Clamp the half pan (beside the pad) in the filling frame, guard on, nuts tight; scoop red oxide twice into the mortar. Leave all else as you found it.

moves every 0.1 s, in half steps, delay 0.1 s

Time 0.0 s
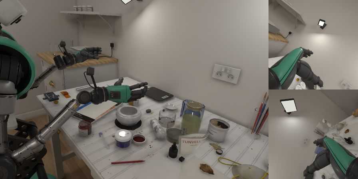C522 R500563427546493589589502454096t515488623i521606624m504606625r487607622l472604602e401609348 L446549511600500506506527404096t515512623i521394624m504394625r487393622l472396602e330606490

hold
Lm500502500
Li498500500m500519499r500511501l500502501
Li496500500m500544485r500542494l502524507
Li495500500m502555462r502563467l506554496
Lm502541456r503550448l507561468
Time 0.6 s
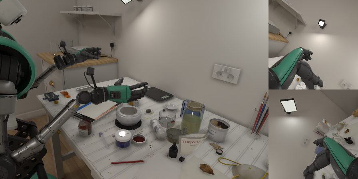C522 R500563427546493589589502454096t515488623i521606624m504606625r487607622l472604602e401609348 L446549511600500506506527404080t515512623i517394624m504439609r488438613l474424609e330606490

Li498500500m502517469r502523457l505538455
Ll501511465
Lm500501494l500500486
Lm500500496r500500498l501500497
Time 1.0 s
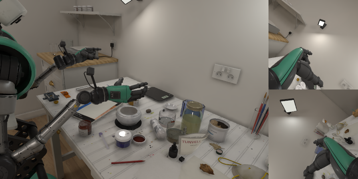C522 R500563427546493589589502454096t515488623i521606624m504606625r487607622l472604602e401609348 L446549511600500506506527404072t515512623i515395624m506456577r490461570l478462563e330606490

Lr500500498l501500498 B499497501
Lr500500498 B495490502
Lr500500498 B489480505
L501496491l500500499 B485472507
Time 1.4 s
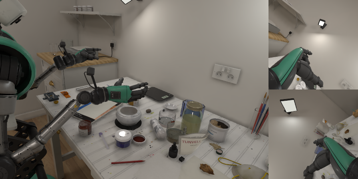C522 R501563425545493589589502455096t515488623i521606624m504606625r487607622l472604602e402609344 L446549509600500507506527404072t515512623i515394624m506456575r490461568l479462561e331606486

B482465509
Lr500499499l500499499 B480461509
B479459510
Lr500499499 B480461510
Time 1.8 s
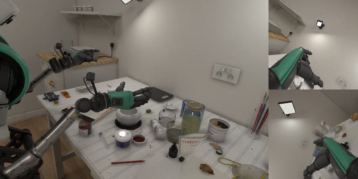C522 R504563410543493590590502457096t515488623i521606624m504606625r487607622l472604602e407609328 L446549492600500509509528404072t515512623i515394624m506456575r490460567l479461560e332606467

B482466509
B486473507
B490481504
hold
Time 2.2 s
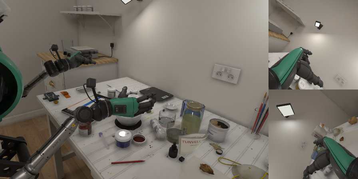C522 R506563399541492591591503459096t515488623i521606624m504606625r487607622l472604602e411609316 L447548480599500512511528405072t515512623i515394624m506456575r490460566l479461560e333606454

hold
hold
hold
hold
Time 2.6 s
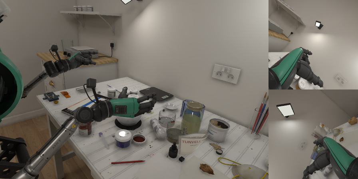C522 R506563400541493591591502459096t515488623i521606624m504606625r487607622l472604602e411609315 L447549481599500512511527404072t515512623i515394624m506456575r490460566l479461560e333606453

hold
hold
hold
hold
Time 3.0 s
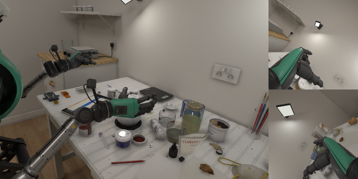C522 R506563400541493591591502459096t515488623i521606624m504606625r487607622l472604602e411609315 L447549481599500512511527404072t515512623i515394624m506456575r490460566l479461560e333606453

hold
hold
L509492501510502516500t500495501i500504501
L521484506520508533500t500490502i500510502
L533480510530514551500t500489501i500512501e515430607
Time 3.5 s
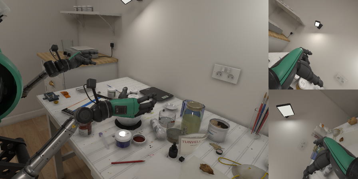C522 R506563399541493591591502459096t515488623i521606624m504606625r487607622l472604602e411609315 L449548481599507511508533406067t515509624i515397625m506456575r490460566l479461560e335603460

L540482512536522564500t500487500i500513500
L542488513538530569500t500490500i500511500
L544496513536538570500t500489500i500512500
L547506514533544567500t500488500i500512500
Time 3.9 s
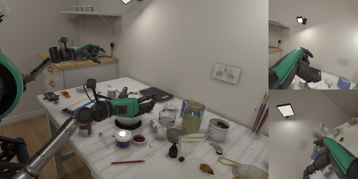C522 R506563400541493591591502459096t515488623i521606624m504606625r487607622l472604602e411609315 L457547483588548501473552419045t515495625i516414625m506456575r490460566l479461560e340582482

L547516514528550564500t500489500i500512500
L547532514520556561500t500490500i500511500
L547548514515560556500t500491500i500505500
L549574513507562552500t500499500i500501500
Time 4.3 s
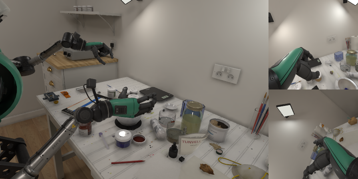C522 R506563400541493591591502459096t515488623i521606624m504606625r487607622l472604602e411609315 L466553485555582487426541447024t515481625i516428626m506456574r490460566l479461560e349565490

L546594512501560548500t500493498i500510498m500500499r500500499l500500499
L541610509499554540500t500499500i499503500m501500500
L534616506496544531500t500494499i500505499m500500499
L525620504494532521500t501484496i502514496m500500498r500500498l500500498
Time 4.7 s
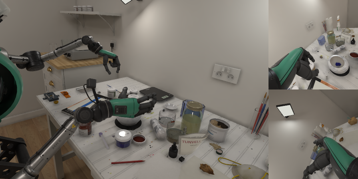C522 R506563400541493591591503459096t515488623i521606624m504606625r487607622l472604602e411609315 L474574487517595473402513485016t515476624i515433625m507456574r490460566l478461559e365562486

L516622503495524516500t500499500i501500500m499500500r500500501l500500501
L511624503497516511500i499494501m500500501r500500501
L509620501498512507500
L504612501499508504500i499495501
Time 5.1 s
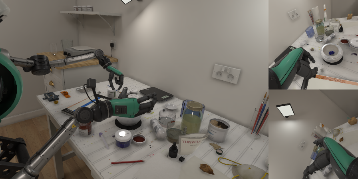C522 R506563400541493591591502459096t515488623i521606624m504606625r487607622l472604602e411609315 L477600487502595468400502501013t515473624i516434625m506456574r490460566l478461560e373567479

L502598499499504503500l501500500
L500570500
L500542500
L500518500
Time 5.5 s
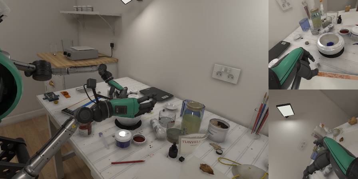C522 R506563400541493591591502459096t515488623i521606624m504606625r487607622l472604602e411609315 L477618487499594467400500504016t515475624i515431625m506456574r490460566l479461560e376572475

hold
hold
hold
hold
L503500497
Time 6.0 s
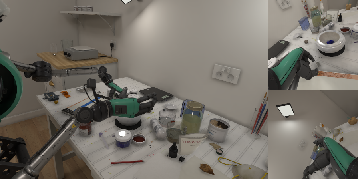C522 R506563400541493591591502459096t515488623i521606624m504606625r487607622l472604602e411609315 L477619487499594467400500503016t515475624i515431625m506456574r490460566l479461560e376572475

L508502493
L513508489
L515516487
L511524490502500499500
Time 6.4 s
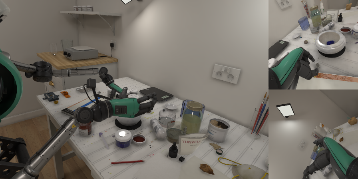C522 R506563400541493591591502459096t515488623i521606624m504606625r487607622l472604602e411609315 L480621485499594467400500503016t515475624i515431625m506456574r490460566l479461560e378572473

L506528494
L503526497
L501520497
L500510500
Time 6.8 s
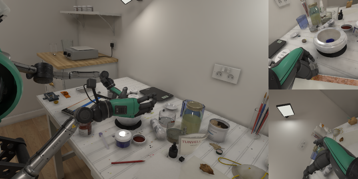C522 R506563400541493591591502459096t515488623i521606624m504606625r487607622l472604602e411609315 L481626484499595468400501503016t515475624i515432625m506456574r490460566l479461560e380573471

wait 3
Li499499500
Lt499500501
hold
hold
Lt499500500
hold
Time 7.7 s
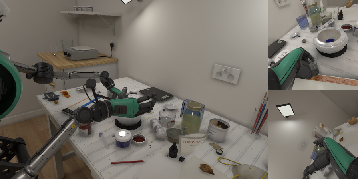C522 R506563399541493591591502459096t515488623i521606624m504606625r487607622l472604602e411609315 L481626485499595468400500503016t516475625i515431625m506456574r490460566l479461560e380573471

hold
L495502497
L492496494t498500500
L492494496500502500500
Lt500501500
Lt500501500
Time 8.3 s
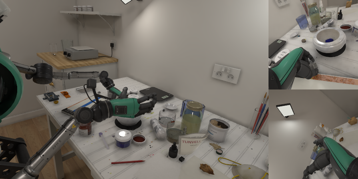C522 R506563400541493591591502459096t515488623i521606624m504606625r487607622l472604602e411609315 L480625484499595468400500504016t514474624i515431625m506456574r490460566l479461560e379574472

hold
Lt500497500i500503500
Lt500495500i500505500
hold
Lt500499500i500501500
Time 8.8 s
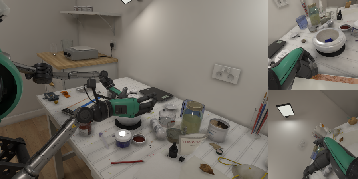C522 R506563400541493591591502459096t515488623i521606624m504606625r487607622l472604602e411609315 L480625484499595468400500504011t515471624i515434625m506456574r490460566l479461560e378574472

Lt500499500i500501500m500500499r500500499l500500499
Lt500499500i500502500m500500501r500500499l500500499
Li500502500m499500500
Lm500500499
Lt500498500i500502500m500500499
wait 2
Lt500498499i500502499r500500499l500500499
hold
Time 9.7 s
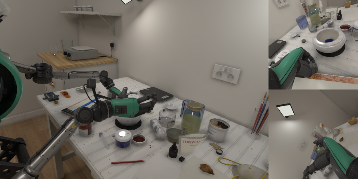C522 R506563400541493591591502459096t515488623i521606624m504606625r487607622l472604602e411609315 L480625484499595468400500504007t515469625i515437626m506457573r490460565l479461559e378574472

hold
L500494500t500498500
L500488500m500500499
L500480500e497488509
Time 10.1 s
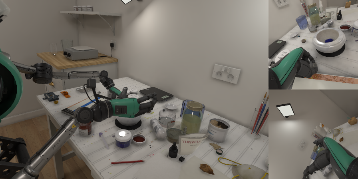C522 R506563400541493591591502459096t515488623i521606624m504606625r487607622l472604602e411609315 L480625484499595468400500504007t515469624i515438625m506457573r490460564l478461558e378573473

L500476500e496488512
L500472500
L500474500
L501476502
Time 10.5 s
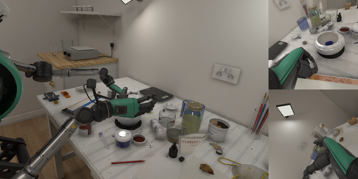C522 R506563400541493591591502459096t515488623i521606624m504606625r487607622l472604602e411609315 L480620484499595468400500504007t515469625i515438625m506456572r490460564l478461558e377571475

L500484500
hold
hold
hold
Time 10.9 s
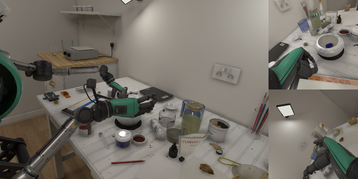C522 R506563400541493591591502459096t515488623i521606624m504606625r487607622l472604602e411609315 L480617484499595468400500504007t515469625i515438625m506456572r490460564l478461558e377571475

L489474504498502501500
L473450509498504501500
L443438519500510500500
L415442524500518500500
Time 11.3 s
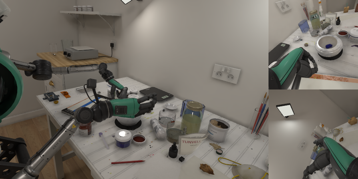C522 R506563400541493591591502459096t515488623i521606624m504606625r487607622l472604602e411609315 L476610485498595468400500506007t515469625i515438625m506456572r490460564l478461558e372570479

L396450531498522501500
L389462533499522503500
L387472534499524503500
L384480532499524503500e422490524
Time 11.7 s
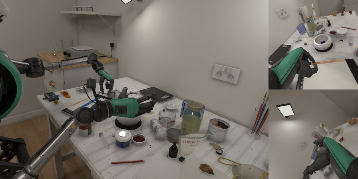C522 R506563400541493591591502459096t515488623i521606624m504606625r487607622l472604602e411609315 L454601492493595469402500521007t515469625i515438625m506456572r490460564l478461558e355570486

L382486533496524501500
L383488535496524501500
L383494535499526503500
L383498535499526503500
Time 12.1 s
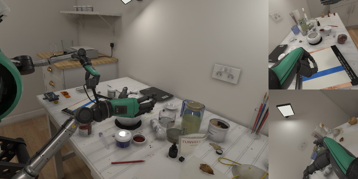C522 R506563400541493591591502459096t515488623i521606624m504606625r487607622l472604602e411609315 L430598499488595471407500537007t515469625i515438625m506456572r490460564l478461558e339568490

L383502535499524503500
L382506533498524501500
L382510533496524501500
L383514535497524503500e444478496
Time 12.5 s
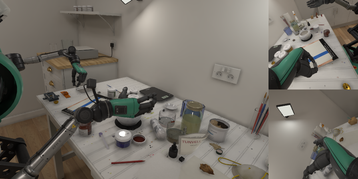C522 R506563400541493591591502459096t515488623i521606624m504606625r487607622l472604602e411609315 L405598507483595474415499553007t515469625i515438625m506456572r490460564l478461558e325565490

L383520535499524503500
L385526534498524501500
L388538531498522501500
L394546529499522503500
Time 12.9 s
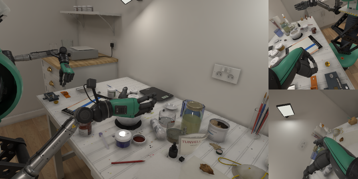C522 R506563400541493591591502459096t515488623i521606624m504606625r487607622l472604602e411609315 L381603514478595476425499566007t515469625i515438625m506456572r490460564l478461558e314561488

L410558526501518502500
L430564519500514500500
L461554511500508500500
L485536505
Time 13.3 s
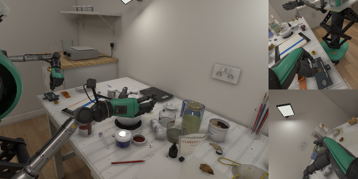C522 R506563400541493591591502459096t515488623i521606624m504606625r487607622l472604602e411609315 L363615520475595479433499575007t515469625i515438625m506456572r490460564l478461558e311562487

L496518501501502502500
hold
hold
hold
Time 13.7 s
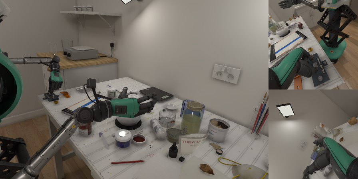C522 R506563400541493591591502459096t515488623i521606624m504606625r487607622l472604602e411609315 L363619520474594480434498575007t515469625i515438625m506456572r490460564l478461558e312563487

hold
L503510497
L505518496500498500500
L503514497
hold
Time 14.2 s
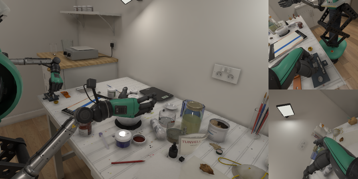C522 R506563400541493591591502459096t515488623i521606624m504606625r487607622l472604602e411609315 L363621520474594479434498575007t515469625i515438625m506456572r490460564l478461558e312564486

hold
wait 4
L500502500503500501500
L499504498504500501500
hold
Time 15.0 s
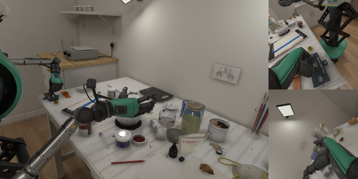C522 R506563400541493591591502459096t515488623i521606624m504606625r487607622l472604602e411609315 L363622519474595481434497575007t515469625i515438625m506456572r490460564l478461558e311563486

L500502500
hold
hold
hold
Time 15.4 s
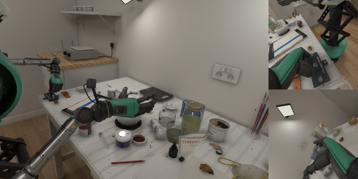C522 R506563400541493591591502459096t515488623i521606624m504606625r487607622l472604602e411609315 L363622520474595481434497575007t515469625i515438625m506456572r490460564l478461558e311564486

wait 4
L500500500501500502500
L500500500499500504500
hold
hold
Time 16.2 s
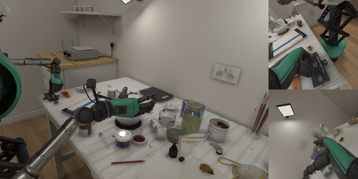C522 R506563400541493591591502459096t515488623i521606624m504606625r487607622l472604602e411609315 L363622520472594481434496575007t515469625i515438625m506456572r490460564l478461558e312564486

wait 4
L500498500
hold
hold
hold
Lt500499500i500501500
Lt500501500i500501500
Li500499500
Lt500502500i500498500
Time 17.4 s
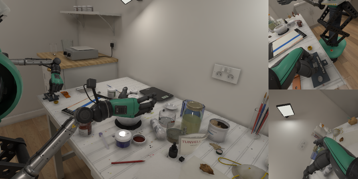C522 R506563400541493591591502459096t515488623i521606624m504606625r487607622l472604602e411609315 L363622520472594481434496575007t515469625i515438625m506456572r490460564l478461558e312564486

Lt500505500i500494500m500500501
Lt500505500r500500501l500500501
Lm500500501
Lm500500501
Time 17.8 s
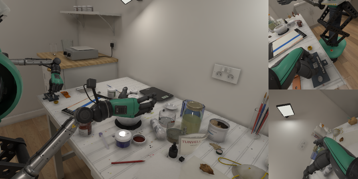C522 R506563400541493591591502459096t515488623i521606624m504606625r487607622l472604602e411609315 L363622520472594481434496575015t514474625i515432625m506456574r490460565l478461559e312564486

Lr500500501
hold
L500496500
L500490500
L501478502
L501466504
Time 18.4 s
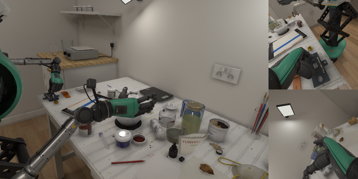C522 R506563400541493591591502459096t515488623i521606624m504606625r487607622l472604602e411609315 L363620520472594481434496575015t514475625i515432625m506456574r490460566l478461559e312563487

L501462508
L503464514
L503474514
L503486508
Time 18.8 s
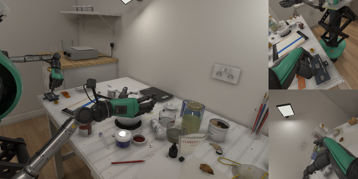C522 R506563400541493591591502459096t515488623i521606624m504606625r487607622l472604602e411609315 L364613522473594481434496575015t514475625i515432625m506456574r490460566l478461559e313562488

L501494502
hold
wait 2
Lt500501500i500498501m500500501
Lt500509501i500489502m499499509
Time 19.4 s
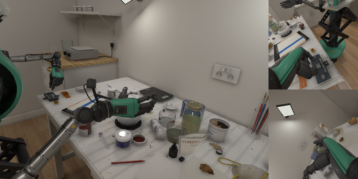C522 R506563400541493591591502459096t515488623i521606624m504606625r487607622l472604602e411609315 L364612522472594481434496575016t514475625i515431625m506456574r490460566l478461559e313562488

Lt500522502i501477502m498486535
Lt501529500i504470499m497457548
Lt501528497i507476497m499443538
Li507486496m502458515
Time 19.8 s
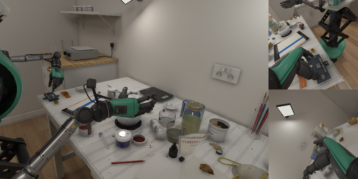C522 R506563400541493591591502459096t515488623i521606624m504606625r487607622l472604602e411609315 L364612522472594481434496575079t515504625i519400626m504419624r490460566l478461559e313562488

Lm503476501
Lm502489499
hold
L506498504504500494500t500495501i500503500m500509500
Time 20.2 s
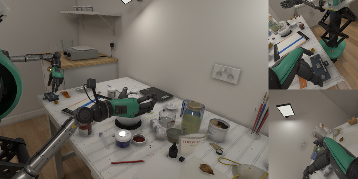C522 R506563400541493591591502459096t515488623i521606624m504606625r487607622l472604602e411609315 L364612522472594481434496575096t515512623i523398626m507394625r490460566l478461559e313562488

L519498513513500481500t500490501i500509500m500513500
L532498521523502463500t500486501m500512500e470482493
L545500527533502447500t500487500i501505498m500511500
L548506530535502442500t500489500i501506499m500512500
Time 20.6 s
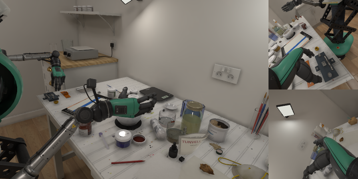C522 R506563400541493591591502459096t515488623i521606624m504606625r487607622l472604602e411609315 L371612527496600496434500575074t515497625i523408626m506409625r490460566l478461559e308559486

L548514530534504444500t500488500i500510500m500512500
L538518525527502455500t500495500i500512500m500505500
L522520516518502473500t500496500i500504500m500504500
L511516507510500486500t500497500i500504500
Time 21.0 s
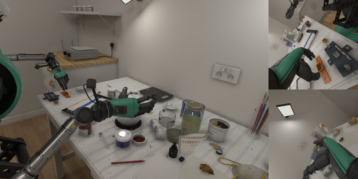C522 R506563400541493591591502459096t515488623i521606624m504606625r487607622l472604602e411609315 L380616533526595515436506577054t515488624i524420626m506419625r490460566l478461559e303558484

hold
L500502500t500497500i500503500m500502500
Lt500499500i500501500m500501500
Lt500496500i500503500m500503500
Lt499500500i500500499m500499500
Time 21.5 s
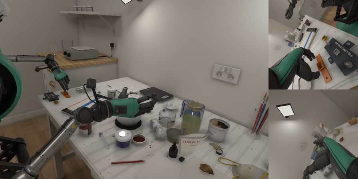C522 R506563400541493591591502459096t515488623i521606624m504606625r487607622l472604602e411609315 L381617533529594516436506577046t515484625i524423626m506423625r490460566l478461559e302559484

Li500499500m500499500
Lt500501500
hold
L502504499
L502514499500502500500i500501500
L501522497
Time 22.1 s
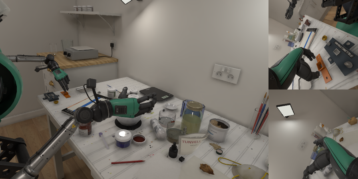C522 R506563400541493591591502459096t515488623i521606624m504606625r487607622l472604602e411609315 L381617533529594516436506577048t515484625i524421626m506422625r490460566l478461559e303560484

L503528497499502498500
L501526497
L501522497
L500512500
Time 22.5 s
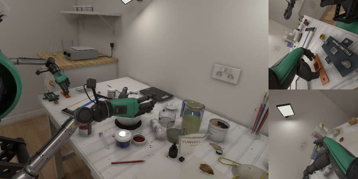C522 R506563400541493591591502459096t515488623i521606624m504606625r487607622l472604602e411609315 L381623532530594515438507578048t515484625i524422626m506422625r490460566l478461559e304562483

L500506500
hold
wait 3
Lt500495500i500505500m500506500
Lm500510500
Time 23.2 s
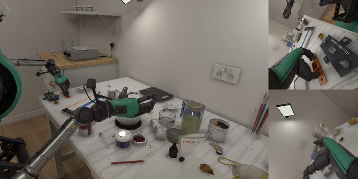C522 R506563400541493591591502459096t515488623i521606624m504606625r487607622l472604602e411609315 L381624532530594516437507578047t515484625i524422626m506422625r490460566l478461559e304563483

Lt500495500i500505500m500505500
Lt500496500i500506500m500505500
Lt500496500
Lt500495500
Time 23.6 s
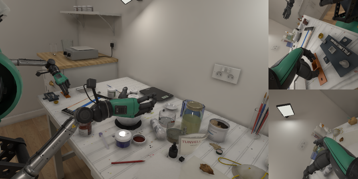C522 R506563400541493591591502459096t515488623i521606624m504606625r487607622l472604602e411609315 L381624532530594516437507578034t515479625i524430626m506430625r490460566l478461559e304563483

Lt500495499i500502499m500502499r500500499
Lt501490497i499505498m500504498r500500497l501500498
L500496500t501487497i499506499m500506498
L500492500i499506499r500500497l501499497
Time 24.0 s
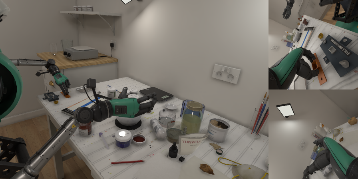C522 R506563400541493591591502459096t515488623i521606624m504606625r487607622l472604602e411609315 L381624532530594515437507578031t515477624i524431625m507431625r490460564l479461558e304563483

L500484500r500500497
L500476500t501486497i499508498m499508498r500500497l501500498
L498472501r500500497l500500498
L500470500
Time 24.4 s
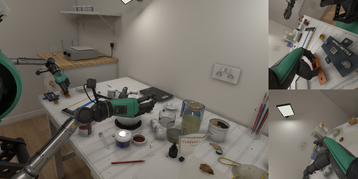C522 R506563400541493591591502459096t515488623i521606624m504606625r487607622l472604602e411609315 L381621533530594516437507578030t515477624i523431625m506432625r490460561l479460555e303561483

L500474500m500507498r500499497l500500498
L500480500
L500490500t501487498i500507499m500506498l500499498
L500496500
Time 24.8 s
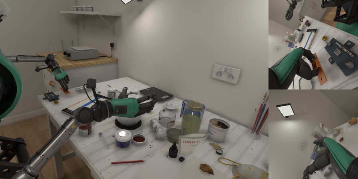C522 R506563400541493591591502459096t515488623i521606624m504606625r487607622l472604602e411609315 L381616533530594516437507578030t515477624i523431625m506432625r490460558l479460553e303559484

Lt500488498i500506499r499499499
Lt500489498i499505499m500505499l500499499
Lt500492498i499504499m500504499r500499499
Lt500494499i499503499m500503499r500498500
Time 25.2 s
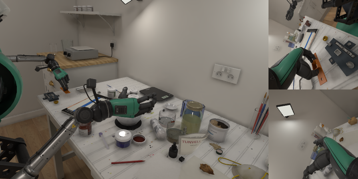C522 R506563400541493591591502459096t515488623i521606624m504606625r487607622l472604602e411609315 L381616533530594515437507578031t515477625i524431626m506431626r490459557l478458551e303559484

Lt501496499i500502499m500502499r500499501l501501501
Lr500500502l501501502
Lt501493499i500503500m500503499r500501502e501510497
L502498499t501489498i499505499m500505498r500500501e504526494
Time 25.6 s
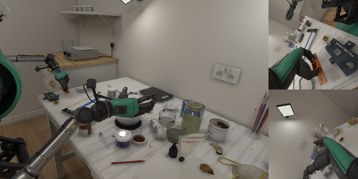C522 R506563400541493591591502459096t515488623i521606624m504606625r487607622l472604602e411609315 L381616533530594516438507578032t515478624i524431625m506431625r490458558l479459553e303560483

Lt501486497i499507499m500507498r500499499l500500499e506532492
Lr500499498l500499499e508534491
Lt500487497l500499498e508530491
Lt500489498i500506499m499506499r500499498
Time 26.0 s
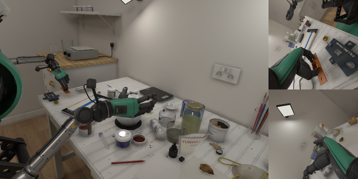C522 R506563400541493591591502459096t515488623i521606624m504606625r487607622l472604602e411609315 L382616533530594515438507578030t515477624i524431626m507432625r490457557l478459552e304567482

Lt500490498m499505498
Lt501492499i499504499
Lt501493499m500504499
Lt501494499i499503499m500503499r500501501l500500501
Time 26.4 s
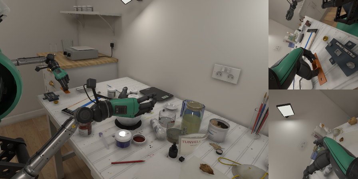C522 R506563400541493591591502459096t515488623i521606624m504606625r487607622l472604602e411609315 L381616533530594515437507578031t515478625i524432626m506432625r490457556l478458551e304567481

L495494497r500501502l500501502
L487478492
L475466483t500493498r500501502
L463470477500498500500t500491498i500504499m500504499r500500501
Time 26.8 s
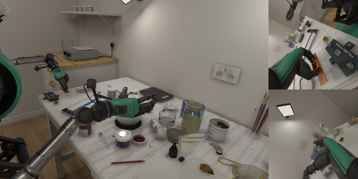C522 R506563400541493591591502459096t515488623i521606624m504606625r487607622l472604602e411609315 L380613532530594516437507578031t515478625i523431625m506432625r490458558l478459553e300563481

L458480470t500490498r499500499e448460477
L459486465t501487498i500506499m500506498l501499499e456494468
L451494462t501486498i499507499m500507498r500499498e461532454
L441504456l500499499e461550441
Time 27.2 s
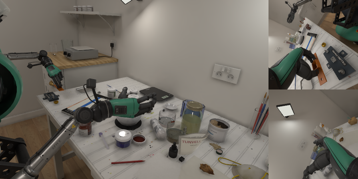C522 R506563399541493591591502459096t515488623i521606624m504606625r487607622l472604602e411609315 L371609525530594516437506577030t515477624i524431626m506432625r490458558l478459552e290562474

L448510465498498501500t501489498i499506499m500506498l500500499e470540449
L465516478t501492498i500504499m500504499r500500499e483524468
L484512491t501494499i500503499m500503499
Lt500495499i500502499r500501501l501501501
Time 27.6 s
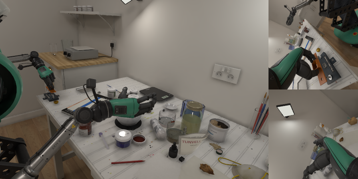C522 R506563399541493591591502459096t515488623i521606624m504606625r487607622l472604602e411609315 L362611519530594516436507577031t515478625i524432626m507432625r490457556l478458551e286568466

Lt500496499m499502499r500501503l501501502
Lt500495499r500501503l501501503
Lt500493499i499503500m500503499
Lt501489498i499505499m500505499
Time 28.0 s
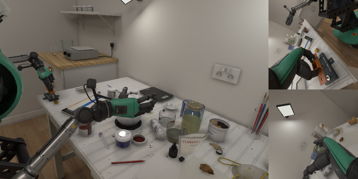C522 R506563400541493591591502459096t515488623i521606624m504606625r487607622l472604602e411609315 L362611519529594516436507577032t515478624i524431625m506432625r490458559l479460554e286568466

Lt501486497i499506498m500506498r499499498l500499499
Lt501488497i499506498l500499498
Lt501490498i500505499m500505498r500499497
L501504497503498497500t501489498l500499498
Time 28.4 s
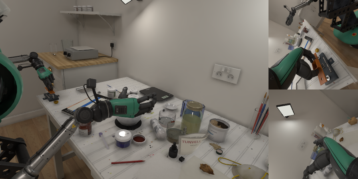C522 R506563400541493591591502459096t515488623i521606624m504606625r487607622l472604602e411609315 L362611519529594516436507577030t515477624i524432625m506432625r490458558l478459553e286568466

L503512497506498492500t501487497i499506499m500506498
L503518497506498492500t501488498
L501518497
L499518498m500505498
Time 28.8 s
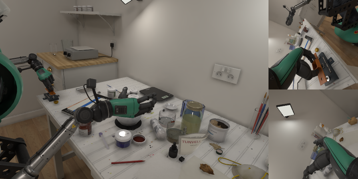C522 R506563400541493591591502459096t515488623i521606624m504606625r487607622l472604602e411609315 L362614519533592519436507576030t515477624i523431625m507432625r490457556l478458551e285571463

L500518500t501489498i500505499
L500516500t500490498
L500514500t500491498m499504499
L500512500
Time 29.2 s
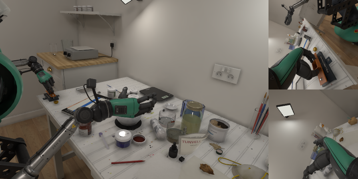C522 R506563400541493591591502459096t515488623i521606624m504606625r487607622l472604602e411609315 L362618518533592519436507576030t515477624i524432625m507432625r490457556l478458551e286572463

L500508500i499504499
Lt501491498
hold
Lt501489498i500505499m500505498
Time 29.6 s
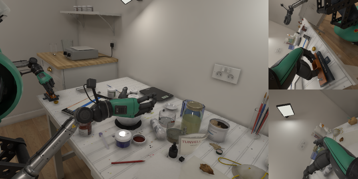C522 R506563400541493591591502459096t515488623i521606624m504606625r487607622l472604602e411609315 L362619519533592519436507576031t515477624i524431625m506432625r490457556l478458551e286572463

Lt501488498i500506499m500506498
Lt501487498
Lt501488498i499506499
Lt501489498m500505499
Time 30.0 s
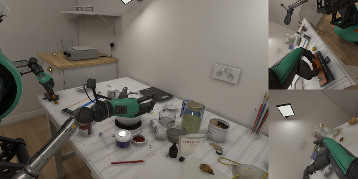C522 R506563400541493591591502459096t515488623i521606624m504606625r487607622l472604602e411609315 L362619519533592519436507576030t515477625i524431626m506432625r490457556l478458551e286572463

Lt501491498i499505499m500504499
Lt501492499i499504499
Lt500497499i500502499m500502499
Lt499500500i501500500m500500499
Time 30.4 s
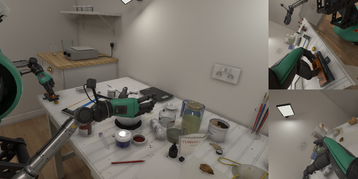C522 R506563400541493591591502459096t515488623i521606624m504606625r487607622l472604602e411609315 L362619518533592519436507576031t515478625i524431626m506432625r490457556l478458551e286572463

Lt500501500i500499500m500499500
Lt500501500i500498500m500498500
Lt500502500i500497500m500497500
Lt500504500i500496500m500496500
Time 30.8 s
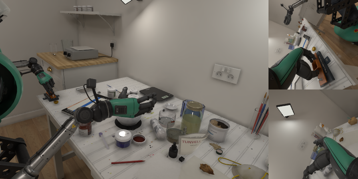C522 R506563400541493591591502459096t515488623i521606624m504606625r487607622l472604602e411609315 L362619518533592519436507576034t515479625i524430625m506430625r490457556l478458551e286572463

Lt500505500i500493500m500493500r500501502l501502502
Lt500503500r500502506l500501503
Lr500500505l501502506
Lr500501503l500501503
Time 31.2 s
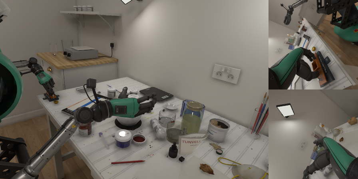C522 R506563400541493591591502459096t515488623i521606624m504606625r487607622l472604602e411609315 L362619518533592519436507576046t515484625i524423625m506423625r490459560l478459553e286572463

Lr500500502
Lr500500502l500500502
L500494500r500500502
L500488500r500500502
L500476500l500500502
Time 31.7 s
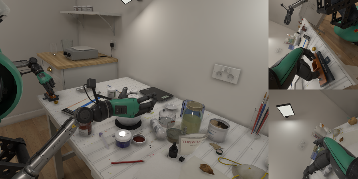C522 R506563400541493591591502459096t515488623i521606624m504606625r487607622l472604602e411609315 L362619518533592519436507576046t515484625i524422625m506423625r490459564l478460558e286572463

L500466500r500500502
L500462500r500501501
L500466500r500501501
L500476500
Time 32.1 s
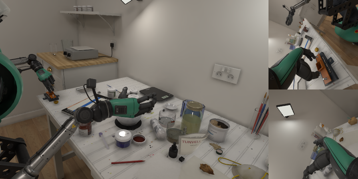C522 R506563400541493591591502459096t515488623i521606624m504606625r487607622l472604602e411609315 L362612518533592519436507576046t515484625i524422625m506423625r490459566l478460559e285571463

L500486500
hold
hold
hold
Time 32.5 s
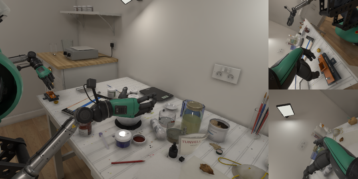C522 R506563400541493591591502459096t515488623i521606624m504606625r487607622l472604602e411609315 L362609518533592519436507576046t515484625i524422625m506423625r490460566l478460559e285571463

L511472507501492502500t500496500i500504500m500503500e499484511
L527448518499482504500i499502500m500501500
L562444540496458508500t501490498i499505499m500504499r500500498l501500498
L590458561494432508500t500499500i500501500m500499500r499500500l501501500
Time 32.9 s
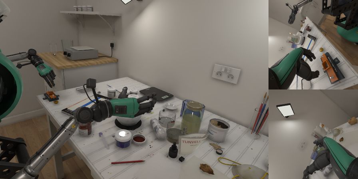C522 R506563400541493591591502459096t515488623i521606624m504606625r487607622l472604602e411609315 L366603521529593522428506570041t515481625i524425625m506424625r490460566l478460559e286566468

L596474565494416502500t501495499i500504500m500503500r500500499e517446543
L585490558493410492500t500503501i500500501m500501501r500500501e512454530
L560500539494412483500e500480506
L538500525495414479500i500499500e490502491
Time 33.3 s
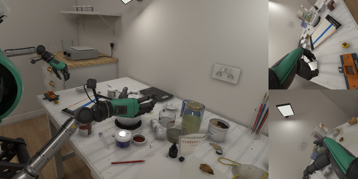C522 R506563400541493591591502459096t515488623i521606624m504606625r487607622l472604602e411609315 L385598534513595528402509516036t515478624i523427626m506427625r490460565l479461559e289556475

L518502511494416477500e488534477
L509500501492416475500e491562467
L504498499491420473500e502572468
L502498499494424475500
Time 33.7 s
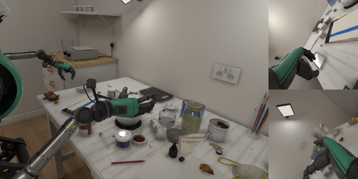C522 R506563400541493591591502459096t515488623i521606624m504606625r487607622l472604602e411609315 L388598536512595529413524457038t515479625i523427625m506427625r490460566l479461559e288565470

L500498500496440480500
L501498502498462488500
L500500500498480494500
L500500500
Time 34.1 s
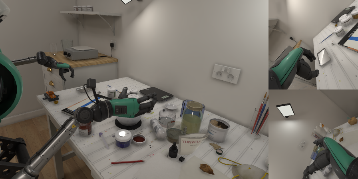C522 R506563400541493591591502459096t515488623i521606624m504606625r487607622l472604602e411609315 L388598536513595529438531428038t515479625i523427625m506427625r490460566l479461559e290573468

hold
hold
hold
B500501496
B501504487
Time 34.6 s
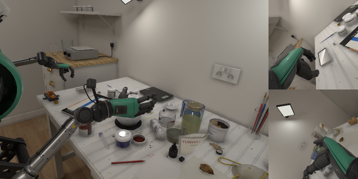C522 R506563399541493591591502459096t515488623i521606624m504606625r487607622l472604602e411609315 L389598536513595529439531427038t515479625i523427625m506427625r490460566l479461559e291573468

B501508476
B502512464
B503515453
B504518443
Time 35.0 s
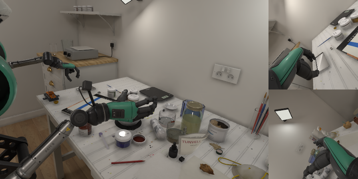C522 R506563389550492586587502450096t515488623i521606624m504606625r487607622l472604602e403609315 L403598537516595528432531434038t515479625i523427625m506427625r490460566l479461559e299573479

B504520435
B505522429
B506523424
B506525421
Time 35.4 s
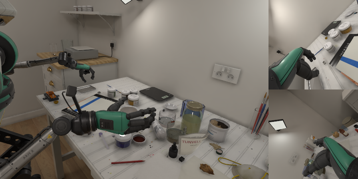C522 R502563367566492574575502434096t515488623i521606624m504606625r487607622l472604602e387609316 L431598533521595524420531449038t515479625i523427625m506427625r490460566l479461559e318573498

B506525420
B506525421
B505524423
B505522428
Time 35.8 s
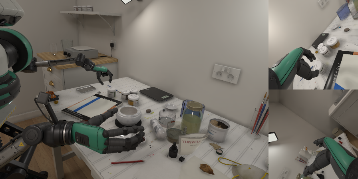C522 R493563345582493557557502418096t515488623i521606624m504606625r487607622l472604602e369609322 L462598523526595519410531469038t515479625i523427625m506427625r490460566l479461559e344573515

B505520435
B504518443
B503515452
B502511463
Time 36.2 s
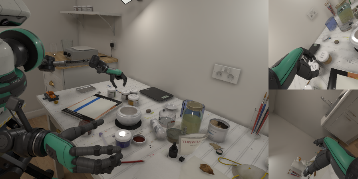C522 R484563330590493542543502410096t515488623i521606624m504606625r487607622l472604602e357609328 L484598511529595514406531485038t515479625i523427625m506427625r490460566l479461559e365573523

B501508475
B500504487
hold
hold
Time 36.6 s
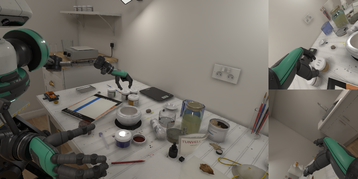C522 R480563326592493538538502408096t515488623i521606624m504606625r487607622l472604602e353609331 L489598507529595512405531489038t515479625i523427625m506427625r490460566l479461559e371573524

hold
hold
L502500506
L508498529497496503500
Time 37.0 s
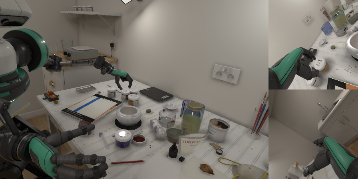C522 R480563326592493538538502408096t515488623i521606624m504606625r487607622l472604602e353609331 L489598507529595512405531489038t515479625i523427625m506427625r490460566l479461559e371573524

L515494558496490506500
L524496589497486505500
L531500612499484503500
L532510622497482505500
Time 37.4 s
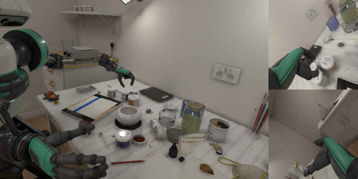C522 R480563326592493538538502408096t515488623i521606624m504606625r487607622l472604602e353609331 L494598524525596513406527480038t515479625i523427625m506427625r490460566l479461559e375570526

L534516619494480508500e545458514
L531524604491482516500e554460509
L524528591488486521500e564490495
L522534579486488522500e576528475
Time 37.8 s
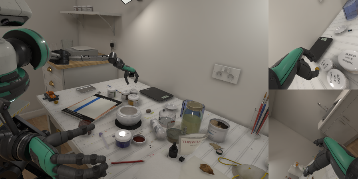C522 R480563326592493538538502408096t515488623i521606624m504606625r487607622l472604602e353609331 L500603547513599508407515467038t515479625i523427625m506427625r490460566l479461559e386563527

L522554564485490520500e580542463
L518570549489492518500
L511564528496496512500
L506542511
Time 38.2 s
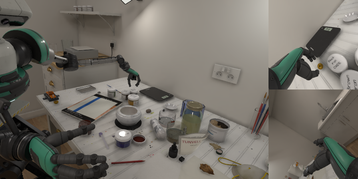C522 R480563326592493538538502408096t515488623i521606624m504606625r487607622l472604602e353609331 L503615557500600500408500461038t515479625i523427625m506427625r490460566l479461559e401570520

L500520500
L499506498
hold
L500500500500500500500
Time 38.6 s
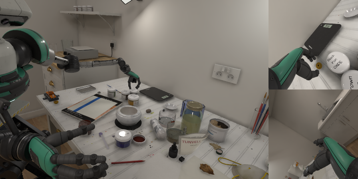C522 R480563326592493538538502408096t515488623i521606624m504606625r487607622l472604602e353609331 L503618558500600500408500461038t515479625i523427625m506427625r490460566l479461559e401571519

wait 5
L502498499
hold
hold
hold
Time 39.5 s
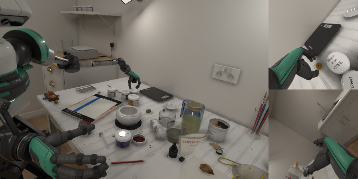C522 R480563326592493538538502408096t515488623i521606624m504606625r487607622l472604602e353609331 L503618558500600500408500461038t515479625i523427625m506427625r490460566l479461559e401571519

L501506497
L503514495
L502524493
L501526496
L501522497
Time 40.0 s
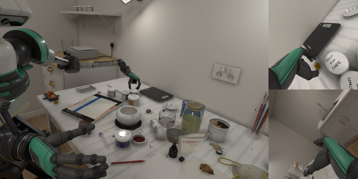C522 R480563326592493538538502408096t515488623i521606624m504606625r487607622l472604602e353609331 L503621556500600500408500461038t515479625i523427625m506427625r490460566l479461559e402572518

L500516500
hold
hold
hold
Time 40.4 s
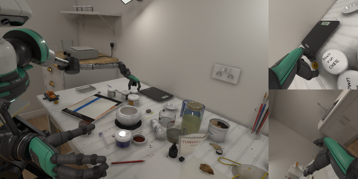C522 R480563326592493538538502408096t515488623i521606624m504606625r487607622l472604602e353609331 L504624556500600500408500461038t515479625i523427625m506427625r490460566l479461559e402573518

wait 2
Lt500494500i500505500m500505500
hold
Lt500494500i500505500m500505500
Lt500495500i500505500m500505500
Lt500498500i500503500m500503500
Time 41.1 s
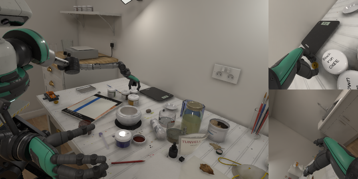C522 R480563326592493538538502408096t515488623i521606624m504606625r487607622l472604602e353609331 L504624556500600500408500461026t515473625i523432626m506432625r490460566l479461559e402573518

Lt500495498i500503499m500503499
Lt500490497i500504499m500504498r500500497l500499498
Lt500492498i500503499l501500497
L499498498t500495499m500503499r500500497l501500497
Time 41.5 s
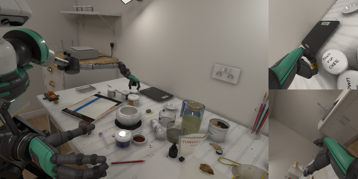C522 R480563326592493538538502408096t515488623i521606624m504606625r487607622l472604602e353609331 L504624557500600500408500461020t515470624i524436625m506434625r490460564l479461558e402573518

L499492498t500494499m500504499r500500497l501500497
L500484500t501492498i499503499r500500497
L500476500r500500497l500500498
L500472500t501491498i499504499m500505498r500500497l500500498
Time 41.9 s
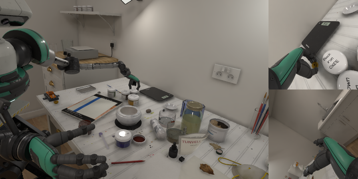C522 R480563326592493538538502408096t515488623i521606624m504606625r487607622l472604602e353609331 L504622556500600500408500461020t515470624i523436625m506434625r490460561l479461555e402572518

L500470500l500500498
L500472500
L500480500r499499498l500499499
L500488500
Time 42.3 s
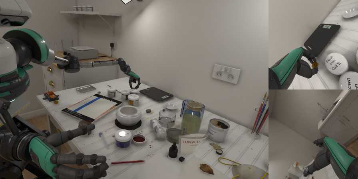C522 R480563326592493538538502408096t515488623i521606624m504606625r487607622l472604602e353609331 L503617556500600500408500461020t515470624i523436625m506434625r491460558l479461553e401571519

hold
Lr500498499l500499499
hold
hold
R500494500 L500494500
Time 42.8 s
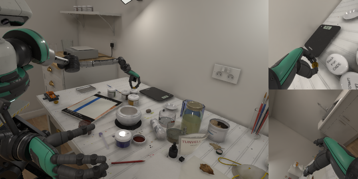C522 R480563326592493538538502408096t515488623i521606624m504606625r487607622l472604602e353609331 L504616556500600500408500461020t515470624i523436625m506434625r490458556l478459551e401571519

R498482501e500486500 L500480500e501488496
R497464499499500498500e498468501 L500462500499500498500e503472491
R496450499e498456501 L500448500e504460488
R496444499e504456499 L497444499e506458487
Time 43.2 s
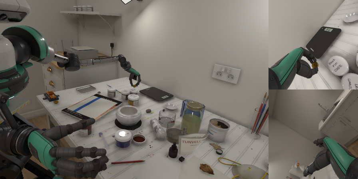C522 R480556326592492538538502408096t515488623i521606624m504606625r487607622l472604602e354604330 L504609556501600500408501461020t515470624i523436625m506434625r490458556l478459551e402565518

R500448500e506456498 L499448498e504458488
R502456499e502456499 L500456500e504456488
R502460499e498456501 L500458500e505456490
R500460500e499456503 L500458500e506458487
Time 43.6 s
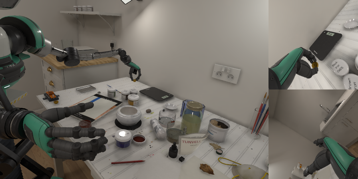C522 R480546326592492538538502408096t515488623i521606624m504606625r487607622l472604602e354595330 L504598556501600500408500461020t515470624i523436625m506434625r490458556l478459551e403556516

R500460500e499456503 L500458500e506456487
R500462500e499456503 L500462500e506456487
R500464500e496456501 L500464500e506456487
R500472500501500502500e493456504 L499472498e508460485
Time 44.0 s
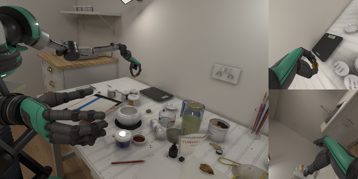C522 R480537326592492538538502408096t515488623i521606624m504606625r487607622l472604602e354585331 L504590556501600500408500461020t515470624i523436625m506434625r490458556l478459551e404547513

R502486499e493470504 L499486498501500502500e506474487
R502498499 L500498500
hold
hold
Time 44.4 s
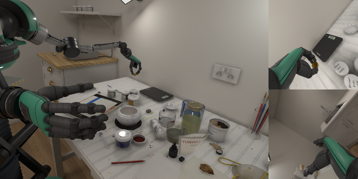C522 R480536326592493538538503408096t515488623i521606624m504606625r487607622l472604602e353582331 L503589556500600500408500461020t515470624i523436625m506434625r490458556l478459551e405544511

hold
L487496473500492500500
L473494439500486500500
L460496406500480500500
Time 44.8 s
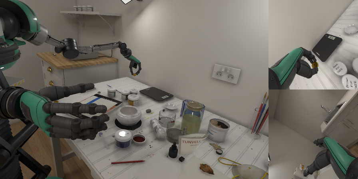C522 R480536326592493538538502408096t515488623i521606624m504606625r487607622l472604602e353582331 L501588551500600500410500456020t515470624i523436625m506434625r490458556l478459551e400548513

L453496385500476500500t500489497i500505499m500506498r500499499l500499500
L449498374500474500500t500488497
L450500371498472501500t500487496i499506498m499507498
L451502373498472501500
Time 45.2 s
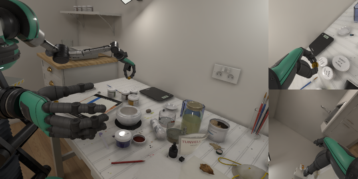C522 R480536326592493538538502408096t515488623i521606624m504606625r487607622l472604602e353582331 L491588526501600501420501440016t515468624i524437625m506436625r490457556l478458551e386557513

L451504373499472503500t501488496i499505499
L449510374499472503500t500510503i501496502m501496502r500503510l501503508
L449514374499472503500i501495502
L451522373499474503500
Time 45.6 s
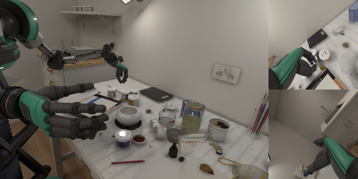C522 R480536326592493538538502408096t515488623i521606624m504606625r487607622l472604602e353582331 L480590500500600500433501425013t515466623i523438625m506437625r490460563l479461557e384565505

L452530377500474500500
L459542396500478500500l500500501
L476532441499486503500
L493512479
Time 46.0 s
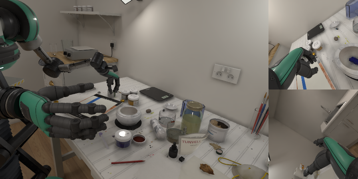C522 R480536326592493538538503408096t515488623i521606624m504606625r487607622l472604602e353582331 L472598479501600500446500416018t515470624i524437625m507436625r490460566l479461559e383572495

hold
hold
hold
Li500499500
Lt500506501i500491502m499505496
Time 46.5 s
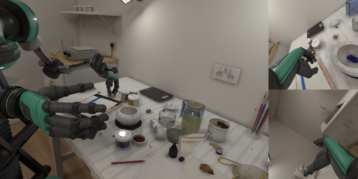C522 R480536326592493538538503408096t515488623i521606624m504606625r487607622l472604602e353582331 L472598479500600500446500416018t515470624i524437625m507436625r490460566l479461560e384572495

Lt499520503i498479503m498517482
Lt500530501i494466500m499519466
Lt500532498i494468497m501513457
Lt501522497i495480496m501503470
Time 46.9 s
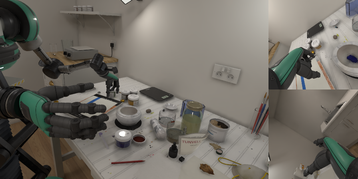C522 R480536326592493538538502408096t515488623i521606624m504606625r487607622l472604602e353582331 L472598479500600500446500416053t515498626i519403626m506457590r490460566l479461560e384572495

Lt500514497i496491497
Lm500500496
hold
L501500504501506497500t500493501i500503501
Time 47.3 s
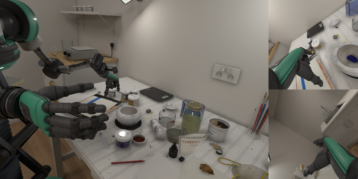C522 R480536326592493538538502408096t515488623i521606624m504606625r487607622l472604602e353582331 L472598479500600500446500416071t515512623i515394624m506457575r490460566l479461560e384572495

L504498518506522492500t500489501i500509502
L509498533513544487500t500488501i500512502
L513498551520564483500t500488500i500514501
L516500560523580482500t500488500i500511500
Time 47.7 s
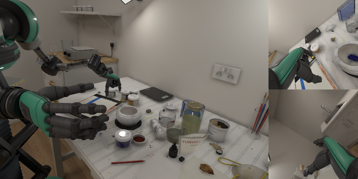C522 R480536326592493538538503408096t515488623i521606624m504606625r487607622l472604602e353582331 L474597486509599508425512435051t515498625i515407626m506457575r490460566l479461560e375567505

L517504564525586485500t500488500i500510500e433402601
L518506566528588490500t500487500i500510500e455384593
L520512565533588497500t500490500i500510500e487376580
L521522563537586502500t500498500i500505500e517378562
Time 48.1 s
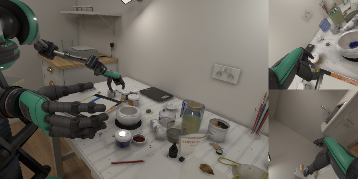C522 R480536326592493538538502408096t515488623i521606624m504606625r487607622l472604602e353582331 L479599499523595519403524496029t515483625i515421626m506457575r490460566l479461560e367545524

L523536562540582508500t500498500i500505500
L521548563542576507500t500502500i500502500
L517568556540562506500t500495499i500507499m500500498l500500499
L512576542533546504500t500498500i500502500m500499500l501500500
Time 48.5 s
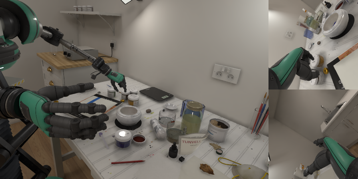C522 R480536326592493538538502408096t515488623i521606624m504606625r487607622l472604602e353582331 L484609512532589532416512552026t515482624i515425626m506457574r490460566l479461559e375531529

L505562521518526502500t500496499i500506499m500499500
L503538508506510500500t500500501i500499500
L501516502t500501500
L500504500t500501500
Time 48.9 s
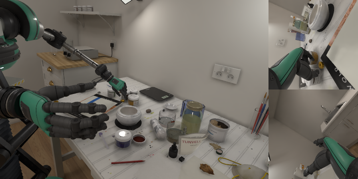C522 R480536326592493538538502408096t515488623i521606624m504606625r487607622l472604602e353582331 L485618515536586536422506563023t515480625i515427625m506456574r490460566l479461559e378535527

hold
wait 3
L499510498
L499520498
L499526498
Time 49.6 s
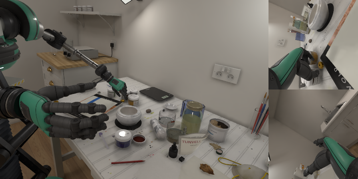C522 R480536326592493538538502408096t515488623i521606624m504606625r487607622l472604602e353582331 L485620515536586536422506562024t515480624i515426625m506456574r490460566l479461559e378537527

L499526498
L498520501
L500514500
hold
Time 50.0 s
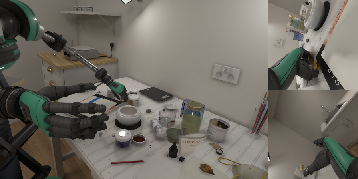C522 R480536326592493538538502408096t515488623i521606624m504606625r487607622l472604602e353582331 L485624515536586536422506562024t515480624i515426625m506456574r490460566l479461559e379540525

hold
hold
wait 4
L498500501
hold
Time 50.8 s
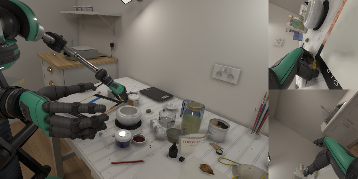C522 R480536326592493538538502408096t515488623i521606624m504606625r487607622l472604602e353582331 L484625515535586536422506562024t515480624i515426625m506456574r490460566l479461559e379540525

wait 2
Lt500495500i500505500
hold
Li500505500
Lt500496500i500505500
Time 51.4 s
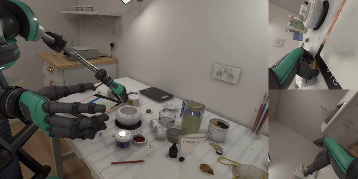C522 R480536326592493538538502408096t515488623i521606624m504606625r487607622l472604602e353582331 L484625515536586536422506562018t515476624i516430625m506456574r490460566l479461559e379540525

Li500505500
Lt500497500
Lt500499500
Lt500497499i500504499m500500498r500499498l500500498
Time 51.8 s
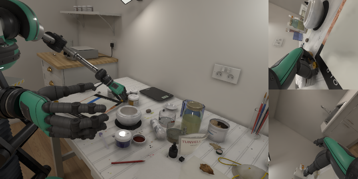C522 R480536326592493538538502408096t515488623i521606624m504606625r487607622l472604602e353582331 L484625515536586536422506562013t515473624i516434626m506456574r490460566l479461559e379540525

L500496500m500500497
L500492500t500496499i500505499m500500497r500500497l500500497
L500484500m500500497r500500497
L500478500m500500497l500499498
L500472500r500499498
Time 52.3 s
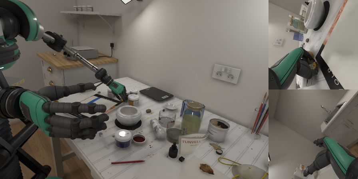C522 R480536326592493538538502408096t515488623i521606624m504606625r487607622l472604602e353582331 L484623515536586536422506562012t515473624i515436625m506456570r490460562l479461556e379538526

L499470498
L500474500
L500482500
L501488502
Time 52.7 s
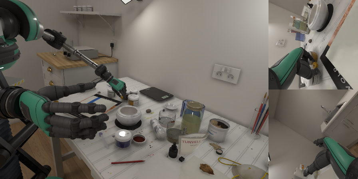C522 R480536326592493538538502408096t515488623i521606624m504606625r487607622l472604602e353582331 L484618515536586536422506562012t515473624i515436625m506456569r490459561l479460555e378535528

L500494500
hold
hold
L496476489
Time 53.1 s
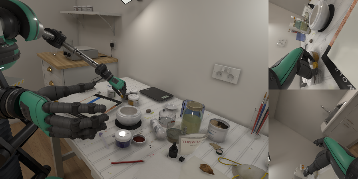C522 R480536326592493538538502408096t515488623i521606624m504606625r487607622l472604602e353582331 L484617515536586536422506562012t515473624i515436625m506456569r490459561l479460555e378534528

L489454472
L476452441503502501500
L466464410
L463478401
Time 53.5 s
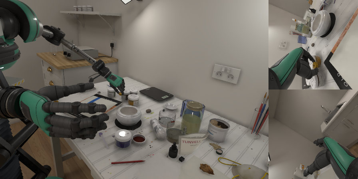C522 R480536326592493538538502408096t515488623i521606624m504606625r487607622l472604602e353582331 L480608503536586536423505563012t515473624i515436625m506456569r490459561l479460555e374530530

L468488410
L476498434
L485500461
L494502481
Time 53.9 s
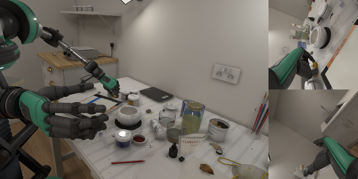C522 R480536326592493538538503408096t515488623i521606624m504606625r487607622l472604602e353582331 L474607489535586536423505563012t515473624i515436625m506456569r490459561l479460555e373534529

hold
hold
hold
hold
B498501506
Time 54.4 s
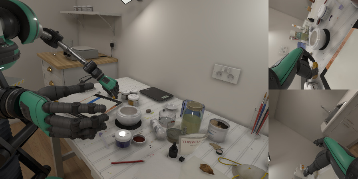C522 R480536326592493538538502408096t515488623i521606624m504606625r487607622l472604602e353582331 L474607488535586536423505563012t515473624i515436625m506456569r490459561l479460555e373534528

B496503517
B493506529
L497498503499500498500 B489508540
B486510550
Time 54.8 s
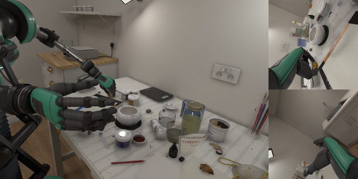C522 R484536338589493545545503411096t515488623i521606624m504606625r487607622l472604602e356582333 L465607499532586539418505557012t515473624i515436625m506456569r490459561l479460555e360534532

B484512559
B482513567
B480514573
B479515578
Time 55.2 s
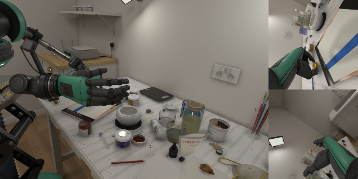C522 R486536369579493561561502421096t515488623i521606624m504606625r487607622l472604602e362582340 L437607524525586544409506540012t515473624i515436625m506456569r490459561l479460555e328534535

B479515580
B478515580
B479515578
B480514575
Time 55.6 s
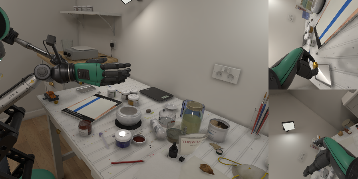C522 R481536407563493578578502437096t515488623i521606624m504606625r487607622l472604602e368582350 L398607546514586549402506518012t515473624i515436625m506456569r490459561l479460555e289534532

B481513569
B483512562
B486510553
B489508543
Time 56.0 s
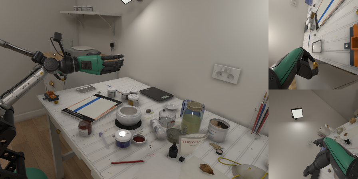C522 R471535435547492588588502453096t515488623i521606624m504606625r487607622l472604602e371582358 L364607556505586551400506500012t515473624i515436625m506456569r490459561l479460555e260534522

B492507531
L504500499501500502500 B495504519
L502500499 B498502508
hold
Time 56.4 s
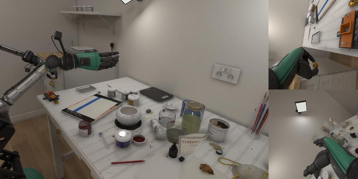C522 R467536444541492591591502459096t515488623i521606624m504606625r487607622l472604602e371582361 L352607558501586551400505493012t515473624i515436625m506456569r490459561l479460555e250534517

hold
Lt499496499
hold
hold
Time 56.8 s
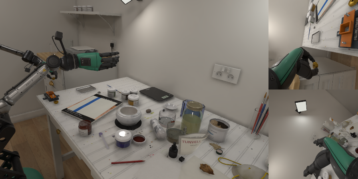C522 R467536444541493591591502459096t515488623i521606624m504606625r487607622l472604602e371582361 L352607558501586551400505493012t515473624i515436625m506456569r490459561l479460555e250534518

hold
hold
L508486480
L517472456
L530470425
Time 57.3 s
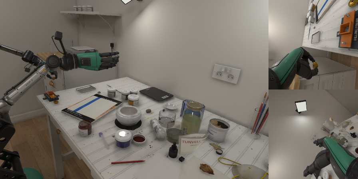C522 R467536444541493591591502459096t515488623i521606624m504606625r487607622l472604602e371582361 L353605555501586551400505493012t514473624i515436625m506456569r490459561l479460555e250534518

L539480403
L543490391
L543498391502500499500
L543508391
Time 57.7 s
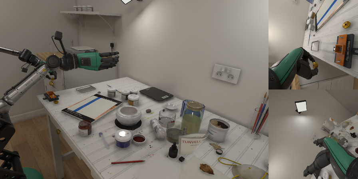C522 R467536444541493591591502459096t515488623i521606624m504606625r487607622l472604602e371582361 L361602535501586551400505493012t514473624i515436625m506456569r490459561l479460555e254547513

L542518393
L538530405
L531540422
L520540451
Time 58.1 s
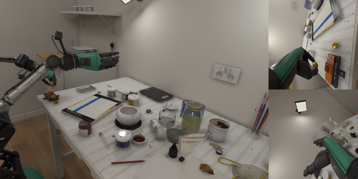C522 R467536444541493591591503459096t515488623i521606624m504606625r487607622l472604602e371582361 L369607514501586552400505493012t514473624i515436625m506456569r490459561l479460555e261564502

L508532478
L500518494
L499506498
hold
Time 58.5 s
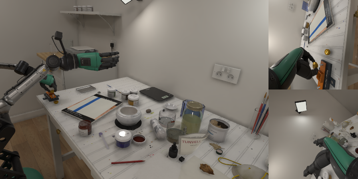C522 R467536444541493591591502459096t515488623i521606624m504606625r487607622l472604602e371582361 L370613509501586552400505493012t514473624i515436625m506456569r490459561l479460555e262567499

Lt501496500
hold
hold
hold
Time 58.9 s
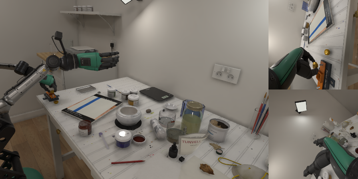C522 R467536444541493591591502459096t515488623i521606624m504606625r487607622l472604602e371582361 L370613509501586552400505493012t515473625i515436625m506456569r490459561l479460555e262566499

L500508500503500497500
L502518499504500494500
L501520497
L499514498
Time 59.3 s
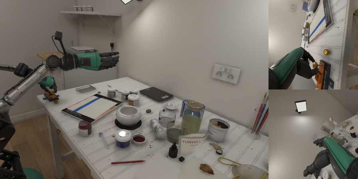C522 R467536444541493591591502459096t515488623i521606624m504606625r487607622l472604602e371582361 L371616509503585553401508493012t515473625i515436625m506456569r490459561l479460555e262567498

L500512500
L500512500
L500508500
L500506500
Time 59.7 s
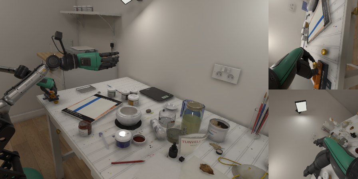C522 R467536444541493591591502459096t515488623i521606624m504606625r487607622l472604602e371582361 L371618509503585553401508493012t515473625i515436625m506456569r490459561l479460555e262568497

hold
hold
hold
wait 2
Lt500498499i500502499
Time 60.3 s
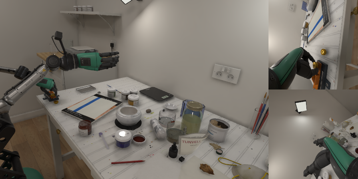C522 R467536444541493591591502459096t515488623i521606624m504606625r487607622l472604602e371582361 L371619509503585553401508493012t515473625i515436625m506456569r490459561l479460555e262568497

Lt500501500i500501500
Li500499500
Lt500501500i500498500
Lt500502500i500497500
Lt500503500i500497500
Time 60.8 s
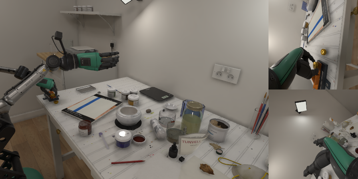C522 R467536444541493591591502459096t515488623i521606624m504606625r487607622l472604602e371582361 L371619509503585553401508493015t515475625i515434625m506456569r490459561l479460555e262568497

Lt500506500i500493500m500500502r500500502l500500502
Lt500504500l500501502
Lm500500502l500501503
Lm500500502r500500502l500500502
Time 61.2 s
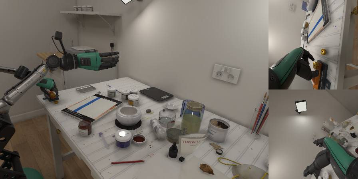C522 R467536444541493591591502459096t515488623i521606624m504606625r487607622l472604602e371582361 L371619509503585553401508493023t515480625i515427625m506456571r490459563l479461558e262568497

Lm500500504l500500502
Lm500500502r500500502
L500498500m500500502
L500494500r500501501
L500488500r500501501e501494508
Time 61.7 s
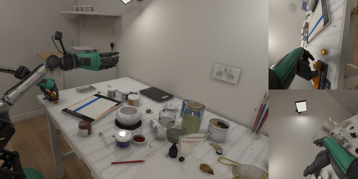C522 R467536444541493591591502459096t515488623i521606624m504606625r487607622l472604602e371582361 L371618509503585553401508493024t515480625i515426626m506456574r490459565l478461559e262568497

L500480500e502494512
L500472500
L500470500
L500476500
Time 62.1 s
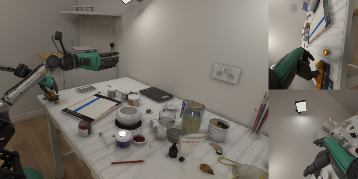C522 R467536444541493591591503459096t515488623i521606624m504606625r487607622l472604602e371582361 L371614509503585553401508493024t515480625i515426626m506456574r490460566l478461559e262566499

L500488500
hold
hold
hold
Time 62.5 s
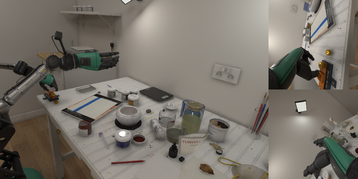C522 R467536444541493591591502459096t515488623i521606624m504606625r487607622l472604602e371582361 L371612509503585553401508493024t515480625i515426626m506456574r490460566l478461559e262566500

Lt500501500i500499500m500500501
Lt500507501i501491501m500499509
Lt500519501i501480501m499486535
Lt500526500i505475500m499464547
Lt500524498i506478498m501443538
Lt500515497m501457516
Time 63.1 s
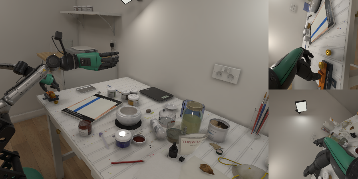C522 R467536444541493591591502459096t515488623i521606624m504606625r487607622l472604602e371582361 L371612509503585553401508493069t515502625i519402626m505434618r490460566l478461559e262566500

Li504495498m501474501
Lm500488499
hold
Li500499500
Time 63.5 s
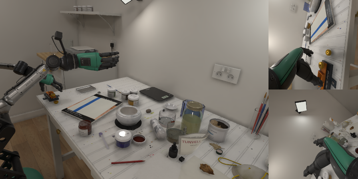C522 R467536444541493591591502459096t515488623i521606624m504606625r487607622l472604602e371582361 L371612509503585553401508493096t515512623i524395624m506395625r490460566l478461559e262566500

hold
hold
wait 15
L501498502494480489500t500493501i500506501m500502500
L501498502486460477500t500487501i500512501m500508500
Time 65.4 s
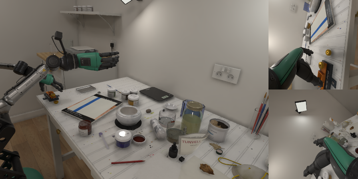C522 R467536444541493591591502459096t515488623i521606624m504606625r487607622l472604602e371582361 L371611509503585553401509492096t515512623i524394624m506394625r490460566l478461559e262567498

L499498503479438469500t500484501i500515501m500512500
L499496504475420464500t500486500i500513500m500512500
L500496506473410465500t500487500i500512500m500512500e540552400
L500498506472408467500t500486500i500512500m500512500
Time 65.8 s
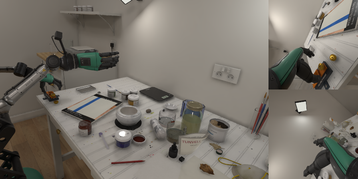C522 R467536444541493591591502459096t515488623i521606624m504606625r487607622l472604602e371582361 L371611509502592539421525444070t515494624i523412625m506407625r490460566l478461559e266577480

L500498506474408473500t500487500i500512500m500512500
L499500504473406477500t500491500i500511500m500512500e587532433
L499500504475404483500t500498500i500505500m500512500e595520483
L500500506475404487500t500499500i500503500m500505500e602514489
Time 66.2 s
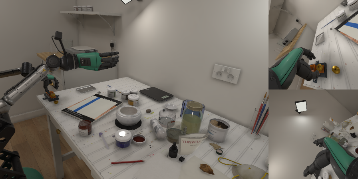C522 R467536444541493591591503459096t515488623i521606624m504606625r487607622l472604602e371582361 L370612510501598519479519404041t515480624i523426625m506422625r490460566l478461559e282583467

L501498508476410491500t500502500i501500500
L501500504478422497500t501496500i500503500m500501500e595500476
L503502501485444499500t500499500i500501500m500502500
L501502502490464501500t500496500i500502500e539496510
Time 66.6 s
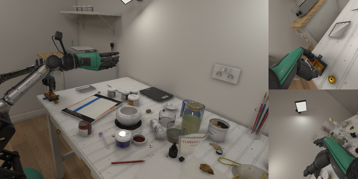C522 R467536444541493591591503459096t515488623i521606624m504606625r487607622l472604602e371582361 L370612510500600503539502408037t515479624i524429625m506426625r490460566l478461559e300584462

Lt500499500i500499500
L501500502498496501500
L500500500t500501500
hold
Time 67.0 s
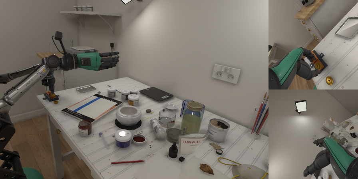C522 R467536444541493591591502459096t515488623i521606624m504606625r487607622l472604602e371582361 L370613510500600499549499413034t515477624i524428625m506428625r490460566l478461559e302584464

hold
hold
hold
L500508500
L502516499
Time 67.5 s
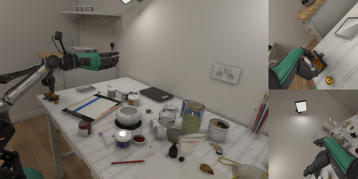C522 R467536444541493591591502459096t515488623i521606624m504606625r487607622l472604602e371582361 L370613510500600499549500413035t515478624i524428625m506428625r490460566l478461559e302584464

L502522499
L502522499502498499500
L503518501
L500512500
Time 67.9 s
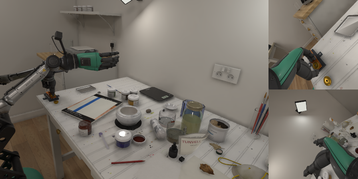C522 R467536444541493591591502459096t515488623i521606624m504606625r487607622l472604602e371582361 L371618510500600500549500413035t515478624i524428625m506428625r490460566l478461559e302584463

L500506500
hold
L500502500
hold
Lt500498500i500503500m500502500
L498502501500502500500t500495500i500505500m500504500
Li500505500
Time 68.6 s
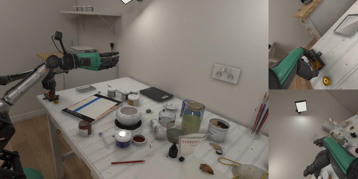C522 R467536444541493591591502459096t515488623i521606624m504606625r487607622l472604602e371582361 L371619510500600500549500413033t515477624i524430625m506430625r490460566l478461559e302584463

L500498500500504500500t500496500i500505500m500504500
L502498499500508500500t500496500i500504500m500504500
L500500500500522500500t500496500i500503500m500504500
L498500501500540500500t500496499i500502499m500501499
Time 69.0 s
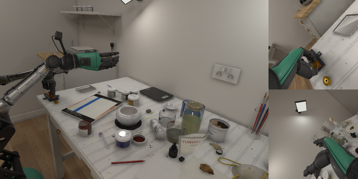C522 R467536444541493591591503459096t515488623i521606624m504606625r487607622l472604602e371582361 L371619510500600501545501411023t515472624i524435626m506434625r490460566l478461559e299584464

L498500501500564500500t501490497i499505498m500503498r500499498l501500498e430500536
L498502501500584500500t501484495i499507498m500506498r500500497e409492562
L498500501499592498500m500506498l501500497
L498500501497594499500i499507498m500506498r500500497
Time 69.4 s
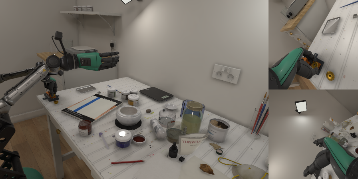C522 R467536444541492591591502459096t515488623i521606624m504606625r487607622l472604602e371582361 L371619510500600501496501400019t516471624i524437625m506436624r491460564l479461558e283583474

L498502501497594499500t500485496r500500497l501500498e411462574
L498502501499594498500l500500498
L498502501499594498500r499500497l500500498
L496502501497588499500
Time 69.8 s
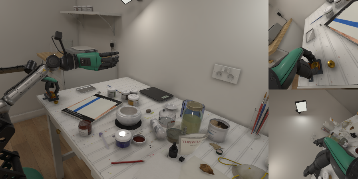C522 R467536444541492591591502459096t515488623i521606624m504606625r487607622l472604602e371582361 L371619510500600501434501425019t516470624i524437625m506436624r491460561l479461555e267573490

L497502503497556499500t499485495r500499497l500499498
hold
L499502503500504500500
Lt499486496r499499499l500499498
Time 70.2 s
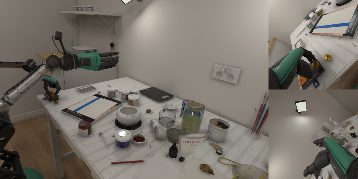C522 R467536444541493591591502459096t515488623i521606624m504606625r487607622l472604602e371582361 L370619510501600500413500451019t516470624i524437625m506436624r491459558l479460553e263568498

hold
hold
L501500502500514500500t499486496r500499499l500499499
L501500502500534500500
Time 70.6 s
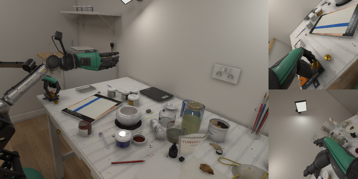C522 R467536444541493591591503459096t515488623i521606624m504606625r487607622l472604602e371582361 L370619510501600500411501455019t516470624i524437625m506436624r490458557l478459551e263567499

L501502502498562501500
L501502502498586501500
L499502503498596501500
L499502503497596499500
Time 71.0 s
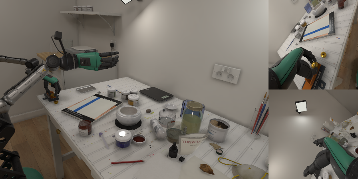C522 R467536444541493591591502459096t515488623i521606624m504606625r487607622l472604602e371582361 L370619510499600501400499508019t515470624i524437625m506436624r490458556l478458550e264556513

L499504504497598499500
L501504504497598499500
L501502502497600499500
L501502502497594499500
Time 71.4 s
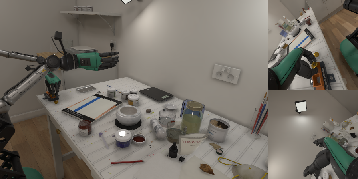C522 R467536444541492591591502459096t515488623i521606624m504606625r487607622l472604602e371582361 L370619510500600500430500571019t515470624i524437625m506436624r490458556l478458550e275554519

L503502501497560499500
hold
hold
L500502500501502502500
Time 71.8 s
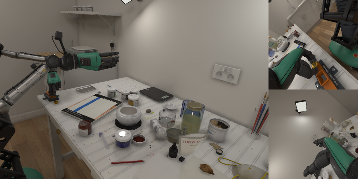C522 R467536444541492591591502459096t515488623i521606624m504606625r487607622l472604602e371582361 L370618510501600499450501587019t515470624i524437625m506436624r490458556l478458550e281555519

hold
L503504501500500500500
hold
hold
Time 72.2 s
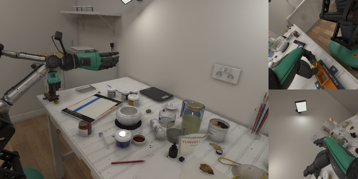C522 R467536444541492591591502459096t515488623i521606624m504606625r487607622l472604602e371582361 L370619510501600499451501587019t515470624i524437625m506436624r490458556l478458550e281555519

L503502501500516500500
L503500501500536500500
L503502501500568500500
L503502501500596500500
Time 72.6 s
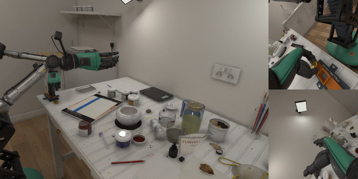C522 R467536444541493591591502459096t515488623i521606624m504606625r487607622l472604602e371582361 L370619510501600500475501597019t515470624i524437625m506436624r490458556l478458550e288556520

L503502501500610500500
L503502501501614502500
L503502501501614502500
L502502499501614502500e581468502
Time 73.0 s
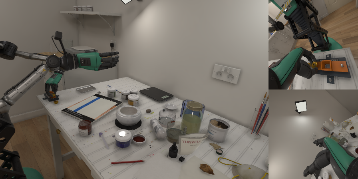C522 R467536444542493591591503459096t515488623i521606624m504606625r487607622l472604602e371582361 L371619511501600500553500585019t515470624i524437625m506436624r490458556l478458550e307554519

L502502499500614500500e573444516
L500502500501606502500e565434518
L498502501501568502500
hold
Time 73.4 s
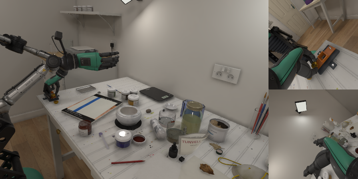C522 R467536444542492591591503459096t515488623i521606624m504606625r487607622l472604602e371582361 L371619510500600500595500532019t515470624i524437625m506436624r490458556l478458550e319544522

L498502501499506503500
hold
hold
hold
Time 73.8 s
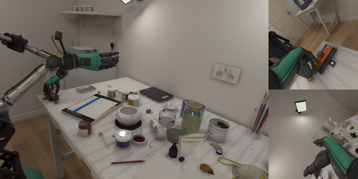C522 R467536444541493591591503459096t515488623i521606624m504606625r487607622l472604602e371582361 L371619510500600499596501529019t515470624i524437625m506436624r490458556l478458550e320544522

L500502500502498499500t500492498i500503499m500503499
L499502498502494499500t500501500i500501500m500501500
L499502498500482500500i500499500m500499500
L500502500500464500500t500501500i500498500m500498500
L500502500500430500500t500501500i500497500m500497500e475504508
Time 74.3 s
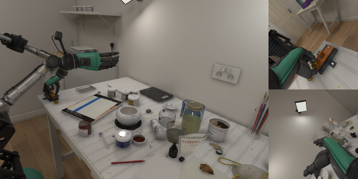C522 R467536444541493591591502459096t515488623i521606624m504606625r487607622l472604602e371582361 L371619510500600500592500538022t514472624i524436625m506435624r490458556l478458550e318545522

L500500500500400500500t500502500i500497500m500497500
L500498500500384500500t500504500i500497500
L498498501500380500500r500500501l500500501
L498498501500380500500i500497500m500499500r500500503l500502504e402502516
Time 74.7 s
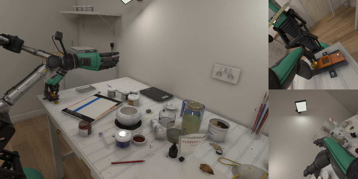C522 R467536444541493591591502459096t515488623i521606624m504606625r487607622l472604602e371582361 L371619510500600500544500590028t514475624i524432625m506431624r490458556l478458550e305547525

L499498498500380500500t501501500r500501504l501503504
L499498498501380497500m500498500r500502507l501501503
L499498498501382497500m500499501r500501505l500500502e395480501
L500498500499392498500l500500502
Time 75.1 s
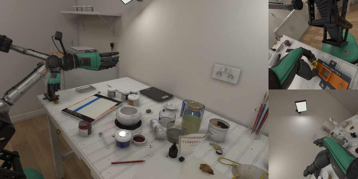C522 R467536444541493591591502459096t515488623i521606624m504606625r487607622l472604602e371582360 L371619511499600500460499592031t515476624i524430625m506430624r490460562l478460555e284544527

L497500499499402498500t501502501r500500502
L497500499502410499500t501503501l500500502
L499500496502414499500e449498487
L501498496499416498500t500504501r500500501l501500502e453526472
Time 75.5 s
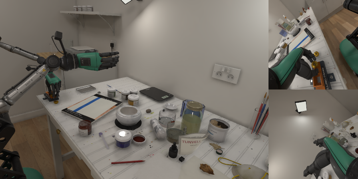C522 R467536444541493591591502459096t515488623i521606624m504606625r487607622l472604602e371582361 L371619511499600500410499544031t515475624i524430625m506430625r490460565l478460557e271541525

L503498495499414498500t500502500l501500501e456554451
L501496497502408499500l501500501e468566441
L500498500504400499500t500499500
L503498501504392499500i500499501l500501501
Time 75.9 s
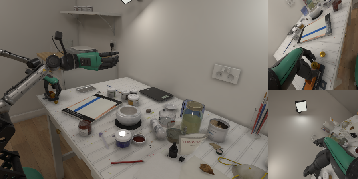C522 R467536444541493591591502459096t515488623i521606624m504606625r487607622l472604602e371582361 L370619510499600499402499481033t515478625i524430625m506430625r490460566l479460558e264553515

L505496503504384501500
L503496503504380501500
L503498501504378501500
L502498499503378501500e597576413
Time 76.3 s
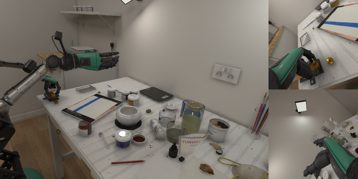C522 R467536444541493591591502459096t515488623i521606624m504606625r487607622l472604602e371582361 L371619511501600499448500415033t515477625i524429626m506430625r490460566l479461559e274573497

L501498497503384503500
L501496497503398503500
L499498498501412504500m500498500
L500498500501426502500e576514439
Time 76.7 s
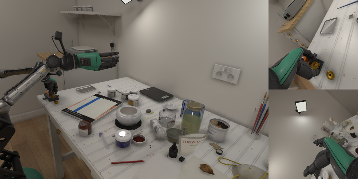C522 R467536444541493591591503459096t515488623i521606624m504606625r487607622l472604602e371582361 L371619510501600500524500403032t515477625i524429626m506431625r490460566l479461559e293582482

L500500500501456502500
Lm500497501
hold
hold
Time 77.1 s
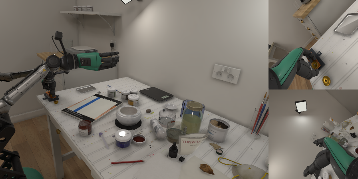C522 R467536444541493591591503459096t515488623i521606624m504606625r487607622l472604602e371582361 L371619510500600500549500413033t515477625i524429626m506430625r490460566l479461559e299582477

Lt500495500i500505500m500502501
Lt500493500i500507500m500504501
L500500500500504500500i500507499m500504500
L500500500500508500500t500498499i500503499m500501499
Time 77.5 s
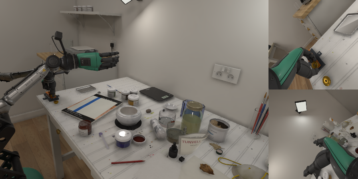C522 R467536444541493591591503459096t515488623i521606624m504606625r487607622l472604602e371582361 L371619510499600500548500412023t515472625i524435626m506433626r490460566l479461559e299582477

L500500500500522500500t500493498i499503499m500502499
L500500500499542498500t500488497i499505499m500504499r500500497l501500498
L498500501499574498500t501485496i499506498m500506498
L498500501499602498500t501484495i499507498m500506498r500500497l501499497
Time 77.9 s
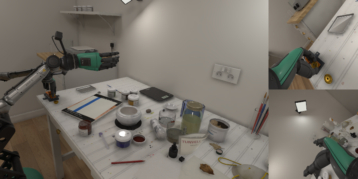C522 R467536444541492591591503459096t515488623i521606624m504606625r487607622l472604602e371582361 L371619510500600500518500402020t516471624i524437625m506435625r490460564l479461558e290582481

L498500501500616500500r500500497
L499500503499618498500t500484495i499507498m500506498l501500497
L499500503497618499500t499484495r500500497l500500498e409424594
L499500503497618499500m500506498r500500497l500500498
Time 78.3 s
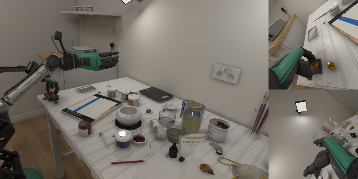C522 R467536444541492591591502459096t515488623i521606624m504606625r487607622l472604602e371582360 L371619510499600500439500421019t517470624i524437625m506436624r490460561l479461555e270571498

L501500502497620499500
L500500500497618497500r500499497l500499498
L499500503497604497500
L499500504497590497500t500485496l500499498e516434560
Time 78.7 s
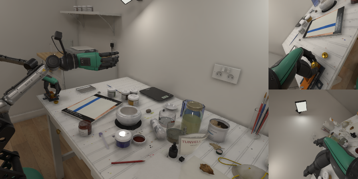C522 R467536444541493591591502459096t515488623i521606624m504606625r487607622l472604602e371582361 L371619510499600501400499492019t516470624i524437625m506435624r490459557l479460552e264553515

L501500504497584499500
L501500504497584499500t500486496i499506499r499499499l500499499
L501500504497584499500
L501500504497592499500t499487496m500505498r499498499
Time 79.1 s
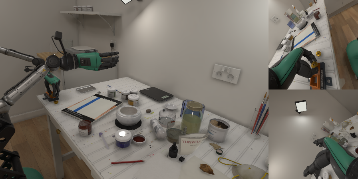C522 R467536444541492591591503459096t515488623i521606624m504606625r487607622l472604602e371582361 L370619510500600501413499550019t516470624i524437625m506436624r490458556l478459551e271547522

L503500503497604499500i499506498
L503500503497614499500t498489497i499505498
L503500501497618499500t498490497m500505498
L504500501498620501500t498489497
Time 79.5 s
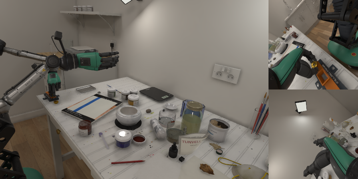C522 R467536444541493591591502459096t515488623i521606624m504606625r487607622l472604602e371582361 L370619511501600500475500597019t516470624i524437625m506435624r490457556l478458551e288551523

L504500501500620500500t498487496i499507498m500506498e614494500
L504500501500620500500t499486496
L502500499501620502500m500507498
L502500499501620502500e583482489
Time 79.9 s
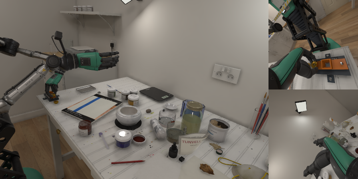C522 R467536444542493591591502459096t515488623i521606624m504606625r487607622l472604602e371582361 L371619511501600500557500582019t516470624i524437625m506435624r490457556l478458551e309550522

L504500499501618502500e573464499
L502500499501596502500e556456504
L500498500501552502500
hold
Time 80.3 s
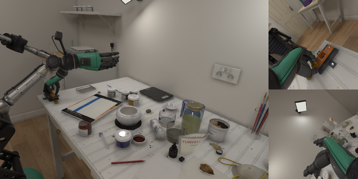C522 R467536444541492591591503459096t515488623i521606624m504606625r487607622l472604602e371582361 L371619510500600500595500531019t515470624i524437625m507435625r490457556l478458551e320543522

L500500500t499489497i499505499m499505498
Lt499491498i499503500m500504499
Lt500495499i499502500m500502499
L500500500500498500500t500499500i500501500m501500500
L500500500500490500500t500501500i500500499m500499500
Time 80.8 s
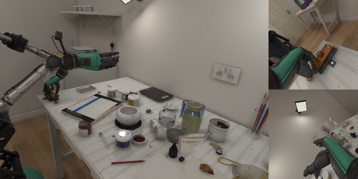C522 R467536444541493591591503459096t515488623i521606624m504606625r487607622l472604602e371582361 L371619510500600500595500531020t515471624i524437626m506434625r490457556l478458551e320543522

L500500500500476500500t500501500i500499499m500499500
L500500500500452500500t500502500i500498500m500498500
L500500500500418500500t500502500i500497500m500497500e463508510
L498500501500392500500t500504500i500494500m500496500r500501502l500501501
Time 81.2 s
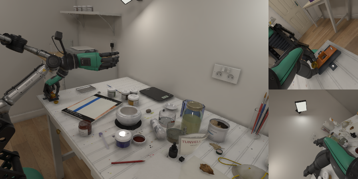C522 R467536444541493591591503459096t515488623i521606624m504606625r487607622l472604602e371582361 L371619510500600500579500562025t515473625i524434625m507432625r490457556l478458551e316545523

L498500501500382500500t500504500r500502506l501502505
L498500501500382500500m500499500r500501505l500501504e409504518
L498500501502382499500i499499500r500501503l500501503
L500498500501380497500r500500502l500500502
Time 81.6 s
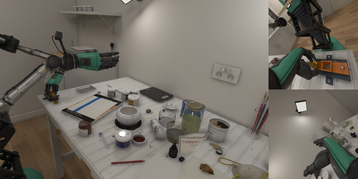C522 R467536444541493591591502459096t515488623i521606624m504606625r487607622l472604602e371582360 L371619511499600500505500600033t515477624i524429625m506429625r490459561l478460555e299546526

L499498498499380498500
L497498499499386498500r500500502l501500502e401476501
L497498499501396497500r500500502
L498500501502404499500r500500502l501500502
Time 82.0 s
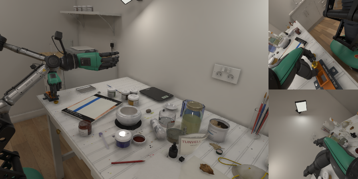C522 R467536444541492591591502459096t515488623i521606624m504606625r487607622l472604602e371582360 L371619511499600500430499571031t515475624i523429625m506430625r490459563l478460557e279542527

L497502499500412500500t501503500r500500502
L499500496499416498500t500504500e451510479
L500498494501418497500l500500501e451540462
L501498496502412499500t500501500r500501501e457562447
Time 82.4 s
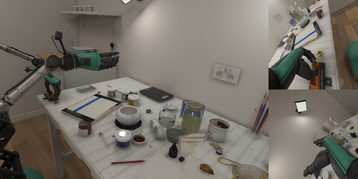C522 R467536444541493591591502459096t515488623i521606624m504606625r487607622l472604602e371582361 L371619510499600499401499517034t515478624i523429625m506430625r490459565l479460559e268544523

L502498499504406499500t500499500
L501498502504396499500
L503498501504388501500
L503498501504382501500
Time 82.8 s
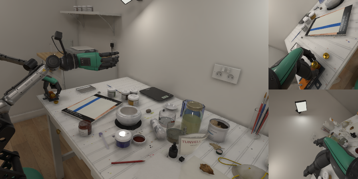C522 R467536444541493591591502459096t515488623i521606624m504606625r487607622l472604602e371582361 L370619510500600499416499446033t515477624i523429625m506430625r490460566l478461559e266559511

L503496501504380501500
L502498499504380501500
L501498497503380503500e600570414
L501498497503390503500
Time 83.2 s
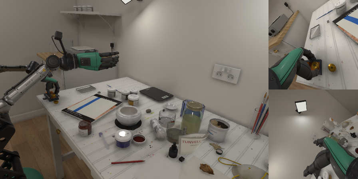C522 R467536444541493591591502459096t515488623i521606624m504606625r487607622l472604602e371582361 L370620511501600499487499401033t515477624i523429625m507430625r490460566l478461559e281577492

L501496497503408503500
L499500498501422504500m499498501
L500500500501436502500e566516440
L500500500501464502500m499497501
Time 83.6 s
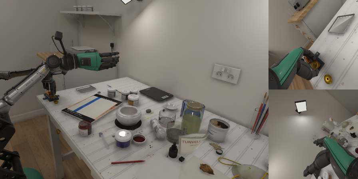C522 R467536444541493591591503459096t515488623i521606624m504606625r487607622l472604602e371582361 L371619511500600500544500410032t515477624i523429625m506431625r490460566l478461559e297582479

hold
Lm500496501
L499500503500500500500
Lt500497500i500503500m500502501
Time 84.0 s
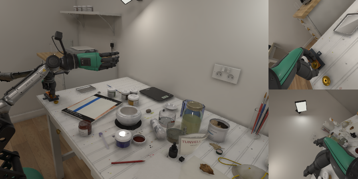C522 R467536444541493591591503459096t515488623i521606624m504606625r487607622l472604602e371582361 L371619510500600500549500413032t515477624i523429625m506431625r490460566l478461559e299582477

Lt500496500i500504500m500503501
L500500500500504500500t500496500m500504500
Lt500496500i500504500m500504500
L500500500500510500500t500496500i500504500
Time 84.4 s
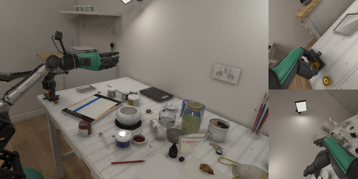C522 R467536444541493591591502459096t515488623i521606624m504606625r487607622l472604602e371582361 L371619510499600500548501412024t515473624i523433625m506435625r490460566l478461559e299582478

L500500500499526498500t500499500i500499500m501500500
L500500500499548498500t500493498i500501499m500503498r500500499l500500499
L498500501500580500500t501487496i499504499m500506497r500500497l501500497
L498500501500606500500t501486496m500507497
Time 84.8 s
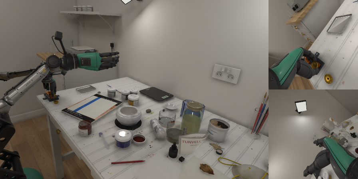C522 R467536444541492591591503459096t515488623i521606624m504606625r487607622l472604602e371582361 L371619510500600500515500401021t516471624i523436624m506436625r490460565l478460558e289581483

L498500501499616498500t500486496i499504499m500507498r500500497
L498500501497618499500t499486496r500500497l501500498e398436587
L500500500497618499500i500504499l500500498
L500500500497618499500r500500497l500500498
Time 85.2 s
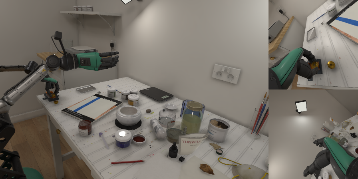C522 R467536444541492591591502459096t515488623i521606624m504606625r487607622l472604602e371582360 L371619510499600501435500424019t517471624i523436624m506436625r490460561l479460555e269569500

L498500501497618499500m500507497r500499497l500500498
L498502501497614497500
L499500503497602497500t499487496r500499497l500499498
L499500504497590497500e520436559
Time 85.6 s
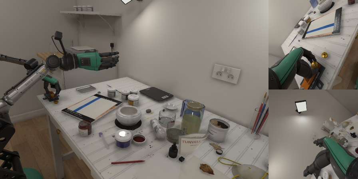C522 R467536444541493591591502459096t515488623i521606624m504606625r487607622l472604602e371582361 L371619510500600501400500495019t516470624i524437625m506436625r490459558l479460553e264552516

L499500504497584499500
L501500504498584501500t498487496r500499499l500499499
L501500504497588499500
L501500504497598499500
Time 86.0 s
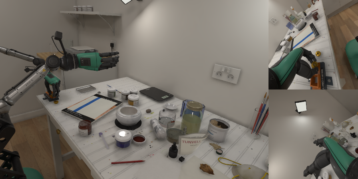C522 R467536444541492591591503459096t515488623i521606624m504606625r487607622l472604602e371582361 L371619510500600501416500554019t517470624i524436625m506436625r490458557l478459551e272547523

L503500503497608499500r500498499
L503500503498616501500
L503500501498620501500
L503500501498620501500
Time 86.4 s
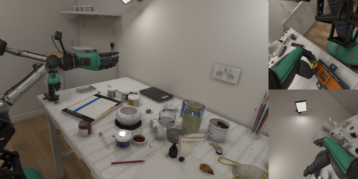C522 R467536444541493591591502459096t515488623i521606624m504606625r487607622l472604602e371582361 L371619511501600500482500598019t516470623i524436625m506436625r490457556l478459551e290551523

L503500501499620503500e611490499
L503500501501618502500
L503500501501618502500
L503500501501620502500e578482487
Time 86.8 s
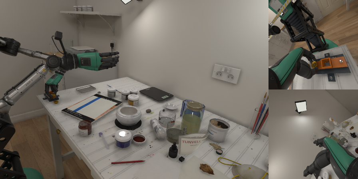C522 R467536444542493591591503459096t515488623i521606624m504606625r487607622l472604602e371582361 L371619511501600499562500578019t516470623i524436625m506435625r490457556l478459551e310550522

L502500499501618502500e571458499
L500498500501584502500e551456506
L501500502501538502500
hold
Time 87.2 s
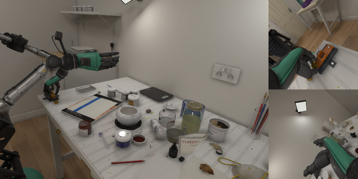C522 R467536444541493591591503459096t515488623i521606624m504606625r487607622l472604602e371582361 L371619510500600500595500530019t515470623i524436625m506435625r490457556l478459551e320543522

Lt499490498m500507498
hold
L500500500t500495499i500502499m500503499
L500500500500498500500t500500499i500499500m500500499
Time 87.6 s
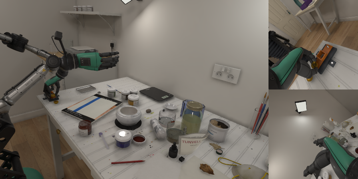C522 R467536444541493591591503459096t515488623i521606624m504606625r487607622l472604602e371582361 L371619510500600500595500530020t515470624i524436625m506435625r490457556l478459551e320543522

L500500500500486500500t500501500m500499500
L500500500500470500500t500501500i500498500m500498500
L500500500500440500500t500502500i500497500m500498500
L500500500500408500500t500503500i500496500m500497500
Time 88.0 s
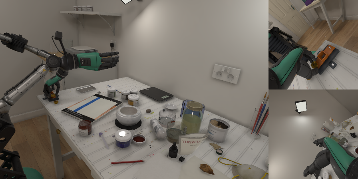C522 R467536444541493591591503459096t515488623i521606624m504606625r487607622l472604602e371582361 L371619510500600500586500551024t515472624i524434625m506433625r490457556l478459551e318544523

L498500501500388500500e436508517
L498500501500382500500m500498500r500501502l500500501
L500498500502382499500t500502500i500499500r500504504l500501504
L498498501502382499500r500501505l500501503e397498513
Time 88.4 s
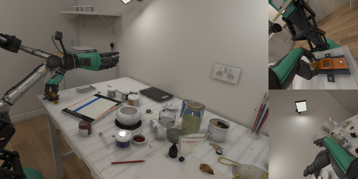C522 R467536444541493591591502459096t515488623i521606624m504606625r487607622l472604602e371582361 L371620511499600500520500598030t515475624i524431625m506430625r490458558l478459553e302546526

L498498501499380498500i500499500m500499500r500501503l501502505
L497498499499380498500t500501501i500499501r500499504l500500503
L499498498499390498500l500500503e405476500
L497500499501400497500t501503501r500500503l500500502
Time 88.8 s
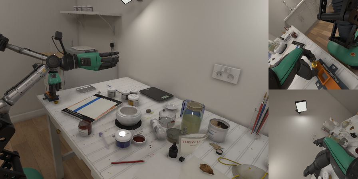C522 R467536444541492591591502459096t515488623i521606624m504606625r487607622l472604602e371582360 L371619511499600500439500580030t514474624i524429626m506429625r490459563l478460557e281543527

L497502499502408499500
L497500497502414499500t501504500r500500502e447492488
L499500496499416498500t501505500r500501501e452518476
L501500496501416497500r500501501l501501501e454546458
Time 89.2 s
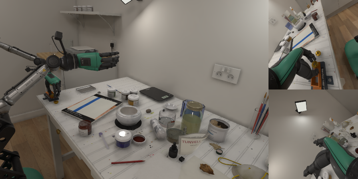C522 R467536444541493591591502459096t515488623i521606624m504606625r487607622l472604602e371582361 L371619511499600500404499527033t515477624i524430626m506429625r490459565l478460559e270542525

L501500496502412499500t500501500e463564445
L501496497502404499500t500499500
L502498499504394499500
L503498501504386501500
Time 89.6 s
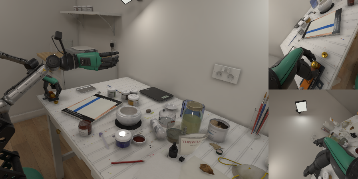C522 R467536444541493591591502459096t515488623i521606624m504606625r487607622l472604602e371581361 L371620510500600499409499460034t516478624i524430626m506429625r490460566l479461560e265555513

L503498501504380501500
L503496501504380501500e571592415
L502496499503380503500
L501498497503382503500
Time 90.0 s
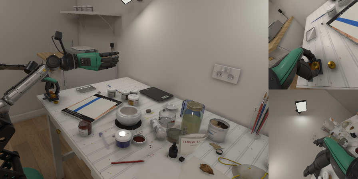C522 R467536444541493591591502459096t515488623i521606624m504606625r487607622l472604602e371582361 L371619511501600499472499404033t516478624i524430626m506429625r490460566l479461560e277574496

L501498496503396503500e599546431
L501498497501414504500
L500500500501424504500m499499501
L498500501501444502500e559514438
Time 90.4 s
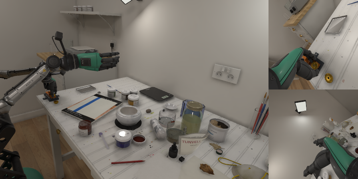C522 R467536444541493591591503459096t515488623i521606624m504606625r487607622l472604602e371582361 L371619511501600500537500407032t516478624i524430626m507432624r490460566l479461560e295581483

L497502499501472502500m499497502
Lm500496502
Lm500495502
Lm500494502
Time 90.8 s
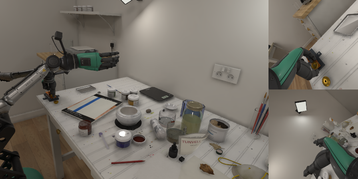C522 R467536444541492591591503459096t515488623i521606624m504606625r487607622l472604602e371582361 L371619511500600501549501413032t516478624i524430626m506432625r490460566l479461560e299582477

Lt499495500i500506500m500503501
hold
L500502500498504501500i500506499m500504500
Lt500496500i500503500m500502500
L500500500500514500500t501495499i499503499m500502499
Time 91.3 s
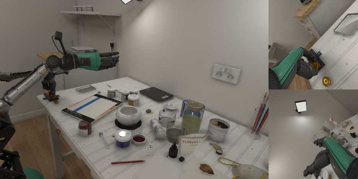C522 R467536444541493591591503459096t515488623i521606624m504606625r487607622l472604602e371582361 L371619511500600500548500412023t515474624i524436625m506436625r490460566l479461560e299582478

L500500500500532500500t501489497i499505498m500505498r500500498l500500498
L500500500500560500500t501484495i499508497m500508497r500500497l501500497
L498500501499590498500i499507498
L498500501499610498500t500484495m500508497r500500497l501499497
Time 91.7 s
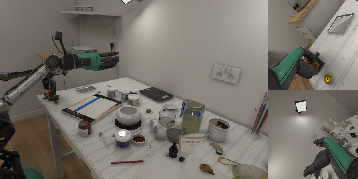C522 R467536444541492591591503459096t515488623i521606624m504606625r487607622l472604602e371582361 L371620511499600501518501402019t516472624i524438624m506437625r491460563l479461557e287581484

L498500501499616498500r500500497e395448584
L500500500497618499500l500500498
L500500500497618499500t499484496r500500497l500500498
L498500501497618499500
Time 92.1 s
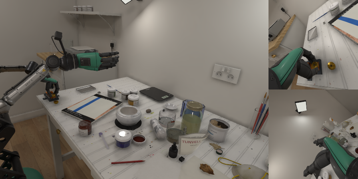C522 R467536444541492591591502459096t515488623i521606624m504606625r487607622l472604602e371582361 L371620510500600500438500421019t516472624i523438625m506437625r491460560l479461555e268568502

L498500501497616499500r499499497l500499498
L498502501497608499500
L499500503497596499500t498486496m499507498l500499498
L499500503497588499500t498487496i499506499m499506498r500499499e522442554
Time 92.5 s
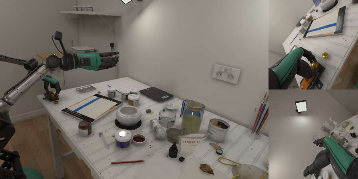C522 R467536444541493591591502459096t515488623i521606624m504606625r487607622l472604602e371582361 L371619510499600501400499490019t516471624i523438625m506437625r490459557l479460552e265551517

L499502504497584499500t498488497i500505499m500506498l500499499
L500502506497584499500r500498499
L499500504497586499500t498490497m500505498
L499502504497596499500t498491497i499504498
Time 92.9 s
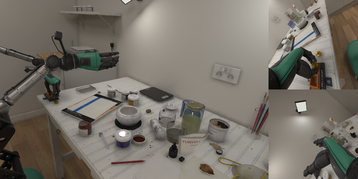C522 R467536444541492591591503459096t515488623i521606624m504606625r487607622l472604602e371582361 L371619510500600500413500549019t516471624i524438625m506437625r490458556l478459551e273547523

L501502504497608499500t498492498i499504499
L503500503498616501500t498492498i499505499
L503500503500620500500t498487496i499507498m500508497
L503500503500620500500
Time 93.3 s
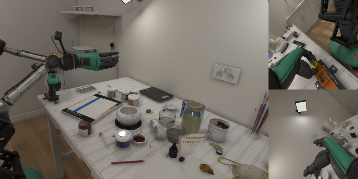C522 R467536444541493591591502459096t515488623i521606624m504606625r487607622l472604602e371582361 L371619510500600500473500596019t515471624i524437625m506436625r490457556l478459551e291551523

L503500503498620501500e611488499
L503500503501620502500t499488497i498507498
L503500503501620502500
L503500501501618502500e577482489
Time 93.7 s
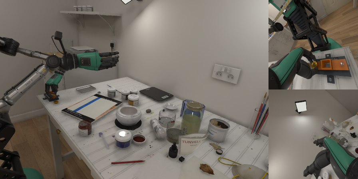C522 R467536444542493591591502459096t515488623i521606624m504606625r487607622l472604602e371582361 L371620510501600499556500583019t515470624i524437625m506436625r490457556l478459551e311549522

L503500501501616502500e565462499
L503500501501580502500
L501498502501534502500
L501500502
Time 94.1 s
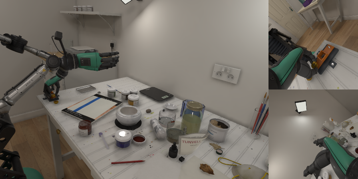C522 R467536444541492591591503459096t515488623i521606624m504606625r487607622l472604602e371582361 L371620510500600499595500531019t514471624i524438625m506436625r490457556l478459551e319544522

Lt500490497i499505498m500506498
Lt500494498i500503499m500504499
Lt500497500i500501500m500502500
L501500502500496500500t500500501i500500501m500500499
L501500502500484500500t500501500i500499500m500499500
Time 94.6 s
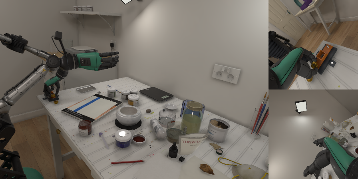C522 R467536444541492591591502459096t515488623i521606624m504606625r487607622l472604602e371582361 L371620510499600500595501530020t514472624i524437625m506436625r490457556l478459551e320544522

L501500502502470499500t500502500i500499500m500499500e492498503
L500500500502438499500t500502500i500498500m500498500
L500500500500406500500t500504500i500495500m500496500
L499500498500386500500t501504500i499494500m500496500r500502503l501502503
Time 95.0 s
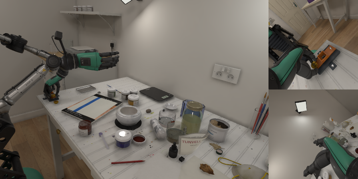C522 R467536444541493591591502459096t515488623i521606624m504606625r487607622l472604602e371582361 L371620511500600500580500560025t514474624i524435626m506432625r490457556l478459551e315546523

L500500500500382500500r500502506l500502505e418506519
L498500501499382498500i500498500m500499500r500502505l500501504
L498498501499382498500l500500502
L497498499500380500500r500500502l501500502
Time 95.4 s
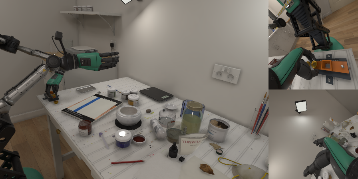C522 R467536444541493591591503459096t515488623i521606624m504606625r487607622l472604602e371582361 L371620511500600500507500600033t515477624i524429626m506429625r490460561l478460555e296547526

L499498498500382500500r500500502e394480504
L497498499501390497500r500500502l500500502
L497500499501400497500r500500502l500500502
L496502499502408499500t502503501r500500502
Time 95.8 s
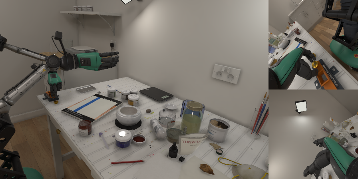C522 R467536444541492591591502459096t515488623i521606624m504606625r487607622l472604602e371582360 L371619511499600500431499573030t514474624i524430626m506429625r490460564l478461558e277543527

L497502497500412500500t502504501r500500502e447494486
L499500496499416498500t502505501l500500501e450522470
L500500494501414497500e452552451
L501500496502408499500t499500500e463568441
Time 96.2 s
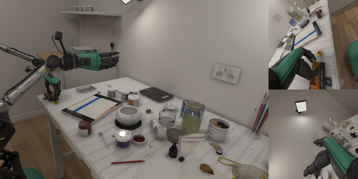C522 R467536444541493591591502459096t515488623i521606624m504606625r487607622l472604602e371582361 L371620511499600499402500518034t516478625i524430626m506429625r490460566l478461559e267547521

L500498500504400499500
L503496501504392501500
L503496501504384501500
L503498501504380501500
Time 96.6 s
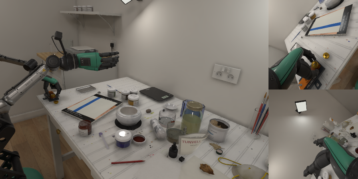C522 R467536444541493591591502459096t515488623i521606624m504606625r487607622l472604602e371582361 L371620511500600499416499446033t515478625i524430626m506429625r490460566l478461559e266563507

L502498499504380501500e575588409
L501498497503380503500
L502496499503380503500
L502498499503382503500e616542423
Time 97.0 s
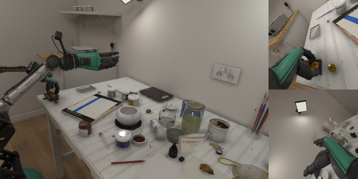C522 R467536444541493591591502459096t515488623i521606624m504606625r487607622l472604602e371582361 L371620511501600499487499401033t515478625i524430626m506429625r490460566l478461559e284579488

L499498498501390504500
L492500496499428504500
L492500496501470504500
hold
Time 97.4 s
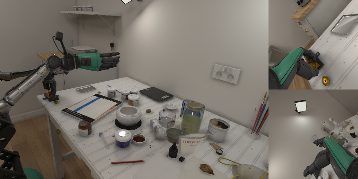C522 R468536444541493591591503459096t515488623i521606624m504606625r487607622l472604602e371582361 L371619511501600500548500412031t515477625i524430626m506432624r490460566l478461559e299582479

Lm500495502
Lt500496500i500503500m500500502
Lt500494500i500506500m500502501
L498502501498502501500t500494500m500503501
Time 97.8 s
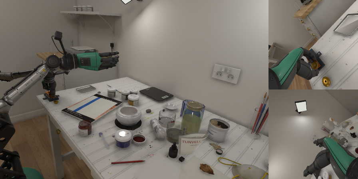C522 R467536444541493591591503459096t515488623i521606624m504606625r487607622l472604602e371582361 L371619511500600501549501413028t515476625i524431626m506434625r490460566l478461559e299582478

L498502501498504501500t500497500i500501500m500501500
L500500500500508500500t501492498i499502499m500502499r500500499l501500499
L499502498500524500500t501485496i499505498m500505498r500500497l501500497
L500500500499544498500t501482495i499507498m500507498
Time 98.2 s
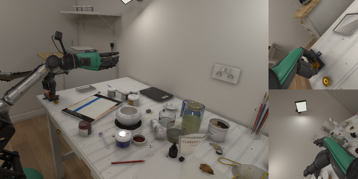C522 R467536444541493591591502459096t515488623i521606624m504606625r487607622l472604602e371582361 L371620511500600500545501411022t516472625i523435625m506436625r490460565l479461559e297582480

L498500501499574498500t500484495m500507497r500500497l501500497
L499500503500602500500t499484495i499505499m500508497r500500497l500500498
L498500501500616500500l500500498
L498500501499620498500t499483495r500500497l500500498e396436587
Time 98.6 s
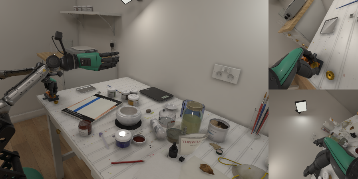C522 R467536444541492591591502459096t515488623i521606624m504606625r487607622l472604602e371582360 L371620510500600501488501401019t517471624i523438624m506437624r490460561l479461555e279577490

L496502501497620499500
L497502503498618501500t498484495i500504499r500499497l500499498
L499502503499616498500
L499502503497614499500t497485496m500506498l500499498
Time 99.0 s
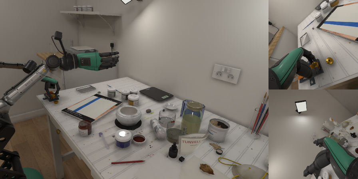C522 R467536444541492591591502459096t515488623i521606624m504606625r487607622l472604602e371582361 L371620510499600500417500444019t517471624i523438625m506437624r490460558l479460553e265561509

L497500503497604499500t497486496i499503499r499499498
L497502505497590499500l500499499e515434556
L500502506499582498500t498487496r500499499l500499499
L500502506499582498500
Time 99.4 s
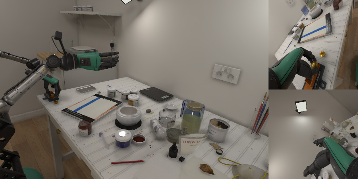C522 R467536444541492591591502459096t515488623i521606624m504606625r487607622l472604602e371581361 L371619510499600500401499512019t516471624i523437625m506436625r490459556l478459551e267547521

L500502506497584499500t497487496r500498499
L502502506497590499500
L502502506497602499500t497486496i499506499m499508498
L504500505499614498500t497485495i499506498m499509497
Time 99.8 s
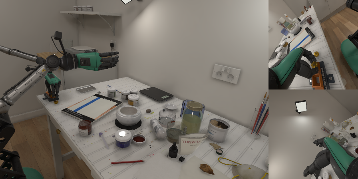C522 R467536444541492591591502459096t515488623i521606624m504606625r487607622l472604602e371581361 L370619510500600500427500568019t517470624i523437625m506436625r490457556l478458551e278548523

L504500505499620498500
L505502503500620500500t496487496
L505502503498620501500t496487496e614498500
L505500503500620500500
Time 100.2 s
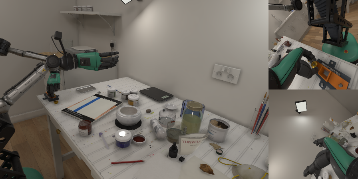C522 R467536444541493591591502459096t515488623i521606624m504606625r487607622l472604602e371582361 L370620511501600500503500600019t517470624i523437625m506436625r490457556l478458551e299551523

L505500503500620500500e599484492
L504500501501620502500
L504500501501620502500e574478488
L504500499501606502500e559464499
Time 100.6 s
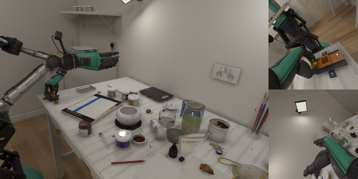C522 R467536444541492591591502459096t515488623i521606624m504606625r487607622l472604602e371582361 L371620511500600499577500563019t515470624i523437624m506435625r490457556l478458551e316547521

L502500499501564502500
hold
hold
L500500500500502500500
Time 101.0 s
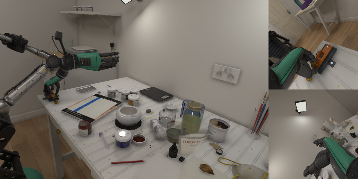C522 R467536444541493591591503459096t515488623i521606624m504606625r487607622l472604602e371582361 L371620511499600500595501530019t515470624i523437624m506435625r490457556l478458551e320544522

hold
Lt499491498i500503500m500507498
L502500499500498500500t500498500i500501500m500502500
L502500499500492500500t500501500i500499500m500499500
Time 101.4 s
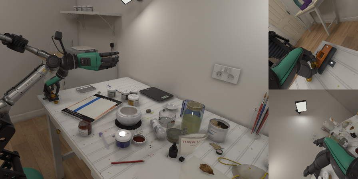C522 R467536444541493591591502459096t515488623i521606624m504606625r487607622l472604602e371582361 L371620511499600500596501529019t514470624i524437625m506435625r490457556l478458551e320544522

L500502500500480500500t500501500i500498500m500499500
L500502500500458500500t500502500i500498500m500498500
L500500500502424499500t500502500i500498500m500498500e469506508
L500500500502396499500t500504500i500496500m500497500
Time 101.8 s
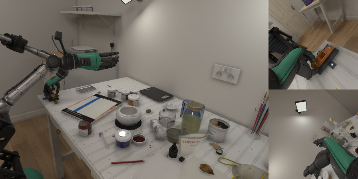C522 R467536444541493591591502459096t515488623i521606624m504606625r487607622l472604602e371582361 L371620511499600500586501550024t515472624i524434625m506432626r490457556l478458551e317545522

L500500500500384500500t500503500
L498500501499380498500i499498499e411506517
L498498501499380498500t500501500i499500500r500501502l500501501
L498498501500380500500t500502500i500499500r500502506l501502505
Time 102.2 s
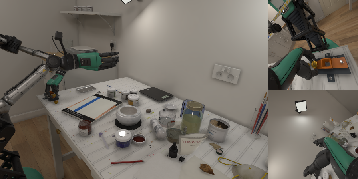C522 R467536444541493591591502459096t515488623i521606624m504606625r487607622l472604602e371581360 L371620511500600500520500598030t514475624i523431624m506430626r490457556l478458551e300546526

L497500499500382500500r500502506
L497498499502384499500l500501503e396478505
L497500499501394497500m501500500r500500502l500500502
L496502499501404497500t502503501r500500502
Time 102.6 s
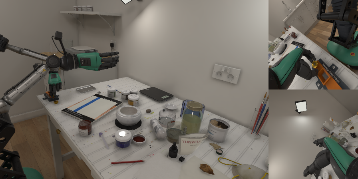C522 R467536444541493591591503459096t515488623i521606624m504606625r487607622l472604602e371582360 L371620511499600500440499580029t514474624i523430625m506430626r490459562l478460556e280543527

L496500501501410497500r500500502l500500502
L497500499499414498500t502505501e449502481
L498500494499418498500e453532465
L500500494502414499500l501500501e457558447
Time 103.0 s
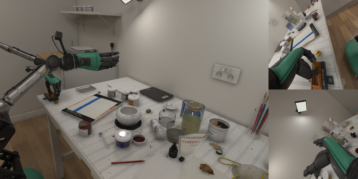C522 R467536444541493591591502459096t515488623i521606624m504606625r487607622l472604602e371582361 L371620511500600499404500527032t516477625i524430625m507430626r490459564l478460558e269544523

L501500497502406499500t499500500i500499501r500501501
L501498502502398499500t499499500l501500501
L503498501504390501500r500500502
L503498501504382501500l500500501
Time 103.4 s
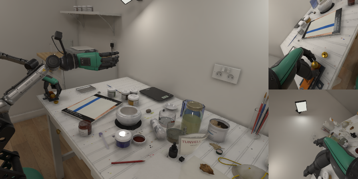C522 R467536444541493591591502459096t515488623i521606624m504606625r487607622l472604602e371581361 L371620511500600499408499460033t515478625i524429626m507430626r490460565l479461559e265559511

L501496502504380501500r500500501
L500496500504380501500
L500498500503380503500
L502498499503380503500e612558418
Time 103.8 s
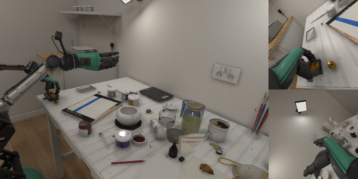C522 R467536444541493591591502459096t515488623i521606624m504606625r487607622l472604602e371581361 L371620511501600499471500404033t515477625i524429626m507430626r490460566l479461559e279577491

L502498499503380503500
L499498498501398504500
L490500495499440504500m498501499
Lm498497501
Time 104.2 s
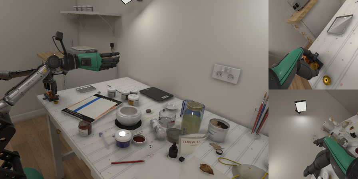C522 R468536444541493591591503459096t515488623i521606624m504606625r487607622l472604602e371582361 L372620511501600500545500411032t515477625i524429626m507432625r490460566l479461559e298582479

Lm498496501
L498502501501500502500m498495502
Lm499493502
Lt500494500i500506500m500501502
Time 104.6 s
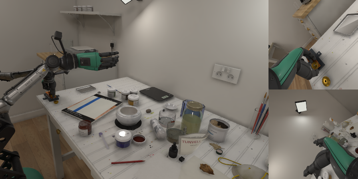C522 R467536444541493591591502459096t515488623i521606624m504606625r487607622l472604602e371582361 L371619511500600501549500413031t515477625i524429626m505433624r490460566l479461559e299582479

Lm501503501
L496504501500504500500t500494500i500506500
Lt500497499i500501499m501500499
L500502500498512501500t501491498i500503499m500501499r500500498l500500499
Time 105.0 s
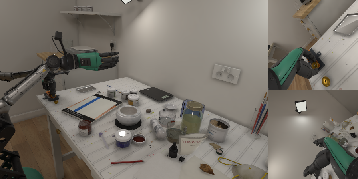C522 R467536444541492591591502459096t515488623i521606624m504606625r487607622l472604602e371582361 L371620511500600501548501412022t515473625i524435626m506436625r490460566l479461559e298582479

L500502500498528501500t501485495i499505498m500504498r500500497l500500497
L501502502500552500500t501484495i499506498m500505498l501500497
L499502503500580500500t500484495i499507498m500507498r500500497
L497502503500600500500r500500497l501499498
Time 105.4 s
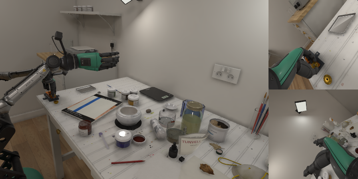C522 R467536444541492591591503459096t515488623i521606624m504606625r487607622l472604602e371582361 L371620511500600501523501403019t517470624i523438624m506436624r490460563l479460557e289581484

L497500503499610498500l500500498e398454574
L496500501499612498500t498484495i499504499r500500497l500500498
L497502503500612500500l500500498
L497502503500610500500r500499497l500499498
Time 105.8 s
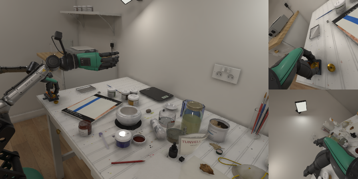C522 R467536444541492591591502459096t515488623i521606624m504606625r487607622l472604602e371582360 L371620510500600500448500415018t518471624i523438624m506437624r490460560l479460554e270570500

L497502503498610501500
L497502503497610499500
L497502505497604499500t496484495r499499498l500499498
L497502505499598498500e515426564
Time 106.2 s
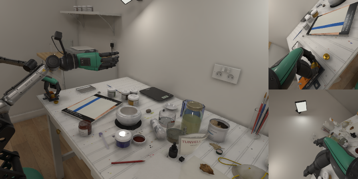C522 R467536444541492591591502459096t515488623i521606624m504606625r487607622l472604602e371582361 L371620510499600500403499477018t518470624i523438625m506436624r490459558l479459552e265553515

L498502507499592498500
L499502509499586498500r500498499
L501502508497570499500
L502502506499538498500t493485495i500506498
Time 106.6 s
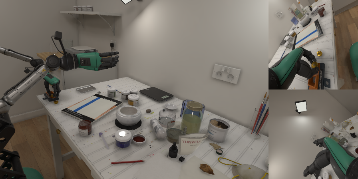C522 R467536443541492591591503459096t515488623i521606624m504606625r487607622l472604602e371582361 L371620510500600500408500539018t519470624i523437625m506436624r490457556l478458551e271546523

hold
L501502504500504500500t490486495
hold
hold
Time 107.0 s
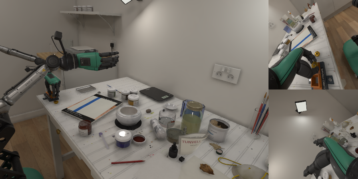C522 R467536444541492591591502459096t515488623i521606624m504606625r487607622l472604602e371582361 L371620510500600499412500548018t520470624i524437625m506436624r490457555l478458551e271546523

L502502506502516499500
L502502506502538499500t491477492i498510497m500510497r500500501
L502502506500570500500t492471488i498514496m500513495
L504502505499592498500t492470487i498514495m500514494
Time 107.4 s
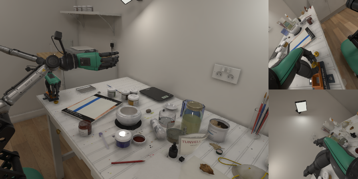C522 R467536443541492591591502459096t515488623i521606624m504606625r487607622l472604602e371582361 L370620510500600500422500563017t520469624i524437625m506436625r490457556l478458551e276548523

L504500505499570498500t491473488
Lt490475489i497513495m500513494r500500499
L502500499t493476490i497514495m499511495
Lt492478491i497513495m499510496
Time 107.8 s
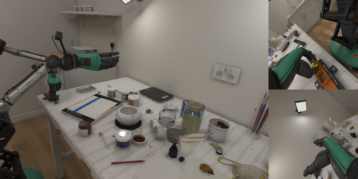C522 R467536444541493591591503459096t515488623i521606624m504606625r487607622l472604602e371582361 L371620511500600499450501587018t517469624i525436625m506437624r490457556l478458551e283550524

Lt493478492i498513496m500509497
Lt493479492
Lt493478492
hold
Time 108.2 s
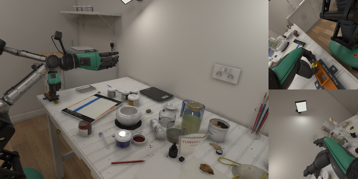C522 R467536444541493591591502459096t515488623i521606624m504606625r487607622l472604602e371582361 L371620511500600499451501587018t516470624i525436625m506437624r490457556l478458551e283550524

L500500500500506500500t494478492i498512496m500508497
L498500501500518500500t503482494m500507497
L496500501500530500500t510490497
L496500501500534500500t511492499i497509497m500504498
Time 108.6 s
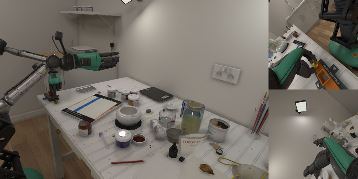C522 R468536444541493591591503459096t515488623i521606624m504606625r487607622l472604602e371582361 L372620511500600499458501591011t504464621i525436625m506439624r490457556l478458551e286550524

L496500499500530500500t511492499i497510497
L494500500501520502500i497512496m500503499
Lm500502499
Lt509490497
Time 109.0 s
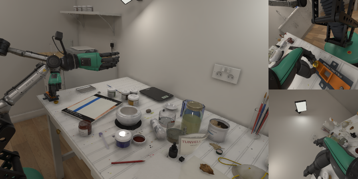C522 R468536444541493591591503459096t515488623i521606624m504606625r487607622l472604602e371582361 L372619511500600499474501597014t508467623i524435625m506440624r490457556l478458551e290551524

hold
Lt510490497m500501499
Lt510488497i498513496m500502499
Lt511486496i498515495m499503499
Lt511484495m499504499
Lt509488497i498512496m500503499
Lt503496499i499504499m501500500
Lt500501500i500499500m501498500
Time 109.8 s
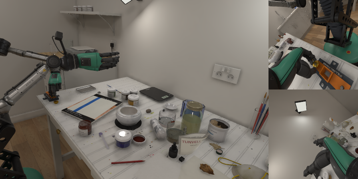C522 R468536444541493591591503459096t515488623i521606624m504606625r487607622l472604602e371582361 L372619511500600499474501597014t509467623i524435625m506441624r490457556l478458551e290551524

Lt500502500i500499500m500498500
Lt501502500i500499500m500497500
Lt501503500i500498500m500497500
Lt502507500i500495499m501493500r500501501l500501501
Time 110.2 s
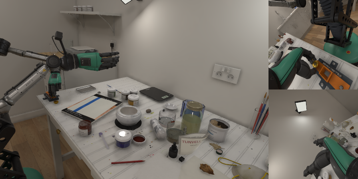C522 R467536444541493591591503459096t515488623i521606624m504606625r487607622l472604602e371582361 L371619511500600499474501597020t509469623i524432626m506436624r490457556l478458551e289551524

Lt504511501i500493500m500490501r500501502
Lt504508501i500496500m500490501r500502506l500501504
Lt504504501m500496501r500501504l501501504
Lt503502501r500503504l501501506
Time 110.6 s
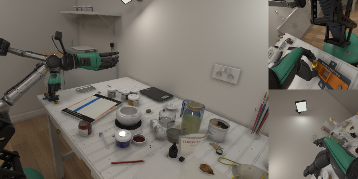C522 R467536444541493591591502459096t515488623i521606624m504606625r487607622l472604602e371582361 L371620511500600499474501597037t512478623i524426625m506426625r490459560l478460553e289551524

Lt503502501r500502503
Lt503502501r500501503l500501504
L498498501t504503501l500500502
L498494501r500500502
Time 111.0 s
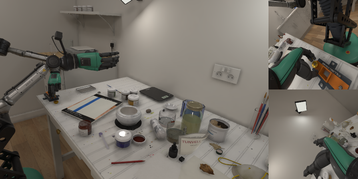C522 R467536444541493591591503459096t515488623i521606624m504606625r487607622l472604602e371582361 L371619511500600499475500597037t513478624i524426625m506426625r490461564l479461559e289551524

L498484501r500499502
L498476501t504503500
L500474500
L500476500t501500500
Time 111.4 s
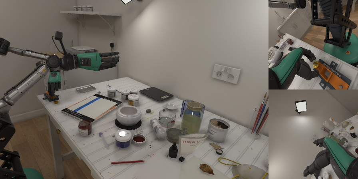C522 R467536444541493591591502459096t515488623i521606624m504606625r487607622l472604602e371582361 L371616511500600500475500597039t517481625i524426625m506426625r490460566l479461559e289549524

L500484500t498499500
hold
hold
hold
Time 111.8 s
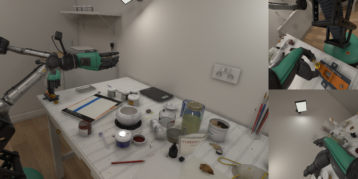C522 R467536444541493591591502459096t515488623i521606624m504606625r487607622l472604602e371582361 L371613511500600500474500597039t515480625i524426625m506426625r490460566l479461559e288549525

L503490495500482500500
L508482491500460500500
L510482486502438499500e451482504
L513486481502424499500e446478501
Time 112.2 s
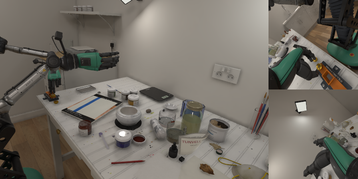C522 R467536444541493591591502459096t515488623i521606624m504606625r487607622l472604602e371582361 L372611509500600500450500587039t515480625i524426625m506427625r490460566l479461559e282547525

L514492478500416500500
L515496480500414500500
L514502478502416499500
L516502478501416497500
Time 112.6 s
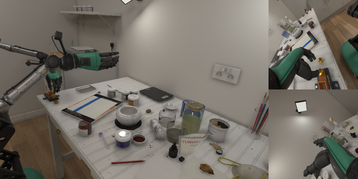C522 R467536444541493591591502459096t515488623i521606624m504606625r487607622l472604602e371581361 L375610505499600500409499542039t515480625i524426625m507427625r490460566l479461559e273544524

L516506478501414497500
L516510478501416497500
L516518480502422499500
L514524485502430499500
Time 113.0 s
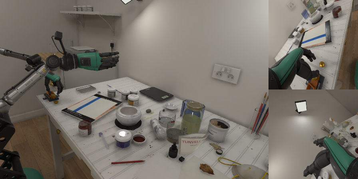C522 R467536444541493591591502459096t515488623i521606624m504606625r487607622l472604602e371581361 L378612501500600499401500485039t515480625i524426625m507427625r490460566l479461559e272553518

L509528490502450499500
L504528494502474499500
L501518497503490501500
hold
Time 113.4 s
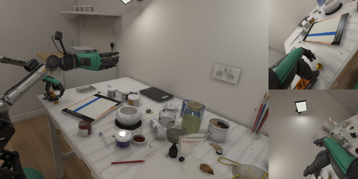C522 R467536444541493591591502459096t515488623i521606624m504606625r487607622l472604602e371581361 L379618499500600500408500461039t515480625i524426625m507427625r490460566l479461559e274561512

hold
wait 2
L502510499
L502520499
L501528497
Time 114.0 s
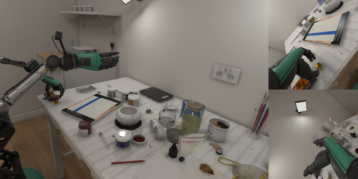C522 R467536444541493591591502459096t515488623i521606624m504606625r487607622l472604602e371581361 L380619499500600500408500461039t515480625i524426625m507427625r490460566l479461559e275562512

L501530497500498500500
L499524498
L499516498
L500508500
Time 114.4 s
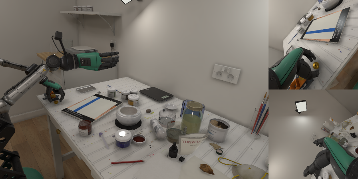C522 R467536444541493591591503459096t515488623i521606624m504606625r487607622l472604602e371581361 L380625499500600500408500460039t515480625i524426625m507427625r490460566l479461559e275564510

hold
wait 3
Lt500494500i500505500m500505500
Li500510500m500510500
Lt500495500i500505500m500505500
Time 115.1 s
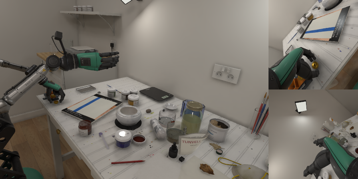C522 R467536444541493591591502459096t515488623i521606624m504606625r487607622l472604602e371581361 L380625499500600500408500460033t515477625i524429625m507429625r490460566l479461559e275564510

Lt500495500i499505500m500505500
Lt499495500
Lt500498500i500502500m500502500
Lt500493498i500503499m500504498r500500498l500500499
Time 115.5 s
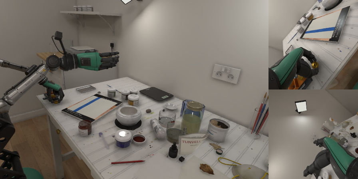C522 R467536444541493591591502459096t515488623i521606624m504606625r487607622l472604602e371581361 L380625499500600500408500460023t515473625i523435625m507435626r490460566l479461559e275564510

Lt501488496i499506498m499506497r500500497l501500497
L500498500t501487496m499506497
L500492500t501486496i499507498m500508497r500500497l501499497
L500484500m500507498r500500497
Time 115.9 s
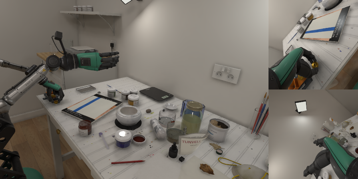C522 R467536444541493591591502459096t515488623i521606624m504606625r487607622l472604602e371581361 L380625499500600500408500460020t516471624i523436625m506436625r490460563l479461557e275564510

L500476500l500500498
L500472500r500500497l500500498
L500472500
L498476501r500499497l500499498
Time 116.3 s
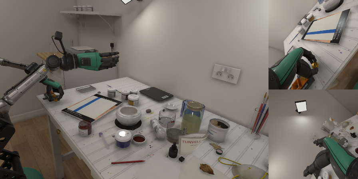C522 R467536444541493591591502459096t515488623i521606624m504606625r487607622l472604602e371581361 L380620499500600500408500460020t515471624i524437625m506436625r491460560l479460554e275562511

L500480500
L500488500
Lr499499499l500499498
L500498500
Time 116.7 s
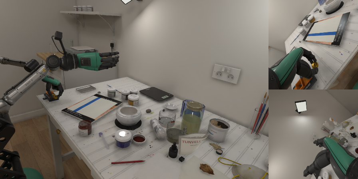C522 R467536444541493591591502459096t515488623i521606624m504606625r487607622l472604602e371581361 L380617499500600500408500460020t515471624i524437625m506436625r491459557l479459552e275562512

hold
Lr500499499
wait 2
L492474509500494500500
L479450524500486500500
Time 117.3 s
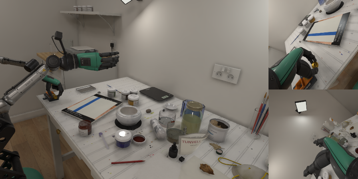C522 R467536444541493591591502459096t515488623i521606624m504606625r487607622l472604602e371581361 L380616499500600500408500460020t515471624i524437625m506436625r490458556l478458551e274561512

L455444553500468500500e463462521
L432456580500448500500e449454519
L417478593500428500500e448462509
L415500594501416502500e461480496
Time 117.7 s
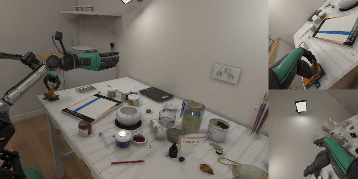C522 R467536444541493591591503459096t515488623i521606624m504606625r487607622l472604602e371582361 L369606512501600500423501436020t515471624i524437625m506436625r490458556l478458551e265553516

L427524584501404502500e490514482
L444540565501394502500e521550468
L468534536501388504500e557578458
L489518512503394503500
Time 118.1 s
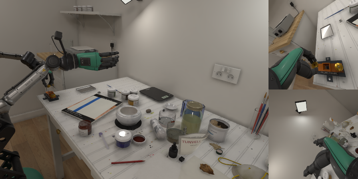C522 R467536444541493591591502459096t515488623i521606624m504606625r487607622l472604602e371582361 L355611528501600499484499401020t515471624i524437625m506436625r490458556l478458551e267561510

L500506500503422503500
L501502497501452502500
L502500499501468502500
L501500497501474502500e529504505
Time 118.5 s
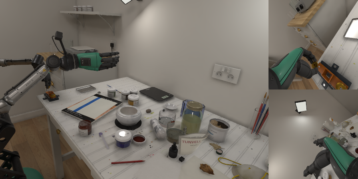C522 R467536444541493591591503459096t515488623i521606624m504606625r487607622l472604602e371582361 L355612528501600500534500406020t515471624i524437625m506436625r490458556l478458551e278570504

L505500496500474500500e528466552
L504500499500474500500e534420596
L495500504501472502500e534416590
L492500507499470503500e530436559
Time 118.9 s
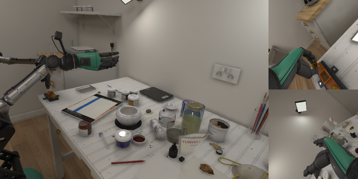C522 R467536444542493591591502459096t515488623i521606624m504606625r487607622l472604602e371582361 L355613528500600501551501414020t515471624i524437625m506436625r490458556l478458551e285558518

L496498501498480501500e521466531
L498496501498492501500
L497500499498498501500
L500500500
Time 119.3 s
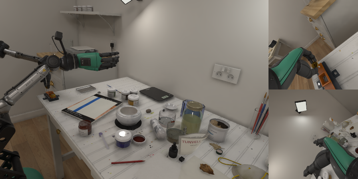C522 R467536444541493591591503459096t515488623i521606624m504606625r487607622l472604602e371582361 L354613528500600501562501421020t515471624i524437625m506436625r490458556l478458551e288554522

hold
hold
L502506499
L504514499
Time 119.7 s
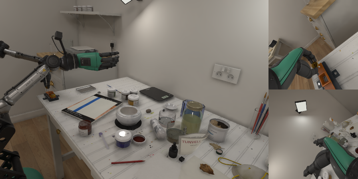C522 R467536444541493591591502459096t515488623i521606624m504606625r487607622l472604602e371582361 L355613528500600500562500421020t515471624i524437625m506436625r490458556l478458551e288554522

L502518499
L500516500
L500514500
L500514500
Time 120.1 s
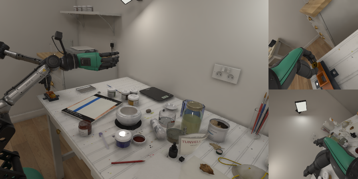C522 R467536444541493591591502459096t515488623i521606624m504606625r487607622l472604602e371582361 L355617528500600500562500421020t515471624i524437625m506436625r490458556l478458551e288555521

L499512498
L499506498
L500502500
hold
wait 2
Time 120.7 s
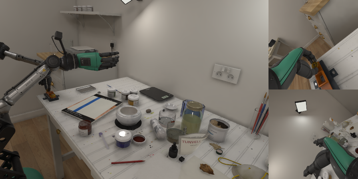C522 R467536444541493591591502459096t515488623i521606624m504606625r487607622l472604602e371582361 L355618528500600500562500421019t515471624i524437625m506436625r490457556l478458551e289556520

Lm500508497r500499500
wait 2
L500500500500516500500
L500500500499536498500
L500500500499570498500e456462519
L498500501499600498500
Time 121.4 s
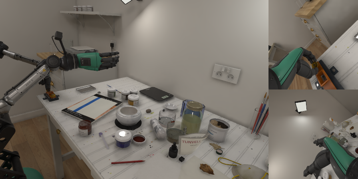C522 R467536444541493591591502459096t515488623i521606624m504606625r487607622l472604602e371582361 L355618528500600500538500408019t516471624i524437625m506436625r490457556l478458551e284552523

L498500501498614501500
L498500501498618501500
L500502500499618498500
L498502501499618498500
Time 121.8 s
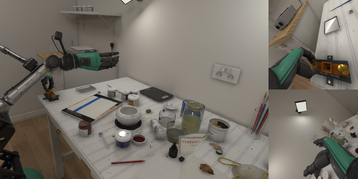C522 R467536444541492591591502459096t515488623i521606624m504606625r487607622l472604602e371582361 L355618528499600500456500410019t517471624i524437625m506437625r490457556l478458551e267538526

L498502501497612499500
L498502501497604499500e469444502
L498502501497586497500
L498502501497566497500
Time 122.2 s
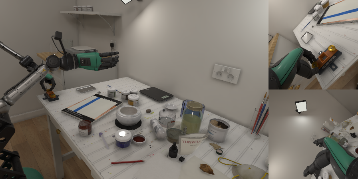C522 R467536444541492591591502459096t515488623i521606624m504606625r487607622l472604602e371582361 L355618528499600500407499464019t517471624i524437625m506437625r490457556l478458551e260527526

L498502501497554499500
L501502502500548500500
L501502502500548500500t498487496
L499502503497550499500
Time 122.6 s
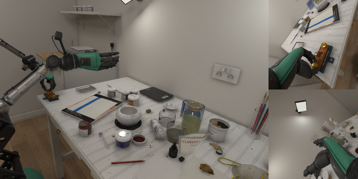C522 R467536444541493591591502459096t515488623i521606624m504606625r487607622l472604602e371582361 L355618528499600501400499500019t517471624i524437625m506437625r490457556l478458551e261524527

L501502502497550499500
L501502502500550500500
L501502502500550500500t498485496i499507498
L501502502498556501500
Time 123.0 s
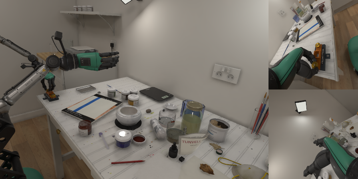C522 R467536444541492591591502459096t515488623i521606624m504606625r487607622l472604602e371582361 L355618528500600501407500536019t517471624i524437625m506437625r490457556l478458551e264525528

L501502504498578501500
L501502504498600501500
L503500503498614501500e586530518
L503500503498618501500t498487496
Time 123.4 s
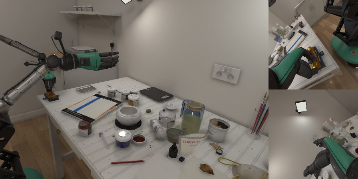C522 R467536444541493591591502459096t515488623i521606624m504606625r487607622l472604602e371582361 L355618528500600501449499586019t517471624i524437625m506436625r490457556l478458551e276530531

L503500503498618501500
L503500501498618501500e601516504
L503500501499620503500
L503500501501620502500
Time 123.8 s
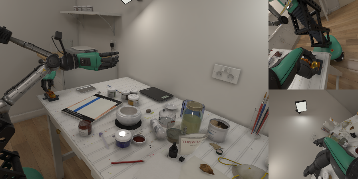C522 R467536444541493591591502459096t515488623i521606624m504606625r487607622l472604602e371582361 L355619528501600500533500595019t516471624i524437625m506436625r490457556l478458551e295534532

L504500501501620502500e576498494
L504500501501610502500
L503500501501570504500
L502500499501528502500
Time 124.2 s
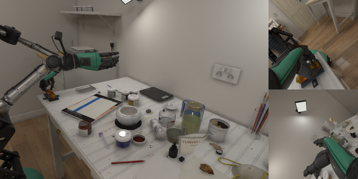C522 R467536444541492591591503459096t515488623i521606624m504606625r487607622l472604602e371582361 L355619528501600500587499549019t516471624i524437625m506436625r490457556l478458551e306533531

hold
hold
hold
hold
L502500499501498502500t499493498i499503499m500504498
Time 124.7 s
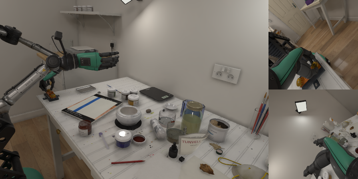C522 R467536444541493591591502459096t515488623i521606624m504606625r487607622l472604602e371582361 L355619528500600500588500547019t516471624i524437625m506436625r490457556l478458551e307533531

L502500499501494502500t499500500i500501500m500501500
L502500499500482500500t500501500i500499500m500499500
L499500498500464500500t500502500i500499500m500499500
L500500500502430499500t500502500i500498500m500498500e470504504
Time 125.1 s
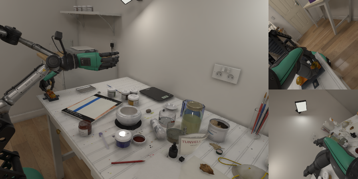C522 R467536444541493591591502459096t515488623i521606624m504606625r487607622l472604602e371582361 L355619528500600500581500559023t516473624i524435625m506434625r490457556l478458551e305534531

L500500500502400499500t500503500i500498500m500497500
L498500501500386500500t500503500i500496500m500496500e432498506
L498500501500382500500
L498500501500382500500i500497500m500498500r500500503l500501501
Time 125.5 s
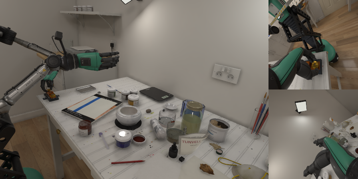C522 R467536444541493591591502459096t515488623i521606624m504606625r487607622l472604602e371581360 L355619528499600500517500599030t516476624i524431625m506431625r490457556l478458551e293534532

L498500501499382498500t500501500r500500504l501502505e402482497
L500500500501382497500
L501502497502382499500m500496501r500500502l500501504
L501502497502392499500r500501501
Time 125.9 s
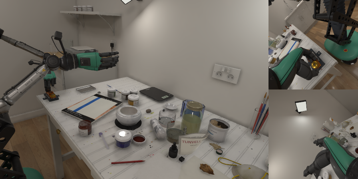C522 R467536444541492591591502459096t515488623i521606624m504606625r487607622l472604602e371582361 L355619529499600500436499577030t516476624i524430625m507433624r490457560l479460556e273530530

L499502498502404499500m499494502r500501501
L499502498502418499500
L501502497499432498500i500498500r500501501
L501500497499444498500m500501499
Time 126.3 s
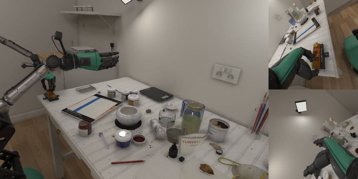C522 R467536444541493591591502459096t515488623i521606624m504606625r487607622l472604602e371582361 L355619529499600500404499526032t516476624i524432625m506427626r490458561l478460556e263525528

L501500497502450499500i500497500m501502499r500501501
L501500497502452499500i500497501
L499500498500448500500i500497501
L499498498500444500500m500501500
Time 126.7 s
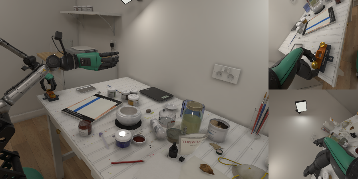C522 R467536444541493591591502459096t515488623i521606624m504606625r487607622l472604602e371582361 L355619528500600499400500490033t516477624i524429625m507429625r490459562l478460556e260525527

L500498500502442499500
L503498501502442499500i500501500r500500502l501500501
L503498501501430502500l501500502
L501500502501406502500t499501500r500500502e531538504
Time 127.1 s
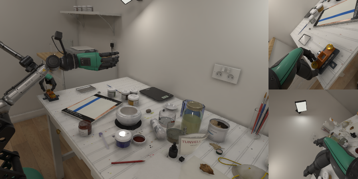C522 R467536444541493591591502459096t515488623i521606624m504606625r487607622l472604602e371582361 L355619528500600499415499448032t516477624i524429626m506429625r490459564l479460557e260529525

L501500502503388501500r500500502l500500502
L502498499504382501500
L500498500503382501500
L500500500501382502500e586570492
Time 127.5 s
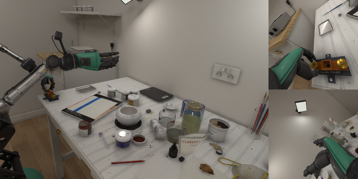C522 R467536444541493591591503459096t515488623i521606624m504606625r487607622l472604602e371582361 L355619529501600500481500402033t515477624i524429626m506429625r490459566l479461559e272542526

L499502498501382504500
L501500497501382504500
L501500497499406504500
L501500496499452503500t501501501
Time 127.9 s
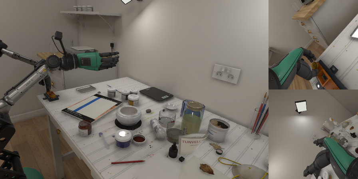C522 R467536444541493591591503459096t515488623i521606624m504606625r487607622l472604602e371582361 L355619529501600501557500418031t514475624i524429626m506430625r490459566l479461559e287554521

hold
Lt501503501
Lt501504501
Lt500496500i500506500m500504500
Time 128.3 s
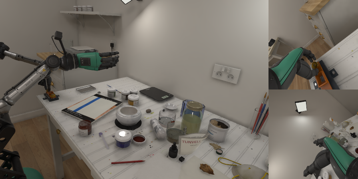C522 R467536444541493591591502459096t515488623i521606624m504606625r487607622l472604602e371582361 L355619528501600501562500422030t515475624i524429626m506430625r490459566l479461559e288555521

L502502499498502501500
L502500499500504500500t500495500i500506500m500504500
L500500500500504500500t500500499i500501500m500499500e501492504
L500500500500514500500t500495499i499503499m500502499
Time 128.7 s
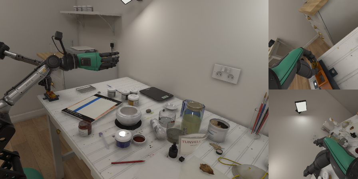C522 R467536444541493591591502459096t515488623i521606624m504606625r487607622l472604602e371582361 L355619528500600500560500420023t515472624i524435626m506433625r490459566l479461559e288555521

L498500501500530500500t501489497i499506498m500505498r500500497l500500498
L498500501500558500500t501486496i499507498m500506498
L498498501500588500500l501500497
L498498501500610500500t500486496i499507498m500505498r500500497
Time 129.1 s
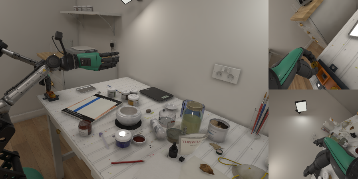C522 R467536444541493591591503459096t515488623i521606624m504606625r487607622l472604602e371582361 L355619528500600500524500403019t516470624i524437625m506434624r490459563l479460557e281549524

L496498501500616500500t500486496l501499498e417428517
L497498503497618499500r500500497l500500498
L497500503497618499500r500500497l500500498
L499498503499612498500
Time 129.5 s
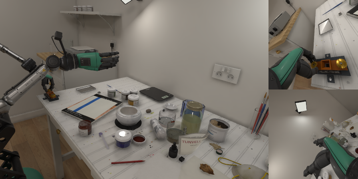C522 R467536444541492591591502459096t515488623i521606624m504606625r487607622l472604602e371582361 L355619528499600499443499418019t516470624i524437625m506435624r491459560l479460554e265535526

L499498503499602498500r499499497l500499498
L499500503499594498500e480456503
L499500503499576496500
L499500504497560497500t499486495r500499499l500499498
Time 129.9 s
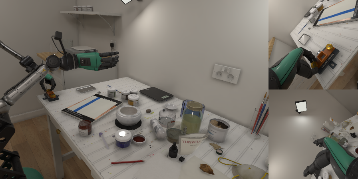C522 R467536444541493591591502459096t515488623i521606624m504606625r487607622l472604602e371582361 L355619528499600500404499471019t516470624i524437625m506435624r490459557l478459552e260526526

L501500504497550499500
L501500504500548500500
L501500504500548500500
L501500504499550498500
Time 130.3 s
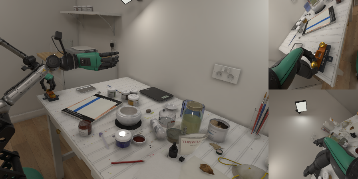C522 R467536444541492591591502459096t515488623i521606624m504606625r487607622l472604602e371582361 L355619528499600500400499507019t516470623i524437625m506435624r490458556l478458551e262524528

L501498504499552498500
L503498503500552500500t498486496r500499499
L505498503500552500500
L503498503497568499500e532528506
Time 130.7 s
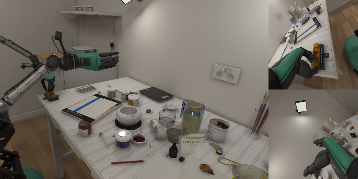C522 R467536444541493591591502459096t515488623i521606624m504606625r487607622l472604602e371582361 L355619528499600501410499543019t516470624i524437625m507435624r490457556l478458551e266525529

L503498503497594499500
L505498503497610499500
L505498503497616499500
L504498501498618501500
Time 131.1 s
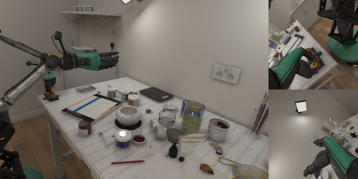C522 R467536444541493591591502459096t515488623i521606624m504606625r487607622l472604602e371582361 L354619528500600500462500593019t516470624i524437625m506435624r490457556l478458551e279532531

L504496501500618500500e602516508
L506496498500618500500
L506496498501618502500
L506496498499618503500e583494495
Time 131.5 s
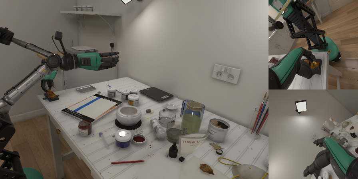C522 R467536444541493591591502459096t515488623i521606624m504606625r487607622l472604602e371582361 L355619529501600500545499589019t516469624i524437625m507434624r490457556l478458551e297535531

L503498497499618503500t497487496i499506498
L503498497501590502500e546486497
L503496497501544502500
hold
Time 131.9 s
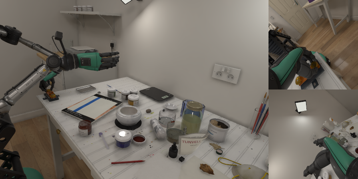C522 R467536444541493591591503459096t515488623i521606624m504606625r487607622l472604602e371582361 L355619529500600501588500548019t515469624i524437625m507434624r490457556l478458551e307533531

hold
hold
L501498496500498500500t499494498i499503499m500503499
L501498496500494500500t501500500i500499500m500501500
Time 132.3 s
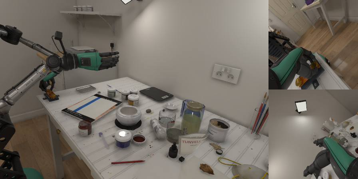C522 R467536444541493591591502459096t515488623i521606624m504606625r487607622l472604602e371582361 L355619529500600501588500547019t515470624i524437625m507434624r490457556l478458551e307533531

L501496496498482501500t500501500m500499500
L501496497498464501500t500501500i500498500m500498500
L499498498500430500500t499501500i500498500m500497500
L499500498502400499500t500503500i500497500m500496500
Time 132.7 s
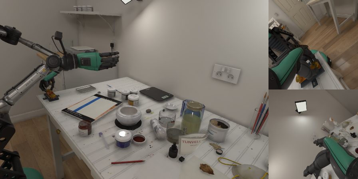C522 R467536444541493591591503459096t515488623i521606624m504606625r487607622l472604602e371582361 L355619528500600500571500570024t515472624i524434625m507432624r490457556l478458551e304534531

L498500501502386499500t500503500i500497500m500498500e432498506
L498500501500382500500i500498500m500501500
L498498501500380500500t500502500i500498500m500501500r500501502l500501501
L498500501500382500500r500503503l501502505e402484497
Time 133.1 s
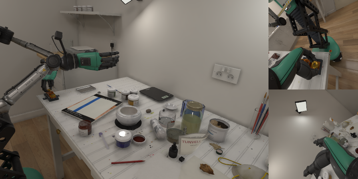C522 R467536444541493591591502459096t515488623i521606624m504606625r487607622l472604602e371581360 L355619528499600500495500600028t515475624i524431625m507432624r490457556l478459551e288533532

L502500499501382497500m499497501r500503503
L502502499501384497500r500501503
L502502499502394499500m499495502l500500501
L499504498502406499500m500495502
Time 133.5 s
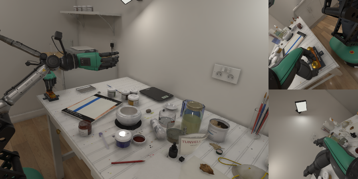C522 R467536444541492591591502459096t515488623i521606624m504606625r487607622l472604602e371582361 L355619529499600500423499564029t515476624i524431625m506432624r490460560l479460555e269529530

L499502498502418499500m500495502r500499501e459472491
L501502497502432499500i500497501m500498501
L504500499501446497500m500501500r500500501
L501500497499452498500i500496501m500502499
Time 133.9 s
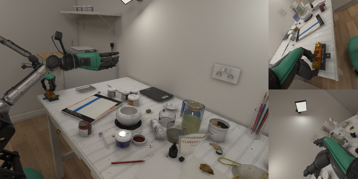C522 R467536444541493591591502459096t515488623i521606624m504606625r487607622l472604602e371582361 L355619529500600500402500517031t515476624i524432625m506428626r490459561l478460556e263524528

L499500496500452500500
L499500498501448502500i500496500
L500500500501446502500
L500500500503444501500
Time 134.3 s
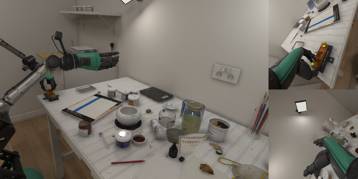C522 R467536444541493591591502459096t515488623i521606624m504606625r487607622l472604602e371582361 L355619528500600499402499481032t515476624i524428625m506430625r490459561l478460556e260525527

L501500502502442499500i500501500r500500502l500500501
L501500502502430499500t500501500l500500502
L501500502503408501500r500500502
L503498501503390501500r500500502l500500502
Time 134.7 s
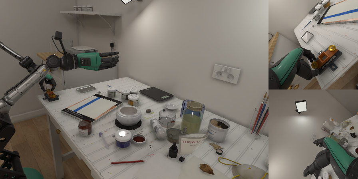C522 R467536444541493591591502459096t515488623i521606624m504606625r487607622l472604602e371582361 L355619528500600499425500434032t515477624i524429625m506430625r490459563l478460557e262531526

L502498499503382501500r500500502
L500500500503380501500e578570499
L500500500501380504500r500500501l501500501
L500500500501382504500
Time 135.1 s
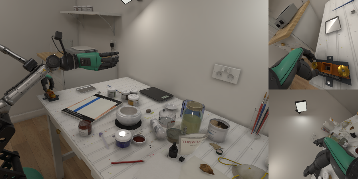C522 R467536444541493591591502459096t515488623i521606624m504606625r487607622l472604602e371582361 L355619529502600500501500400032t515477624i524429625m506430625r490459565l478460559e276545525

L499502496499382504500
L501500496499404504500e569546479
L501500496499448504500t501501501
hold
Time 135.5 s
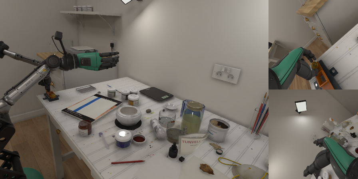C522 R467536444541493591591502459096t515488623i521606624m504606625r487607622l472604602e371582361 L355619529501600500561500421030t514475624i524429625m506430625r490459566l479460559e289554521

Lt501503501
Lt501504501
Lt500497500i500505500m500504500
L502500499500502500500t500496500
Lt500496500i500505500m500504500
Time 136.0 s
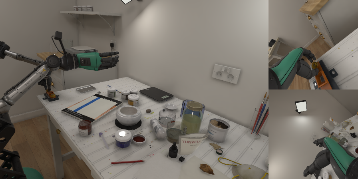C522 R467536444541493591591502459096t515488623i521606624m504606625r487607622l472604602e371582361 L355619528500600500562500421027t515474624i524432625m506432625r490459566l479460559e289554521

L500500500500504500500t500499500i500502500
L498500501500512500500t500495498i500502499m500502499
L498500501500530500500t501489497i499504498m500504498r500500497l500500497
L498500501500554500500t501493498i499502499m500502499
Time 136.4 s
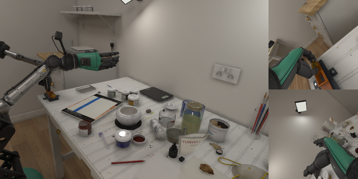C522 R467536444541493591591503459096t515488623i521606624m504606625r487607622l472604602e371582361 L355619528500600500556500417022t515471624i524435625m506434625r490459566l479460559e287553522

L498498501499586498500t500493499i500502500m500502500
L498498501499608498500t499492498i500503500m500503500r500500497l501499498
L496498501498616501500t498490498m500504499l501499498e419430517
L496500501498616501500t498488497i499504499m500505498r500500497l500499498
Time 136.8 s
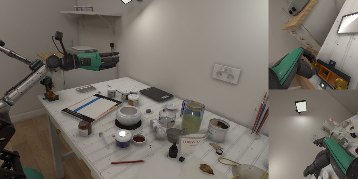C522 R467536444541492591591503459096t515488623i521606624m504606625r487607622l472604602e371582360 L355619528500600500495500400020t517470624i524437625m506435625r491460562l479460555e274543526

L497500503499618498500t498486496m500505498r499500497l500500498
L497500503499614496500t498485495i499505499m500506498l500500498
L497500503499604498500r500499497l500500498
L497500503497594499500r500499498l500499498e478452503
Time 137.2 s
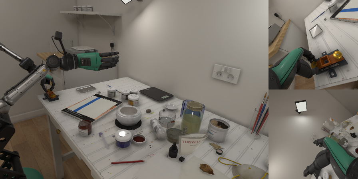C522 R467536444541492591591502459096t515488623i521606624m504606625r487607622l472604602e371582360 L355619528499600500423499437018t517470624i523437625m506435625r490460558l479459553e261530526

L499500504497578499500t497486496
L500500506499560498500t497487496r500499499l500499499
L500500506499550498500
L500500506499548498500
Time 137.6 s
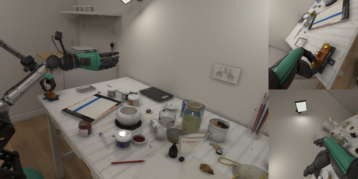C522 R467536444541492591591502459096t515488623i521606624m504606625r487607622l472604602e371582361 L355619528499600500401499484019t516470624i523437625m506435625r490458556l478458551e261525527

L502500506499550498500t497487496i500504498m500505498r499499499
L502500506500550500500
L502500506500550500500
L504500505497550499500
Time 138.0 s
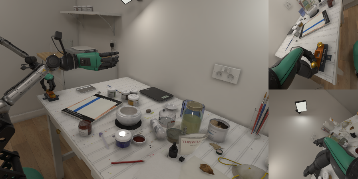C522 R467536444541492591591502459096t515488623i521606624m504606625r487607622l472604602e371582361 L355619528499600501402499520019t516470624i524437624m506435625r490458556l478458551e264524528

L504498505497550499500
L504498505499562498500e527524506
L506500504499588498500
L505498503497608499500t496486496m500506498r500499500
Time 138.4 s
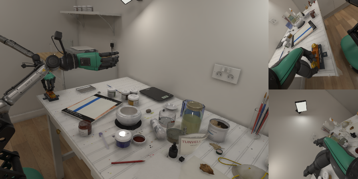C522 R467536444541492591591502459096t515488623i521606624m504606625r487607622l472604602e371582361 L354619528500600501419499559019t516469624i524437624m506435624r490458556l478458551e270528530

L505498503498616501500
L507498502498618501500
L506498500498618501500e601520506
L506498500500618500500
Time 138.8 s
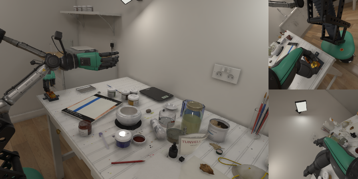C522 R467536444541493591591502459096t515488623i521606624m504606625r487607622l472604602e371582361 L354619528500600500489500599019t516469624i524437624m506434625r490457556l478458551e288534532

L506498498500618500500
L505498496501618502500e583494497
L505498496501618502500
L505498496499598503500
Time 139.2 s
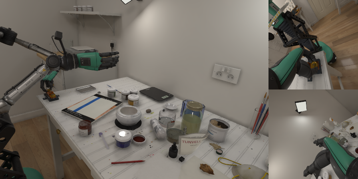C522 R467536444542493591591502459096t515488623i521606624m504606625r487607622l472604602e371582361 L355619529501600500567499574019t515469624i524437624m506434625r490457556l478458551e304534531

L503498497499552503500e528492497
hold
hold
hold
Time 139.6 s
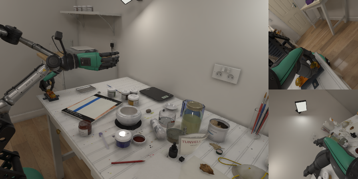C522 R467536444541493591591502459096t515488623i521606624m504606625r487607622l472604602e371582361 L355619529500600500588500548019t515469624i524437624m506434625r490457556l478458551e307533531

Lt498493498i499502500m500504499
L501498496500496500500t500499500i500501500m500501500
L501498496500482500500t500501500i500499500m500499500
L501498496500464500500t500501500i500498500m500498500
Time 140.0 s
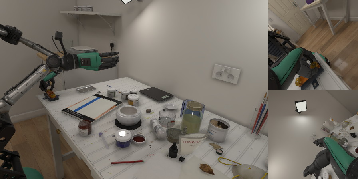C522 R467536444541493591591502459096t515488623i521606624m504606625r487607622l472604602e371582361 L355619529500600500585500552021t515471624i524436625m506433625r490457556l478458551e307533531

L501498496500430500500t500502500i500498500m500498500
L499498498500400500500t500502500i500498500m500497500
L498498501500384500500t500503500i500497500e433498508
L498500501500382500500m500499500
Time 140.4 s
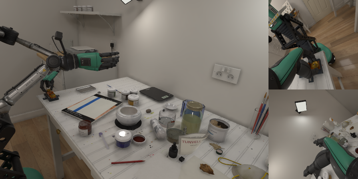C522 R467536444541493591591503459096t515488623i521606624m504606625r487607622l472604602e371582360 L355619528500600500537500593027t515473624i524433625m506430625r490457556l478458551e297534532

L500500500500382500500t500503500r500501502l500501501
L500500500502382499500i500499500l500500503
L502502499502380499500m499497501e404476492
L504502499501382497500r500500502l500500501
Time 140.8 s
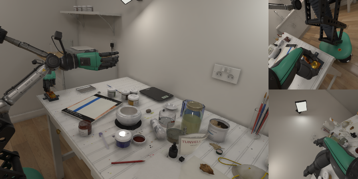C522 R467536444541492591591502459096t515488623i521606624m504606625r487607622l472604602e371582360 L355619529499600500454499589029t515476624i524431625m507433624r490458558l478458553e278531531

L504504499501394497500m499495502l500501501
L499504498502404499500m499494502r500500502
L499504498500416500500m500494502
L501502497500432500500m500496501r500501501l501500501
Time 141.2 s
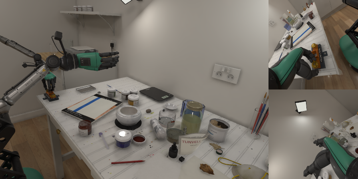C522 R467536444541493591591502459096t515488623i521606624m504606625r487607622l472604602e371582360 L355619529499600500407499537031t515476624i524433624m506428626r490458560l478459554e265526529

L501500497502446499500i500497501m501501500r500501501
L501498497502450499500m500502499l501501501
L501498497502452499500i500497501
L501500497500450500500
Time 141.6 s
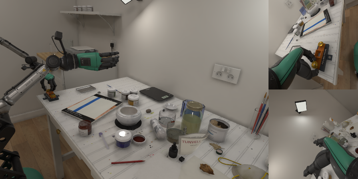C522 R467536444541493591591502459096t515488623i521606624m504606625r487607622l472604602e371582361 L355619528499600500400499500031t515476624i524431625m506429625r490459561l478460555e261524527

L500500500500446500500i500498500
L501498502502442499500i500499500
L501498502502442499500r500500502l500500501
L502498499502430499500t500501500r500501503l500500502
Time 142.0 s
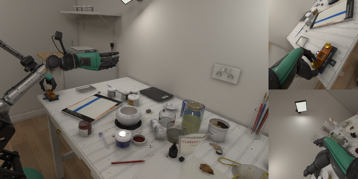C522 R467536444541493591591502459096t515488623i521606624m504606625r487607622l472604602e371582361 L355619528500600499408499461032t515476624i524429625m506429625r490459561l478460556e260527526

L502500499503408501500r500501503
L503498501503390501500r500500502l500500502e548552505
L501498502502382499500r500500502
L501498502503382501500r500500502
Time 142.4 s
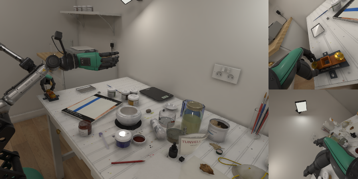C522 R467536444541493591591502459096t515488623i521606624m504606625r487607622l472604602e371582361 L355619529501600500459500409033t515477624i524429625m506429625r490460565l478460558e268537526

L499502498501382504500l501500501e586572492
L501502497501382504500
L502500499501382504500
L501502496499404504500l500501501
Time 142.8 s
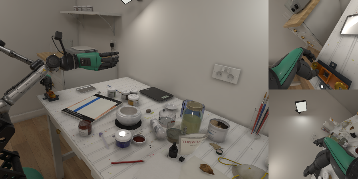C522 R467536444541493591591503459096t515488623i521606624m504606625r487607622l472604602e371582361 L355619529501600501542500409032t515476624i524429625m506429625r490460566l479460559e284551523

L501500496499448503500
hold
Lt501503500
hold
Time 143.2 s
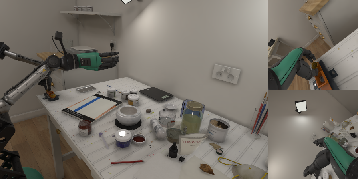C522 R467536444541493591591502459096t515488623i521606624m504606625r487607622l472604602e371582361 L355619529500600500562500421031t515475624i524429625m506429625r490460566l478461560e289555521

Lt500497500i500505500m500504500
hold
L502500499500502500500i500505500m500504500
L500500500500504500500t500497500i500504500m500505500e502494506
L498500501500514500500t500499500i500501500m500501500
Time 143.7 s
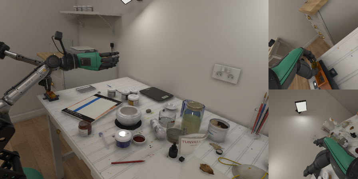C522 R467536444541493591591503459096t515488623i521606624m504606625r487607622l472604602e371582361 L355619528500600500561500421023t515472624i524435625m506433625r490460566l478461560e289554521

L498500501500530500500t501494499i499503499m500503499r500500498l501499498
L500500500500554500500t501488497i499505498m500505498r500500497
L498500501500584500500t500489497m500504498l501500497
L496500501498608501500t499489497m500504498r500500497l500500497
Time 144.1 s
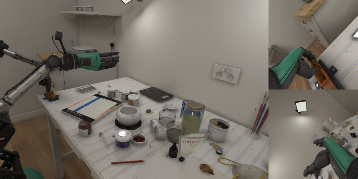C522 R467536444541493591591503459096t515488623i521606624m504606625r487607622l472604602e371582361 L355620528500600500535500406019t516470624i523437625m506435625r490460564l479460558e282549524

L496498501497616499500t499488496i499504499m500505498r500500497e417428517
L496498501499618498500t499486496i499505499r500500497l501500498
L497500503499618498500r500500497l501499498
L497500503499612498500t498486496l500499498
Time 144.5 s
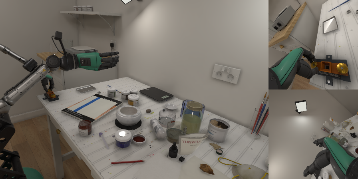C522 R467536444541492591591502459096t515488623i521606624m504606625r487607622l472604602e371582360 L355620528499600500454500411019t517470624i523437625m506435624r490460561l479460555e266535526

L497500503499604498500r500499497l500500498
L497500503497596499500l500500498e480454503
L499500504497578499500
L500500506499558498500
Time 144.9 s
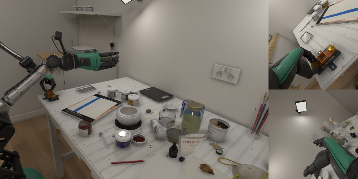C522 R467536444541492591591502459096t515488623i521606624m504606625r487607622l472604602e371582361 L355619528499600500406499465019t516470624i523437625m506435624r490459558l479460552e261526526

L500500506499550498500t497487496m500506498r500499499l500499499
L502500506499548498500
L502500506499548498500
L502500506500548500500r499499499l500499500
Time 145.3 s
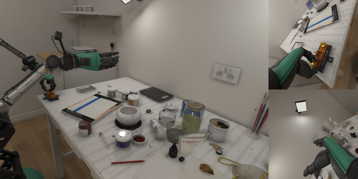C522 R467536444541492591591502459096t515488623i521606624m504606625r487607622l472604602e371582361 L355619528499600500400499501019t516470624i523437625m506435624r490458557l478459551e262524528

L502500506500548500500
L502500506499550498500
L504500505499550498500
L504498505497560499500e527524506
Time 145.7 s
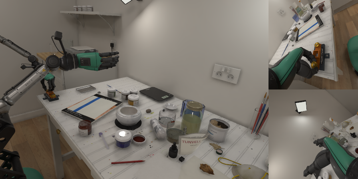C522 R467536444541492591591502459096t515488623i521606624m504606625r487607622l472604602e371582361 L355619528500600500407500536019t516470624i523437625m506435624r490458556l478458551e266525529

L504498505498586501500
L506500504497608499500
L506500504497616499500
L505500503500618500500t495487496m501504499r500499500
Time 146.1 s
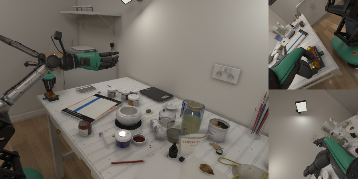C522 R467536444541493591591502459096t515488623i521606624m504606625r487607622l472604602e371582361 L355619528500600500447500585018t518470624i524437625m505436624r490458556l478458551e278532531

L504500501500618500500e602518508
L504498501501618502500
L506498500501618502500
L506498498501618502500e585500495
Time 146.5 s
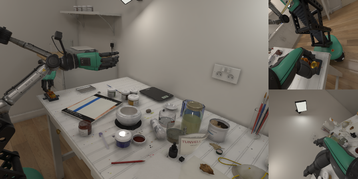C522 R467536444541493591591502459096t515488623i521606624m504606625r487607622l472604602e371582361 L354619529501600500529500596019t515469624i524437625m507434625r490457556l478458551e297535531

L506498498500618500500e575486496
L505498496501602502500
L503498497501558502500
L503498497
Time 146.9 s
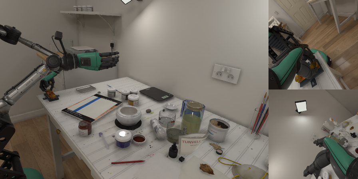C522 R467536444541493591591502459096t515488623i521606624m504606625r487607622l472604602e371582361 L355620529500600500587499550019t515469624i524437625m507434625r490457556l478458551e307533531

Lt497489496i500505498
hold
Lt499493498i500503499m500504498
L503498495500498500500t500499500i499500500m500501500
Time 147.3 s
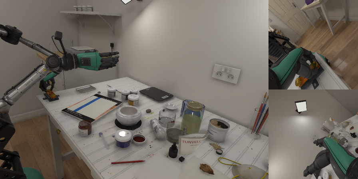C522 R467536444541493591591502459096t515488623i521606624m504606625r487607622l472604602e371582361 L355620529500600500588500547019t514470623i524438625m507434625r490457556l478458551e307533531

L503498497500490500500t501501500i499499500m500499500
L501498497500478500500t500501500i499498500m500498500
L501498497500454500500t500502500i499498500m500498500
L501498497500420500500t500502500i500498500m500498500
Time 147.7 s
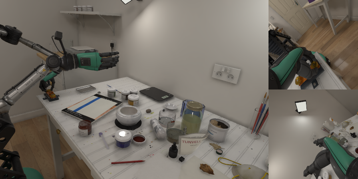C522 R467536444541493591591502459096t515488623i521606624m504606625r487607622l472604602e371582361 L355619528500600501582500557023t515472624i524435625m507432625r490457556l478458551e306533531

L499500498500394500500t500504500i500496500m500497500e446500508
L498500501500384500500t500503500m500498500
L499498503500382500500i500497500r500501502l500501501
L498498501499382498500t500502500r500500504l501502505
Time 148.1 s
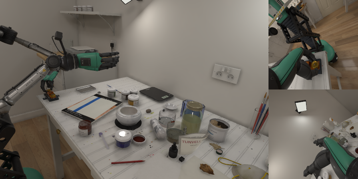C522 R467536444541493591591502459096t515488623i521606624m504606625r487607622l472604602e371582360 L355619528499600500520500598030t514475624i524431625m507429625r490457556l478458551e292534532

L504500499501382497500r500500504e403480494
L503502497502382499500m499497501r500500503
L504504499502386499500
L501506497502396499500m499494502r500501501
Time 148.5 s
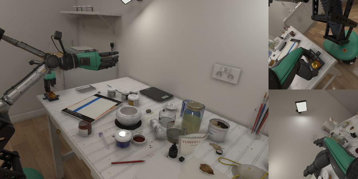C522 R467536444541492591591502459096t515488623i521606624m504606625r487607622l472604602e371581360 L355619529499600500440499580030t514476624i524430625m507433624r490458561l479460556e272529530

L501506497502406499500m499494502
L501504497502422499500m499494502r500501501
L501500497501438497500i500497501
L501500497502448499500i500496501m500501499
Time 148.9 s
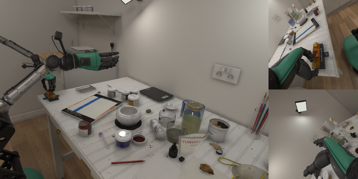C522 R467536444541493591591502459096t515488623i521606624m504606625r487607622l472604602e371582361 L355620529499600500404499528032t514477624i523432625m506427626r490459562l479460556e263525528

L501500497500452500500i501496501m501502499
L501500497500452500500i501496501
L501500497500448500500
L501500497502444499500
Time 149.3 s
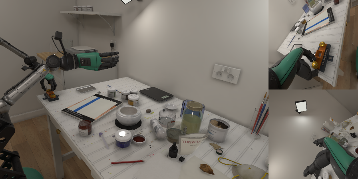C522 R467536444541493591591502459096t515488623i521606624m504606625r487607622l472604602e371582361 L355620529500600499400499493033t514477624i524429626m506429625r490459562l479460556e261525527

L502500499502442499500
L501498502502442499500i500501499r500500502l500500502
L501498502501424502500l500501502e515524501
L500500500501400502500i500502500r500501503l500501502
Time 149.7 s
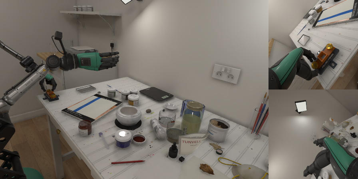C522 R467536444541493591591502459096t515488623i521606624m504606625r487607622l472604602e371581361 L355620529500600500412500452033t514477624i524428625m507429625r490459563l478460557e261529526

L502498499503386501500t501501501r500500502
L500500500503382501500r500500501l501500501e568566502
L500500500503382501500r500500501
L502500499501382504500
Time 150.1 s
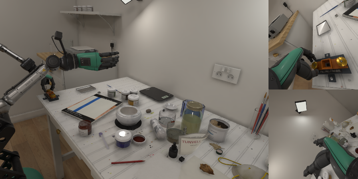C522 R467536444541493591591502459096t515488623i521606624m504606625r487607622l472604602e371582361 L355619529501600500475500403033t515478625i524430626m507429625r490459565l479461559e273542526

L499502498499382504500e587568483
L501502497501384504500
L501500496501416504500
L500500494499462503500
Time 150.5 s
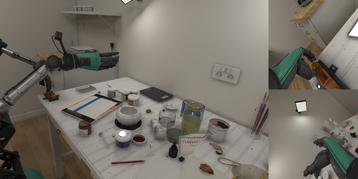C522 R467536444541493591591503459096t515488623i521606624m504606625r487607622l472604602e371582361 L355620529501600501555500416031t514475624i524430626m507429625r490459566l479461559e288554522

hold
Lt501503500
Lt501501500i500503499
L502500499t500497500i500507499m500504500
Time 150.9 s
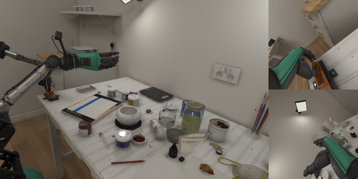C522 R467536444541492591591502459096t515488623i521606624m504606625r487607622l472604602e371582361 L355619529501600500562500421030t515474624i524430626m507429625r490459566l479461559e289554521

L502500499
L502500499501502502500t500497500m500505500
L500500500501506502500t500497500m500505500
L498500501500518500500i499500500m500501500
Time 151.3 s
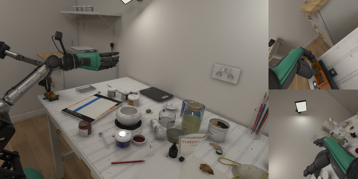C522 R467536444541493591591502459096t515488623i521606624m504606625r487607622l472604602e371582361 L355620528500600500561500421022t515472624i524436625m507433625r490459566l479461559e289554521

L498500501499534498500t501491498i499504499m500503499r500500498l500500498
L498500501497564499500t501485495i499506498m499505497r500500497e460464518
L498500501498594501500t500484495i499507498m499506497l501500497
L496498501500612500500t499484495i499507498m500507497r500500497
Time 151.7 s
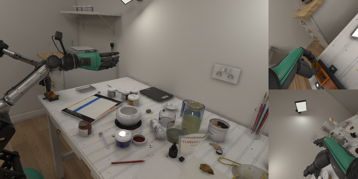C522 R467536444541493591591503459096t515488623i521606624m504606625r487607622l472604602e371582360 L355620528500600499530499405019t517470624i524438624m506435624r490460564l479461557e281548524

L496498501499616498500r500500497l501499498
L497498503499618498500i499506499l500500498
L497500503499618498500m500506498r500500497l500500498
L497500503499610498500t498484495l500500498
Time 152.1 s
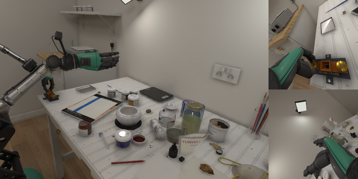C522 R467536444541492591591502459096t515488623i521606624m504606625r487607622l472604602e371582360 L355620528499600500448499414018t517470624i524438625m506435624r490460561l479460555e265535526

L497500505499602498500e465444501
L497500505497590499500r500499497l500499498
L498500507497572499500t498485495
L500500506499556498500
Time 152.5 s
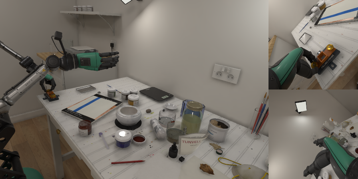C522 R467536444541492591591502459096t515488623i521606624m504606625r487607622l472604602e371582361 L355620528499600500405499468018t517470624i524438625m506435624r490459558l479460552e261526526

L500500506499548498500t497486496m500505499r499499499l500499499
L500500506499546498500
L502500506499548498500
L503500508500548500500t497487496i499505498r500498499
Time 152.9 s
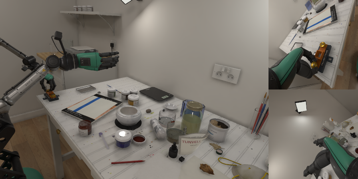C522 R467536444541492591591502459096t515488623i521606624m504606625r487607622l472604602e371582361 L355620528500600500400500503018t516470624i524438625m506435625r490458556l478459551e262524528

L503500508500548500500
L503500508499548498500t496488497i499504499m500504499
L504500507499550498500t496488496
L504500507500564500500t496487496m500505498
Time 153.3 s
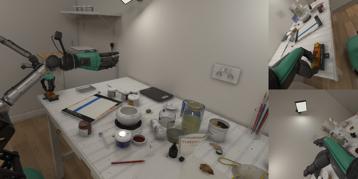C522 R467536444541492591591502459096t515488623i521606624m504606625r487607622l472604602e371582361 L355620528500600500407500538019t516470624i524438625m507435625r490457556l478459551e266525529

L504500505500590500500t496488496
L505500503497610499500
L505500503498618501500t495489497i499506498m500503499
L505500503498618501500
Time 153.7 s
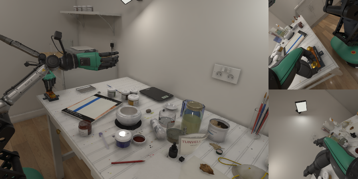C522 R467536444541493591591502459096t515488623i521606624m504606625r487607622l472604602e371582361 L355619528501600500450500587019t517470624i524437625m506436624r490457556l478459551e279531531

L504500501501618502500
L506500500501618502500e602510502
L506498500501620502500
L506498500501620502500
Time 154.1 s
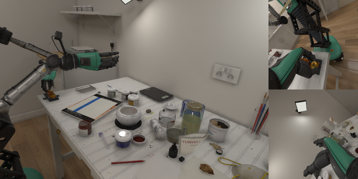C522 R467536444541493591591502459096t515488623i521606624m504606625r487607622l472604602e371582361 L355620529501600500533500594019t515470624i524437625m506434625r490457556l478459551e298534532

L506498498501618502500e572488495
L505498496501592502500
L505498496499548503500
L503498497
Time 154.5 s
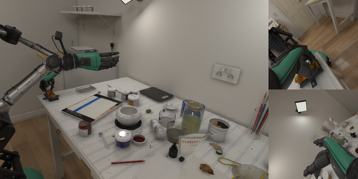C522 R467536444541493591591503459096t515488623i521606624m504606625r487607622l472604602e371582361 L355620529500600500587500549019t514470624i524438625m506434625r490457556l478459551e308533531

L501498497500502500500
hold
hold
L503498495500498500500t499495498i499502499m500503499
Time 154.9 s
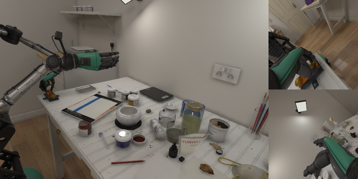C522 R467536444541493591591502459096t515488623i521606624m504606625r487607622l472604602e371582361 L355620529500600500588500547019t514469624i524438625m506434625r490457556l478459551e308533531

L503498495500494500500t501500500i500499500m500501500
L503498497500482500500t500501500m500499500
L501498497500464500500t500501500i500499500m500498500
L501498497500430500500t499502500i500498500m500498500
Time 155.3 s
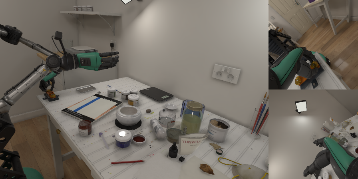C522 R467536444541493591591502459096t515488623i521606624m504606625r487607622l472604602e371582361 L355620528500600500581500559023t514471624i524435625m506432625r490457556l478459551e306533531

L499500498500400500500t499503500i500498500m500497500e449500506
L500500500500384500500t500505500i500495500m500497500r500502503l500500502
L498500501502382499500t501504500i499495500m500499500r500501503l500501503
L498500501502382499500r500502506l501502506e406490502
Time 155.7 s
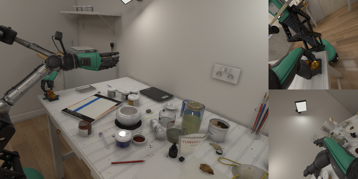C522 R467536444541493591591502459096t515488623i521606624m504606625r487607622l472604602e371582360 L355620528499600500516500599031t514476624i524430625m507429625r490458558l478459553e294534532

L502500499501382497500i500499500r500501503
L508500499501380497500l500500503
L506504500502382499500m499496501r500500502l500500502e411474488
L504506501502392499500m498495502
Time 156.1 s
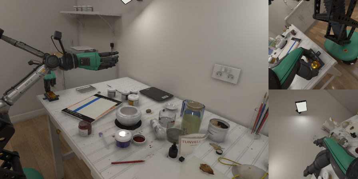C522 R467536444541492591591502459096t515488623i521606624m504606625r487607622l472604602e371582360 L355619529499600500436499577030t515477624i524430625m507434624r490459562l478460557e274529531

L502506499502404499500m499493502r500500502l500500502
L501504496502418499500m499493502r500500502
L501502496501434497500i500496501m500497501r500500502l501500501
L501500497501446497500i500495501m501501500
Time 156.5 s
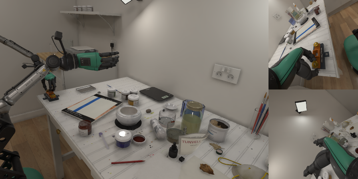C522 R467536444541492591591502459096t515488623i521606624m504606625r487607622l472604602e371582361 L355620529499600500404500527032t515477624i524433625m506427626r490459565l478460559e264525529

L501500497500452500500i500494501r500501501
L503500497500452500500m500502499r500501501
L501502497503450501500i500495501
L501500497503448501500m500501500
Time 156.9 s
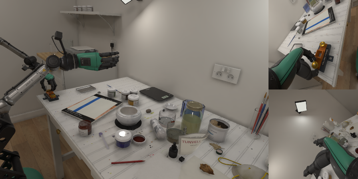C522 R467536444541493591591502459096t515488623i521606624m504606625r487607622l472604602e371582361 L355620529499600499400499491033t515477624i523428626m506429625r490460566l479461560e261525527

L502500499502444499500i500498500
L500498500502442499500i500502499
L500498500502432499500i500503499
L500498500503410501500
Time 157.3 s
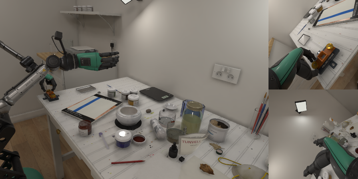C522 R467536444541493591591502459096t515488623i521606624m504606625r487607622l472604602e371582361 L355620529500600500413500450033t515477624i523428625m506429625r490460566l479461560e261528526

L502500499503392501500e546552504
L502498499502384499500
L502500499503382501500
L500502500501382504500e587570494
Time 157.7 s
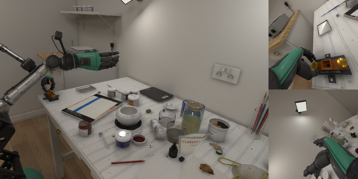C522 R467536444541493591591502459096t515488623i521606624m504606625r487607622l472604602e371582361 L355620529501600500477500403033t515477624i523429625m506429625r490460566l479461560e272541526

L501500497501382504500
L501500497501382502500
L501502496499400503500e571548478
L501500496499444504500
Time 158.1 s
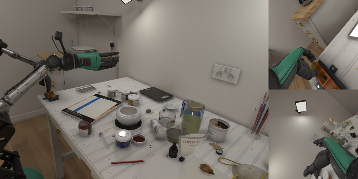C522 R467536444541493591591503459096t515488623i521606624m504606625r487607622l472604602e371582361 L355620529502600500555500417031t514475624i523429625m506429625r490460566l479461560e287553522

Lt501503501
hold
L501502497498500501500t502504501
Lt501498500i500503500m500505500
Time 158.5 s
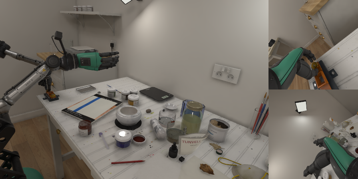C522 R467536444541493591591502459096t515488623i521606624m504606625r487607622l472604602e371582361 L355620529500600500562500421031t514475624i523429625m506429625r490460566l479461560e289554522

Lt501496500i500504500
L502500499500502500500i500504500m500505500
L500500500500504500500t500502500i500504500m500504500
L500500500500512500500i500504500m500501499
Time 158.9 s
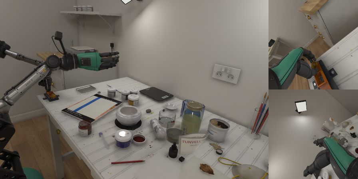C522 R467536444541493591591503459096t515488623i521606624m504606625r487607622l472604602e371582361 L355620528500600500561500421024t515473624i523434625m506434626r490460566l479461560e289554522

L500500500500528500500t501495499i500501500m500503499
L500500500500550500500t501488497i500503499m500505498r500500497l500500497
L498500501500578500500t501485496i499504498m500507497
L496498501500598500500t500489497i499502499m500506498r500500497
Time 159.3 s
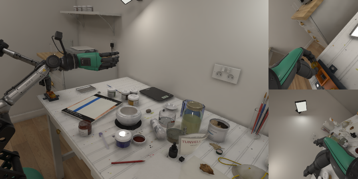C522 R467536444541493591591503459096t515488623i521606624m504606625r487607622l472604602e371582361 L355620528500600500529500404019t516471624i523437624m506435625r490460564l479460557e283549524

L496498501499606498500t499488497i500502500r500500497l501500498
L497498503497606499500t498486496i500503499m499507497l501499498e426432512
L497500503499608498500t498485496r500500497l501499498
L499500503499608498500r500500497l500500498
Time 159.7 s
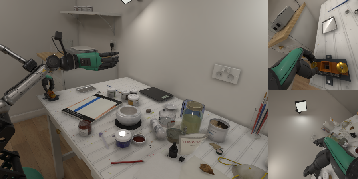C522 R467536444541492591591502459096t515488623i521606624m504606625r487607622l472604602e371582360 L355620528500600500454500411019t517471624i523438624m506436624r490460561l479460555e268537526

L497500503499608498500m500506498l500500498
L497500505499600498500t497485496r500499497l500500498
L499500504499580498500e484462503
L500500506499564498500t496486496l500499498
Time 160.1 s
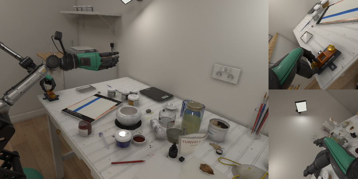C522 R467536444541492591591502459096t515488623i521606624m504606625r487607622l472604602e371582361 L355620528499600500407499462018t517470624i524437624m506435625r490459557l479460552e261527526

L500500506497558499500
L500500506497554499500t496486495r499498499
L502500506499550498500
L503500508500546500500
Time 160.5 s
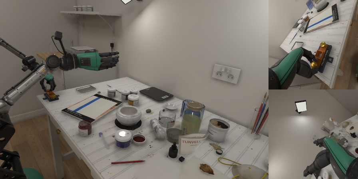C522 R467536444541492591591502459096t515488623i521606624m504606625r487607622l472604602e371582361 L355620528499600500400499501018t517470624i524437624m506435625r490458556l478459551e262523528

L503500508500546500500
L504500507499544498500
L504500505499530498500t494487496l500499500
hold
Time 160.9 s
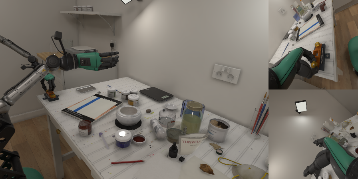C522 R467536444541492591591502459096t515488623i521606624m504606625r487607622l472604602e371582361 L355620528500600500404500529018t518470624i524437624m506436625r490458556l478458551e265524529

hold
Lt492486496
hold
hold
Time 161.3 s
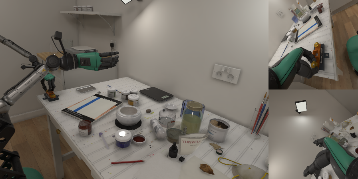C522 R467536444541492591591502459096t515488623i521606624m504606625r487607622l472604602e371582361 L355620528500600500405500530019t518470624i524437624m506436625r490457556l478458551e265524529

L504498505500516500500t492482493i499505499m501508497
L504498505500538500500t494472488i498510497m500513495
L506500504500570500500t495470487i498512497m500515494
L506498504497590499500t494470487i498513496m500516494
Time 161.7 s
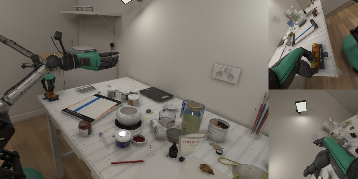C522 R467536444541492591591502459096t515488623i521606624m504606625r487607622l472604602e371582361 L355620529499600501416499554018t515469624i523435625m505437625r490457556l478458551e268526530

L504498499497568499500i498515495
Lt500474489m500512495
L496500495499506503500t513481494i498514496m499510496
Lt511501503i499509498m499505498
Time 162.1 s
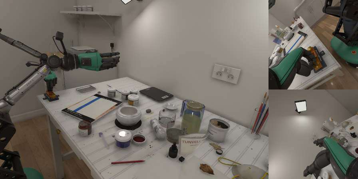C522 R468536444542493591591503459096t515488623i521606624m504606625r487607622l472604602e371582361 L357619528501600500435500576000t506449616i523439624m506444623r490457556l478458551e274528531

Lt510505504i500506499m500504499r500499499
Lt510508505i500505499m500503499
Lt509510505i500504499m500503499
Lt509511506i499503499m499503499r500500501
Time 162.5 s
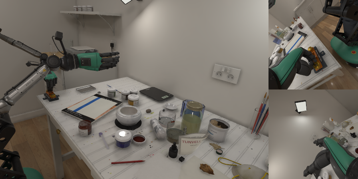C522 R468536444541493591591503459096t515488623i521606624m504606625r487607622l472604602e371582360 L357619528501600500436500576000t507449617i524439625m507442625r490457556l478458551e274528531

Lt506512506m500502499l501501501
L488504502499502503500t505515506i499500500m500499499r500502502
L488504502499506503500t504521506i500494500m500493500r500501503l501502503
L488506502499518503500t504526506i500491500m500489500r500501505l500501504
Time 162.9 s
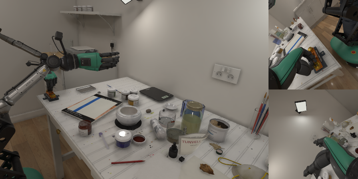C522 R468536444541493591591503459096t515488623i521606624m504606625r487607622l472604602e371582361 L357619529501600500437500578001t506454619i523437625m506439625r490458558l479459552e275528531

L489506499499526503500t505524505i500492500m500490500r500501504l500501504
L494508500499508503500t509522504m500494500
L499506498500484500500t509511502m500494501r500500502l500500502
L501504497500482500500t505502501r500500502
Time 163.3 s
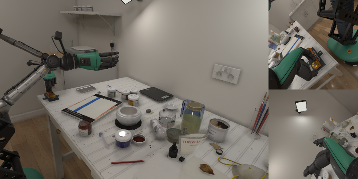C522 R467536444541493591591502459096t515488623i521606624m504606625r487607622l472604602e371582361 L355619529500600500441500581034t514481624i523429625m507433624r490459562l478460556e275529531

Lt501497500m500493502r500500502l500500502
Lt499496500m500492502r500500502
Lm500491503r500500502
Lt499497500i500503500m500497502r500501502l501501501
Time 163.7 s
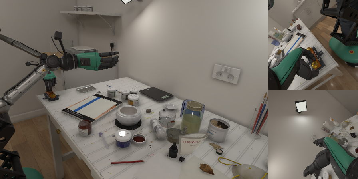C522 R467536444541493591591502459096t515488623i521606624m504606625r487607622l472604602e371582361 L355619529501600500439501579032t515478625i523429625m507433624r490459565l478460558e274529531

Lt500494500i500505500m500501502l501501501
L504504499501500502500m500502502
L502504499501502502500t500495500i500505500m500503501
L500504500501506502500t500498500i500505500m500499501
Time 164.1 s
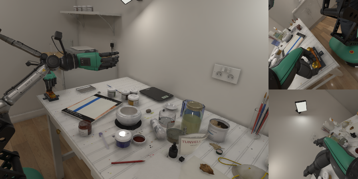C522 R467536444541492591591502459096t515488623i521606624m504606625r487607622l472604602e371582361 L355619528501600500439500579022t515473625i524434625m507437625r490460566l479461559e275529531

L500504500501522502500t501487496i499505498m499503498r500500499l500500499
L498502501501542502500t502475491i498510496m499509496r500500497l500500497
L500502500500566500500t503469488i498514495m499512495l501500497
L500502500498586501500t502470488i498516495m500512495r500500497
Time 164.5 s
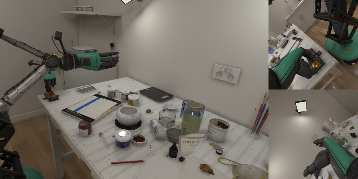C522 R467536444541493591591502459096t515488623i521606624m504606625r487607622l472604602e371582361 L356619529501600500464500593018t518469624i523435625m505439624r490460564l479461557e281531532

L499500498499596503500t499470487i498517494m500512494r500500497l501499498e584512506
L497500499501592502500t495472488m501511495l501499498
L496500499501558502500t492474489i499517494m501509496r500500497l500500498
L494500500501522502500t491476490i499517494r500500497l500500498
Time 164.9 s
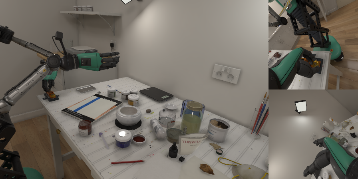C522 R468536444542493591591503459096t515488623i521606624m504606625r487607622l472604602e371582361 L357619528501600500522500598016t518468624i523433625m506440624r490460561l479460555e295533532

L492500501t496478491i499515495m500507497l500500498
Lt496480492i498513496m500505497r500499498l500499498
Lt496481493m500504498r500499498
Lt496482494l500499499
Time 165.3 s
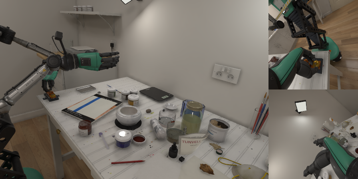C522 R468536444541493591591503459096t515488623i521606624m504606625r487607622l472604602e371582361 L356619528501600500524500597017t516469624i523433625m505440623r490459557l479459552e295533532

Lr500499499l500499499
Li499514496
L492500503501502502500t497481493r499499499l500499499
L492500501501516502500
L492502501501530502500
L491502503501532502500t503480494i498517495m501506498r500498499
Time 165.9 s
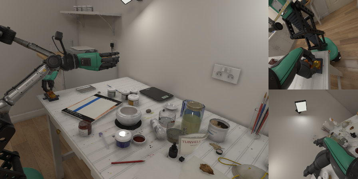C522 R468536444541493591591503459096t515488623i521606624m504606625r487607622l472604602e371582360 L357619528501600500534500594014t510467623i523434625m505442623r490458556l478458551e298534532

L491500503501528502500t505481494
L489500506501518502500i498518495
Lt509488497i499513497m500502500
Lt509491498i499511497m500499501
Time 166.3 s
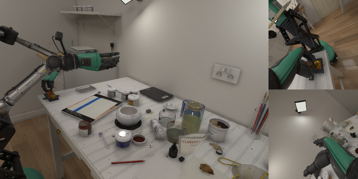C522 R468536443541493591591503459096t515488623i521606624m504606625r487607622l472604602e371582360 L357619527500600499547500588009t508464622i523435626m506445623r490457556l478458551e300534531

Lt509495499i500509497m500497501
Lt509497500i500508498m500495502
Lt509499500i500507498m500495502
Lt509499501i499506499r500501501l501501501
Lt509499500i499505499r500501503l501501502
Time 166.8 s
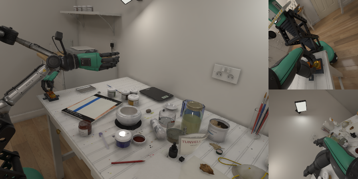C522 R468536444541492591591503459096t515488623i521606624m504606625r487607622l472604602e371582361 L356619527500600499547500588015t508467623i524435626m506440625r490457556l478458551e300534531

L494502506t506499500i500503499r500501502
Lt500497500i500501500r500499499l500499500
Lt496497499i500499500r500499498l500500499
Lt497498499i500499500m500499500l500500499
Lt498500499i500498500l500500499
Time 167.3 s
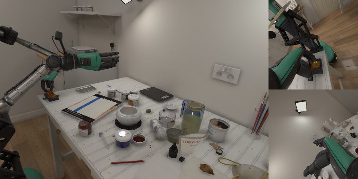C522 R467536444541493591591503459096t515488623i521606624m504606625r487607622l472604602e371582361 L356620528500600500547500588020t509470624i524433626m506437626r490457556l478459551e300534531

Lt499501499i500498499m500498499
Lt501505500i500495500m500494500r500500501l500500501
Lt504510500i500492499m501489499r500501502l500501503
Lt505508501i500495500m501489500r500502506
Li500498500m500495500r500501504l501502505
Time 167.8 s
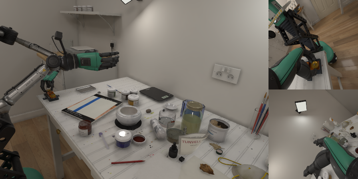C522 R467536444541493591591502459096t515488623i521606624m504606625r487607622l472604602e371582361 L355620528500600500547500588034t511477624i524427625m506428625r490458558l478459553e300534531

Lt502501500l500500503
Lt502500500m500502500r500502503l500500503
L500498500r500502504l500500502
L500496500
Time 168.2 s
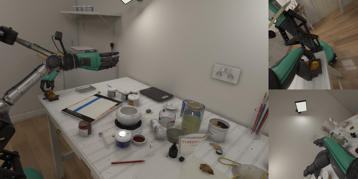C522 R467536444541493591591502459096t515488623i521606624m504606625r487607622l472604602e371582361 L355620528500600500547500589038t514480624i524426625m506426625r490460563l478460557e300534531

L500492500r500500502l501500501
L500486500r500499501l501500501
L500478500r500499501e496484506
L500474500
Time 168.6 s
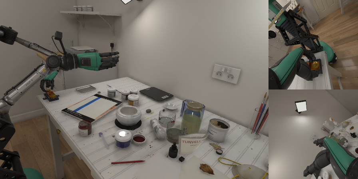C522 R467536444541493591591502459096t515488623i521606624m504606625r487607622l472604602e371582361 L355618528500600500546500589038t515480624i524426625m506427625r490460566l479460558e299532532

L500476500l500501501
L499484498
hold
hold
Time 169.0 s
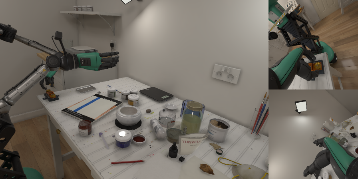C522 R467536444541493591591502459096t515488623i521606624m504606625r487607622l472604602e371582361 L355613528500600500547500589038t515480624i524426625m506427625r490460566l479461560e298531533

hold
Lt500501500i500499500m500501500
Lt500508502i498491502m499508496
Lt500519502i496480502m498522480
Lt500525500i493474499m499528461
Lt500524497i494479496m501519457
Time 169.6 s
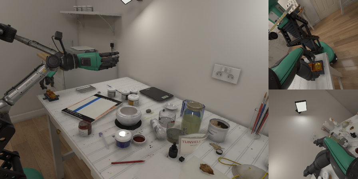C522 R467536444541493591591502459096t515488623i521606624m504606625r487607622l472604602e371582361 L355613528500600500546500589051t515493626i521411628m504444612r490460566l479461560e298531533

Li495488496
Li498495498m501501491
Lm500500496
Lm500500498
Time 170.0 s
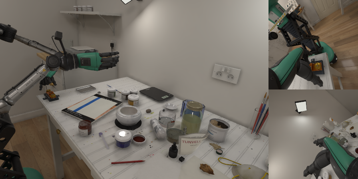C522 R467536444541493591591502459096t515488623i521606624m504606625r487607622l472604602e371582361 L355614528500600500546500589070t515512623i515397625m506457577r490460566l479461560e298531533

L503486497t501495502i500506501
L508464491502498499500t501489502i500512501
L519446475504494494500t500489501i499511500
L533440449509488489500t500489500i500506498
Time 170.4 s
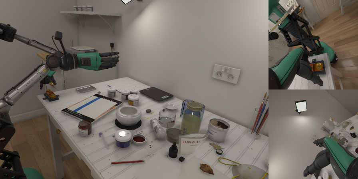C522 R467536444541493591591502459096t515488623i521606624m504606625r487607622l472604602e371582361 L356609527500600501546499589059t515506624i515407627m506457575r490460566l479461560e296528533

L547446427509484484500i500507490
L556462416507480483500i501511483e497486503
L561478412500478487500t500499497i501511484e521496499
L565488411493478498500t500495493i501509491e545508495
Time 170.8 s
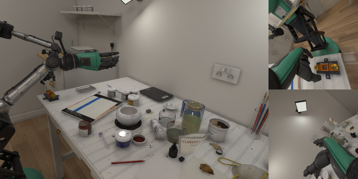C522 R467536444541492591591502459096t515488623i521606624m504606625r487607622l472604602e371582361 L367599511511599508533489594043t515497624i516420613m506457575r490460566l479461560e296526534

L564494415488480508500t500489485i501510498e564518489
L560500421486482515500t500489484i500505500e575520485
L549502437488486515500t501490489i501505500
L530504458494490508500t501491495i500504500
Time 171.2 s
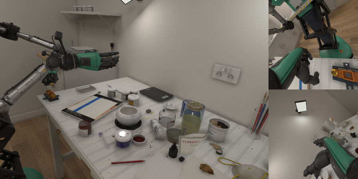C522 R467536444541493591591503459096t515488623i521606624m504606625r487607622l472604602e371582361 L379598494503600501521499598026t516484609i517430608m506457575r490460566l479461560e310529531

L516500478497494503500t501490499
Lt500500499i500502499
Lt500499499i501505498m500500498r500500498l500499498
Li500501500m500499500r499500500l501500500
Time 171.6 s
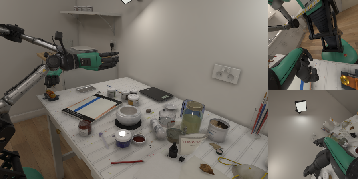C522 R467536444541493591591502459096t515488623i521606624m504606625r487607622l472604602e371582361 L382598490500600498517502599017t517477606i517433607m506457574r490460566l479461560e312530530

Lt501497500l500500501
Lt501496501i500498501m500500501r500500501l500500501
L500500500t500498500i500502499 B501498498
Lt500495499i501506498m500500497r500500497l501500498 B505491493
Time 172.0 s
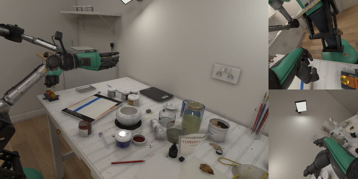C522 R467536444541493591591502459096t515488623i521606624m504606625r487607622l472604602e371582360 L382598490500600498517502599014t517474607i518434608m506456574r490460566l478461560e313530530

Lt500499500i500499500m500500501r500500501l501500500 B510481486
Lm500500501r500500501 B515470478
Ll500500501 B520460470
B524452464
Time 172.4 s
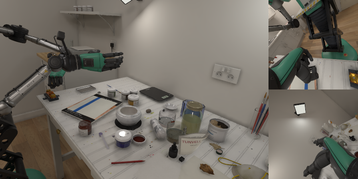C522 R477535433546493588589502454096t515488623i521606624m504606625r487607622l472604602e380582353 L395598483500600498522502598012t517473606i518434607m506457574r490460566l479461559e332530526

B527447459
B528443456
B529440454
B530439454
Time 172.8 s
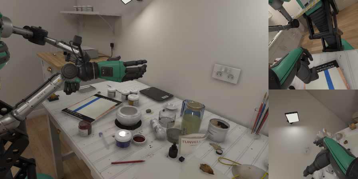C522 R503536403556493582583502444096t515488623i521606624m504606625r487607622l472604602e396582335 L427598463500600498534502594013t517473607i518433608m506457574r490460566l479461560e370530513

B529441455
B527444458
B525449462
B522457467
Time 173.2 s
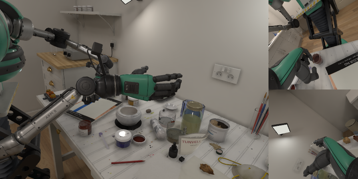C522 R525536369566493574575503434096t515488623i521606624m504606625r487607622l472604602e409582316 L457598438499600499545502589013t517473607i518433608m506457574r490460566l479461560e405530495

B518466473
B513476481
B507486490
hold
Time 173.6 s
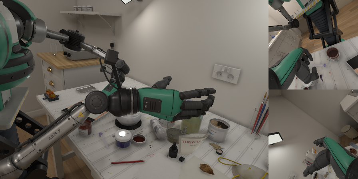C522 R535536349571493570570503429096t515488623i521606624m504606625r487607622l472604602e415582306 L472598422499600499552501586013t517473607i518433608m506457574r490460566l479461560e421530486

hold
hold
hold
hold
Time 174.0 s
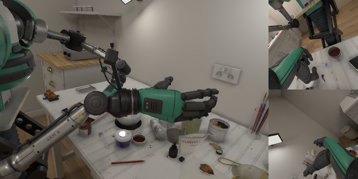C522 R534535349572493569570502428096t515488623i521606624m504606625r487607622l472604602e414582306 L471598423500600498552501586013t517473607i518433608m506457574r490460566l479461560e421530486

hold
hold
hold
hold
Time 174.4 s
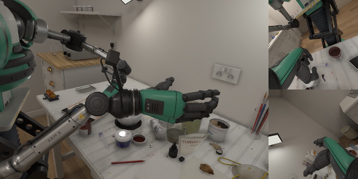C522 R534536349572493569570503428096t515488623i521606624m504606625r487607622l472604602e415582306 L472598422499600499552501586013t517473607i518433608m506457574r490460566l479461560e421530486

hold
L507496477500496500500
L511496452500490500500
L516514429500486500500
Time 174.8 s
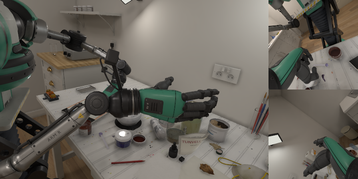C522 R534536349572493569570502428096t515488623i521606624m504606625r487607622l472604602e415582306 L473598419499600498550502587013t517473607i518433608m506457574r490460566l479461560e423531484

L518540420500486500500
L516568434500488500500e530532456
L510586454500490500500e520538459
L506590473e511542465
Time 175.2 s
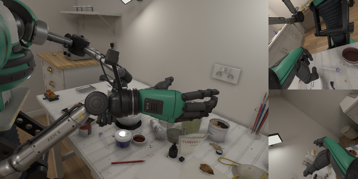C522 R534536349572493569570503428096t515488623i521606624m504606625r487607622l472604602e415582306 L476608405499600499542502591013t517473607i518433608m506457574r490460566l479461560e429537475

L502586487499498498500e504540469
L501562496
L497536499
L498516501
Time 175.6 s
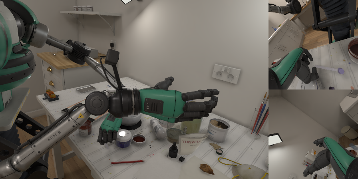C522 R534536349572493569570502428096t515488623i521606624m504606625r487607622l472604602e415582306 L476624402499600498540502592013t517473607i518433608m506457574r490460566l479461560e430544470

hold
L500500500
hold
L500500500
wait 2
L500508500
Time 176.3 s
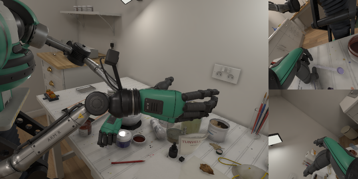C522 R534536349572493569570502428096t515488623i521606624m504606625r487607622l472604602e415582306 L476625402499600498540502592013t517473607i518433608m506457574r490460566l479461560e430544470

L503516501
L504522501
L504522501
L503520501
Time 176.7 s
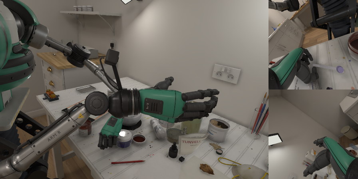C522 R534536349572493569570502428096t515488623i521606624m504606625r487607622l472604602e415582306 L477629402499600498540502592013t517473607i518433608m506457574r490460566l479461560e430546468

L501516502500498500500
hold
hold
hold
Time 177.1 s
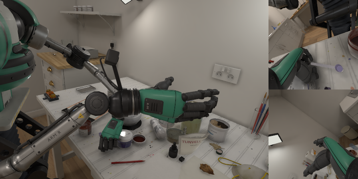C522 R534536349572493569570502428096t515488623i521606624m504606625r487607622l472604602e415582306 L477631403499600498539502592013t517473607i518433608m506457574r490460566l479461560e430547467

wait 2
Lt500495500i500505500
hold
Li500505500
Lt500498500i500505500
Li500505500
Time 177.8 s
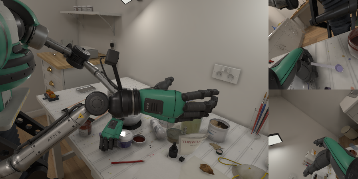C522 R534536349572493569570502428096t515488623i521606624m504606625r487607622l472604602e415582306 L477631403499600498539502592006t517468607i518438608m506457574r490460566l479461560e430547467

Lt500498500i501505500
Lt500497500i501505500
Lt500497500i501505500
Lt500497500i500505500
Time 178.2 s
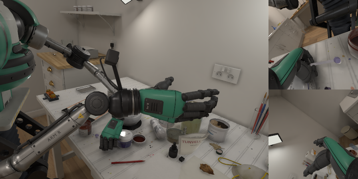C522 R534536349572493569570502428096t515488623i521606624m504606625r487607622l472604602e415582306 L477631403499600498539502592001t517466607i519444608m506457574r490460566l479461560e430547467

Lt500500499i500502499r500500499
Lt501498497i501503497m500500497r500500497l500500498
Li501503497l501500497
Lt501495498i501504498m500500497r500500497
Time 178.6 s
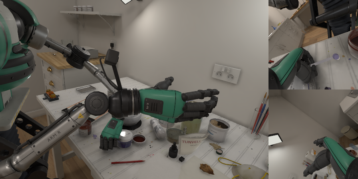C522 R534536349572493569570502428096t515488623i521606624m504606625r487607622l472604602e415582306 L477631403499600499539502592000t518465606i519446607m506457573r490460564l479461558e430547467

L499498498t500496499m500500497r500500497l501499497
L499492498m500500497r500500497
L500488500m500500497r500500497l500500498
L501484502m500500497r500500497l500500498
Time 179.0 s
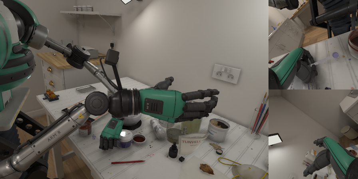C522 R534536349572493569570502428096t515488623i521606624m504606625r487607622l472604602e415582306 L477630402499600498539502592000t518465606i520446608m506457569r490460561l479460555e430547467

L500482500
L500478500m500499497r500499498l500499498
L500476500
L501478502
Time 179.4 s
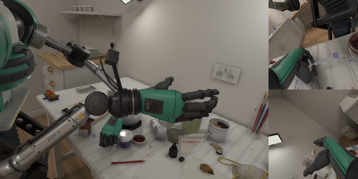C522 R534536349572493569570502428096t515488623i521606624m504606625r487607622l472604602e415582306 L477626403499600499539502592000t518465606i520446608m506456565r490460558l479460553e429545469

L500480500i500503499r499498499e504484507
L500484500e504486505
hold
hold
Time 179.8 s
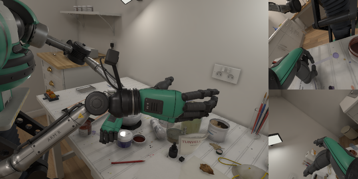C522 R534536349572493569570502428096t515488623i521606624m504606625r487607622l472604602e414581306 L477622402499600498539502592000t518465607i519446608m506456564r490458557l478459552e430543470

hold
L499474504504496494500m500500501r500500501
L498450513510488486500l500500501
L498436530518472471500m500500502
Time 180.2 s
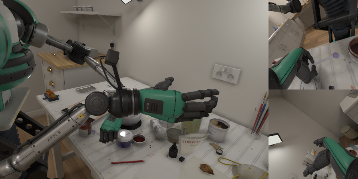C522 R534536349572493569570503428096t515488623i521606624m504606625r487607622l472604602e414581306 L477619403502600501537499593000t518465607i519446608m506456565r490458558l478459552e428539475

L493436542524460458500r500501501
L486438547521456451500l501500501
L481444544518456447500
L475450540514456447500r500500501
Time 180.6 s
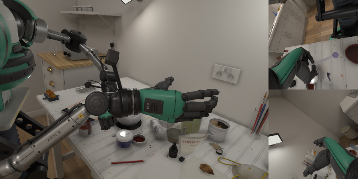C522 R534536349572492569570502428096t515488623i521606624m504606625r487607622l472604602e414581306 L477606413530593520506477597000t518465607i519446608m506456566r490459559l478459553e416527490

L472454537509458446500
L467458539506460443500t500495497i500504498
L460462539506462441500
L466466537502464438500t501494497i501505498r500500499
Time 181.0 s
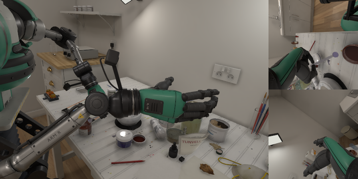C522 R534536349572493569570502428096t515488623i521606624m504606625r487607622l472604602e414581306 L471596422555575538468477592000t517465606i519446608m506456566r490459560l479459554e396532497

L482472534498466437500t501493497m500500499r500499498l500500499
L482482529497472440500
L458492527497478446500t501492496m500500497r500499498l500499498e443526494
L441502520499484458500
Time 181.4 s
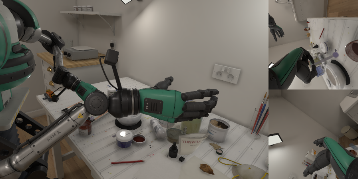C522 R534536349572493569570502428096t515488623i521606624m504606625r487607622l472604602e414582306 L466589429572549550443500582000t518465607i519448607m506456565r490458558l478459553e381538498

L447506511498492475500
L466508507501496489500
L487506504
Lt501492495m500499499r500499499l500500499
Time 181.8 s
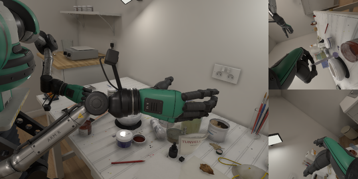C522 R534536349572492569570502428096t515488623i521606624m504606625r487607622l472604602e415582306 L457590432576538553439510579000t518465607i519448607m506456563r490457557l478458552e376539497

hold
L500502500
hold
hold
L504502501512472511500
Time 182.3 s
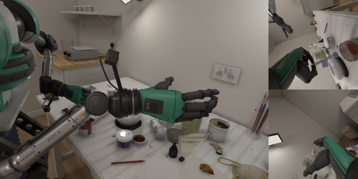C522 R534536349572493569570502428096t515488623i521606624m504606625r487607622l472604602e415582306 L457590432575538554439510579000t518465607i519448607m506455562r490457556l478458551e376539497

L506504500523450524500
L503510495521456525500
L501514496513472515500
L497522499507486502500
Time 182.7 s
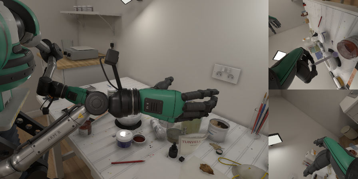C522 R535536349572493569570503428096t515488623i521606624m504606625r487607622l472604602e415582306 L457592432553538576420493560000t518465607i519448607m506455562r490457556l478458551e388554489

L496526499506496492500
L493536498505500490500e504512488
L497542499
L499540498501500497500
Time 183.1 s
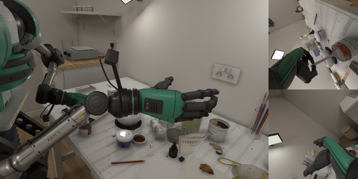C522 R534536349572493569570502428096t515488623i521606624m504606625r487607622l472604602e414582306 L456598432552532579418494557000t518465607i519448607m506455562r490457556l478458551e389557486

L497536499
L497528499499500503500
L497520499497500505500
L497514499496500508500
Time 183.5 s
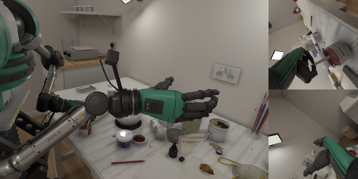C522 R534536349572493569570502428096t515488623i521606624m504606625r487607622l472604602e414582306 L456605432552533579418493556000t518465607i519448607m506455562r490457556l478458551e388558484

L497510499493500511500t501491494i500503500
L497508499492500515500
L497506499493500517500
L500506500492500520500
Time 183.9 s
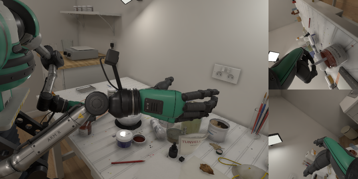C522 R534536349572493569570502428096t515488623i521606624m504606625r487607622l472604602e414582306 L455607432548541578419488557000t517465607i519447608m506455562r490457556l478458551e388558485

L501508502492500520500
L501506502491500518500
L503506501492500515500
L505504503492500515500
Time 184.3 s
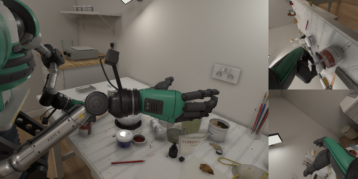C522 R534536349572493569570502428096t515488623i521606624m504606625r487607622l472604602e414582306 L455609432542551575420481558000t517465607i519447608m506455562r490457556l478458551e388556487

L509502503493500517500
L513502506492500522500e516484509
L515502508489500525500e519480513
L518500509487500530500
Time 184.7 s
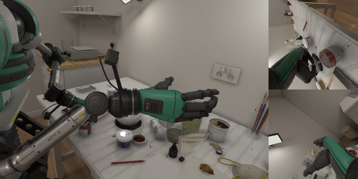C522 R534536349572493569570502428096t515488623i521606624m504606625r487607622l472604602e414582306 L457610433534560572424473559000t518465607i519447608m506455562r490457556l478458551e391553488

L520498510486500532500
L522496509484500535500
L522498508482500535500
L520498508483500537500
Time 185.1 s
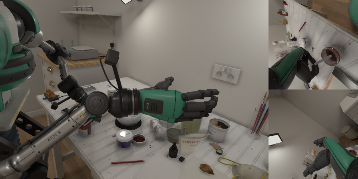C522 R534536349572493569570502428096t515488623i521606624m504606625r487607622l472604602e415582306 L461611434518574565432462562000t518465607i519447608m506455562r490457556l478458551e396548490

L520496510483500537500
L522498509482500540500
L520500510482500540500
L515500506486500532500
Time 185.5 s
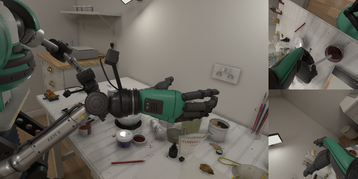C522 R534536349572493569570502428096t515488623i521606624m504606625r487607622l472604602e415582306 L464611436496583555444452568000t518465607i519447608m506455562r490457556l478458551e402546490

L509500503489498523500
L504498501494498513500
L503498501497500505500
L500500500
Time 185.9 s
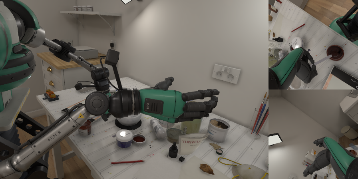C522 R534536349572493569570503428096t515488623i521606624m504606625r487607622l472604602e415582306 L466611436483585550451449571000t518465607i519447608m506455562r490457556l478458551e405545489

hold
hold
hold
hold
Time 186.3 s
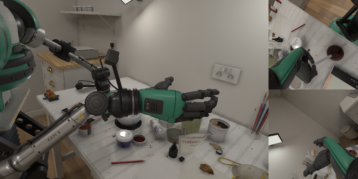C522 R534536349572493569570502428096t515488623i521606624m504606625r487607622l472604602e415582306 L466611436483585549451449571000t518465607i519447608m506455562r490457556l478458551e405545489

L514486510
L532474521
L558470535499500498500
L579476545e532480494
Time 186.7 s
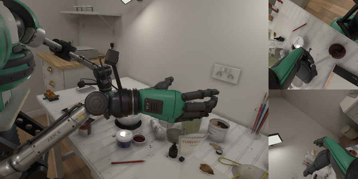C522 R534536349572493569570502428096t515488623i521606624m504606625r487607622l472604602e415582306 L470607439484585549451449571000t518465607i519447608m506455562r490457556l478458551e407544489

L587484553501500497500
L590488554
L590494554501500496500
L590496554
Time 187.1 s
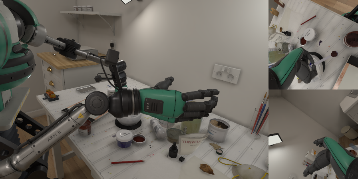C522 R534536349572493569570502428096t515488623i521606624m504606625r487607622l472604602e414581306 L489604450485585550450450571000t518465607i519447608m506455562r490457556l478458551e416541485

L588500555501500496500
L589502552
L582508549501500496500
L572510544
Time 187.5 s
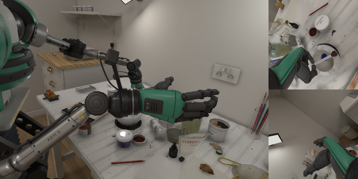C522 R534536349572493569570502428096t515488623i521606624m504606625r487607622l472604602e414582306 L508604461486586549449451571000t518465607i519447608m506455562r490457556l478458551e427540476

L548512530
L527512516
L511508507
L503502501501500497500
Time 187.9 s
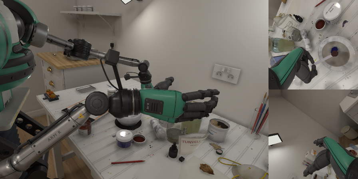C522 R534536349572493569570503428096t515488623i521606624m504606625r487607622l472604602e414582306 L517607467487586549449452571000t518465607i519447608m506455562r490457556l478458551e432539470

hold
hold
L500500500
hold
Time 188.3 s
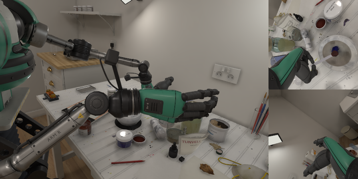C522 R534536349572493569570502428096t515488623i521606624m504606625r487607622l472604602e414581306 L517607467487586549448452571000t518465607i519447608m506455562r490457556l478458551e432539471

hold
hold
hold
L495486497504500482500
L491474497508500461500e435502570
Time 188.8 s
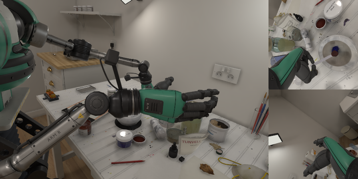C522 R534536349572493569570503428096t515488623i521606624m504606625r487607622l472604602e414581306 L517606466492586551446453570000t518465607i519447608m506455562r490457556l478458551e430540473

L480462498513500445500
L477456493516502434500
L473454490516502427500
L473456488518502427500
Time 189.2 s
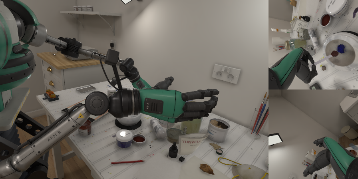C522 R534536349572492569570502428096t515488623i521606624m504606625r487607622l472604602e415582306 L514597466529575559429475566000t518465607i519447608m506455562r490457556l478458551e409541489

L470462487516500429500
L466472488516500434500
L465478491515500438500
L463482491516500440500
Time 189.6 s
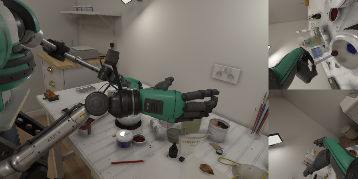C522 R534536349572493569570502428096t515488623i521606624m504606625r487607622l472604602e415582306 L508589464559547566424504565000t518465607i519447608m506455562r490457556l478458551e391549491

L461488492516500442500
L460492492516498442500e452538476
L457490491517498437500e470530479
L454486490518500435500e482530477
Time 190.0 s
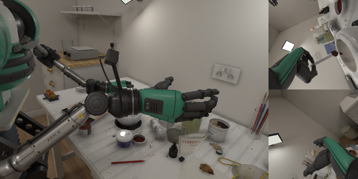C522 R534536349572492569570502428096t515488623i521606624m504606625r487607622l472604602e415582306 L500585462572511569431528567000t518465607i519447608m506455562r490457556l478458551e381556487

L451474487519500430500e494530475
L449456487519498426500e507528477
L454446488516500434500
L463448491514500447500
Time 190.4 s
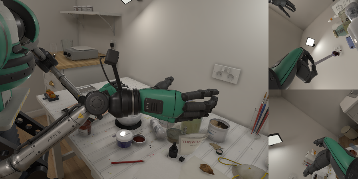C522 R534536349572493569570503428096t515488623i521606624m504606625r487607622l472604602e415582306 L490576459568469567451549572000t518464607i519447608m506455562r490457556l478458551e380561483

L480466496508498468500
L494488500
hold
L501500502501498497500
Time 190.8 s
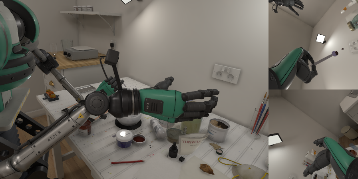C522 R534536349572493569570502428096t515488623i521606624m504606625r487607622l472604602e415582306 L487571458562458566458553574000t518465607i519447608m506455562r490457556l478458551e381562482

hold
hold
hold
hold
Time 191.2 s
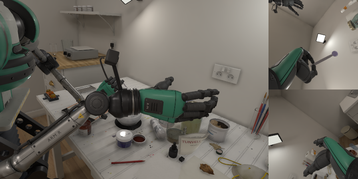C522 R534536349572493569570502428096t515488623i521606624m504606625r487607622l472604602e415582306 L487571459561457566458553573000t518465607i519447608m506455562r490457556l478458551e381562482

hold
L489492493496496512500
L478484484491494524500
L464478474485490537500
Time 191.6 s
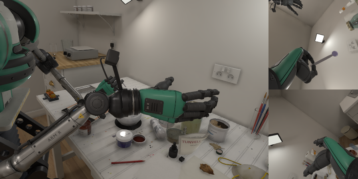C522 R534536349572493569570503428096t515488623i521606624m504606625r487607622l472604602e415582306 L485570457563464569452552571000t518465607i519447608m506455562r490457556l478458551e378561484

L455478467481486544500
L449480462479482551500
L454486458479478556500
L481496449479476556500e509538465
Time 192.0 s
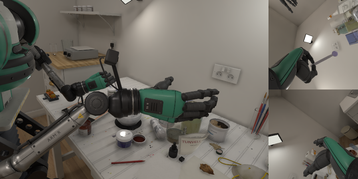C522 R534536349572492569570502428096t515488623i521606624m504606625r487607622l472604602e415582306 L475567450560498580427539556000t518465607i519447608m506455562r490457556l478458551e369559484

L506506441479474556500e545568434
L499520435481472557500e556580409
L474534435483472556500e546574398
L444548453485472549500e516552416
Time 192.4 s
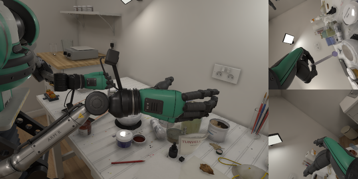C522 R535536349572493569570503428096t515488623i521606624m504606625r487607622l472604602e415582306 L472573438537531588407511535000t518465607i519446609m506455562r490457556l478458551e378574467

L427558476489476542500
L425564498493482530500
L434564512496488518500t500492495i501506496
L455548517t500495497i501505497
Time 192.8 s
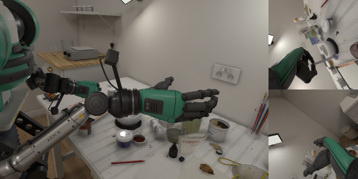C522 R534536349572492569570502428096t515488623i521606624m504606625r487607622l472604602e415582306 L456586436517542589403491522000t518460604i519447609m506455562r490457556l478458551e372577461

L475528513499496503500t500499501i501505497m500500501r500501500l501500501
L489512506t501499501i501505497
L497504503t501497500i501506496
Li501506496
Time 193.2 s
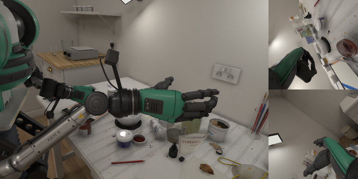C522 R534536349572493569570502428096t515488623i521606624m504606625r487607622l472604602e415582306 L453590438515543589403490521000t518460604i519449608m506455563r490457557l479458552e368575463

Lt500496499r500499499
L500500500l500500499
hold
Lt500500501i500502499m500500499
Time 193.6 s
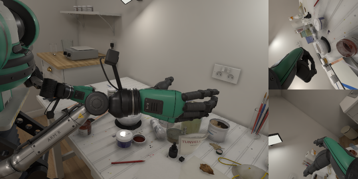C522 R534536349572493569570502428096t515488623i521606624m504606625r487607622l472604602e415582306 L453590438515543589403490521000t517460605i519449607m506455563r490457556l478458551e368575463

L516496497493504504500t500502500i500500499m500500501r500500501l500500501
L543492490485508513500t500506501i499494500m500499503r500502504
L566490497473514522500t500509501i499488500m500503507r500502508l501502505
L578492514465520529500t500509502i498488501m500501506r500502508l501502507
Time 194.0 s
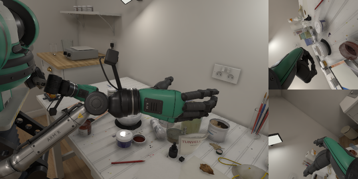C522 R534536349572493569570502428096t515488623i521606624m504606625r487607622l472604602e414582306 L461590436515553584405484527001t517465606i519443608m506455566r490459560l478459553e374577461

L568494538460526530500t500506501i499492500
L544496561458528527500t500502500m500500505r500501503l500501504
L510502575458530525500l500500502
L477508577459532522500m500500502l500500501
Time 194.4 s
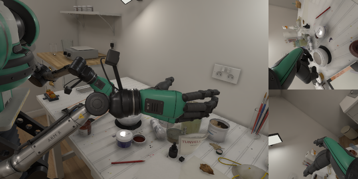C522 R534536349572493569570503428096t515488623i521606624m504606625r487607622l472604602e415582306 L471590446515577562417475551009t517470606i518435608m506457573r490460566l479461559e376572470

L443518563456536521500m500500501
L412532544454538520500i500501500
L406550523456538515500e389416539
L420570508460536511500e418442513
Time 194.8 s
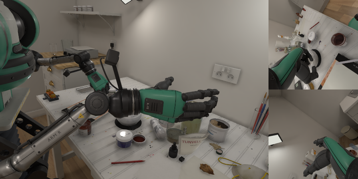C522 R534536349572492569570502428096t515488623i521606624m504606625r487607622l472604602e415582306 L456597455516594531438485577009t517470606i518436608m506457574r490460566l479461560e355555483

L446588503469528508500e456478496
L475598508479520505500e489508487
L492588507488512502500
L499558504
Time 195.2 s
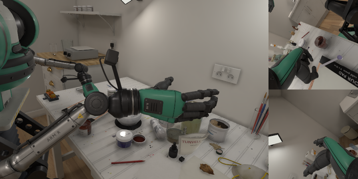C522 R534536349572493569570502428096t515488623i521606624m504606625r487607622l472604602e414581306 L449616456516598512452497588009t517470606i518436608m506457574r490460566l479461560e350555481

L498530501
hold
hold
hold
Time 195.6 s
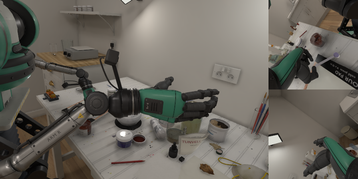C522 R534536349572493569570502428096t515488623i521606624m504606625r487607622l472604602e414581306 L449620456516598512452497588009t517470606i518436608m506457574r490460566l479461560e351556480

hold
L501504502492500507500
L503510501486502515500
L503520503485502518500
L503528503484502516500
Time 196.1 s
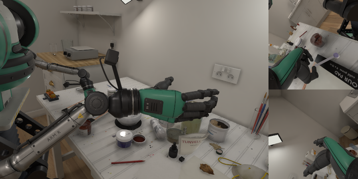C522 R534536349572493569570502428096t515488623i521606624m504606625r487607622l472604602e414581306 L449622456510599506453499588009t517470606i518436608m506457574r490460566l479461560e355558480

L501526502489500510500
L500520500
L499510498
L499504498
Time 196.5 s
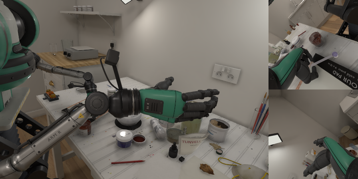C522 R534536349572493569570503428096t515488623i521606624m504606625r487607622l472604602e414582306 L449627456503600499453502588009t517470606i518436608m506457574r490460566l479461560e358561479

hold
hold
hold
L501502502
hold
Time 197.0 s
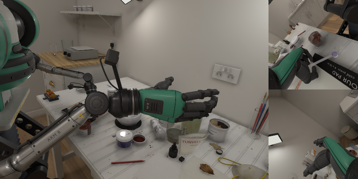C522 R534536349572493569570502428096t515488623i521606624m504606625r487607622l472604602e414581306 L449627456503600500453502588009t517470606i518436608m506457574r490460566l479461560e358561479

L503502501
L502500499
hold
hold
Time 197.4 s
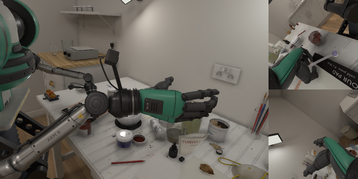C522 R534536349572493569570502428096t515488623i521606624m504606625r487607622l472604602e414581306 L449628456503600500453502588009t517470606i518436608m506457574r490460566l479461560e358561479

hold
Lt500495500i501505500
hold
Li500505500
Li500505500
Lt500499500i500505500
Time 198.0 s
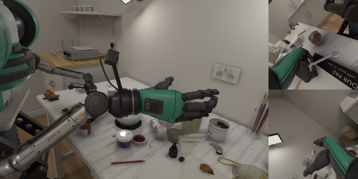C522 R534536349572493569570502428096t515488623i521606624m504606625r487607622l472604602e414581306 L449628456503600500453502588002t517466606i518441608m506457574r490460566l479461560e358561479

Lt500498500i501505500
Lt500501500i500501500
Lt500498499i500503499r500500499l500500499
Lt501496498i501504498m500500497r500500497l500500497
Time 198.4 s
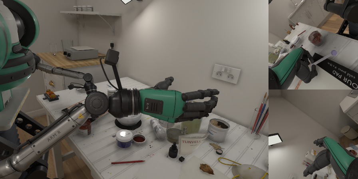C522 R534536349572493569570502428096t515488623i521606624m504606625r487607622l472604602e414581306 L449628456503600500453502588000t517465606i519445608m506457574r490460566l479461559e358561479

Li501504498
Li501504498m500500497r500500497l501499497
L500498500m500500497r500500497l501499498
L500494500m500500497l501499498
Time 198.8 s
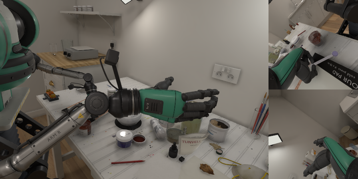C522 R534536349572493569570502428096t515488623i521606624m504606625r487607622l472604602e414581306 L449628456503600500453502588000t518465607i519447607m507457570r491460562l479460556e358561479

L500488500m500500497r500500497l500500498
L500484500
L500480500t500495497m500500497r499499498l500500498
L498478501
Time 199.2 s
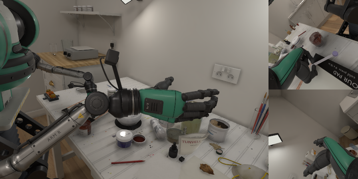C522 R534536349572493569570502428096t515488623i521606624m504606625r487607622l472604602e414581306 L449625456504600500453502588000t518465607i520448607m507457567r491460559l479460554e357560480

L498476501
L500478500m500499499r500499499l500499499
L502480499
L500484500
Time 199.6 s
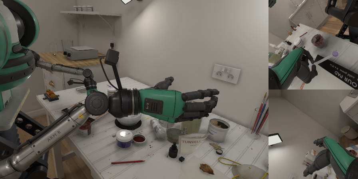C522 R534536349572493569570502428096t515488623i521606624m504606625r487607622l472604602e414581306 L449620456504600500453502588000t518465607i520447607m507456565r490459558l478459552e357558481

hold
L500498500
hold
hold
L504478499508496499500t500494497i500504499r500499499
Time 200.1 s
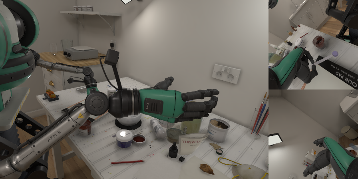C522 R534536349572493569570502428096t515488623i521606624m504606625r487607622l472604602e414581306 L449619456503600500453502588000t518465607i520447607m507456564r490459558l478459552e357558482

L506456498520490497500t500493496i500505498m500499499
L510444492537480496500i501505498l500500499
L517444488551470494500r500499499e502496506
L537446490557464487500m500500499e527528487
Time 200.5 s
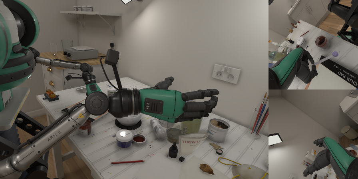C522 R534536349572493569570502428096t515488623i521606624m504606625r487607622l472604602e414582306 L451610456505598519444487582000t518465607i519448606m507455563r490458557l478459551e356554484

L554448492558462483500i500503499e555556469
L564452483556462479500t501492496i500503499
L561458467556464477500t501493497
L537462452553468476500
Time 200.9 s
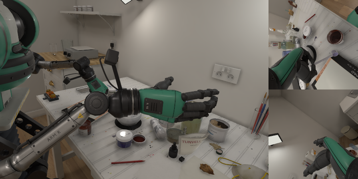C522 R534536349572493569570502428096t515488623i521606624m504606625r487607622l472604602e414582306 L461600454506582557422468553000t517463606i520450606m507455563r490457556l478459551e370568475

L508464442550470473500i501504499
L475470443547472471500
L449476449547474470500
L444484460545476470500t501493497i500505498
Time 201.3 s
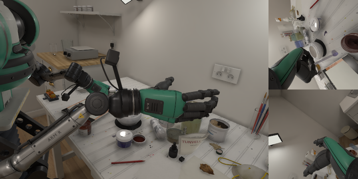C522 R534536349572493569570503428096t515488623i521606624m504606625r487607622l472604602e414582306 L461592444504556583407473523000t517462606i520450607m507455563r490457556l478459551e376576464

L456492468541480471500e482522451
L475502477529486480500e480520452
L488510483518492490500e485514463
L497508491e494508481
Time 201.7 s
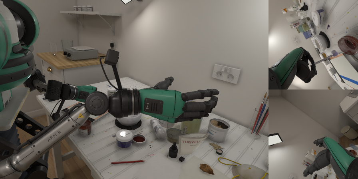C522 R534536349572493569570503428096t515488623i521606624m504606625r487607622l472604602e414582306 L453589439501535594401488506000t517462607i519450607m507455563r490457556l478459551e372579455

L499504496504500501500
hold
hold
hold
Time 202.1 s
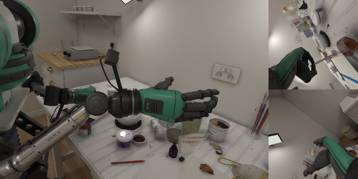C522 R534536349572493569570502428096t515488623i521606624m504606625r487607622l472604602e415582306 L453590438501532595401488505000t517462607i519450607m507455563r490457556l478459551e372580455

L508488491504512507500e489502491
L515480482511528515500e485500494
L517484469517546520500
L516492461519562519500
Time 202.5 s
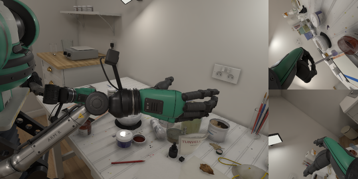C522 R534536349572493569570502428096t515488623i521606624m504606625r487607622l472604602e415582306 L455587436511527596403480517000t517462607i519450607m507455563r490457556l478459551e370579455

L509498457519570513500
L499502458516572505500
L493510460511568496500
L492514465508560491500
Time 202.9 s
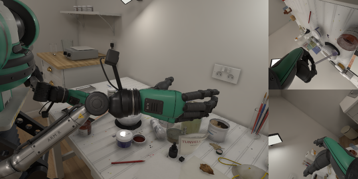C522 R534536349572493569570502428096t515488623i521606624m504606625r487607622l472604602e415582306 L458587426555516582424469557000t517462607i519450607m507455563r490457556l478459551e366571470

L489516480504540492500
L486514496501520496500
L489508504499508498500
hold
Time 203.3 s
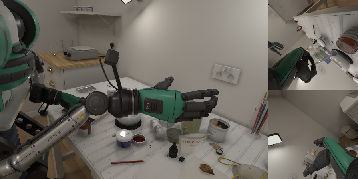C522 R534536349572493569570502428096t515488623i521606624m504606625r487607622l472604602e415582306 L456590422574512567439470573000t517462607i519450607m507455563r490457556l478459551e363564478

hold
L500500500
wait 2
L498508501501500496500
L496518501502502493500
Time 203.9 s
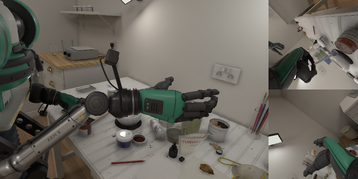C522 R534536349572493569570502428096t515488623i521606624m504606625r487607622l472604602e415582306 L456590422574511566439471573000t517462607i519450607m507455563r490457556l478459551e363563478

L496526501499502490500
L496528501494500489500
L496536501493500492500
L496542501
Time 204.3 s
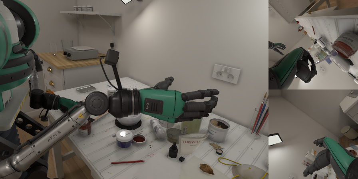C522 R534536349572493569570502428096t515488623i521606624m504606625r487607622l472604602e415582306 L456595423575507566437477574000t517462607i519450607m507455563r490457556l478459551e362564478

L498540501
L498536501t502493497i501506497e507506496
L498528501
L498520501501500504500
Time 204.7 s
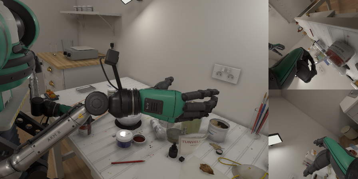C522 R534536349572493569570502428096t515488623i521606624m504606625r487607622l472604602e415582306 L455603423575507565437478575000t517462607i519450607m507455563r490457556l478459551e362565477

L498514501504500507500
L496510501508500510500
L497508503509500514500
L497508503510500516500
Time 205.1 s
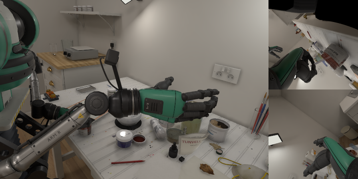C522 R534536349572493569570502428096t515488623i521606624m504606625r487607622l472604602e415582306 L455606423575509566439471574000t517462607i519450607m507455563r490457556l478459551e362565476

L498508501512500517500
L501508497514500516500
L501506497511500515500
L502506499509500514500
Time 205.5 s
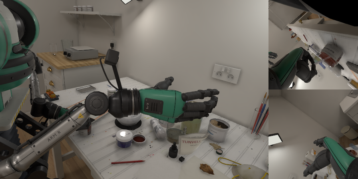C522 R534536349572493569570502428096t515488623i521606624m504606625r487607622l472604602e415582306 L454608423574511567443458570000t517462607i519450607m507455563r490457556l478459551e363566475

L506504498509500514500
L509504495511500515500
L510502492513500519500
L512500492516500522500
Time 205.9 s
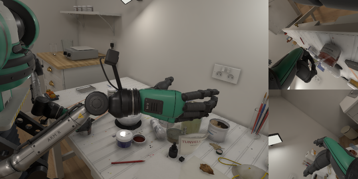C522 R534536349572493569570502428096t515488623i521606624m504606625r487607622l472604602e415582306 L456609422572514568448446566000t517462607i519450607m507455563r490457556l478459551e366569473

L515498489519500525500
L517498488520500529500
L519498487523500530500
L519500487523500530500
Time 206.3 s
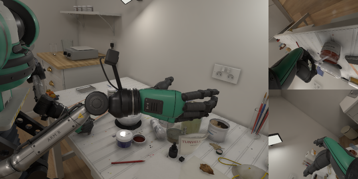C522 R534536349572493569570502428096t515488623i521606624m504606625r487607622l472604602e415582306 L459609420569518570460429557000t518462607i519450607m507455563r490457556l478459551e372574466

L516498486523500532500e551522462
L516496486524500534500e554520459
L518498485524500534500
L517500488522500535500
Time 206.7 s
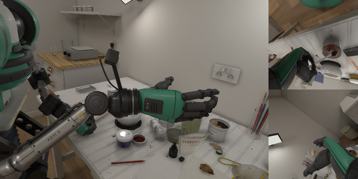C522 R534536349572493569570502428096t515488623i521606624m504606625r487607622l472604602e414582306 L462609417565520574479412543000t518462607i519450607m507455563r490457556l478459551e383579457

L514500491520500529500
L510500492516500522500
hold
hold
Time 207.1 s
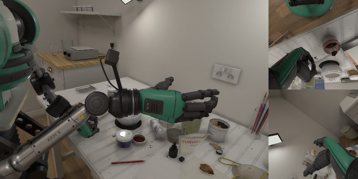C522 R534536349572493569570503428096t515488623i521606624m504606625r487607622l472604602e414582306 L465610415561522576497405530000t518462607i519450607m507455563r490457556l478459551e389580451

hold
hold
hold
L513486508500502500500
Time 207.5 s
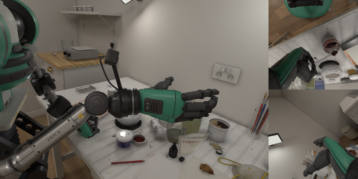C522 R534536349572493569570502428096t515488623i521606624m504606625r487607622l472604602e414582306 L465610416561522576497405530000t518462607i519450607m507455563r490457556l478459551e389580451

L531472517499504503500
L554470530499508503500
L573478541496512501500
L581484547496512501500
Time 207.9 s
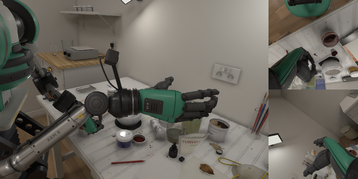C522 R534536349572493569570502428096t515488623i521606624m504606625r487607622l472604602e414582306 L473605420564523574499405531000t518462607i519450607m507455563r490457556l478459551e394578454

L583490546496512501500
L583494546496514501500
L583498546496514501500
L581500547496514501500
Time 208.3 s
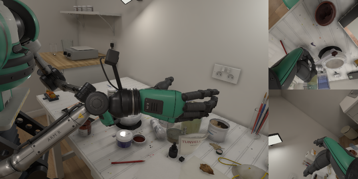C522 R534536349572493569570502428096t515488623i521606624m504606625r487607622l472604602e414582306 L491603429570526567503406534000t518462607i519450607m507455563r490457556l478459551e401574459

L581504547496514501500
L574508545496514501500
L563510538496512501500
L542512526498508501500
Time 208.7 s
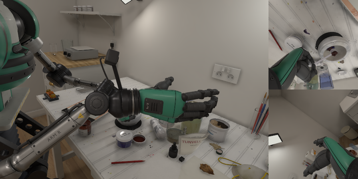C522 R534536349572493569570502428096t515488623i521606624m504606625r487607622l472604602e414582306 L508604438575528560507407535000t518462607i519450607m507455563r490457556l478459551e408570462

L524512515498506501500t502494497i501506496
L510508505
hold
hold
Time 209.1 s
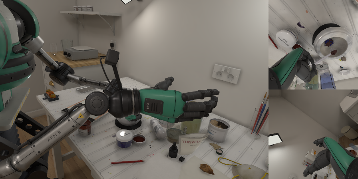C522 R534536349572493569570503428096t515488623i521606624m504606625r487607622l472604602e414582306 L513606441577529557509407536000t518463607i519450607m507455563r490457556l478459551e409569462

hold
hold
hold
L497486505482500498500
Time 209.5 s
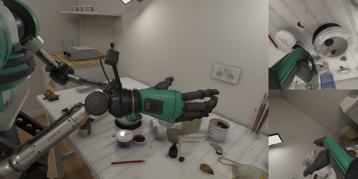C522 R534536349572493569570502428096t515488623i521606624m504606625r487607622l472604602e414582306 L513606441577529557509407536000t518463607i519450607m507455563r490457556l478459551e409569462

L497470509463500496500
L495454516447502493500
L494446521434502491500
L494444527427502489500e448494541
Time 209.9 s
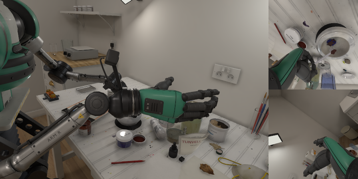C522 R534536349572492569570502428096t515488623i521606624m504606625r487607622l472604602e414582306 L512600443579541545506421561000t518463607i519450607m507455563r490457556l478459551e402568469

L496450531425502489500e448496532
L495460535424502487500e451496525
L495468542422500488500e454500515
L492476547422500488500e464508499
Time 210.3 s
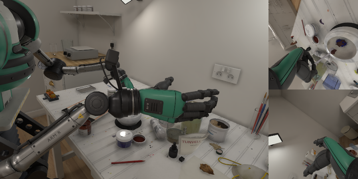C522 R534536349572493569570502428096t515488623i521606624m504606625r487607622l472604602e415582306 L511590448583553518503465593000t519463607i519450607m507455563r490457556l478459551e392567475

L494484551424498487500e475518483
L494494553424498487500
L494502553422500488500
L494508551424500487500
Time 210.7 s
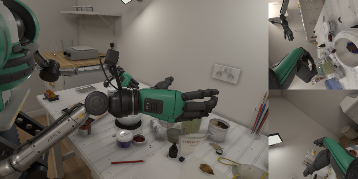C522 R534536349572493569570502428096t515488623i521606624m504606625r487607622l472604602e415582306 L509587458587548489502519598000t519463607i519450607m507455563r490457556l478459551e390571470

L494514546429498488500
L496516537439498489500
L497514528453500492500
L497508516473500496500
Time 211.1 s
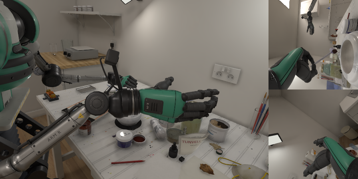C522 R534536349572493569570502428096t515488623i521606624m504606625r487607622l472604602e415582306 L508589466590531470505562578000t519463607i519450607m507455563r490457556l478459551e397573464

L499502504
hold
hold
hold
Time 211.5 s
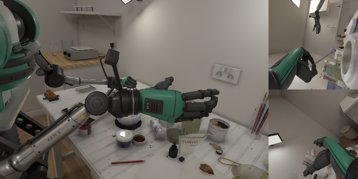C522 R534536349572493569570502428096t515488623i521606624m504606625r487607622l472604602e415582306 L508589467590528467505568573000t519463607i519450607m507455563r490457556l478459551e398573463

hold
L491494480515500501500
L480484458534502501500
L467478433551504502500
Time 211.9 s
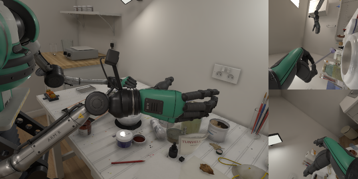C522 R534536349572493569570503428096t515488623i521606624m504606625r487607622l472604602e415582306 L507589465590531470505562578000t519463607i519450607m507455563r490457556l478459551e392574463

L459478415562504502500e415500522
L456484405568506502500
L457490403568508502500
L457498403568512502500
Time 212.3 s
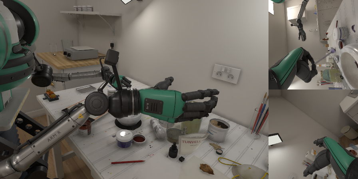C522 R534536349572492569570502428096t515488623i521606624m504606625r487607622l472604602e415582306 L499586448589543484507521598000t519463607i519450607m507455563r490457556l478459551e376573469

L455508403568514502500
L455516403566514503500
L454524406566516503500e514502497
L453534410565516506500e524516477
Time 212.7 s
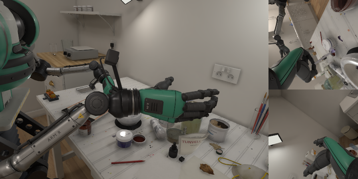C522 R534536349572493569570502428096t515488623i521606624m504606625r487607622l472604602e415582306 L489589427587549500516472595000t519463607i519450607m507455563r490457556l478459551e375570473

L452544415566516507500e533524466
L452554419566518507500e537528458
L454566425561518507500e534528451
L459572440551516508500e525524454
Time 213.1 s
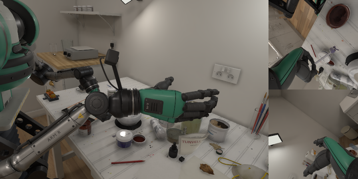C522 R534536349572493569570503428096t515488623i521606624m504606625r487607622l472604602e415582306 L479599410586549512528433569000t519463607i519450607m507455563r490457556l478459551e381575465

L466574456540514508500e514518459
L479560475525508504500e506512475
L490540489509504503500e500506487
L497530497t500494497i501506496
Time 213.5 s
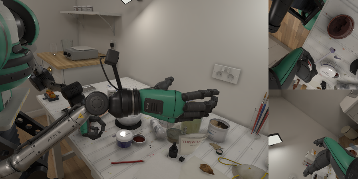C522 R534536349572493569570503428096t515488623i521606624m504606625r487607622l472604602e415582306 L473613402586548518535419547000t519463607i519450607m507455563r490457556l478459551e383578459

L500528500500500500500
L500524500
L500518500
L500514500
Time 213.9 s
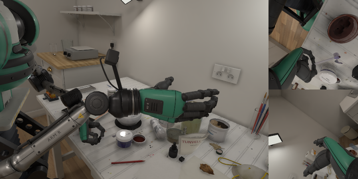C522 R534536349572493569570502428096t515488623i521606624m504606625r487607622l472604602e415582306 L473619402585549519536419547000t518463607i522451607m507455563r490457556l478459551e382578458

L498510501
L498506501
hold
hold
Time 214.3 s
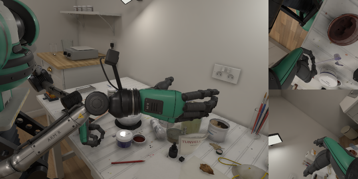C522 R534536349572493569570502428096t515488623i521606624m504606625r487607622l472604602e415582306 L473621402585549518536419547000t518463607i522451607m507455563r490457556l478459551e382578459

hold
hold
hold
L500502500492498501500t502493497i499506496
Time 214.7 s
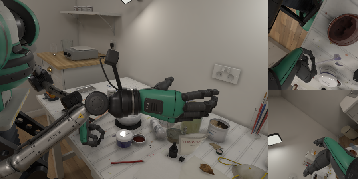C522 R534536349572493569570502428096t515488623i521606624m504606625r487607622l472604602e415582306 L473621402585549518536419547000t518463607i522451607m507455563r490457556l478459551e382578459

L502502499485496499500
L502502499480494496500
L502504499475494496500i501505496
L500504500476494498500
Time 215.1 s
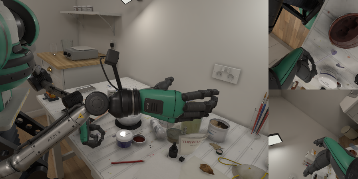C522 R534536349572493569570502428096t515488623i521606624m504606625r487607622l472604602e415582306 L473621402585550515533425557000t518463607i519450607m507455563r490457556l478459551e379577461

L500504500480496498500
L500502500485498499500
L501502502489498497500
hold
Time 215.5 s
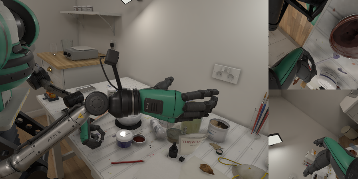C522 R534536349572493569570502428096t515488623i521606624m504606625r487607622l472604602e415582306 L473622402586551511531433568000t518463607i519450607m507455563r490457556l478459551e376576463

hold
hold
hold
hold
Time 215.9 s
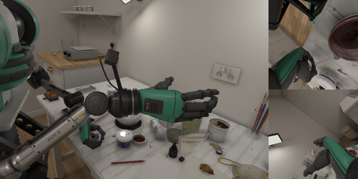C522 R534536349572493569570502428096t515488623i521606624m504606625r487607622l472604602e415582306 L473622402586550511530434569000t517463607i519450607m507455563r490457556l478459551e376576463

Lt501497498i500503498
Lt499500500i500501500
Lt500501500i500499500
Lt501502500i500498500
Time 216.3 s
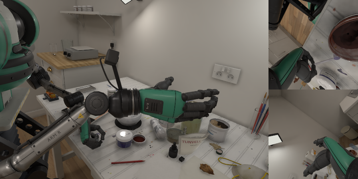C522 R534536349572493569570502428096t515488623i521606624m504606625r487607622l472604602e415582306 L473622402586550511530434569000t517464608i519449607m507455563r490457556l478459551e376576463

Lt501502500i500497500
Lt501503500i500497500
Lt500507500i499490500m500501504r500501502l500500502
Lt500504499m500501506r500503504l500501503
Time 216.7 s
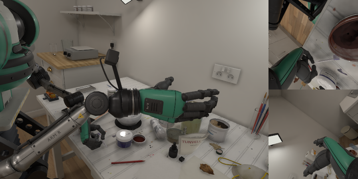C522 R534536349572493569570502428096t515488623i521606624m504606625r487607622l472604602e415582306 L473622402586550511530434569003t518468607i519444607m507455563r490457557l478459551e376576463

Lt500501499m500500506r500502506l501502506
Lm500500506r500501503
Lm500500505r500500502l500500503
Lm500501504r500500502l500500502
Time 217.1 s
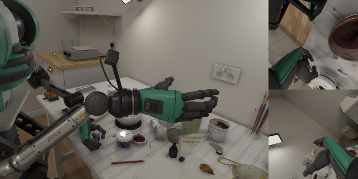C522 R534536349572493569570502428096t515488623i521606624m504606625r487607622l472604602e415582306 L473622402586550511530434569007t518469607i518438607m507456572r490460562l479460557e376576463

L499500498501500502500
L499500498499500504500r500500502
L500500500503504514500r500500502l500500501
L501502502506508530500r500500502
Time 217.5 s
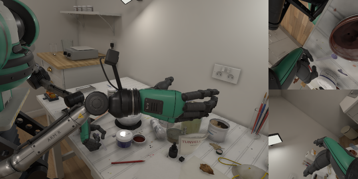C522 R534536349572493569570502428096t515488623i521606624m504606625r487607622l472604602e415582306 L473622401584554510534435568006t518469606i518437607m507457574r490460564l478461559e378576463

L500506500507514546500
L500510500510518560500
L500512500510520568500e604496463
L500512500512522572500e607492449
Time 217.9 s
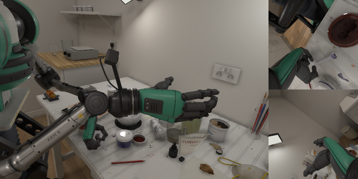C522 R534536349572493569570502428096t515488623i521606624m504606625r487607622l472604602e415582306 L472626401558581506564450558006t518469606i518437607m507457574r490460566l478460559e395576459

L500510500510520566500
L497508499508516554500e589476464
L498506501506510536500e566472484
L501502502504504518500
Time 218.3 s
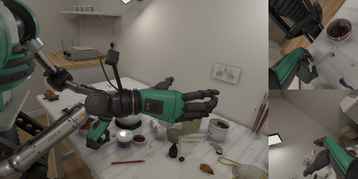C522 R534536349572493569570503428096t515488623i521606624m504606625r487607622l472604602e415582306 L470628401523597507585476547006t518469606i518437607m507457574r490460566l478460559e413572451

Le514490504
L498500501
hold
hold
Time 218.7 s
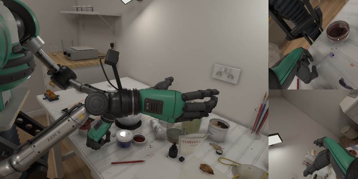C522 R534536349572493569570502428096t515488623i521606624m504606625r487607622l472604602e415582306 L470628401521597507586478547006t518469606i518437607m507457574r490460566l478460559e415570452

hold
hold
hold
hold
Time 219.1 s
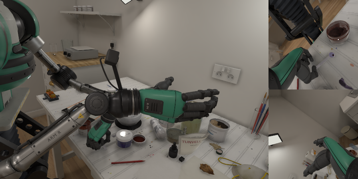C522 R534536349572493569570502428096t515488623i521606624m504606625r487607622l472604602e415582306 L470628401521597507586478547006t518469606i518437607m507457574r490460566l478460559e415570452

hold
hold
hold
hold
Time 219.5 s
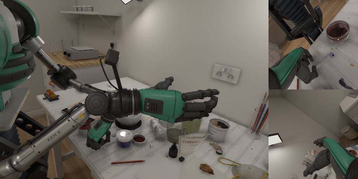C522 R534536349572493569570502428096t515488623i521606624m504606625r487607622l472604602e415582306 L470628401521597507586478547006t518469606i518437607m507457574r490460566l478460559e415570452

hold
hold
hold
hold
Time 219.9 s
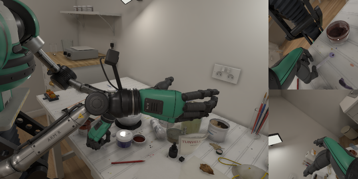C522 R534536349572493569570502428096t515488623i521606624m504606625r487607622l472604602e415582306 L470628401521597507586478547006t518469606i518437607m507457574r490460566l478460559e415570452

hold
hold
hold
hold
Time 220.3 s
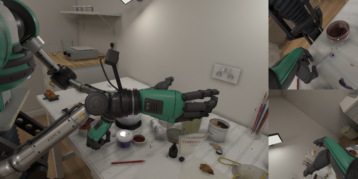C522 R534536349572493569570502428096t515488623i521606624m504606625r487607622l472604602e415582306 L470628401521597507586478547006t518469606i518437607m507457574r490460566l478460559e415570452

L500490500t500504500i499496500
L500478500t499509500i498491500e508490512
L500466500t499513501i498486500e513482521
L498458501500502500500t498510500e513484519
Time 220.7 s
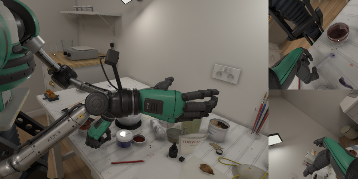C522 R534536349572492569570502428096t515488623i521606624m504606625r487607622l472604602e415582306 L470624401521597507586478547019t517477607i517429607m507457574r490460566l478460559e416569454

L496446501500504500500t498506500
L492438503499508498500t500502499e510482524
L485436505497516499500t500501500e517468539
L478440510497524499500e518458547
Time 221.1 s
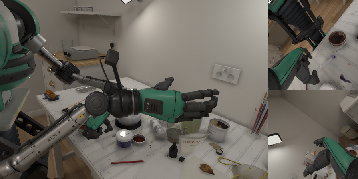C522 R534536349572492569570503428096t515488623i521606624m504606625r487607622l472604602e415582306 L468612402523597505588477541028t516483607i516423607m507457574r490460566l478460559e419564460

L472444511497528497500e517452549
L468446513496532495500e515448550
L468448511497532497500e513450544
L470450510497532497500e512454536
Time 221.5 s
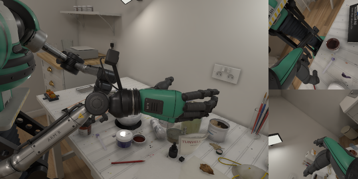C522 R534536349572493569570502428096t515488623i521606624m504606625r487607622l472604602e414582306 L462600404527596498594474521028t516483607i516423607m507457574r490460566l478460559e422554470

L475458508497528497500e510458530
L482470508497520499500e510462524
L491484505498510501500e506476513
L496494501
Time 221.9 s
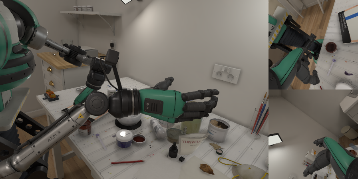C522 R534536349572493569570502428096t515488623i521606624m504606625r487607622l472604602e415582306 L458593405528596492596472507028t516483607i516423607m507457574r490460566l478460559e423546475

hold
hold
hold
hold
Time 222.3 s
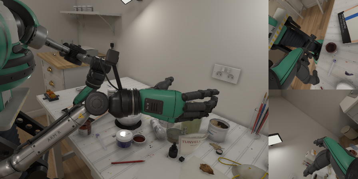C522 R534536349572493569570502428096t515488623i521606624m504606625r487607622l472604602e414582306 L458593405528596492596473507028t516483607i516423607m507457574r490460566l478460559e423546475

hold
hold
hold
hold
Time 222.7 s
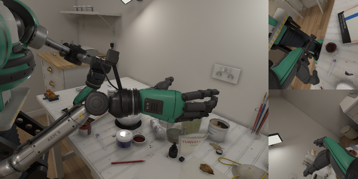C522 R534536349572493569570502428096t515488623i521606624m504606625r487607622l472604602e414582306 L458593405528596492596473507028t516483607i516423607m507457574r490460566l478460559e423546475

done
